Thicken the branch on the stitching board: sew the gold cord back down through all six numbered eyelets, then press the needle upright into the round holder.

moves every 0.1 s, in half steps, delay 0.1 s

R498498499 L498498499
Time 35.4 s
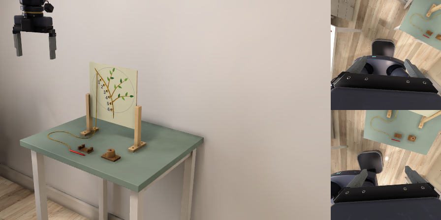C519 R399555533500600500598500481110e390491456 L326541551500600500598500481110e256480516

B501497499
B504490495
B509481490
B514471485
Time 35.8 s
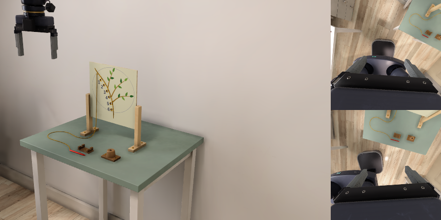C519 R402555533500600500598500480110e392491456 L329541551500600500598500480110e258480516

R504502500 L504502500 B517463480
B520455476
B523448473
B525442470
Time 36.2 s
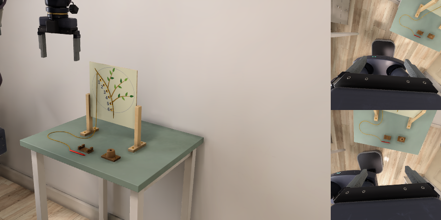C519 R423555531500600500596500474110e407491455 L351541553500600500597500474110e276480523

B525440468
B527436466
B527437468
L496498498 B527438468
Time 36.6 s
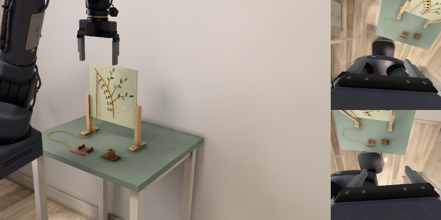C519 R453555526500600500594500466110e431491450 L383541554500600500594500466110e308480530

B526440469
B524445471
B521451474
B518459478
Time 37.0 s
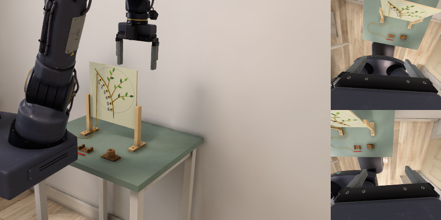C519 R487555516500600500590500456110e456491444 L420541551500600500590500457110e340480535

B515467483
B511476487
B507486492
hold
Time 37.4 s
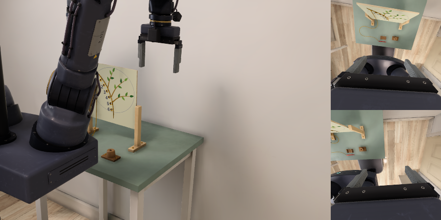C519 R501555511500600500588500452110e470491439 L436541549500600500588500453110e358480537

hold
hold
hold
R501500498 L501500498
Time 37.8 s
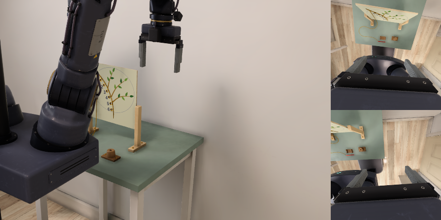C519 R502555510500600500588500452110e471491439 L438541549500600500588500453110e360480537

Re492496503
Re484490508 L496498500
Re478488512
Re478488512
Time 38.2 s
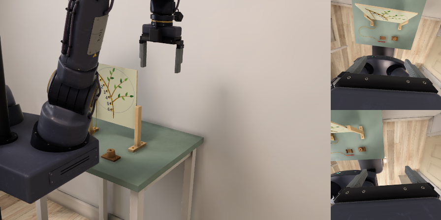C519 R503555510500600500588500452110e469490440 L438541549500600500588500452110e360480537

Re479488513
Re482490512
Re482490512
Re482490512
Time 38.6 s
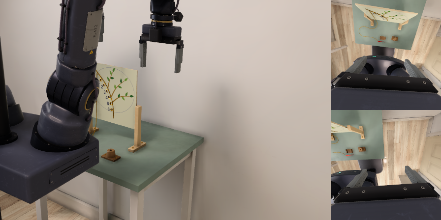C519 R502555510500600500588500452110e465487442 L438541549500600500588500453110e360480537

Re482492512
Re482492512
Re481492514
Re484492513
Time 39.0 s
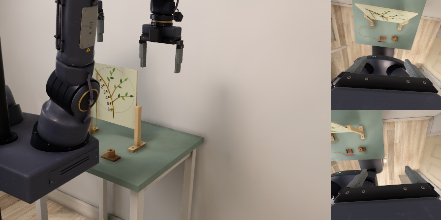C519 R502555510500600500588500452110e461486445 L438541549500600500588500453110e360480537

hold
Re491496507
hold
hold
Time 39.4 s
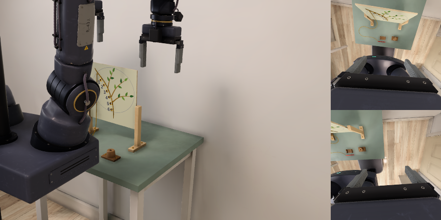C519 R502555510500600500588500452110e458484447 L438541549500600500588500453110e360480537

hold
hold
R496498509502490501460 L496508500500506500460
R497498518502480501460 L491520501501510498460
R496498526504470500460 L488530502501516498460
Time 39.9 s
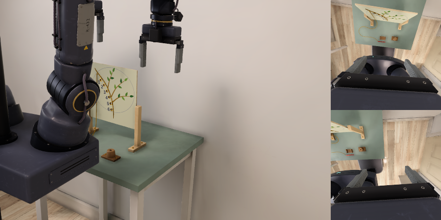C519 R502555511500600500589501454110e458484447 L438542549500600500587500451110e360480537

R495498533504464500460 L488536504501520498500
R495498534504462502460 L486540503501522498500
R496500535506462502460 L486542503501524498500
R495500534506462500463 L485542505501526498500
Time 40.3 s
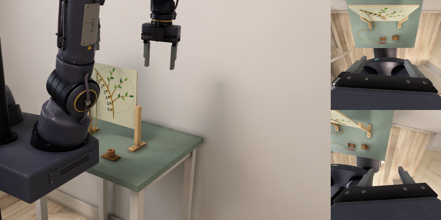C519 R502555517499600503597502477067e462484450 L435549550501600501580499440110e358480538

R495498533506462500500 L485542505501526498460
R495498533504462500500 L486542503501524498460
R495498533504462502500 L486542503501524498460
R495498534506462502500 L486542503501524498460
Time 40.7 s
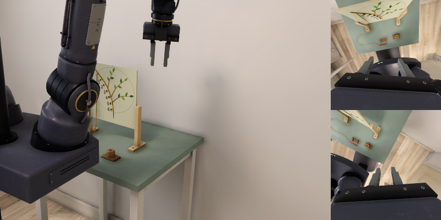C519 R501555525497600506600503506030e466484454 L433559551502600501567499426063e356481539

R495498533506462500500 L486542503499524497468
R495498533504462500500 L486544503499524497500
R495498533504462500500 L485544505501524498500
R495500533506462502500 L486542503501524498500
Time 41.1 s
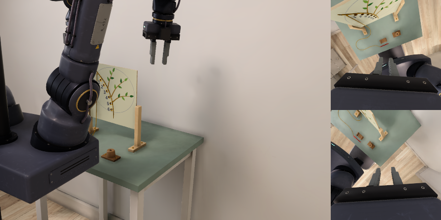C519 R500555532494599508594503534030e470484459 L430568551504600500552498415016e356481540

R495498533506462502500 L484542502501524498500
R495498533506464500500 L486542503501524498500
R493498532504464500500 L486542503501524498500
R493498534504462500500 L484544502501524498500
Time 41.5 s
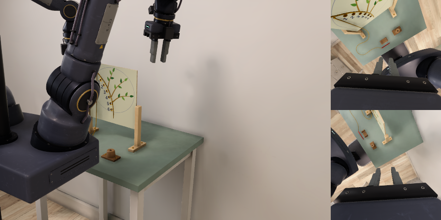C519 R500555539490599509583503556030e473484464 L428576552505600500539498408016e357481542

R493498534506462502500 L486542503501524498500
R491500533506462502500 L486540503501524498500
R488502534506462502500 L486542503501526498500
R483500536505462504500 L486542503501524498500
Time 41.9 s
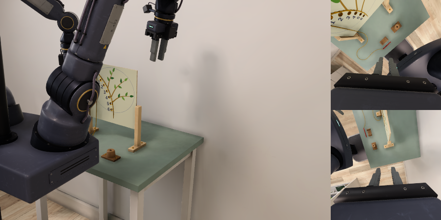C519 R499555546487599509564502577030e477485470 L425586553506600499521498402016e359482544

R480500537504462506500 L486542503501524498500
R476502538504462506500 L486544503501524498500
R471504538503464508500 L486542503502524496500
R469504539503464508500 L484542502502524496500
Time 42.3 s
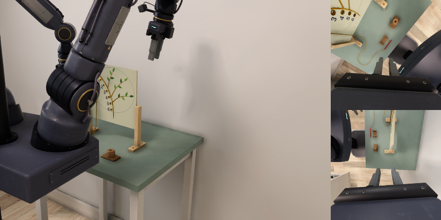C519 R495556555480598507536501593030e481487478 L422596554507600498501498400016e363483548

R468504541504462510500 L484542502501524498500
R468504541504462510500 L486544503501524498500
R469506539503464510500 L488542504501524498500
R469504539503464508500 L486546503501524498500
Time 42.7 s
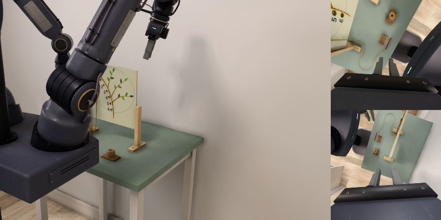C519 R488557564472596502509500600030e486490487 L420606555508600497482499402016e367485552

R469504539503464508500 L488550502501524498500
R469504539503462508500 L492556499501522498500
R471506540503464510500 L497558497501520498500
R470504537504464510500 L502556496501516498500
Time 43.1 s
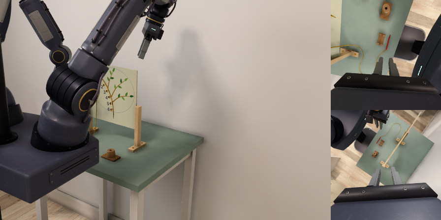C519 R483558572467594496485498599030e489495498 L418615555509600496467499406016e376489558

R469504539504462510500 L504556495501512498500
R469504539503462508500 L504554495501510498500
R471506540503464508500 L507550494500508500500
R470508535503464510500 L509548495500508500500
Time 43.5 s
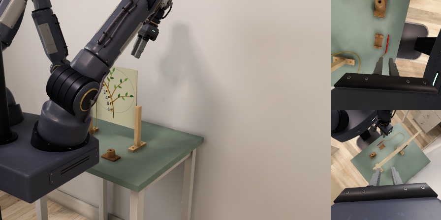C519 R476559581462592487455494589030e490502511 L418630554509599495456500410016e390496561

R472514532503464510500 L507548494501508498500
R475532524503464508500 L507542494501506498500
R479552515503462508500 L505532493503504499500
R484572507504462510500 L502516496
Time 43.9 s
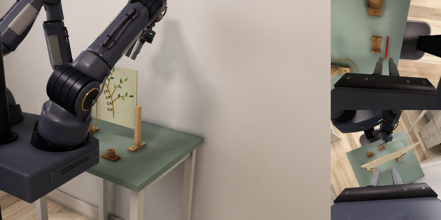C519 R470563588460589478434489574030e489510523 L420640553509599495451500413016e403504561

R487580499504466510500 L501504498500500500500
R491576496503470508500
R491558496502476505500
R494530498
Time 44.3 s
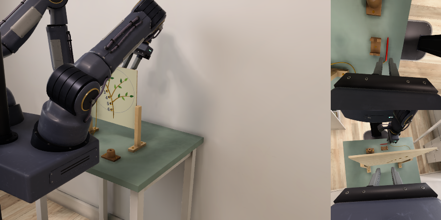C519 R468579589461587470418482554030e491518529 L421642553509599495451500413016e406506560

hold
hold
hold
hold
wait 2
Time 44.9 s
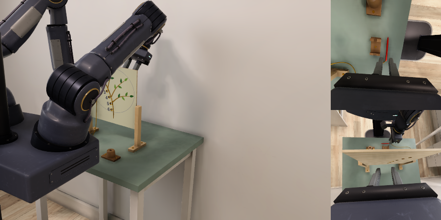C519 R467583589461587468416481550030e491520530 L421642553509599495451500413016e406506559

R497496497
hold
R498498499
R498500499500498500500
L498500499
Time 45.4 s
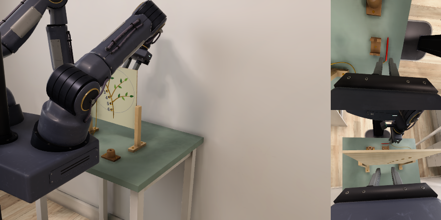C519 R467583589461587468416481550030e491519530 L421642553509599495451500413016e406506560

L500508496
L503516493
L503518493500498500500
L499516497
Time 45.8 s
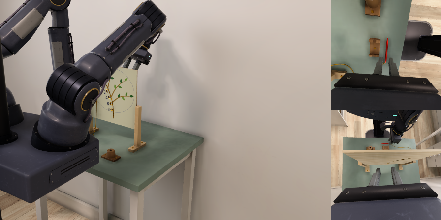C519 R467583589462587468415481549030e491520530 L421644552509599495451500413016e409507559

L498514499
L498514499
L499512497
L499512497
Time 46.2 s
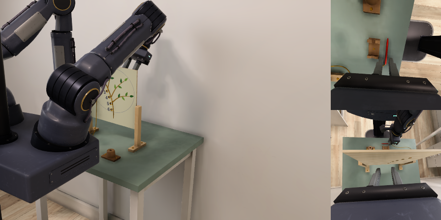C519 R467583589462587468415481549030e491519530 L421648552509599495451500413016e412511558

L500514500
L498514499
L498508499
L498506499500500500484
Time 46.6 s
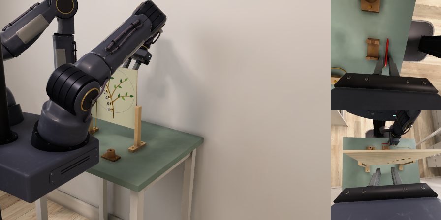C519 R467583589462587468415481549030e491519530 L421650552509599495451500413016e415513558

hold
hold
hold
hold
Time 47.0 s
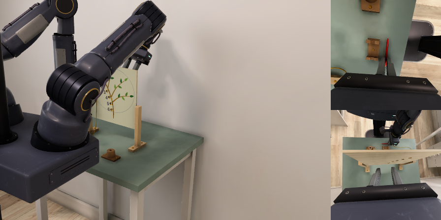C519 R467583589462587468415481549030e491520530 L422650552509599495451500413004e414513558

hold
R496498500 L497500497
R487498505 L497478497
R475498509 L498450499
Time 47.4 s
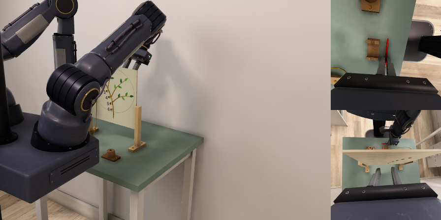C519 R467583589462587468415481549030e491520530 L421650552509599495451500413004e415513558

R467498512 L497424503500494500500
R463498515 L496416505500488500500
R461500516 L495424511498476499500
R462500515 L493440517498466499500
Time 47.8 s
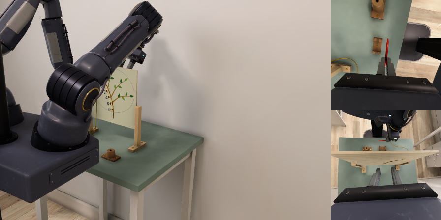C519 R461583592462587468415481549030e488520533 L421636553510599496455500411004e400501559

R463500515497500501500 L494448521498462499500
R465500516 L494450521498462499500
R463500515 L494450521498462499500
R464500513 L492452519500462500500
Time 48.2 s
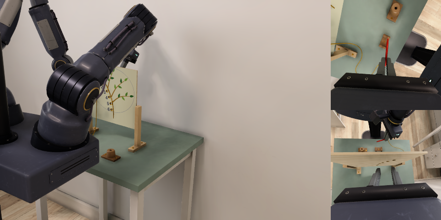C519 R452583596461586467415481550030e484522537 L420623558511599497483499401004e385493559

R466504510 L494452519500462500500
R470508505 L494450521498462499500
R478514500 L494450521498464499500
R487516495 L494450519498462499500
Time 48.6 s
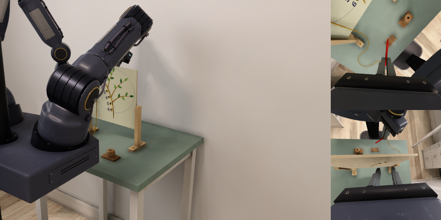C519 R446584598461586467415481550030e480524540 L419614562512599499508498400004e373487554

R494518489 L494450519499462502500
R495516487 L494452519499462502500
R497508492 L494452521498464499500
L494452521498462499500
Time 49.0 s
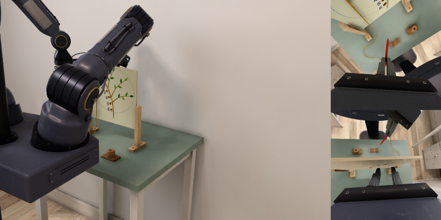C519 R444588596461586467415481550030e481524540 L417602567512599502539497408004e364484549

L494450521500462500500
L496452520500464500500
L500450522498462499500
L505448524498462499500
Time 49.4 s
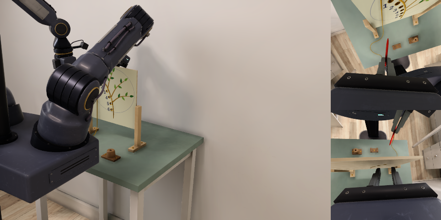C519 R444588596461586467415481550030e481524540 L416591572512599504563496422004e356482545

L513448527500462500500
L516450528500464500500
L515456526498470499500
L512466518498478499500
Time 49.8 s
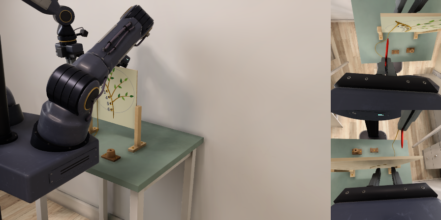C519 R444588596461586467415481550030e481524540 L418581578511599506581495442004e353481543

L507480509500486500500
hold
hold
hold
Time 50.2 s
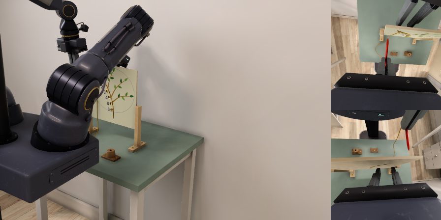C519 R444588596461586467415481550030e481524540 L420577580510599507586494449004e354481542

hold
hold
R501500498
L500498496
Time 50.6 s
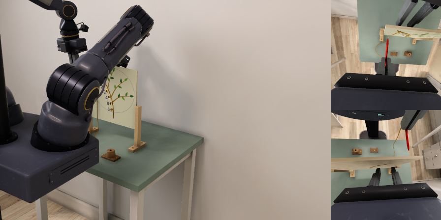C519 R444588596461586467415481550030e481524540 L420577580510599507586494449004e354481542

hold
hold
hold
L512512492e525500497
L528526485
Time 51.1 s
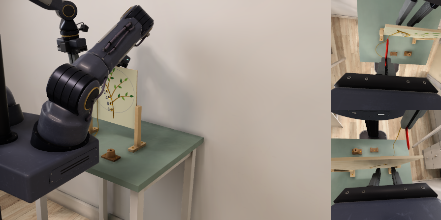C519 R444589596461586467415481550030e481524540 L420577580510599507586494449004e353481542

L536532480
L538530481
L535530482500500500500
L532526485
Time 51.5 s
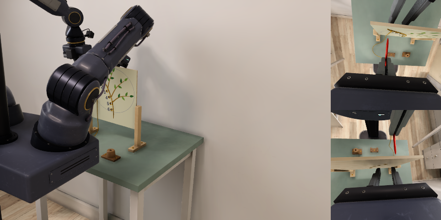C519 R444589596461586467415481550030e481524540 L427583577510599507586495449004e363482543

L524516495
L517506507
L510500513
L509500515
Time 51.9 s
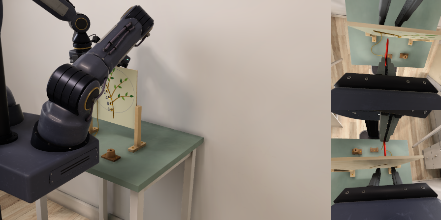C519 R444589596461586467415481550030e481524540 L432587576510599506586495449004e370483544

L510498517
L513498521
L514498525
L517498527
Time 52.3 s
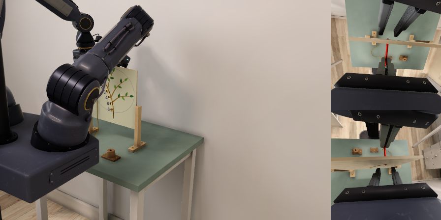C519 R444589596461586467415481550030e481524540 L435587581510599506586495449004e373484546

L518500529
L517500527
L510498517
hold
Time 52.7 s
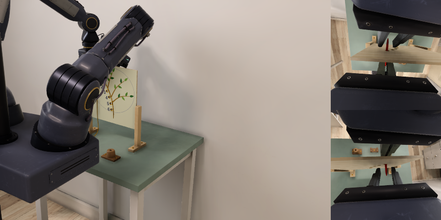C519 R444589596461586467415481550030e481524540 L439588587510599506586495449004e377486549

hold
hold
hold
hold
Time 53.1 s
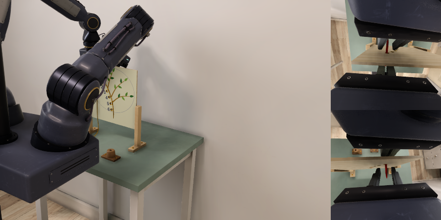C519 R444589596461586467415481550030e481524540 L439587588510599506586495449004e377486549

hold
hold
hold
R498498499500500500470
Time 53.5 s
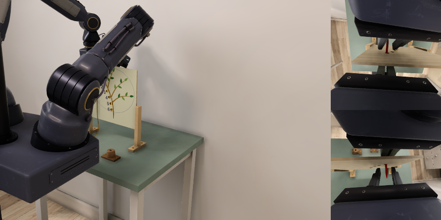C519 R444589596461586467415481550030e481524540 L439587588510599506586495449004e377486549

hold
hold
hold
hold
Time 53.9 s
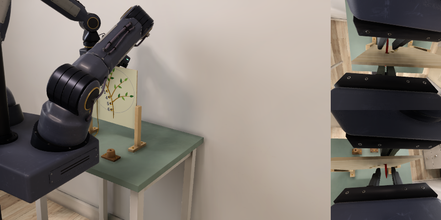C519 R444588596461586467415481550028e481524540 L439587588510599506586495449004e377486549

hold
R499500497
hold
L499498497502500501522
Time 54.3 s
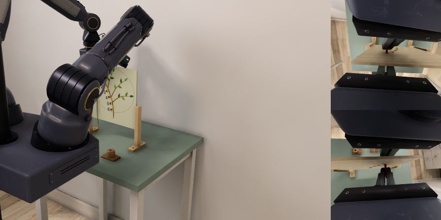C519 R444589597461586467415481550004e481524540 L439587588510599506586495449004e377486549

hold
hold
hold
hold
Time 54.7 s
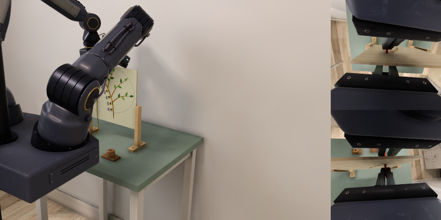C519 R444589596461586467415481550004e481524540 L439587588510599507586495449021e377486549

hold
R501498503
R511496520505500498500
R525492540509500495500 L499498497
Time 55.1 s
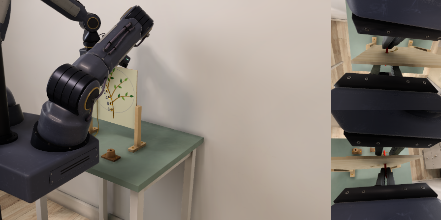C519 R445589597461586467415481550004e481524540 L439587588510599507586495449026e377486549

R533490552512500492500 L495488491
R538490550513504490500 L489474485
R546484521508516490500 L482460475500504500500
R555478488504528491500 L481452473503508499500
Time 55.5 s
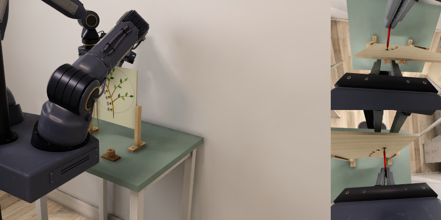C519 R452587608466591475415482550004e477528544 L438584586510599507586495449026e375485548

R559474466499534491500 L484462481505514498500
R560474460497536490500 L488476493505520498500
R557476461497536492500 L490484503505524498500
R558476459497536492500 L490486504505524498500
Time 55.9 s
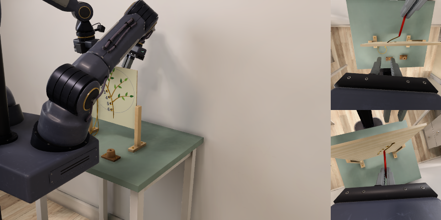C519 R463582602467593482427487567004e484520535 L435577583512599509580496441026e367483545

R556476458497536492500 L490488503507522499500
R556476458497536492500 L490486503508524497500
R555476460497536492500 L493486501508524497500
R557474461495536491500 L492486503506522496500
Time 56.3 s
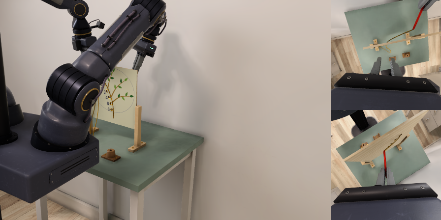C519 R477577593468594490450492586004e490511523 L433574584516598512567498426026e362482544

R561474458496538490500 L490488503506522496500
R559476457497536490500 L490486503508524497500
R562474454499534491500 L490486503508524497500
R570472451499536491500 L492486503508524497500
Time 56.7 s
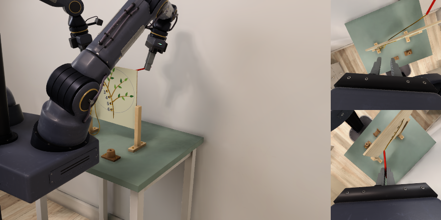C519 R490572585473596496475497597004e492504512 L431572585520597514553501415026e356482544

R575470444500534489500 L491488501507522499500
R581470438503532486500 L491486501507522499500
R582470436506528485500 L490486503506522496500
R585470435509526484500 L490486504506524496500
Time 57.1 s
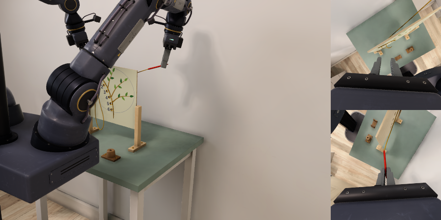C519 R507566573481598504499496600004e493498499 L430569585524596515538504408026e352482543

R585470435511522485500 L490486503508524497500
R582470436511516485500 L491488501508524497500
R583470435511516483500 L491488501506524496500
R582472436511516483500 L490488503505522498500
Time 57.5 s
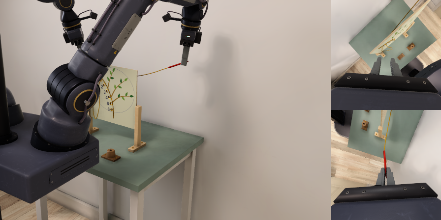C519 R523561562491599513512489599004e491493486 L428567586529595515523508403026e347482543

R582472436513516484500 L490486503508522497500
R585470435513516484500 L492486503508522497500
R584468433511516483500 L491486501508524497500
R583470435511516483500 L495484502506524496540
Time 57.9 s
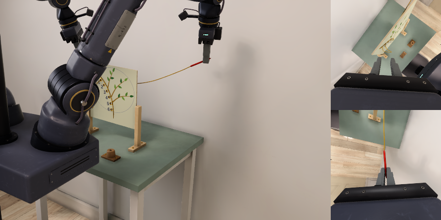C519 R544554547507597523523476594004e488490476 L426564587534593514505513401026e343482542

R584470433511516483500 L509480504506522496540
R584470433513516484500 L527476507508518497540
R584470433513516484500 L547476506505508498540
R583468435511516483500 L560476507503500499540
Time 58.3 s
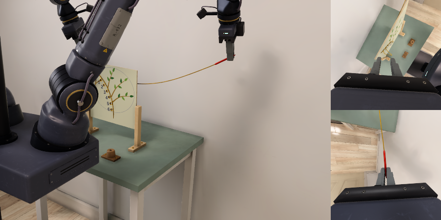C519 R563548533521593530530465588004e486489471 L430559588538591514490519402035e342483542

R586468434511516483500 L564478507500494500528
R584468433513516484500 L565478505500492500500
R582470432513516484500 L560480505501492498500
R579470435511516483500 L554482505501492498500
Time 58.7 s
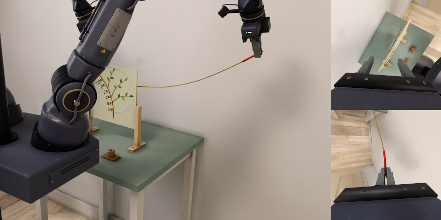C519 R579542521533588535535454582004e488490469 L443556590537592515494519402070e353482546

R566474445510512487500 L543486505499494497500
R546478461506510490500 L533488503499496497500
R502492494503504497500 L517492501
R458502528502500505500
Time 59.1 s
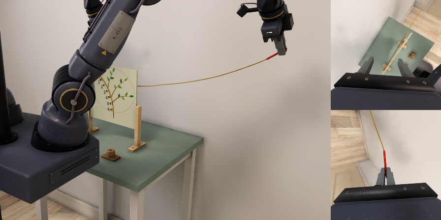C519 R594537509545581537538445575004e492493468 L454552591538591516499518402070e362483548

R425510551501496513500
R410514562499496517500
R404516565501494518500
R402518566501494518500
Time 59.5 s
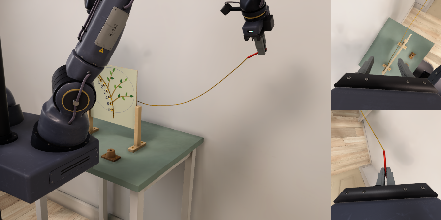C519 R579540520537585538541448575004e486490467 L454552591538591516499518402070e362483548

R404518566501494518500
R406516565499494517500
R404516566499494519500
R402516566501494520500
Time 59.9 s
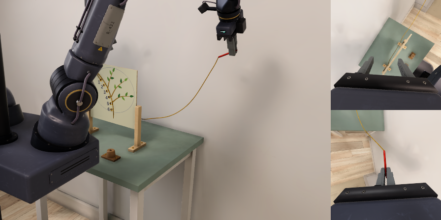C519 R559544534524589540544454577004e480487466 L454552591538591516499518402070e362483548

R404516565501494518500
R404514565501496518500
R404514566501496518500
R404516565501494518500
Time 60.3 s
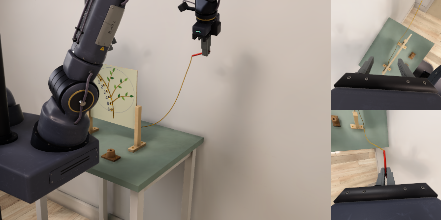C519 R539548548511591541547460578004e479486467 L454552591538591516499518402070e362483548

R404516566501494518500
R404516565499494517500
R405514563499494517500
R405514563501494518500
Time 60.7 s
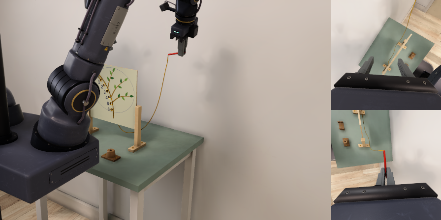C519 R518552562497591540549466580004e480487470 L454552591538591516499518402070e362483548

R404516566501494518500
R407516563502496516500
R404514565501496518500
R404514565501494518500
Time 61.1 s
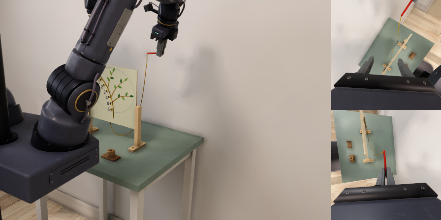C519 R498555576484590541550472582004e483488477 L454552591538591516499518402070e362483548

R407514563501494518500
R410514561502496516500
R423510551501496513500
R441506538502496512500
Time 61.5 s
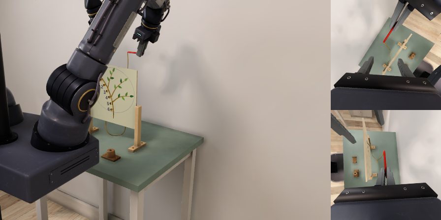C519 R479559589471587540550478584004e486491488 L454552591538591516499518402070e362483548

R468504519
hold
R498498499
hold
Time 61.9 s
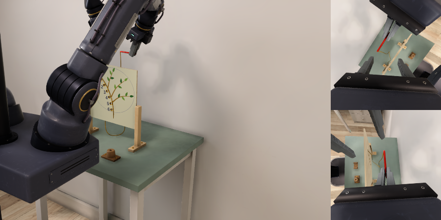C519 R473560593468586540550480584004e487492493 L454552591538591516499518402070e362483548

hold
hold
hold
L503500503502508501460
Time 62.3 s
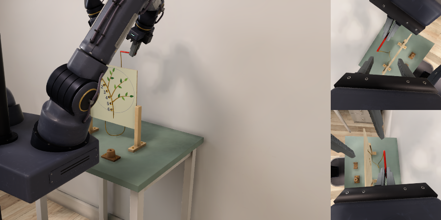C519 R473560593468586540550480584004e487492493 L454552591538591516499518402070e362483548

L508502507502516501460
L513504510500524500460
L516504513500530500500
L520504515503534499462
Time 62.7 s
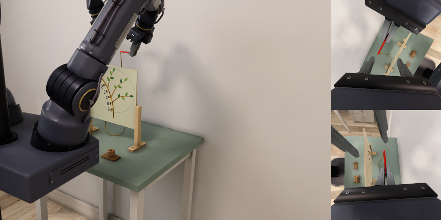C519 R473560593468586540550479584004e487492493 L456553593539591512485519403059e364484550

L518506514503534499500
L518506514502534501500
L518506514500532500500e526516526
L520510510501528498500
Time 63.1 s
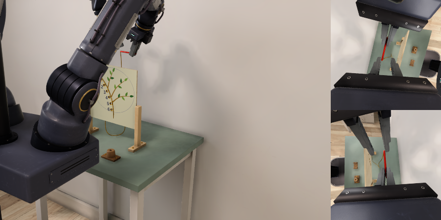C519 R473560593468586540550479584004e487492493 L460554596541591504464520409028e368487556

L517516507501520498500
L514522502502510501500
L511526500500504500500
L507514499
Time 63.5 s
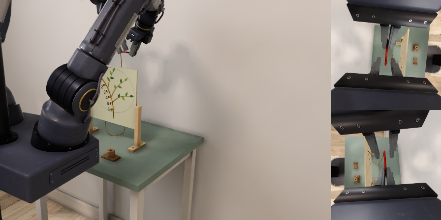C519 R473560593468586540550480584004e487492493 L464559598541591498450520416028e373490561

L501504498
hold
L497498497502500501472
hold
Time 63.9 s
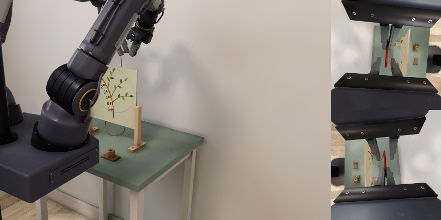C519 R473560593468586540550480584004e487492493 L465560598541591498450520416028e373490561

L498498499500500500500
hold
L498500499
hold
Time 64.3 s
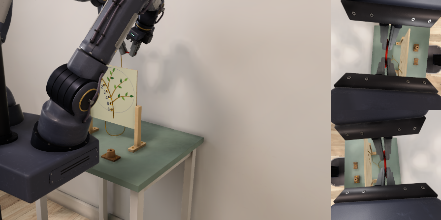C519 R473560593468586540550479584004e487492493 L465560598541591498450520416005e374490561

R497498497500500500526
hold
hold
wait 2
R498498499
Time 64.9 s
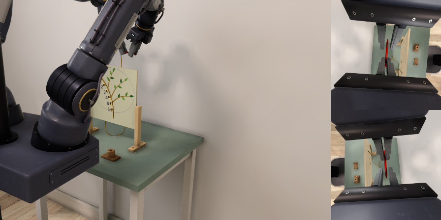C519 R473560593468586540550480584016e487492493 L465560598541591498450520416004e374490561

R502496496
R521490485
R538482470500504500500
R529486462499516502500 L495500502501508498500
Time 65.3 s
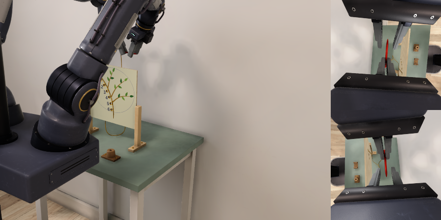C519 R475559592468586540550480584030e487492492 L465560598541591498450520416004e374490561

R504496463497530503500 L491504505501518498500
R485504468495536502500 L487506512499526497500
R479508472497538503500 L485508515499532497500
R477508471496538505500 L485510515502534496500
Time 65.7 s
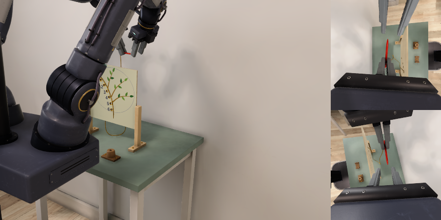C519 R478558584474586544565482574030e483488483 L463561599541591493441521422004e373492564

R480508470496538505500 L486510514502534496500
R478506469495538502500 L485510515501536498500
R477506471495538502500 L485510515501536498500
R479508472496536505500 L483510515501534498500
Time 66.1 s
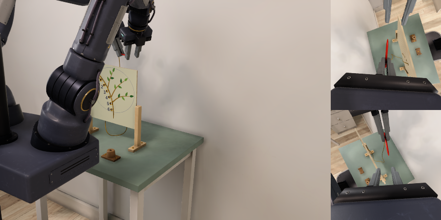C519 R473560578485587547584486553030e478485476 L460563603540590483423523440004e372496571

R478508469496538505500 L483510515499534497500
R477508471496538505500 L485508515499534497500
R476510473497538503500 L483510515501534498500
R473514482495538502500 L483510515502534496500
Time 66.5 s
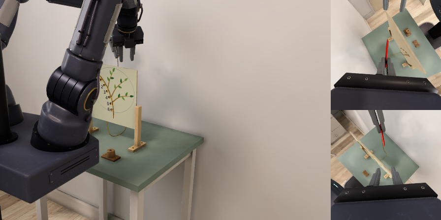C519 R470561573494588548594489532030e474484471 L458565606537589474412524458004e373501577

R465518490494538504500 L483510515502536496500
R458526502496538505500 L488512514499536497500
R456532512496538505500 L491514511501534498500
R452536522496540505500 L497518503501534498500
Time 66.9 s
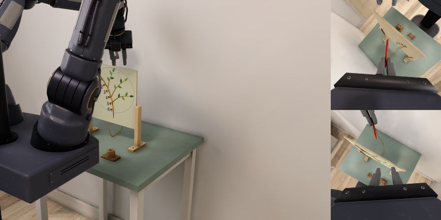C519 R463565570505589545600492505030e473484473 L454568610531589466405526483004e376507582

R449536524496538505500 L505520493502534496500
R446538527496538505500 L515524485501536498500
R447538528497538503500 L523526481501536498500
R447542528497540503500 L527530476501536498500
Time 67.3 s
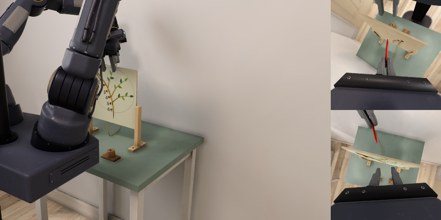C519 R452574576515591538597495474030e469484489 L455573610521589459405528510004e381513586

R453544526498536506500 L526530478499534497500
R469550524498526504500 L527528476500534496500
R489554521499514502500 L524528478502532496500
R503552519 L521524480501528498500
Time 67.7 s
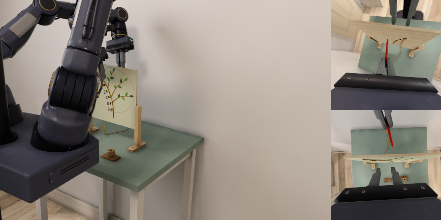C519 R443584582522592532587496451030e461486505 L461579606512588454411530535004e390521587

R507546516 L517518485501520498500
R506526507 L507508492501510498500
R500508500
hold
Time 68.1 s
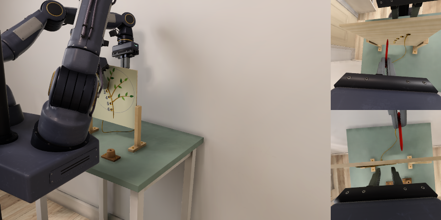C519 R443593585522593531586497449030e458489513 L465583603506588453418531548004e396525586

hold
hold
hold
hold
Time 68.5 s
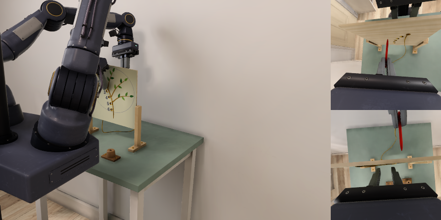C519 R443593585522593531586497449030e458489513 L465583603506588453418531548004e396525587

hold
hold
L486516503
L473532508
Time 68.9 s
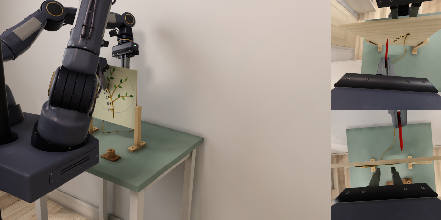C519 R443593585522593531586497449030e458489513 L465583603506588453418531548004e396525587

L464540513499500502500
L465538512
L471528503
L476516495
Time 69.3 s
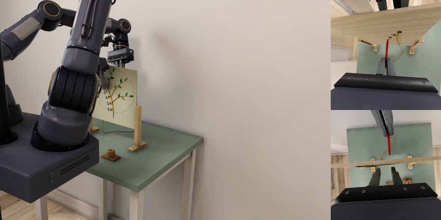C519 R443593585522593531586497449030e458489513 L459591605505588453418530548004e391525589

L484506487
L486500481
L489498478
L486498475
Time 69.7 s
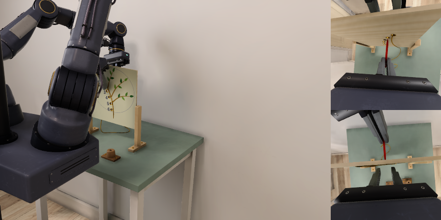C519 R443593585522593531586497449030e458489513 L455594603505588453418530548004e387523590

L484498472
L479498468
L478498465e480474490
L479498466e483476489
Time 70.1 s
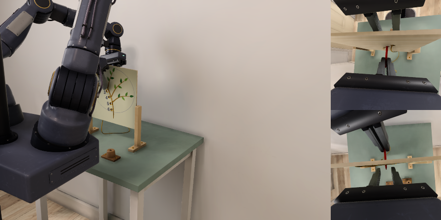C519 R443593585522593531586497449030e458489513 L451594598505588453418530548004e383518589

L489498480e492488494
L495498491
hold
hold
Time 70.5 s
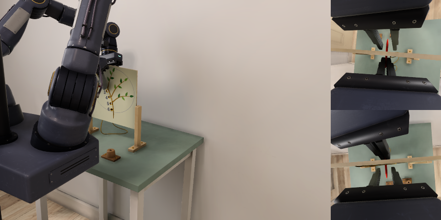C519 R443593585522593531586497449030e458489513 L449593593505588453418530548004e380514587

hold
hold
hold
hold
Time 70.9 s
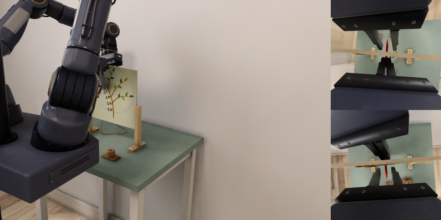C519 R443593585522593531586497449030e458489513 L449593593505588453418530548004e380514587

R501498498500500500470
hold
hold
hold
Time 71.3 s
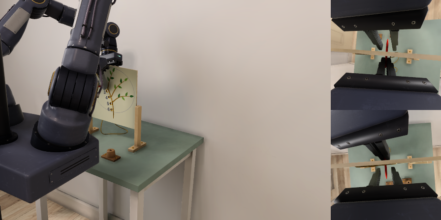C519 R443593585522593531586497449030e458489513 L449593593505588453418530548004e380514587

hold
hold
hold
hold
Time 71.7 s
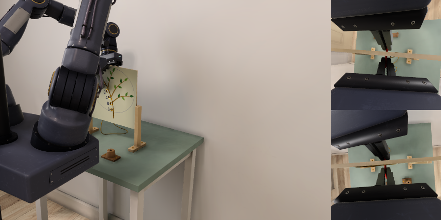C519 R444593585522593531586497449004e459489513 L449594593505588453418530548004e380514587

L501498498500502500521
hold
hold
hold
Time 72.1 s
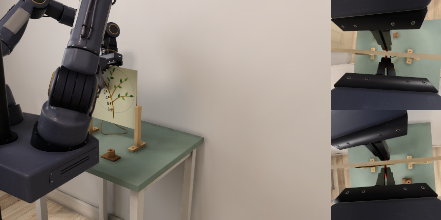C519 R444593585522593531586497449004e458490513 L449593593505588453418530549004e380515587

hold
L499500497
R495500491
R484500472
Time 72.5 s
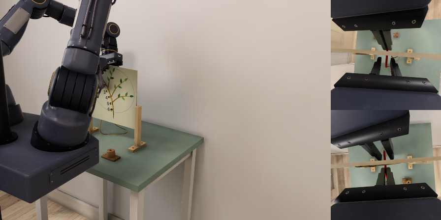C519 R443593585522593531586497449004e458489513 L449593593505588453418530549025e380515587

R472498452 L500494500
R465498443 L504484506
R473494446498494499500 L508472512
R491488458496482500500 L512462518500498500500
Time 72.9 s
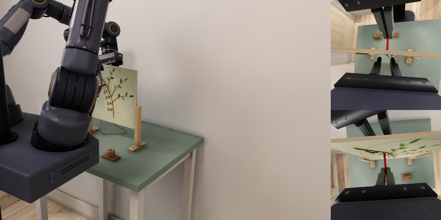C519 R438593577522592531586497449004e456487508 L449592594505588453418530549025e381515587

R509480467495470502500 L513456521500496500500
R520478473495464502500 L510458517499490502500
R522476479493464501500 L505466513498482504500
R523474481493464501500 L501474509500480504500
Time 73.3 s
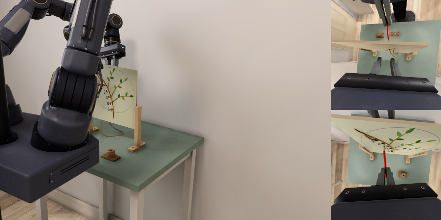C519 R439590570516593532593496463004e462485500 L451585598506588453417530547025e382515586

R523476481493462501500 L496480505500480504500
R524476479495462502500 L495484502500478504500
R522476479496464500500 L495486502500478504500
R521476480494462500500 L497484503499478502500
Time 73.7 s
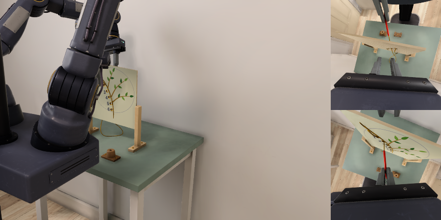C519 R444585566505595530600496494004e471485490 L451579600510588454409527532025e381512585

R524476479493462501500 L496484505499478502500
R526474478493462501500 L494486504500478504500
R532472470494462500500 L495484502500478504500
R545468460492462499500 L496482500500478504500
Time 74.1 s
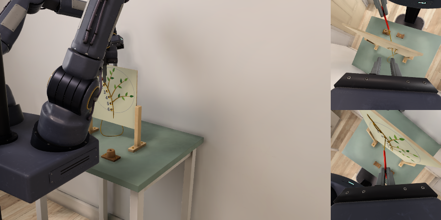C519 R450580562497596526598497521004e475485482 L451577601515588456405525517025e378509584

R557466450490466498500 L495484502500480504500
R570464440489470495500 L496484505500480504500
R577466432487478495500 L496486505498478504500
R581468429488484493500 L495484502499478502500
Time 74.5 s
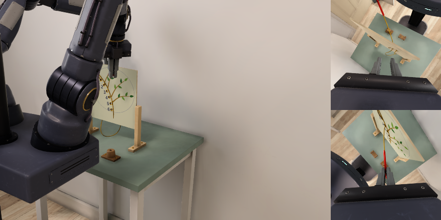C519 R462573552493598518589498545004e475484469 L450573602519589459402522501025e375507582

R581468429490490492500 L495484502500478504500
R581470429490492492500 L495484502500478504500
R583470428489494491500 L494484504500480504500
R584470426489494491500 L494486504498480504500
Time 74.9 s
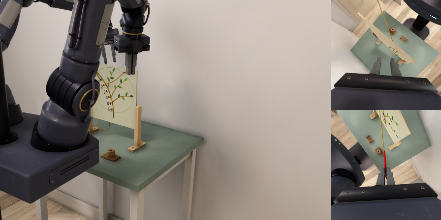C519 R477567539495599512585498552004e469484457 L449571603523589461403519487025e373504580

R586470427489494489500 L494484504498478504500
R586470427489494489500 L494484504501478503500
R583470428489494491500 L495484502501478503500
R583470428489494491500 L495484502500478504500
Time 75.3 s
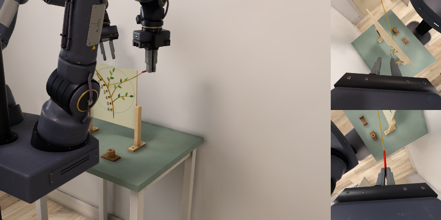C519 R497560523502600504582497557004e464484451 L448567604527590466406516470025e371501578

R583468428489496491500 L494484504500478504500
R583468430489496489500 L494484504498480504500
R584468426489494489500 L493484501498480504540
R582470428489494491500 L494480493500480506540
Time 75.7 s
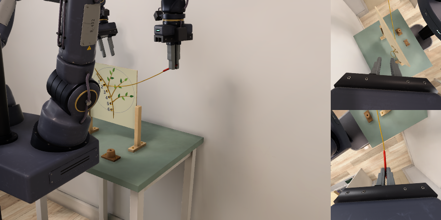C519 R515553508507600496580496560004e462484450 L447564605529591470412513455025e369499575

R581470429490494492500 L496474479500482506540
R583470430490494492500 L494472461499490508540
R583468430489494489500 L494472446496498509500
R581468429489494489500 L496474440496504509500
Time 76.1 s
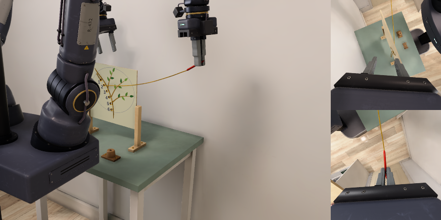C519 R534547493513599490576496564004e463484452 L447559601528592472417509445058e368495571

R581468429490494492500 L498476441497508507500
R581470429490494492500 L499478445498510506500
R576470436490494492500 L498482452498510506500
R561474447492496493500 L496486462498506506500
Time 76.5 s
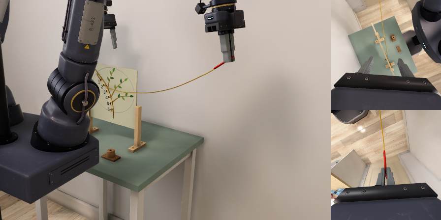C519 R552540479519597484573497568004e468484458 L447554589522593469415503448070e367492566

R536484469496498494500 L498488473497504503500
R493498506500498500500 L497494486
R454506539504496506500
R429512562507494509500
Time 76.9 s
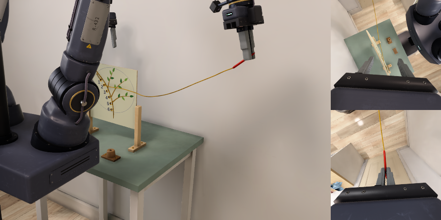C519 R560538473522596481571497570004e471484461 L447552583518593467413500451070e368491565

R419516571508494512500
R416518574510494513500
R416516574510494513500
R413516575511494515500
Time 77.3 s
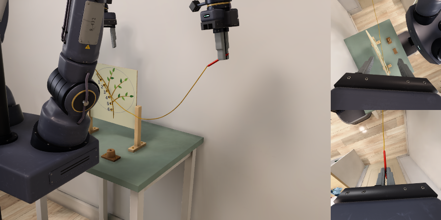C519 R544541487516598487568498573004e466484456 L447552583518593467413500451070e368491565

R413516575511494515500
R415516575510494513500
R416516574510494513500
R415516575510494513500
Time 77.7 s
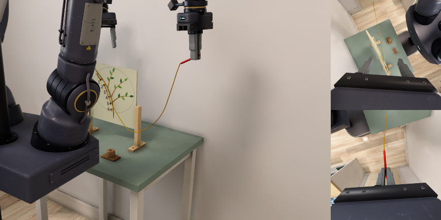C519 R526545502507600495565500576004e464484453 L447552583518593467413500451070e368491565

R416516574510496513500
R416516574509494515500
R418516574511494515500
R415518575512494513500 L498498499
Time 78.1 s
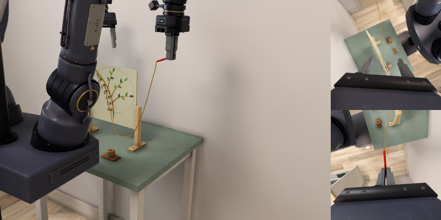C519 R508548518498600501562501578004e465484453 L447552583518593467413500451070e368491565

R416516574510494513500
R417516572510494513500
R418516572510494513500
R418514572510494513500
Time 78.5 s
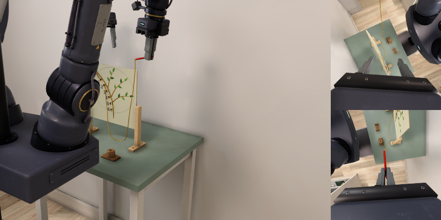C519 R490552534488599508558501581004e469484457 L447552583518593467413500451070e368491565

R416514574512494513500
R416516574512494513500
R418516572510496513500
R418514572510494513500
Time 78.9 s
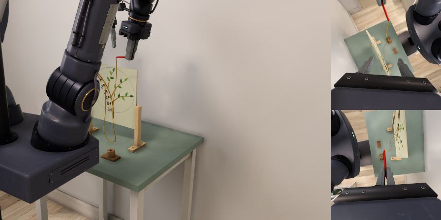C519 R473556549478597514555501584004e473484465 L447552583518593467413500451070e368491565

R425512567510494513500
R439512555509496510500
R456508538508498507500e515506532
R480502518
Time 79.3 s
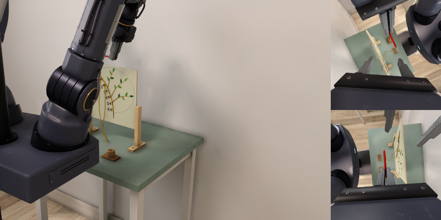C519 R457559563469593518551501586004e476485477 L447552583518593467413500451070e368491565

hold
R498498499
hold
hold
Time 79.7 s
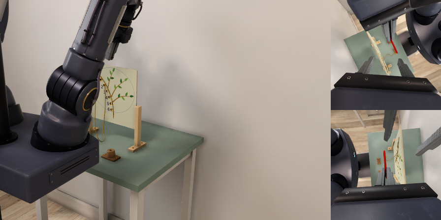C519 R454560566467592520551500586004e478485478 L447552583519593467413500451070e368491565

hold
hold
L497500492500492500460
L495502485500484500460
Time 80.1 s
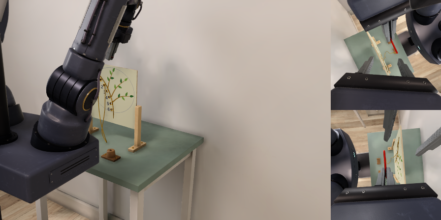C519 R454560566467593520551500586004e478485478 L447552583519593467413500451070e368491565

L494502478502476501460
L493504475503468499465
L492504473501466498500
L490504472500466500500
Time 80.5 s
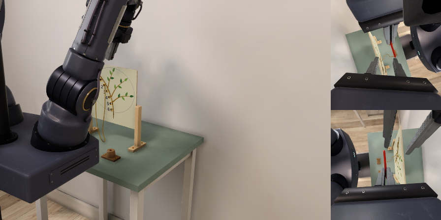C519 R454560566467593520551500586004e478485478 L446553579524593471422500437034e363488560

L492504473500466500500
L494506474500468500500
L495510476500472500500
L499516480500480500500
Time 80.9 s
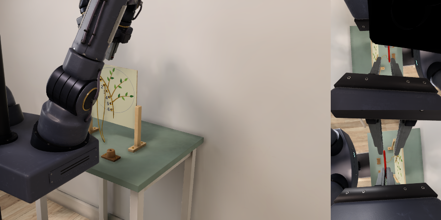C519 R454560566467593520551500586004e478485478 L445555574530593478440501420028e357485554

L504522484500490500500
L506524490500496500500
L504516495
hold
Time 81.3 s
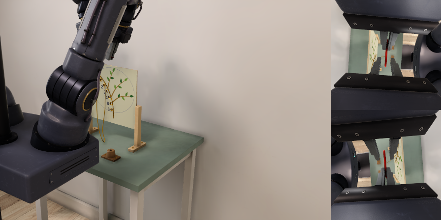C519 R454560566468593520551500586004e478485479 L446559571532593481449500414028e357485553

hold
L498500499500500500472
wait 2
L499498497
hold
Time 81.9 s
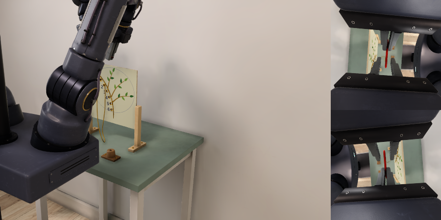C519 R454560566468593520551500586004e478485478 L446560571532593481449500414028e357485553

hold
hold
hold
R499498497500500500526
hold
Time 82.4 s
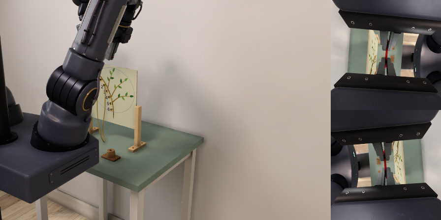C519 R454560566468593520551500586004e478485478 L446560571532593481449500414004e357485553

hold
hold
hold
R498500499
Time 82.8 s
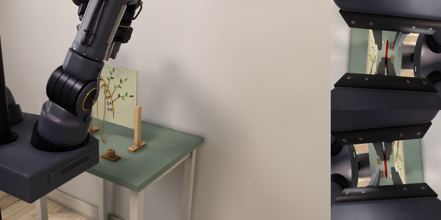C519 R454560566468593520551500586030e478485478 L446560571532593481449500414004e357485553

R502498496
R521490485500498500500
R542482476500496500500
R546488489502484501500 L494502498500492500500
R539498505504470502500 L489504500500482500500
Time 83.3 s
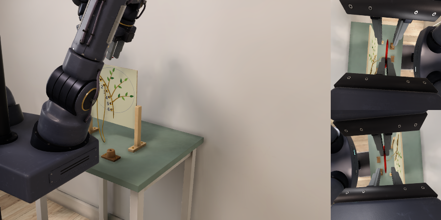C519 R459558563467592519550500587030e477485476 L446560571532593481449500414004e357485553

R528504520504462500500 L486508503500474500500
R522506526504462500500 L484510502498468499500
R521508528506462500500 L483510499498464499500
R521508528506462500500 L482508501498464499500
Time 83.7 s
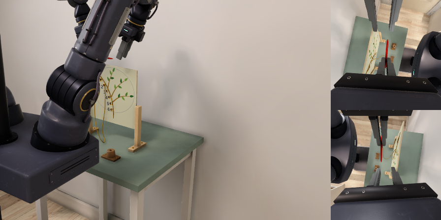C519 R466558567463592513528497596030e482488483 L444562571535593486464500407004e354484551

R520508525506462500500 L482510501500466500500
R520508525504464502500 L482510501500466500500
R522508526504464502500 L482510501500464500500
R522508526506462500500 L481510503498464499500
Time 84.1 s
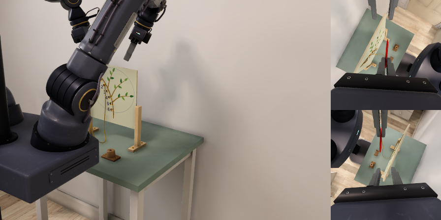C519 R471560573459591506500494600030e487492493 L440564572538592495490499401004e350483547

R519508527506462500500 L482510501498466499500
R515512526506464500500 L482510501500466500500
R505518526506462500500 L482510501500466500500
R493524527504464500500 L482512501498466499500
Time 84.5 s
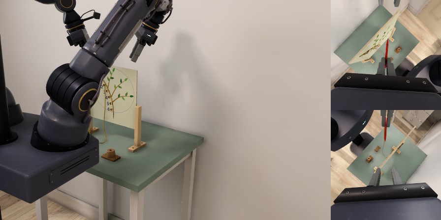C519 R475562579458591497472490596030e491499503 L437567572538592505516498401004e346482544

R478532528504464502500 L480514501498466499500
R464540529506462502500 L481516503500464500500
R456544527506462500500 L483524504500464500500
R452548528506462500500 L485532505498466499500
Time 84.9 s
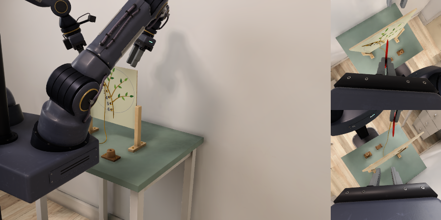C519 R471569585458590489447486584030e492505514 L433570573537592513541497409004e345482542

R449550529506464500500 L487542505498466499500
R449552529506462500500 L487550505500464500500e535496495
R449552529506464500500 L487552505500464500500
R452554523504466500500 L489550506498466499500
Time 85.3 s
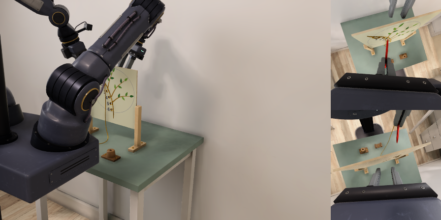C519 R461580592462591481426483565030e489513526 L431579575532592521563496422004e349482541

R461558510504476502500 L488552508498466499500
R474558494502488501500 L489550506500466500500
R485552483 L490540503500472500500
R488544482 L493530501500478500500
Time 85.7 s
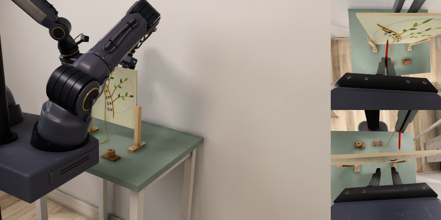C519 R453592594466591476416481550030e487519533 L428590576526592528580495440004e360481541

R494526489 L495516502500488500500
hold
hold
L499498497
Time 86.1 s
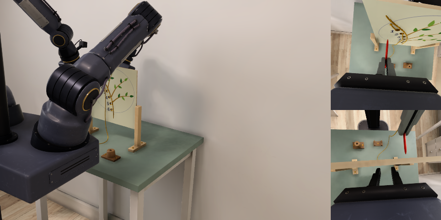C519 R451599592466591476416481550030e488520533 L427594577523592530586495449004e365481540

hold
hold
hold
hold
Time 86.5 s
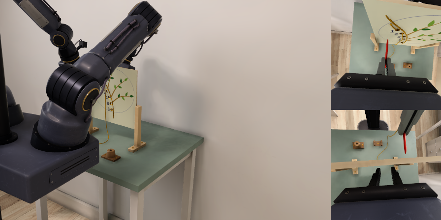C519 R451599592466591477416481550030e488520533 L427594577523592530586495449004e365481540

hold
hold
hold
hold
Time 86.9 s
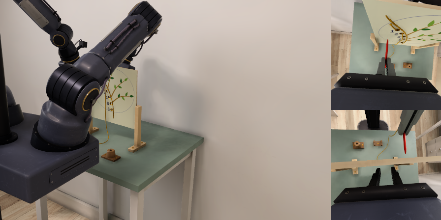C519 R451599592466591477416481550030e488520533 L427594577523592530586495449004e365481540

hold
hold
L518508488
L537514478
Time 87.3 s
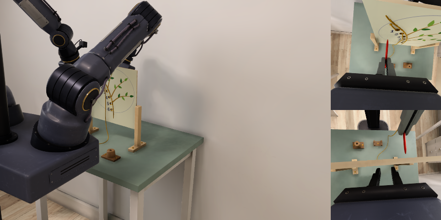C519 R451599592466591477416481550030e488520533 L427594577523592530586495449004e365481540

L547518474
L547518476
L537512485499500497500
L526506495
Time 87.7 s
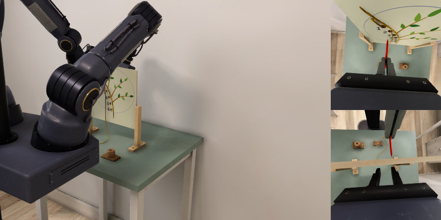C519 R451599592466591477416481550030e488520533 L436598573523592530586495449004e376483537

L517502507
L512500513
L509500519
L511500520
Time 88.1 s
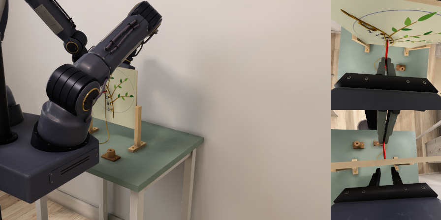C519 R451599592466591477416481550030e488520533 L441599574524592530586494449004e380484539

L515498526
L518498531
L519498534
L518498529
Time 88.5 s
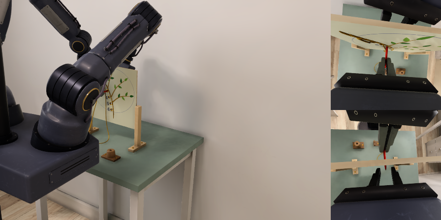C519 R451599592466591477416481550030e488520533 L444599580524592530586494449004e382486543

L510498517
hold
hold
hold
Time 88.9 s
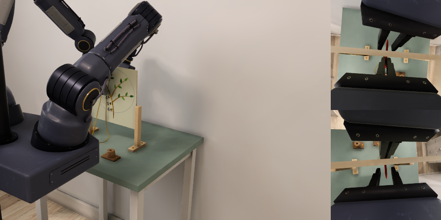C519 R451599592466591477416481550030e488520533 L447599584524592530586494449004e384487546

hold
hold
hold
R499498497500500500470
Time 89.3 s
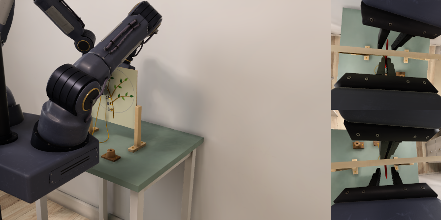C519 R451599592466591477416481550030e488520533 L447599584524592530586494449004e384487545

hold
L500498500
hold
R498500499
hold
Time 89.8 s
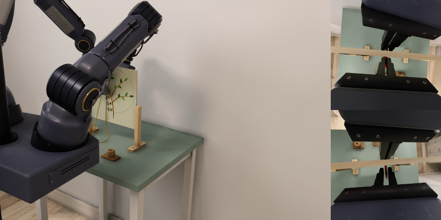C519 R451599592465591477416481550005e488520533 L447599584524592530586494449004e384487546

L499500497500500500522
hold
hold
hold
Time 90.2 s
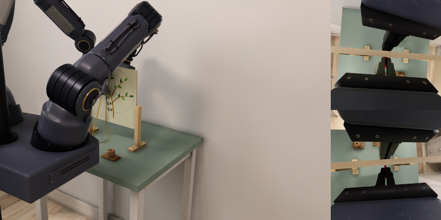C519 R451599592465591477416481550004e488520533 L447599584524592530586494449008e384487546

hold
R506498511 L498498499
R519498532
R528498548 L496490494
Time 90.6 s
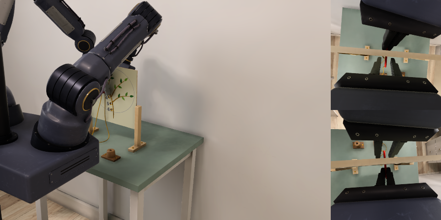C519 R452599593466591477416481550004e487521534 L447599584524592530586494449026e384487546

R534498555 L492478488
R539490537501508498500 L487462479
R545476506500522494500 L483452473
R550464479499532491500 L483450473504506502500
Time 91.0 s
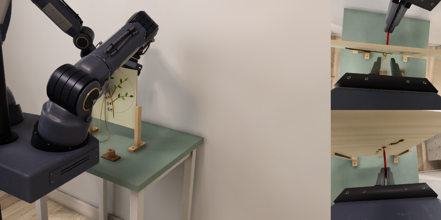C519 R459598603465591477417481552004e485528540 L445595582524592530586494449026e379485544

R552460467497536492500 L483452482506516502500
R551460465495538491500 L486460492506522502500
R549460464495536491500 L488472502506522502500
R549460464497536492500 L490480503506524500500
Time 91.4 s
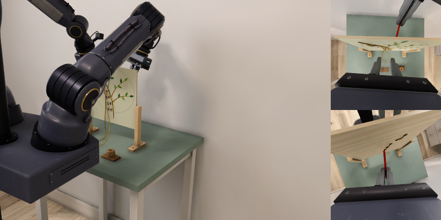C519 R470590598466593484432487572004e490519531 L442585578526592530581497441026e368482542

R552460463497538492500 L490480504506524500500
R549460464497536492500 L492480503506524502500
R550458462496536490500 L491480505506524502500
R552458463496536490500 L492480503506524502500
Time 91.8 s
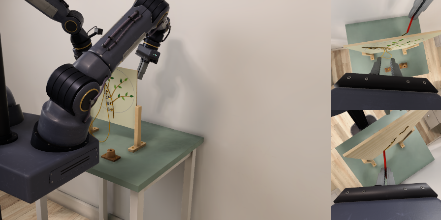C519 R481582591468594491453492588004e493511519 L441581579530591529569500428026e362482543

R550460462497536492500 L490480503506524502500
R555462460497536490500 L490480503506524500500
R562462454500536489500 L490480503506524500500
R569464448503534488500 L490480503506524500500
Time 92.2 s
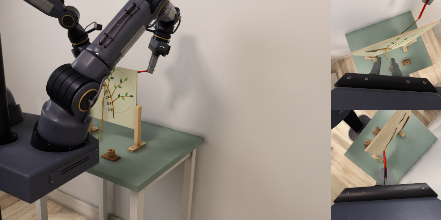C519 R493574583474596497478497598004e493503509 L439577580534590527555505416026e356482544

R576466442505532487500 L492480503506524502500
R584470437506530485500 L490480503507524503500
R586474434509526484500 L490480503506522500500
R588478432511522483500 L490480503506524500500
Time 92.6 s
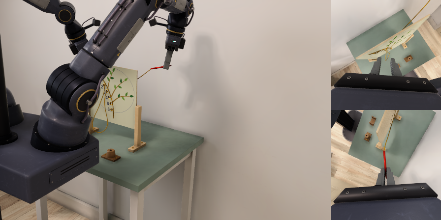C519 R509567572483598506502494600004e492497495 L437573581537589525539509408026e350482544

R586482432512520481500 L490480504506524502500
R588484432512518481500 L490480504506524502500
R586484432513518484500 L490480503506524500500
R586484432513518484500 L490480503506524500500
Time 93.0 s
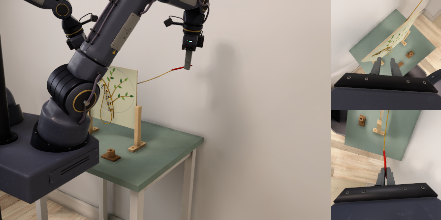C519 R526564559495599515515486598004e490492482 L436569582540589522524513404026e346483544

R587482430514518482500 L490480503506524500540
R586482432514516482500 L492478503506524502540
R586484434512516481500 L494478504507522503540
R586484434512518481500 L505474509506520502540
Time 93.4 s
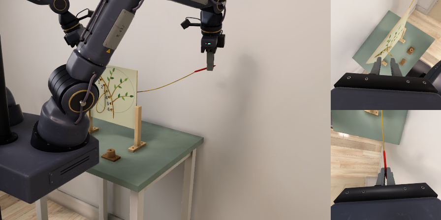C519 R548560543511596526525472593004e487490473 L434564583543588518504518402026e342483543

R587482430514518482500 L524468514503516503540
R587482430514518482500 L544466520502508505540
R587482430513518484500 L554470520500498506540
R586480432513516484500 L557474519498492506540
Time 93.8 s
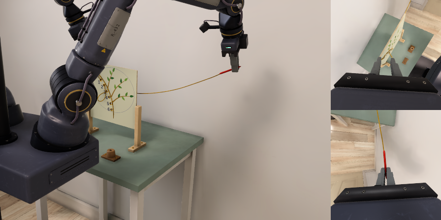C519 R567557529527590533532459585004e486490469 L439558586543589516492521403026e346483545

R587480430514518482500 L555476518497490503540
R573484439511516483500 L544480514497492503528
R557486450510512487500 L532484511499494502500
R522490477 L520490508500496500500
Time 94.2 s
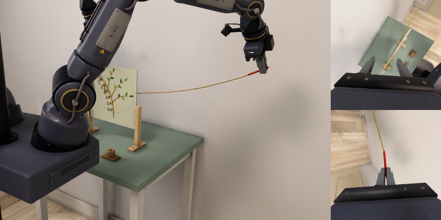C519 R584554517540584537537449577004e488491467 L450554590539591516497519402064e357484550

R478496512501502503500 L507496503500498500500
R439500542499498508500
R416504556499496513500
R410504561500496515500
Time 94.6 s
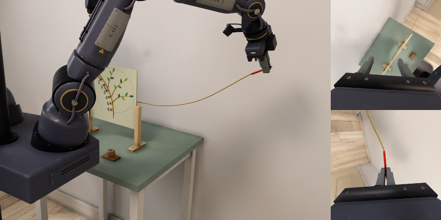C519 R586553515543582538539445574004e487490467 L454552591537591517499518402070e361484551

R407504563499496517500
R406506565499496517500
R409504564498496514500
R407504563498496514500
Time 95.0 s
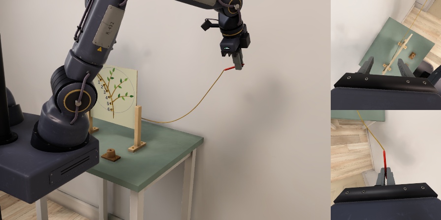C519 R567554528533586538542450576004e481487466 L454552591537591517499519402070e361484551

R408504562500496515500
R405504563499494517500
R407504563499494517500
R409504564500496515500
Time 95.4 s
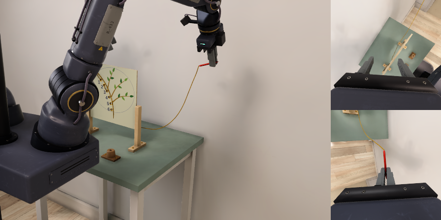C519 R545555543521590538545456578004e478486466 L454552591537591517499519402070e361484551

R406504565500496515500
R407504563500496515500
R410504562498494514500
R408504562498494516500
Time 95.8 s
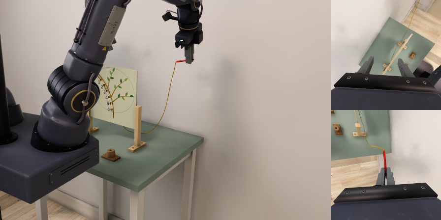C519 R526557557510592538548462579004e479486469 L454552591537591517499519402070e361484551

R408504562499496517500
R407504563500496515500
R410502562500496515500
R407502563500496515500
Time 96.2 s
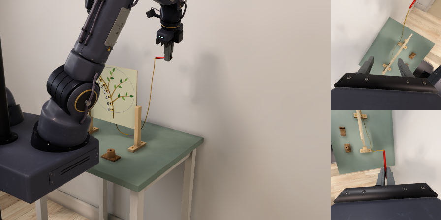C519 R506558570498593537549469581004e482487476 L454552591537591517499519402070e361484551

R407504563500496515500
R408504562500496515500
R410502562500496515500
R422502552501496513500
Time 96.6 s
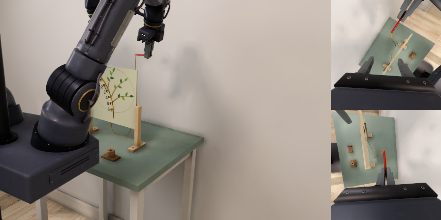C519 R487559583486592536550475583004e484489486 L454552591537591517499519402070e361484551

R435502543500496511500
R459500526500498506500
hold
R496498498
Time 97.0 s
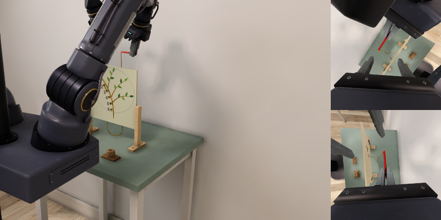C519 R473560593478591535550479584004e485492495 L454552591537591517499519402070e360484551

R499498497502500501500
hold
hold
hold
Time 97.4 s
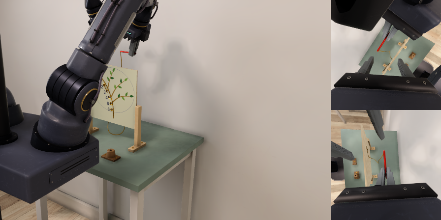C519 R473560593478591536550479584004e485492495 L454552591537591517499519402070e360484551

hold
L498498499500502500460
L504500502500508500460
L508502506501516498460
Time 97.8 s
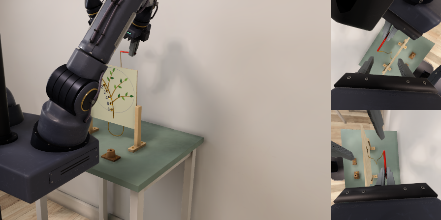C519 R473560593478591536550479584004e485492495 L454552591538591517499518402070e360484551

L515504511501526498500
L516504513503530499469
L518504514503534499500
L519504512501534498500
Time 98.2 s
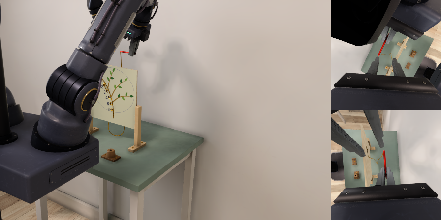C519 R473560593478591536550479584004e485492495 L456553593540591512485519403037e363486555

L518504514501534498500
L519506512501532498500
L520510510503528499500
L519516508503522499500
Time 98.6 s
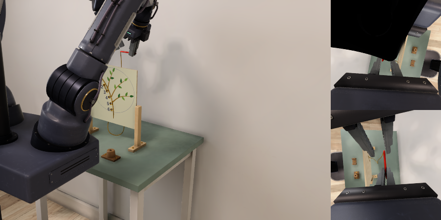C519 R473560593478591536550479584004e485492495 L461554597542591501459520411028e366489562

L514522502501512498500
L511526500
L505516498
hold
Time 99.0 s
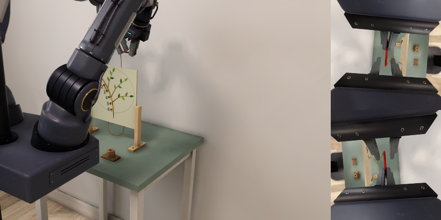C519 R473560593478591536550479584004e485492495 L464559598543590497450521416028e369492566

L499498497
L499498497500500500472
hold
L498498499
hold
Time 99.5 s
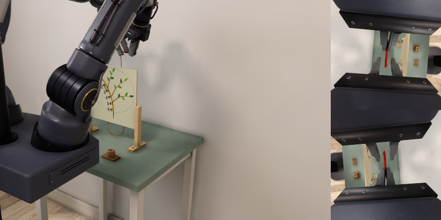C519 R473560593478591536550479584004e485492495 L465560598543590497450521416028e370492566

hold
hold
hold
hold
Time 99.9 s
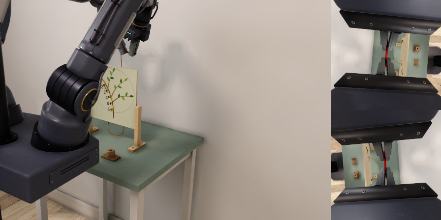C519 R473560593478591536550479584004e485492495 L465560598543590497450521416004e370492566

R499498497500500500526
hold
hold
hold
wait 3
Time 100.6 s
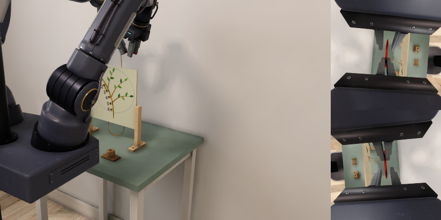C519 R473560593478591536550479584030e485492495 L465560598543590497450521416004e370492566

hold
R502498496
R519490484
R538484470500504500500 L498500499500502500500
R532486459499516502500 L497502501500508500500
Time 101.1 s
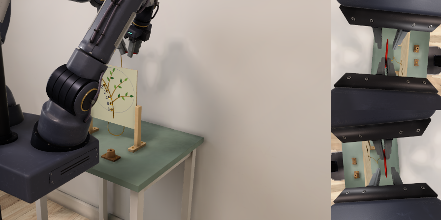C519 R475559592478591536550479584030e485491494 L465560598543590497450521416004e370492566

R513496458498528504500 L497504503501518498500
R494504461498536506500 L493506508501526498500
R486506466498538504500 L492508510501530498500
R486506466498538504500 L492510510502534496500
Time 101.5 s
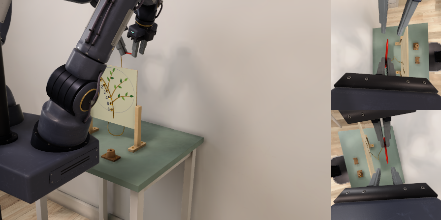C519 R479558584482590539565481574030e482488484 L464561599543590493441522422004e370494569

R487506464500538504500 L491510511502536496500
R487508464500536504500 L491510511501534498500
R486508466498536504500 L492510510501534498500
R487508464498538506500 L492510510501536498500
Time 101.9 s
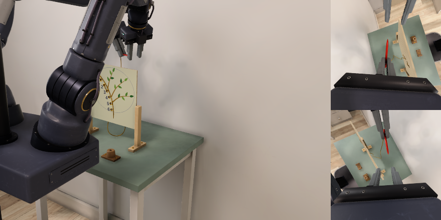C519 R477560578490590542581483556030e478485476 L463563602542589484426523438004e370499575

R487506464498538506500 L491508511502534496500
R486510466498538506500 L491510511502534496500
R482512469498538504500 L489512511501534498500
R479520478498538504500 L491510511501534498500
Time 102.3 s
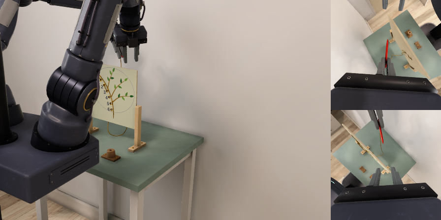C519 R474562570499591542595488528030e474484470 L461566604537589473411526462004e372504581

R470528488498538504500 L491510511501534498500
R462540504500538506500 L492512510499534497500
R455550514500538506500 L496518505501536498500
R452556522498538506500 L502526501501534498500
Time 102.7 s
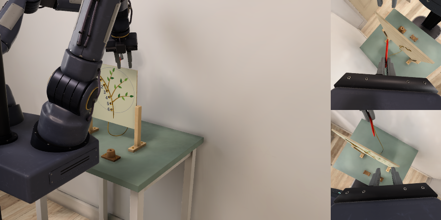C519 R468568567508591541600491500030e473484472 L459568607531588464405527486004e376511585

R446560526498538504500 L509534493502534496500
R446562527500538504500 L517542485502536496500
R446562527500538504500 L522548479501536498500
R450564527500538506500 L525552476501534498500
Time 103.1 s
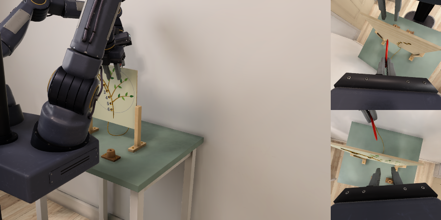C519 R457581573516592536596494473030e471485490 L461576606522588458405529511004e382518589

R454564527500534504500 L526554478501532498500
R471562523501524503500 L526554478502532496500
R489558521501512503500 L524552479502532496500
R503554519 L521544480501528498500
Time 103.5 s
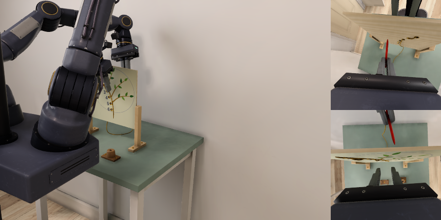C519 R448595579522592531587496451030e462488508 L467587602512588454411530534004e392527590

R507546514 L517532485503522499500
R504526506500500500500 L508516490
L502504496
L498500499500500500500
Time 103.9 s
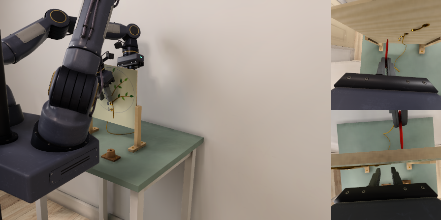C519 R449605582522593531586497449030e459492517 L471595599506588454418531549004e399533589

hold
L499498497
hold
hold
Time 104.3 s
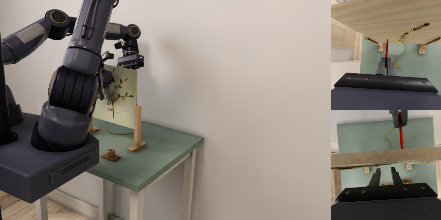C519 R449605582522593531586497449030e459492517 L471595599506588453418531549004e399533589

hold
hold
L499496497
hold
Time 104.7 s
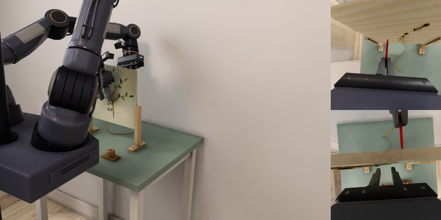C519 R449605582522593531586497449030e459492517 L471595599506588454418531549004e399533589

hold
hold
L483516504
L470534509
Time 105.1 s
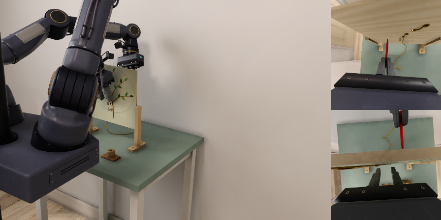C519 R449605582522593531586497449030e459492517 L471594599506588454418531549004e399533589

L462542515
L464538513498500499500
L470528505
L476516495
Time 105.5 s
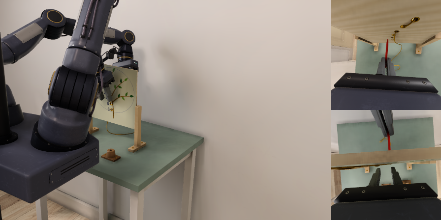C519 R449605582522593531586497450030e459492517 L464603602506588453418531548004e393534592

L481508488
L487502484
L487498479
L486498477
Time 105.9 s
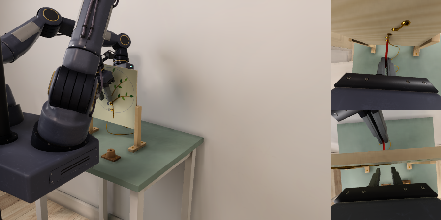C519 R449605582522593531586497450030e459492517 L460605600506588453418531548004e389532594

L482498471
L481498466
L480498464
L479498466
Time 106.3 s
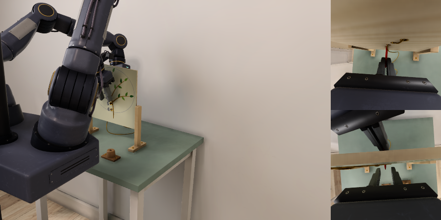C519 R449605582522593531586497450030e459492517 L457605595506588453418531548004e385528593

L487498479
L495498491
hold
hold
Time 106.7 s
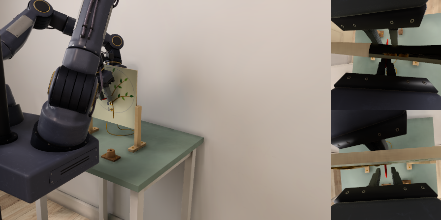C519 R449605582522593531586497450030e459492517 L454605590506588453418531548004e382525593

hold
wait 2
R501500498500500500470
hold
hold
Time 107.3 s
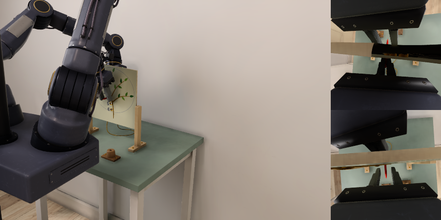C519 R449605582522593531586497449030e459492517 L454605590506588453418531548004e382525593

hold
hold
hold
hold
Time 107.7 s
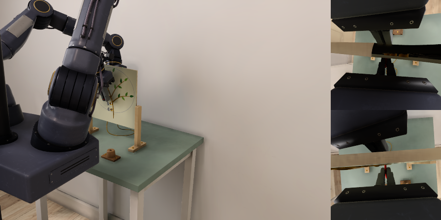C519 R449605582522593531586497449005e460492517 L454605590506588453418531548004e382525593

hold
L499498497500500500521
hold
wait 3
L498500499
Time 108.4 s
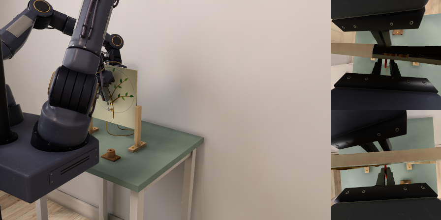C519 R449605582522593531586496449004e460492517 L454605590506588453418532548025e382525593

hold
R491498485
R478498465
R469498448 L502490501
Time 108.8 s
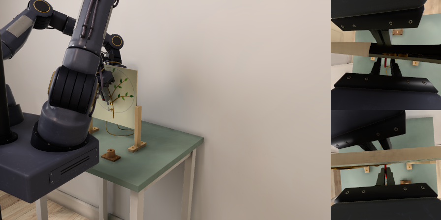C519 R449605581522593530586496450004e459492516 L454605590506588453418532548025e382525593

R465498443 L506478507
R476490449497492501500 L511464515
R492476462497478501500 L513456521
R507466473495468502500 L515448521501496503500
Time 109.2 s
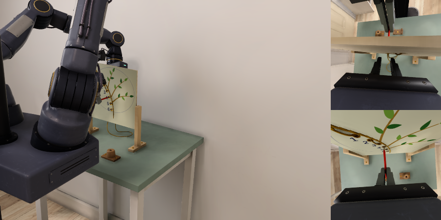C519 R442604570521593531587496451004e456488511 L455601592506588453418532548025e383524592

R514462482493464501500 L513446521501490503500
R517462485493462501500 L507452516501484503500
R515462485495462502500 L499466508498480504500
R515460485495462502500 L496472505498478504500
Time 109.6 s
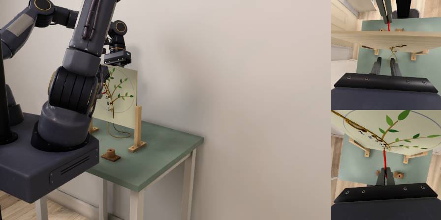C519 R445596566512594531597496475004e466486500 L458591597508588454415530543025e384522591

R515460485494462500500 L497476503500476504500
R517460485494462500500 L495478502500476504500
R517462485495462502500 L495480502500478504500
R518462483495462502500 L495478502500478504500
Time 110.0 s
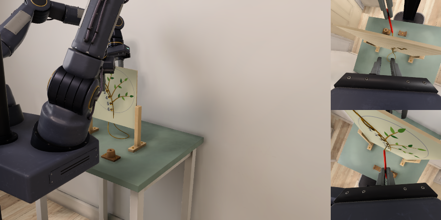C519 R448588563503596529600496503004e474485489 L457585598513588455408527527025e381518589

R519460480494462500500 L495476502498476504500
R529460471492462499500 L495478502498478504500
R542460461490462498500 L494480504500478504500
R560460449488466497500 L495478502500476504500
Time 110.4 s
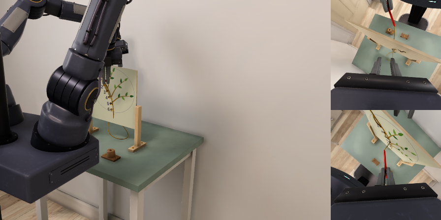C519 R452581560495597525596498527004e477485479 L456581598517588456404525513025e378514588

R573464439487474495500 L496476500500478504500
R582468432488480493500 L495478502500478504500
R585474429489486491500 L495478502500478504500
R587478425489490491500 L494478504498476504500
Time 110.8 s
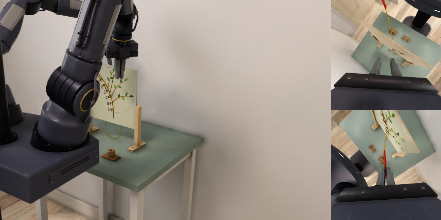C519 R468572547493599515587498549004e474484466 L456576599521589460402521495025e375510585

R587480425489492491500 L494476504498476504500
R588482428489494491500 L494478504500478504500
R588482428487494488500 L495478502500478504500
R586482427487494488500 L495478502500478504500
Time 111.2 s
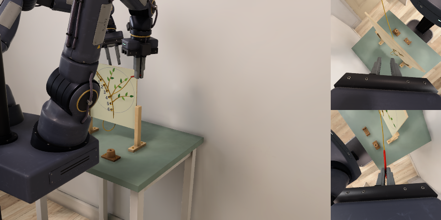C519 R487568532498600507584498555004e468484456 L455572601525590464404518478025e373507583

R588480428489494489500 L494478504500476504500
R588480428489494491500 L494478504500476504500
R588480428489494491500 L492478503498478504500
R588482428489494489500 L492478503498478504500
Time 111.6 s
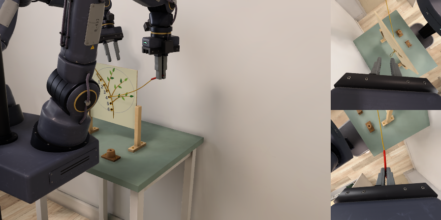C519 R506564517505600499581497559004e464484453 L454568601528591468409515462025e371503580

R588480428489492489500 L493476501500478504540
R585480429489494489500 L491472490500480506540
R586480427487494490500 L486466475499484508540
R585480429489494491500 L483464458498492510540
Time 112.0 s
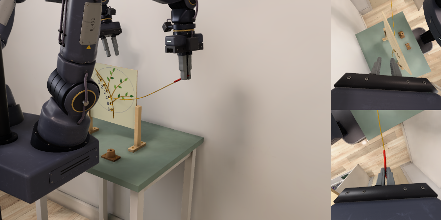C519 R525560503511599492578496563004e464484454 L452563601530591472416511447025e369500577

R585480429489494489500 L482466445496502509540
R585480429489494489500 L481472440496508509527
R585478431489492491500 L482474443496510509500
R577480439490494492500 L485478453497510507500
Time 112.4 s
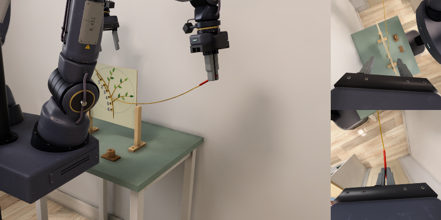C519 R544556488518597485574496567004e467484457 L449556591524593471416505446069e366495571

R559486451492496493500 L487484462496508505500e501488483
R524490479497496497500 L491490475e503492488
R481496516502496501500 L496494490499502502500
R443502550506496507500
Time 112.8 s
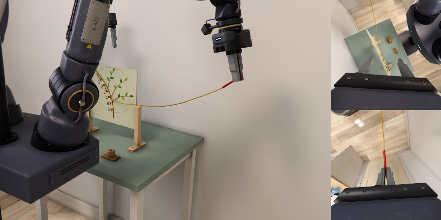C519 R556553478522596481572497570004e471484460 L447553583518593468413500451069e366493568

R421504567508494512500
R414504573510494513500
R413506575511494515500
R411506576511494515500
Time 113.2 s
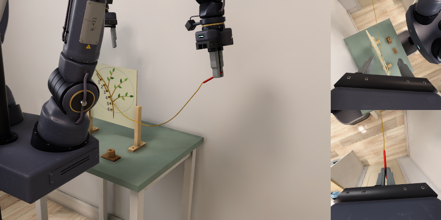C519 R544554489518597486569498572004e467484457 L447552583518593467413499451069e366493568

R411506576511494515500
R411504574511494515500
R411504574511494515500
R413504575512494513500
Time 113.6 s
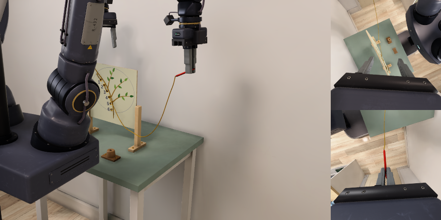C519 R523556507507600495566500575004e465484455 L447552583518593467413499451069e367493568

R412504577512492513500
R413504575511492515500
R413504575511494515500
R413506575511494515500
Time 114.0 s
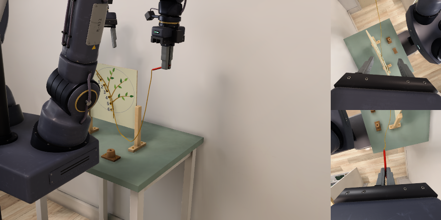C519 R505557523497600502562500579004e467484455 L447552583518593467413499451069e367493568

R411504574512494513500
R411504574512494513500
R413504575509494515500
R413504575509494515500
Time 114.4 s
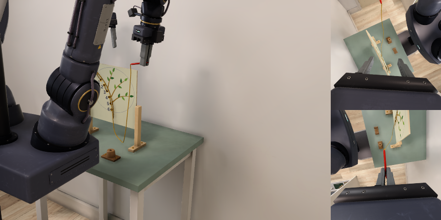C519 R486558538486599509558500581004e470484460 L447552583518593467413499451069e366493568

R413504575512494513500
R413502575512494513500
R414502573512494513500
R426502565510494513500
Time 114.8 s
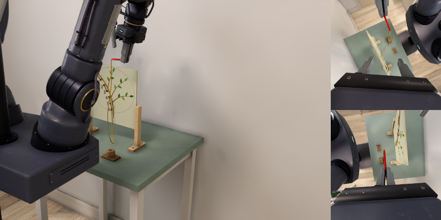C519 R470559552477596514555501584004e475485469 L447552583518593467413499451069e366493568

R440502551509496510500e520508541
R460500533508498507500
R484500513
hold
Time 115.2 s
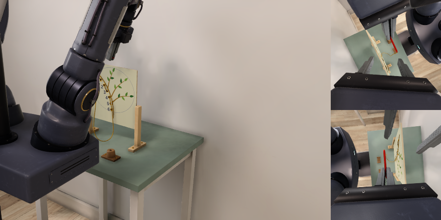C519 R455560565468593519551500586004e479486478 L447552583518593467413500451069e366493568

hold
R500498500
hold
L498500499
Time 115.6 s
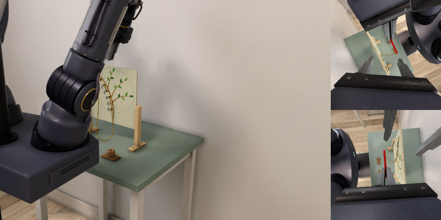C519 R455560566468593520551500586004e479486478 L447552583518593467413500451069e366493568

hold
hold
hold
hold
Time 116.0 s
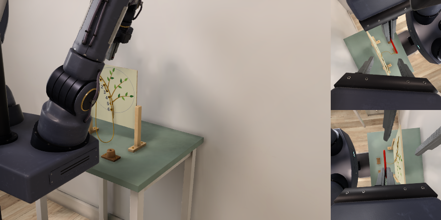C519 R455560566468593520551500586004e479486478 L447552583518593467413500451069e366493568

hold
hold
L497500492500492500460
L495502485500482500460
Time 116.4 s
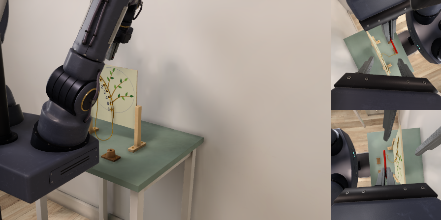C519 R455560566468593520551500586004e479486478 L447552583518593467413500451069e366493568

L494502478501474498460
L493504475501470498500
L492504473501466498460
L492504473500466500500
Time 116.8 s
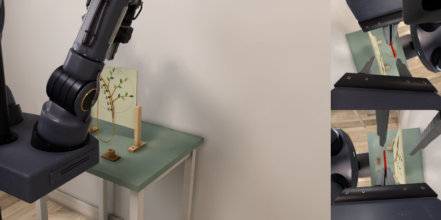C519 R455560566468593520551500586004e479486478 L446553579524593471422500437054e362490564

L492504473500468500500
L493504475500468500500
L496510477500472500500
L499516480500480500500
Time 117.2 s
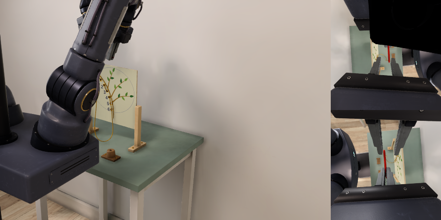C519 R455560566468593520551500586004e479486478 L445555574530593478440500420028e356487557

L503522486500488500500
L506524490
L505518493
hold
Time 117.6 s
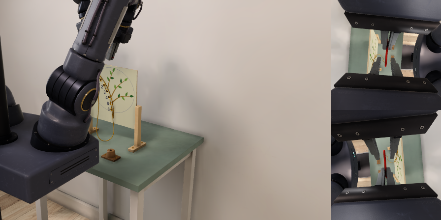C519 R455560566468593520551500586004e479486478 L446558571532593481449500414028e356486556

hold
L496498498500500500471
hold
hold
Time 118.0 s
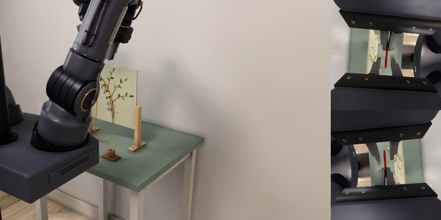C519 R455560566468593520551500586004e479486478 L446560571532593481449500414028e356486556

hold
hold
hold
R497498497500500500526
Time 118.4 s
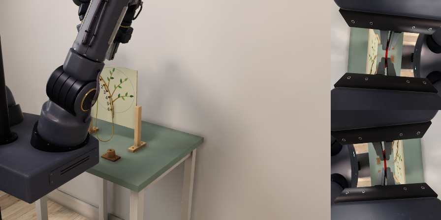C519 R455560566468593520551500586004e479486478 L446560571532593481449500414004e356486556

hold
hold
hold
hold
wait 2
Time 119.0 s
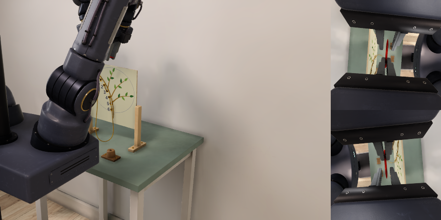C519 R454560565468593520551500586029e479486478 L446560571532593481449500414004e356486556

hold
R503498497
R523490486500498500500
R544484477500496500500
R549488486502484501500 L497502497501492498500
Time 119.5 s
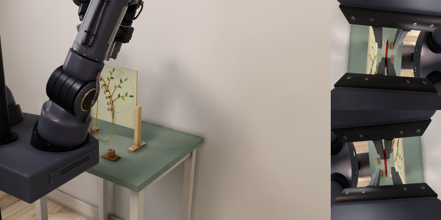C519 R456559565468593519551500586030e479486477 L446560571532593481449500414004e356486556

R542498504504470502500 L494504498500482500500
R534504518504462500500 L491508501500474500500
R527506524504462500500 L489510500500468500500
R523508522504462500500 L486508497500466500500
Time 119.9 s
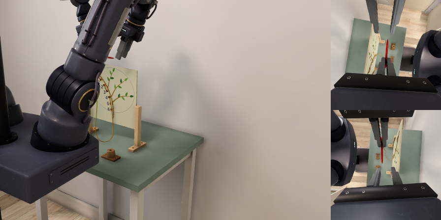C519 R466558565464592515534498594030e482487480 L445561571534593485459500409004e354485554

R525508523506462500500 L486510497498466499500
R527508524506462502500 L487510499498466499500
R527508524506462502500 L487510499498464499500
R525508523506462500500 L486510498500464500500
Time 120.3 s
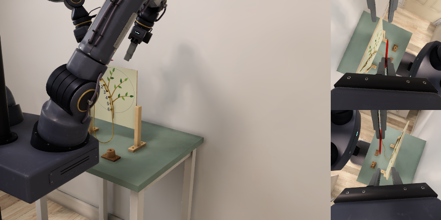C519 R471559570460591509510495599030e487492489 L443563571537592492480499402004e351484550

R525508523506462500500 L486510498500464500500
R523510522504464500500 L486510498498466499500
R521514524504462500500 L486510498498466499500
R507524525506462502500 L486512498498466499500
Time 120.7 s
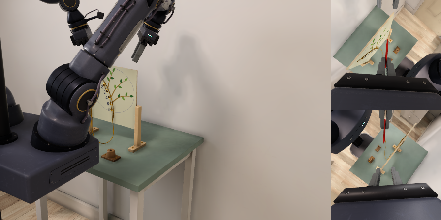C519 R477562576458591499479491597030e493498499 L440566571538592502510498400004e348483547

R496536526506462502500 L486512498500464500500
R479550526504464500500 L486514498500464500500
R465558527504464500500 L485520500498466499500
R454568527506462500500 L487534501498466499500
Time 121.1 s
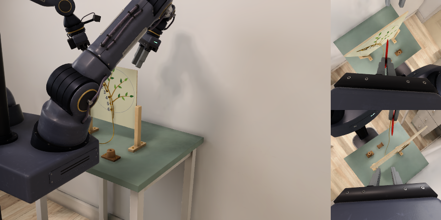C519 R477570581458590490452487587030e495505509 L438569571537592511535497406004e347483544

R451574530506462500500 L488548504500464500500
R449576529506462500500 L488562504500464500500
R449578529506462500500 L487572505498466499500
R450578527506464502500 L489578506498466499500
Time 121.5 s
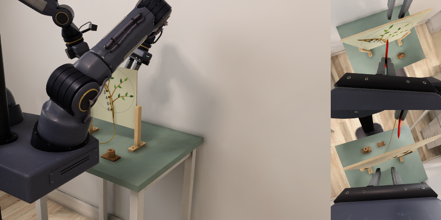C519 R467585588462591482430484570030e494514522 L435579572533592520558497419004e352482544

R452576522504468502500 L488580508498464499500
R462572508504478500500 L489580506500464500500
R476562495503490499500 L489574506501466498500
R485552483502496501500 L490560503501472498500
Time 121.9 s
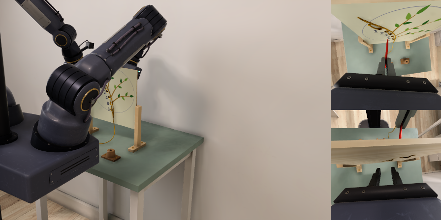C519 R457602592466591476416481551030e491523533 L433596574527593526577495436004e367483544

R490544483 L493544501498478499500
R494526489 L495526502
L497508501500496500500
hold
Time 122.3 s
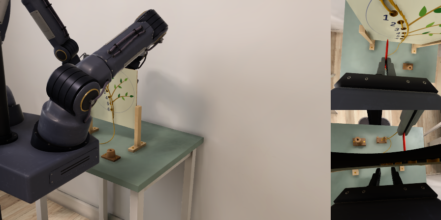C519 R455611589466591476415481549030e492526534 L432606574523593529586495449004e382485540

hold
hold
hold
hold
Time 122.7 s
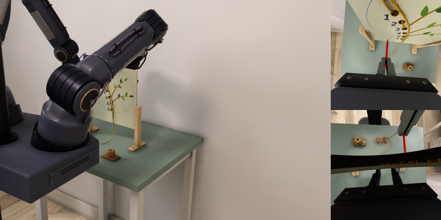C519 R455611589466591476415481550030e493526533 L432607574523593530586495449004e382485540

hold
hold
L518506488
L537514478
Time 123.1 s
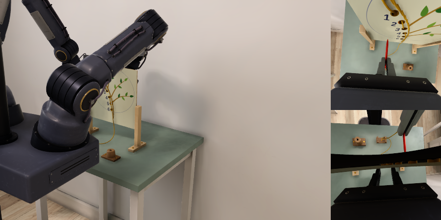C519 R455611589466591476415481550030e493526533 L432607574523593530586495449004e382485540

L546520473
L544518477501500498500
L536512487
L525506497
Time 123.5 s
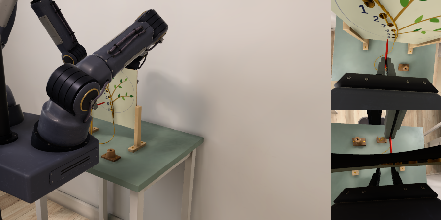C519 R455611589466591476415481550030e493526533 L440610570523593530586495449004e392488536

L516502509
L512500513
L510498517
L511500522
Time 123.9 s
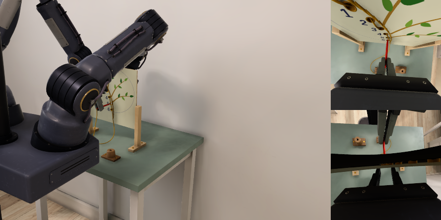C519 R455611589466591476415481550030e493526533 L445611571524592530586494449004e395489537

L515500526
L518498529
L519498532
L518498531
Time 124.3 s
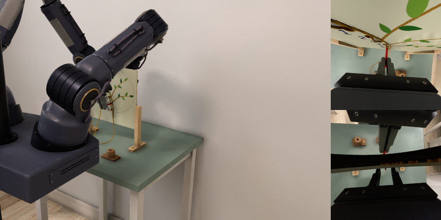C519 R455611589466591476415481550030e493526533 L448612577524592530586495449004e395491543

L509498519
hold
hold
hold
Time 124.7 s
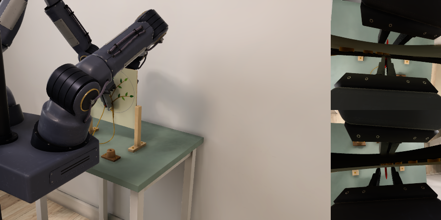C519 R455611589466591476415481550030e493526533 L451612581524592530586494449004e396493547

hold
hold
hold
R498500499500500500470
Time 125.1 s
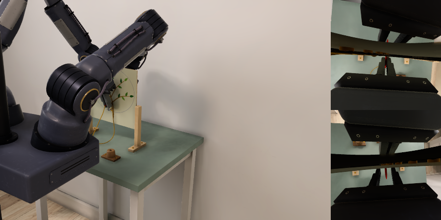C519 R455611589466591476415481550030e493526533 L451611581524592530586494449004e396493547

hold
hold
hold
hold
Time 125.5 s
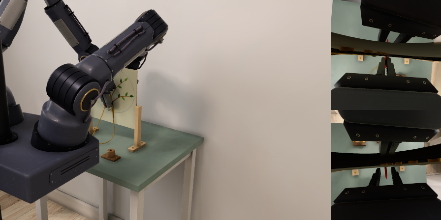C519 R455611589465591476415481550030e493526534 L451611581524592530586494449004e396493547

hold
hold
R499498497
L498498499502502501522
hold
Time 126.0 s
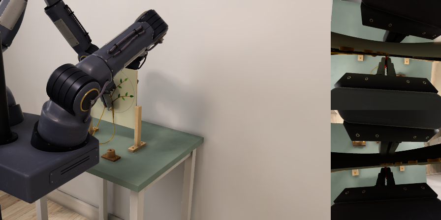C519 R455611589465591477415481550004e493526533 L451611581524592530586494449004e396492547

hold
L498500499500500500500
hold
hold
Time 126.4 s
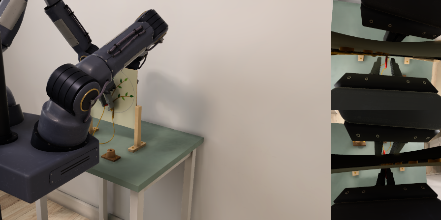C519 R455611589465591476415481550004e493526533 L451611582524592531586495449026e396493546

R500498504 L499498497
R512498522
R525498540 L497496497
R533498552 L495484491
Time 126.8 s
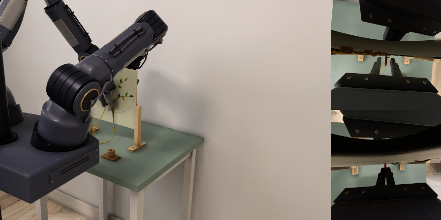C519 R456611591465591476415481549004e492527535 L451611581524592530586495449026e396492546

R536494549501504498500 L490468483
R540476523500516494500 L484450476
R544456494499528491500 L481442473500502500500
R547444476497536490500 L481436473502510501500
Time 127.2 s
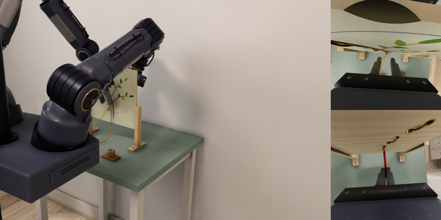C519 R464609601466591478417482554004e490532539 L449605579524592530586495449026e390489545

R543446468497536492500 L482442482504516502500
R546446467497536492500 L485454494506520502500
R544446466497538492500 L488466502507524503500
R546446467495538491500 L491472505508526501500
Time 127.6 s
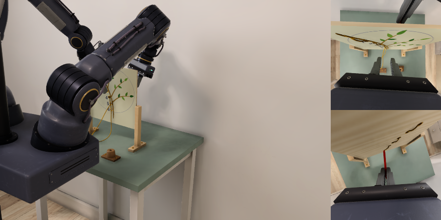C519 R473599596467593485431487572004e495521528 L446594575526592530581496442026e376484544

R544444466495536491500 L491472505506526500500
R544442466495536491500 L491470505506526502500
R544444466497536492500 L490472504506526502500
R546446467497536492500 L491472505506526500500
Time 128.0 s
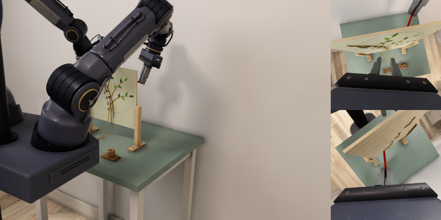C519 R484586588470595492456494590004e496511517 L444587576531591529567501426026e368483546

R549446464497538490500 L490472504506526500500
R555450460498538488500 L490470503507524503500
R560454453501536487500 L490470504507524503500
R570460445505534487500 L491472505506526500500
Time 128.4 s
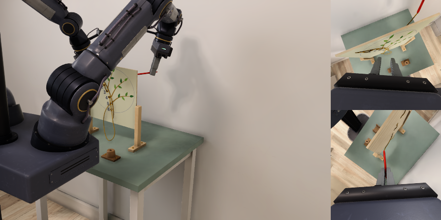C519 R495575581475597498482497598004e495503507 L442581577535590527552506415026e360483547

R579468439508532486500 L491472505506526500500
R582480436509528484500 L490472503506526502500
R587488430510526480500 L490470503507526503500
R585494429513522479500 L490470503508526501500
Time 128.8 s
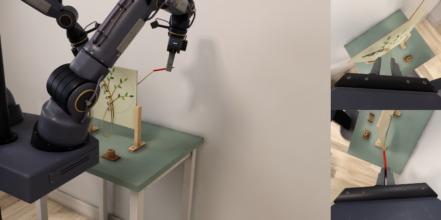C519 R512569569486599508506493600004e493496492 L441576578539589525534511407026e353483547

R588496428515522480500 L490472504506526500500
R587498430515520480500 L491472505506524502500
R588500428515518480500 L491472505506526502500
R589500426515518480500 L490470503508526501500
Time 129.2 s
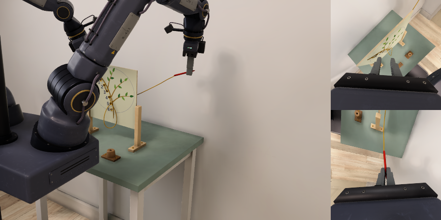C519 R531568555502598520520480596004e489492479 L439570579542588521516516403026e347483546

R586498427515520480500 L490470504508526501540
R585498429515520480500 L499466508506524502540
R588498428515520480500 L511462515505520504540
R589498426515520480500 L531462524502510505540
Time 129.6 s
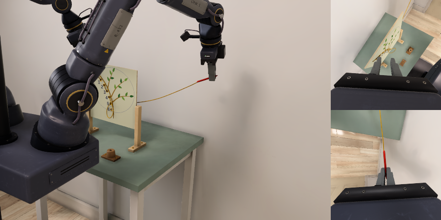C519 R550568540519594529529467590004e486489471 L438563581544588518497521402026e343483545

R586498427515518480500 L546464530500500506540
R586498427515518480500 L552468530497494507526
R583498428515520480500 L551472528496490505500
R567498441511516483500 L540478523497490503500
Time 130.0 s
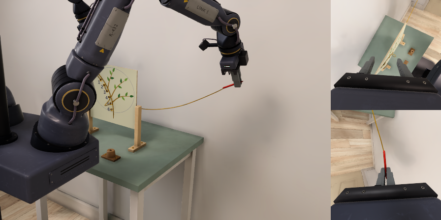C519 R570568525536586535535452581004e486490467 L447556587540590516494521402066e352484551

R545496460509512489500 L528482516499492502500
R500494496505506498500 L513490510
R456494529501500507500 L501496503
R424492553499496513500
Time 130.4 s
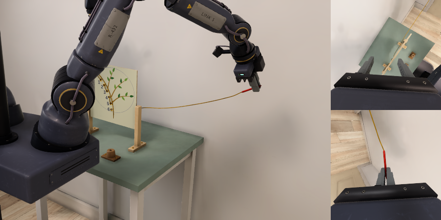C519 R580568517545581537538444574004e487490465 L454552591537591517499519402069e359485554

R412492561498494516500
R409492564499494517500
R408492566499496517500
R408492566499496517500
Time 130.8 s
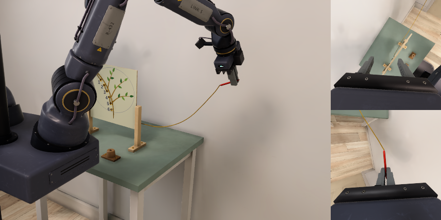C519 R565567527537585538541449575004e481488466 L453552591538591517499519402069e359485554

R405492569499494517500
R406492565499494517500
R405490567499496517500
R406490565499496517500
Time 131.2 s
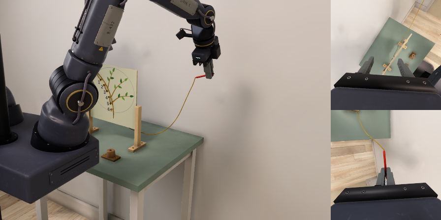C519 R543566543523589538545455577004e479486466 L454552591538591517499519402069e359485554

R405492567499494517500
R409492564499494517500
R405492567499494517500
R405492567499496517500
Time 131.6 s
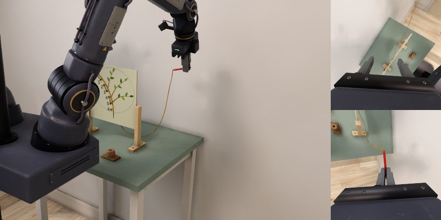C519 R523564557511592538547461579004e480487469 L454552591538591517499519402069e359485554

R408490566499496517500
R409490564499496517500
R409492564499494517500
R409490564499494517500
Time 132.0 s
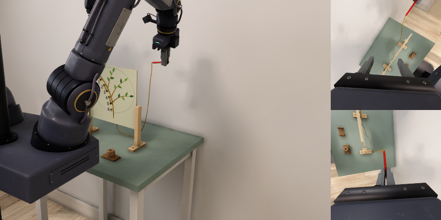C519 R504563571498593537549469581004e483488477 L453552591538591517499519402069e359485554

R407490563499496517500
R409490564500496515500
R415492560500496515500
R428492550501496513500
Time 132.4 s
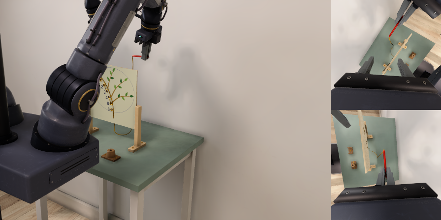C519 R484561585486592536550475583004e485490487 L453552591538591517499519402069e359485554

R444492537502496512500
R468496519
hold
hold
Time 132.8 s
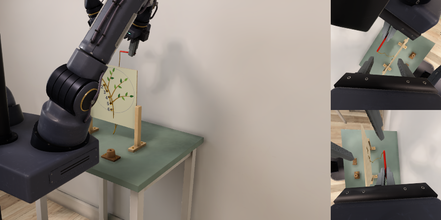C519 R472560593478591536550479584004e485492495 L453552591538591517499519402069e359485554

hold
hold
hold
hold
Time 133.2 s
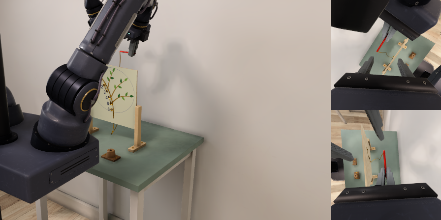C519 R472560593478591536550479584004e485492495 L453552591538591517499519402069e359485554

L504500502500508500460
L510502506500518500460
L514504512500526500460
L515504515501530498500
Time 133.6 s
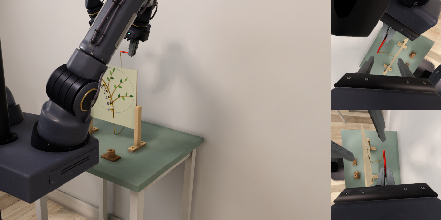C519 R472560593478591536550479584004e485492495 L455552592539591515492519402069e360486555

L517506516501532498465
L518506514501534498500
L518504514501534498500
L516504513503532499500
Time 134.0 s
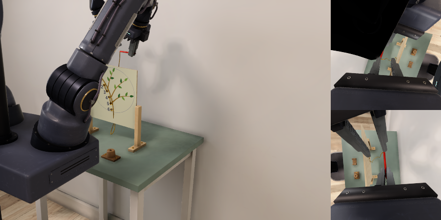C519 R472560593478591536550479584004e485492495 L458554595541591507473519406029e363489562

L517512511501526498500
L517518507501520498500
L516524504500512500500
L513522499
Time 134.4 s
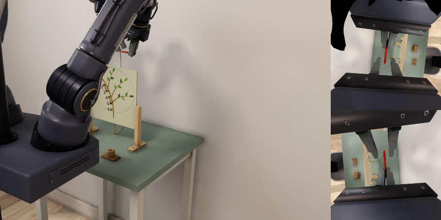C519 R472560593478591536550479584004e485492495 L462557598543590498452520415027e366493568

L508514497
hold
L496500498
L496500498501500498472
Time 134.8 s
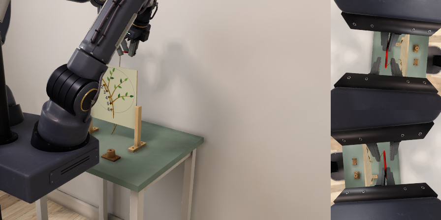C519 R472560593478591536550479584004e485492495 L465560598542591497450520416027e368494569

hold
hold
hold
hold
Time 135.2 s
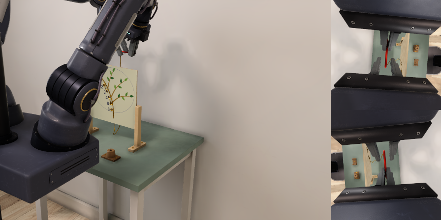C519 R472560593478591536550479584004e485492495 L464560598543590497450521416025e368494569

hold
hold
hold
R499498497500500500526
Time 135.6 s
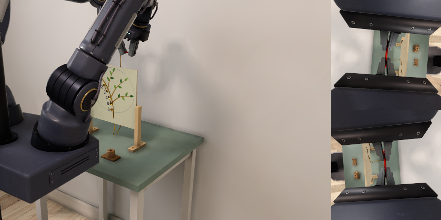C519 R472560593478591536550479584004e485492495 L464560598543590497451521416004e368494569

hold
hold
R498498499
hold
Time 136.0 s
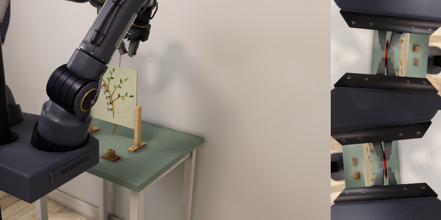C519 R472560593478591536550479584011e485492495 L464560598543590497451521416004e368494569

hold
R502498494
R520490482
R539482468500504500500 L498498499500502500500
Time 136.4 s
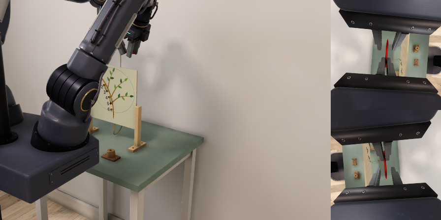C519 R473560593478591536550479584030e486492495 L464560598543590497451521416004e368494569

R532486459499518502500 L498500499500508500500
R516496457498530504500 L498504504500518500500
R500504459498536504500 L495508507501526498500
R492506462498538504500 L494510508502532496500
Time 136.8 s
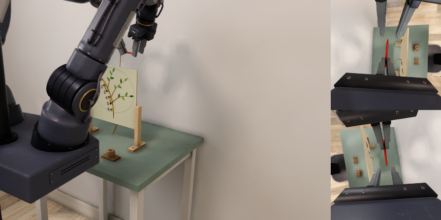C519 R479558586481591538560480578030e484489487 L464560599543590494445521419004e368495571

R489506463498540504500 L494510508502534496500
R489506463500538504500 L494510508501534498500
R490508461500538504500 L494510508501534498500
R492508462498536506500 L497510507501534498500
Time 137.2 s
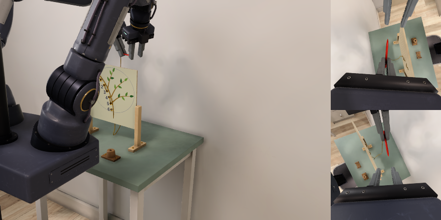C519 R477559578489590542580483558030e479486478 L463563601542590485427523435004e368500576

R492506462498538506500 L494510508501536498500
R491508464498538504500 L494510508502536496500
R487510464498538504500 L494510508500534496500
R485514468498538504500 L494510508499534497500
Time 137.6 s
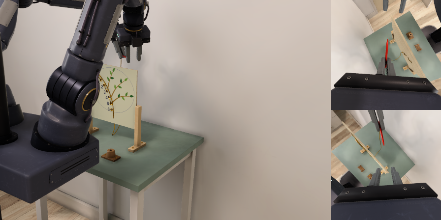C519 R476561570498590543593486533030e475484470 L463565603538589475414525456004e371505582

R481528477498538504500 L494510510501534498500
R472542489500538506500 L494510508501534498500
R462558502500538506500 L495514507501534498500
R455572514498538506500 L498522504502536496500
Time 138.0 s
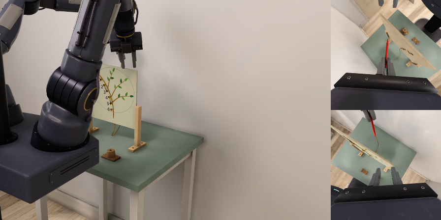C519 R472567565507591541599490506030e474484469 L462568605532588466406526479004e374512587

R450582523498538504500 L504536500502534496500
R447588528498540504500 L509550493501534498500
R445590529500540506500 L518564483501534498500
R446590527500538506500 L524574479502534496500
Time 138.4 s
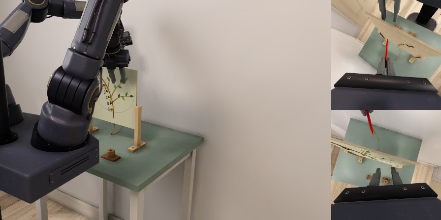C519 R462585570515592537597493478030e473485488 L463575605524588459404528504004e381519590

R450588527500536504500 L524580478502534496500
R457586526500534504500 L526582478502534496500
R474576522501522503500 L527582476501534498500
R492564520502512501500e476534568 L524580478501534498500
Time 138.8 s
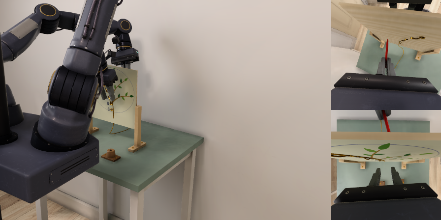C519 R452604576521593531588496454030e463490512 L468592601515588454409530529004e390530592

R504554517e489532554 L521566480503528499500
R507544514e492526540 L516548487503520499500
R506526507e495516524 L507526492501510498500
R502508501e501506509
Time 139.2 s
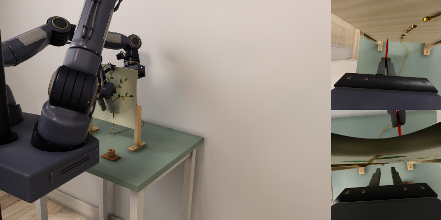C519 R451616580523592531586496449030e458497524 L473607598506588453417530547004e400541591

Re502500501
hold
hold
hold
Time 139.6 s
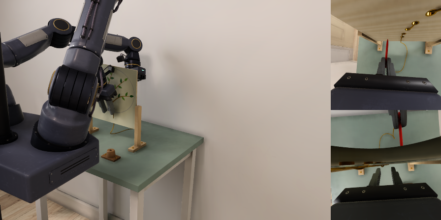C519 R452618581522592531586496449030e458497525 L473608598506588453418531548004e401542591

hold
hold
hold
L485514505
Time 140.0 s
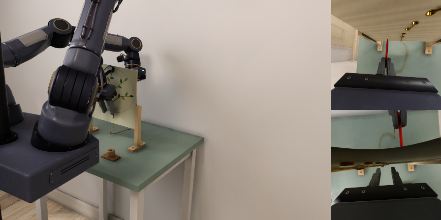C519 R452618581522592531586496449030e458497525 L473608598506588453418531548004e401542591

L470530509
L463540515
L464538513
L470530505
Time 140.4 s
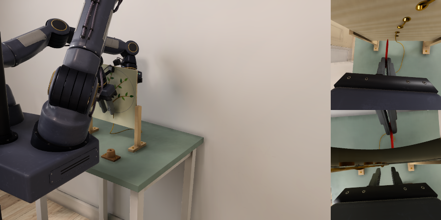C519 R452618581522592531586496449030e458497525 L469612599506588453418531548004e397542594

L476516495502502501500
L484506487
L488500482
L487498479
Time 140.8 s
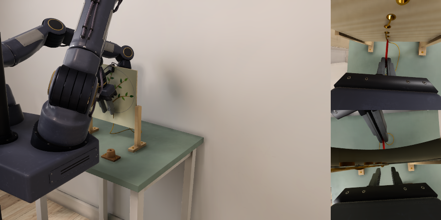C519 R452618581522592531586496449030e458497525 L463618599505588453418531549004e392542596

L486498477
L484498472
L479498466
L478498465
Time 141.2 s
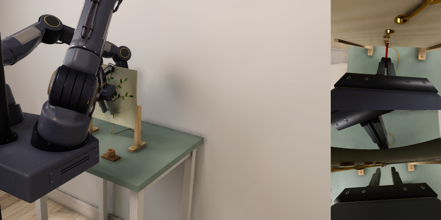C519 R452618581522592531586496449030e458497525 L461618595505588453418530549004e389538596

L481498468
L487498479
L495498491
hold
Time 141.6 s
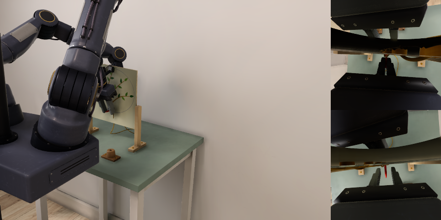C519 R452618581522592531586496449030e458497525 L457618589505588453418531549004e385535597

hold
hold
R499498497500500500470
hold
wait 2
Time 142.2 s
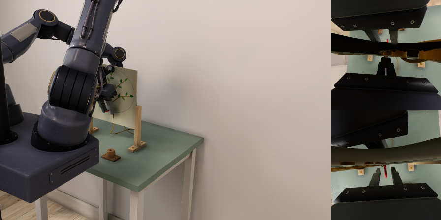C519 R452617581522593531586496449026e458497525 L457618589505588453418531549004e385534597

hold
hold
L498498499500500500522
hold
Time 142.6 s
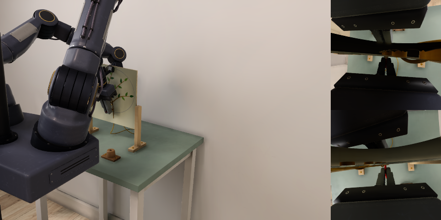C519 R452617581522593531586496449004e458497525 L457618589505588453418531549004e385534597

hold
hold
hold
hold
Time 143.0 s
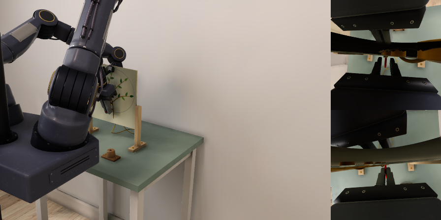C519 R452617580522593531586496449004e458497525 L457618589505588453418531549026e385534597

R497500497
R487500479
R474498457 L501496498
R465496443 L505482504
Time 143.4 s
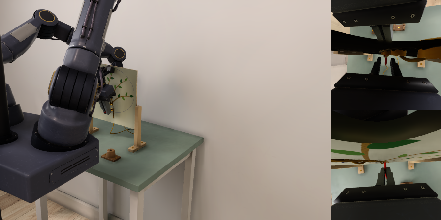C519 R451618579522593531586496449004e457497525 L457618589505588453418531549026e385534597

R467494443497498501500 L509462515
R480480455497486501500 L516444524
R497460471495472502500 L516434528500498500500
R506450479495466502500 L515428526499490502500
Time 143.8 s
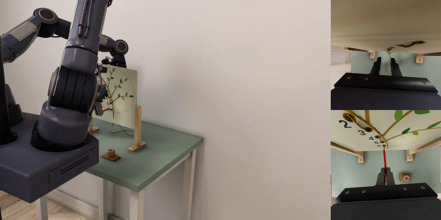C519 R445614568520593531589496456004e454492519 L459609593505588453418531549026e386533596

R511448483495464502500 L509432519500480504500
R512444486493462501500 L503442514500474504500
R512444487493462501500 L497456507500472504500
R512446487493462501500 L493462506500472504500
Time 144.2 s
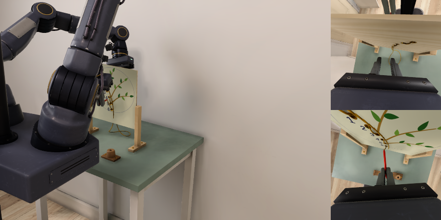C519 R447603564510595531598496481004e467488505 L461596597510588454411529536026e385528593

R514446486495462502500 L494460504498470506500
R513446488495462502500 L495460507498470506500
R513444488496462500500 L495460507500470506500
R513444484494460500500 L493460506500470504500
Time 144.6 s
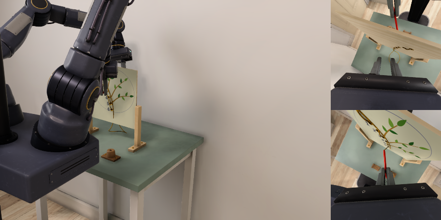C519 R450591562500596528600497509004e476487491 L460588599516588456404525515026e381522592

R519446480493460501500 L494460504500472504500
R532448470491462501500 L495460507500472506500
R549450460490464498500 L496460505500470506500
R566458445487468495500 L494460504500470504500
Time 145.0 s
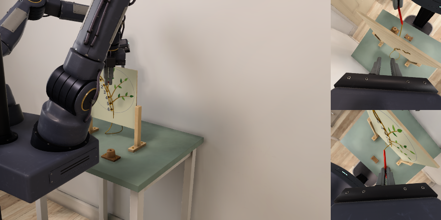C519 R455581558493597523595499533004e479486479 L459580600521589460402521497026e377516589

R576466436486474492500 L493460506500472504500
R585478431486480492500 L495460507498472506500
R588488428487486490500 L495460507498470506500
R590494427487490490500 L493460508500470506500
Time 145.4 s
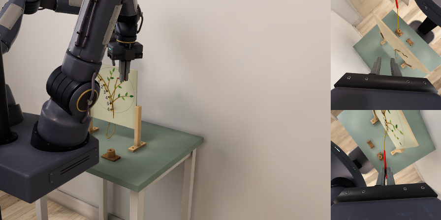C519 R473574544494599512586499552004e475485466 L458571602526590465405517473026e374510586

R591496425487492488500 L493458508500470504500
R590496429489494489500 L493460506500472504500
R590496429487494488500 L490462503498472506500
R590496429487492488500 L480460490494472504500
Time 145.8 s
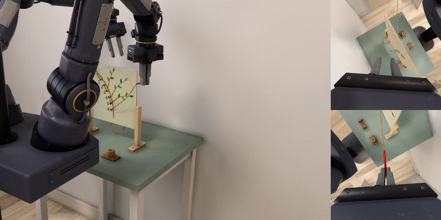C519 R493573529501600504583498556004e469484459 L457563603530591471413513453026e372505582

R589494431487492488500 L469462476490474503500
R588494428487492488500 L453466457485478500500
R590494429487494488500 L446474443481486499500
R590494429489494489500 L443478433479492498500
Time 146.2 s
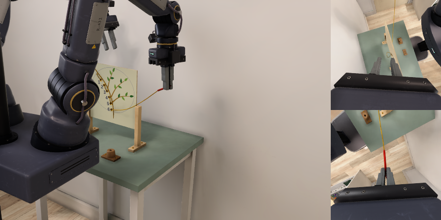C519 R512572514508600495579497561004e467484457 L450555597534589469423507437026e364499576

R592494428489492489500 L445480430476496495540
R589494431487492488500 L454488433477504493540
R589494431487494488500 L464494435476512490540
R589494431487494488500 L477500445479518489540
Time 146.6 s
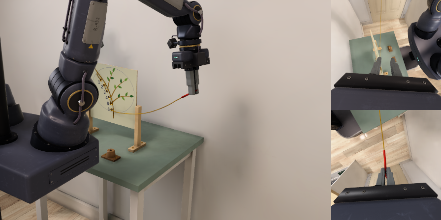C519 R531571500515598487575497566004e468484458 L440552583538581455423501436028e351494570

R586494432489494491500 L487502453483520489535
R574494442490494492500 L493504465487518490500
R553496459494494493500 L495502474490514492500
R505496493500494500500
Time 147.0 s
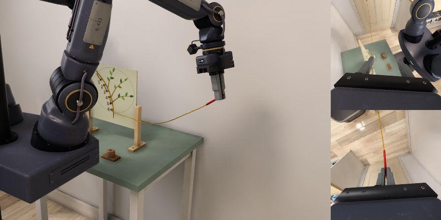C519 R549570487522596481572497569004e472484461 L438553574538572441416500446070e348495571

R461496527507496509500
R427496552513496516500 L496498498
R409498564516494519500
R405496567517494522500
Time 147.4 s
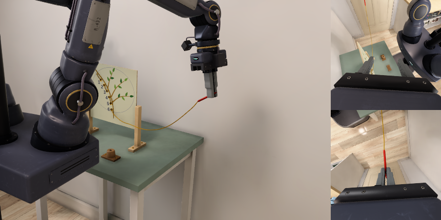C519 R540570493515598488570498572004e471484460 L437553573537571440415500447070e348495571

R402496570516494524500
R402496570518492525500 L498500499
R403496568519492523500
R403494568519494523500
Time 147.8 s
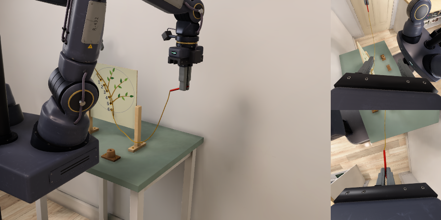C519 R519569508499600500566501575004e467483457 L437553573537571440415500447070e348495571

R402494570518494525500
R399494571518494525500
R400494569518494525500
R400494569519494523500
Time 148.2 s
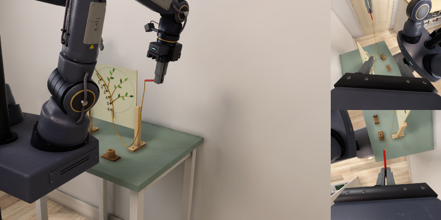C519 R499568522482598511562502578004e466484456 L437553573537571440415500447070e348495571

R403494568519492523500
R403492568518492525500
R405492569518494525500
R402492570519494523500
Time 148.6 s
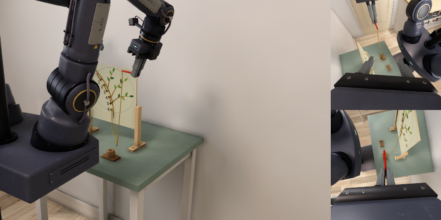C519 R479567536465591522557503582004e468484457 L437553573537571440415500447070e348495571

R403492568519494523500
R404492566518494525500
R406490565519494523500
R421492556516494519500
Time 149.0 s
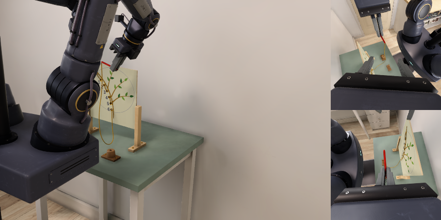C519 R458566551450581530553502585004e473484463 L437553573537571440415500447070e348495571

R438494541511496515500
R465496522507498509500
hold
R498498499
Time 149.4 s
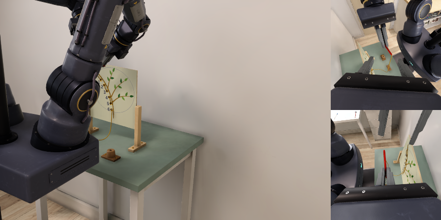C519 R448564558442574534551500586004e476485469 L437553573537571440415500447070e348495571

hold
hold
hold
hold
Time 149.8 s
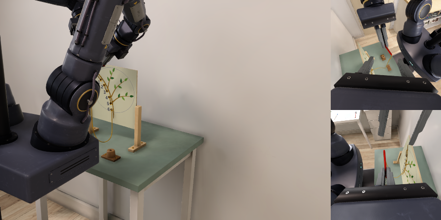C519 R448564558442574534551500586004e476485469 L437553573537571440415500447070e348495571

L499502493495494496460
L497504490490488492460
L495504487487480488460
L493504484486476486500
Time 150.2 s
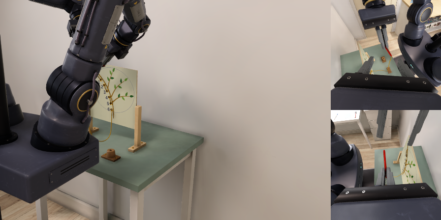C519 R448564558442574534551500586004e476485469 L437554572542568439417501444070e346495571

L494506482485474483469
L495506485483474484500
L495506485483474484500
L493506484483474482500
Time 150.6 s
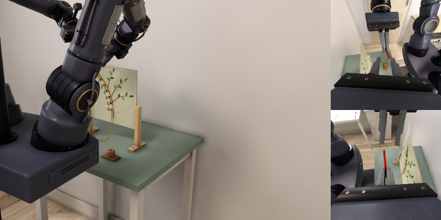C519 R448564558442574534551500586004e476485469 L436555569562554442431502428028e339493566

L493504484483474482500
L495504485485476485500
L504508484487482488500
L514512482492488493500
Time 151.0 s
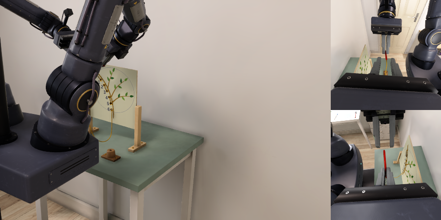C519 R448564558442574534551500586004e476485469 L435556566576540449444501417027e334492561

L521512480
L525510480498498499500
L525510482
L522510483
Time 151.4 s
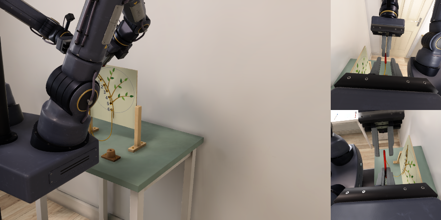C519 R448564558442574534551500586004e476485469 L440559562580536452449499414027e334493564

L513506488
hold
hold
L499498497500500500473
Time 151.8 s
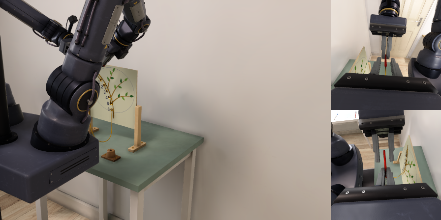C519 R448564558442574534551500586004e476485469 L443561561580536452449499414027e336495567

hold
hold
hold
hold
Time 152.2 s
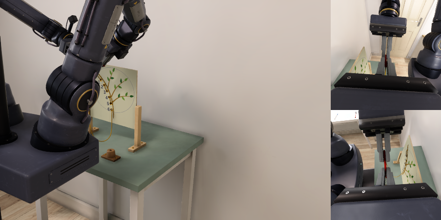C519 R448564558442574534551500586004e476485469 L443561561580536452449499414005e336495566

hold
R500498500500500500526
hold
hold
hold
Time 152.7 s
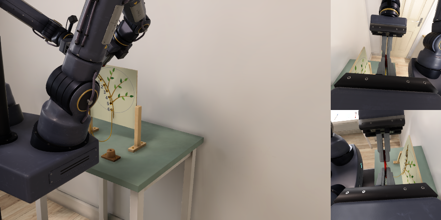C519 R448564558442574534551501586004e476485469 L443560561580536452449499414005e336495566

R499500497
hold
hold
hold
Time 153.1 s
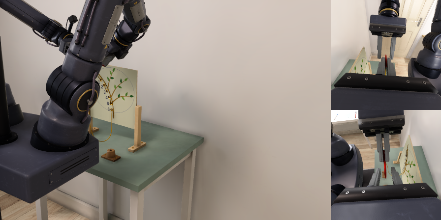C519 R448565558442574534551500586030e476485469 L443561561580536452449499414005e336495566

R503500497
R519506486
R539512473501500498500
R561506458496500494500
R576496447492500488500
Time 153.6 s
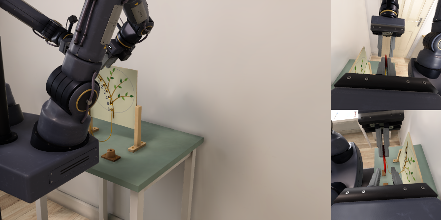C519 R452566556442574534551500586030e476485467 L443561561580536452449499414005e336495566

R580482442490500483500
R581472438487500479500 L499502497502500501500
R581466438488500478500 L502514494503496508500
R581466440488500478500 L508528490506494518500
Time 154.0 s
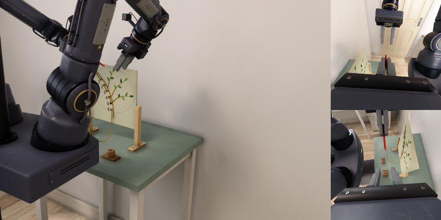C519 R469563544451582529551500586030e471484460 L443561561580536452449500414005e336495566

R581466440486500477500 L515542485508490527500
R583466439486500477500 L517554481512488533500
R583466439485500479500 L517558481514488534500
R576466442487500479500 L515554480512488533500
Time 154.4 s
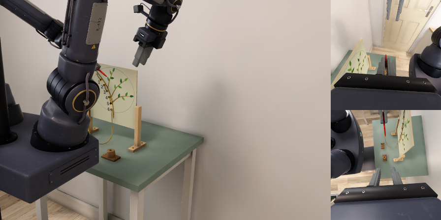C519 R487556532465591521551499586030e466484455 L446570558575552459455495411005e341493566

R565470451490500483500 L515556480512488535500
R551478460491500485500 L513556479513488536500
R526488478 L512554481513486536500
L512552481512486535500
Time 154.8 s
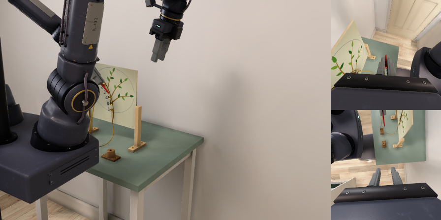C519 R500550523475596515552500586030e464484454 L449580555564570469463493407005e353490563

L512554481512488535500
L512552481512488533500
L512552481512488533500
L511554479513488536500
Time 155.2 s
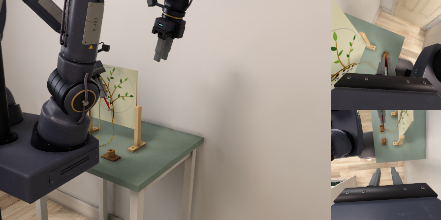C519 R502550521478597513551500586030e464484454 L453593551543588482474493404005e372487555

L511554479513488536500
L511556479512486535500
L512566481510488532500
L514578482509490530500
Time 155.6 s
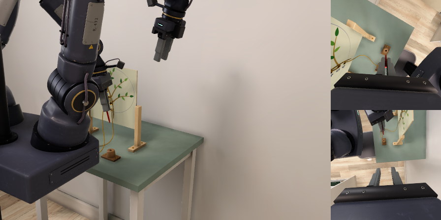C519 R502550521478597513551500586030e464484454 L456605547520598493485496401005e393489541

L514580486510492523500e593556454
L511568489508494518500e573552463
L505548493503496510500e547538480
L499532497501498503500e526522495
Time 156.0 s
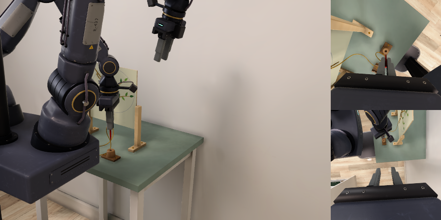C519 R502550521478597513551500586030e464484454 L459622544501600500492500400005e412500532

L498516499
hold
hold
hold
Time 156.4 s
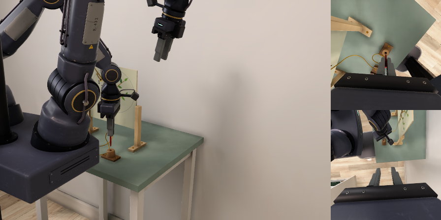C519 R502550521478597513551500586030e464483454 L459626544500600500493500400005e416503532

hold
hold
R496498500
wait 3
L497510501
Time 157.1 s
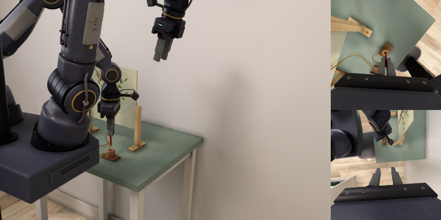C519 R502550521478597513551500586030e464483454 L459626544500600500493500400005e416503532

L497520501
L497524501
L496522500
L498520499
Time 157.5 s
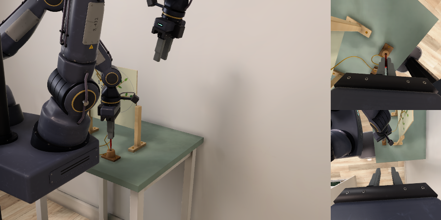C519 R502550521478597513551500586030e464483454 L459630544500600500492500400005e418505533

L498520499
L498520499
L498518499
L496516498
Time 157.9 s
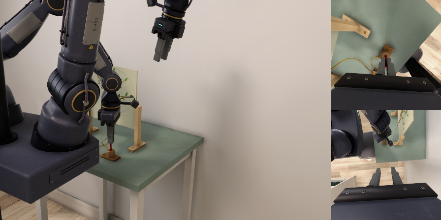C519 R502550521478597513551500586030e464483454 L459634544500600500493500400005e420508533

L496516498
hold
L496510498
hold
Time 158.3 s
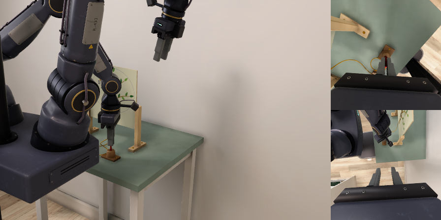C519 R502550521478597513551500586030e464483454 L459636544500600500493500400005e421510533

hold
L496508498
L498504499
L498502499
L498500499
hold
hold
L498498499
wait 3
L498498499501500498531
hold
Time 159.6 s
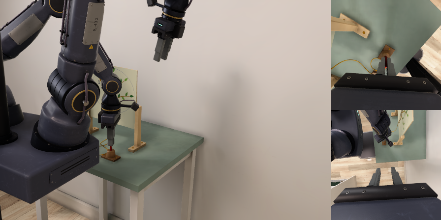C519 R502550521478597513551500586030e464483454 L459636544500600500493500400005e421510533

hold
hold
hold
hold
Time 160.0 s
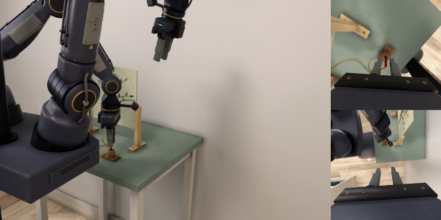C519 R502550521478597513551500586030e464483454 L460636544500600500493500400030e421510533

L498496499
L496474498
L496446500
L489424500
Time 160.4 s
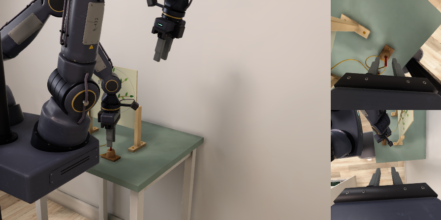C519 R502550521478597513551500586030e464483454 L459634544500600500493500400036e420508533

L480418502
L460416507
L442418509
L442430509
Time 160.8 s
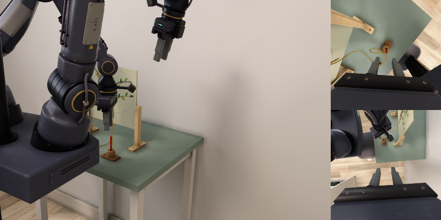C519 R502550521477597513551500586030e464483454 L457620544501600500493501400036e408497532

L454448507e444466494
L475472503499500502500
L491490501
hold
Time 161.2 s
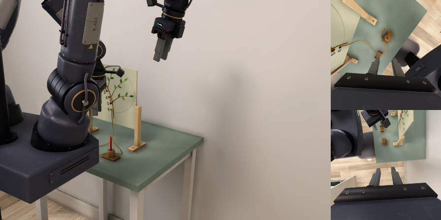C519 R502550521477597513551500586030e464483454 L446606546501600500492500400036e396489531

hold
hold
hold
hold
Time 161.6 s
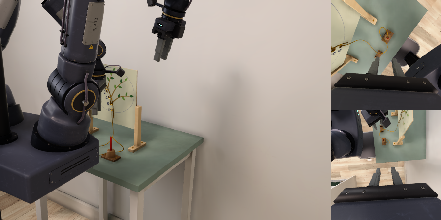C519 R502550521478597513551500586030e464483454 L446606546500600500493500400036e396489532

hold
hold
hold
hold
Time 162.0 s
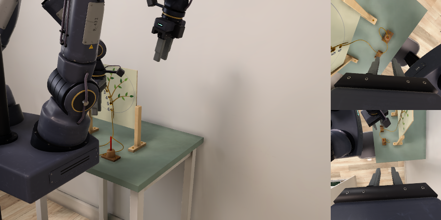C519 R502550521478597513551500586030e464483454 L446606546500600500493500400036e396489532

hold
hold
hold
hold
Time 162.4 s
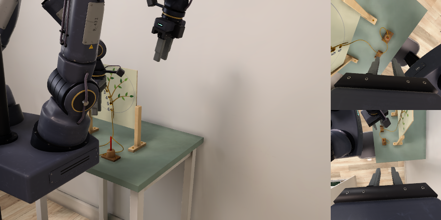C519 R502550521478597513551500586030e464483454 L446606546500600500493500400036e396489532

hold
hold
hold
hold
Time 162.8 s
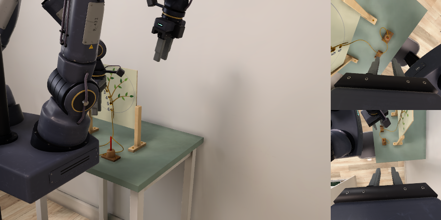C519 R502550521478597513551500586030e464483454 L446606546500600500493500400036e396489532

hold
hold
hold
hold
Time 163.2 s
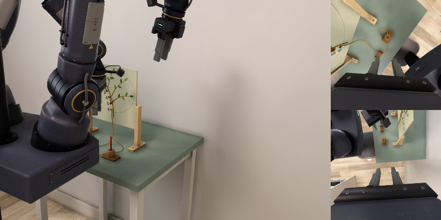C519 R502550521478597513551500586030e464483454 L446606546500600500493500400036e396489532

done
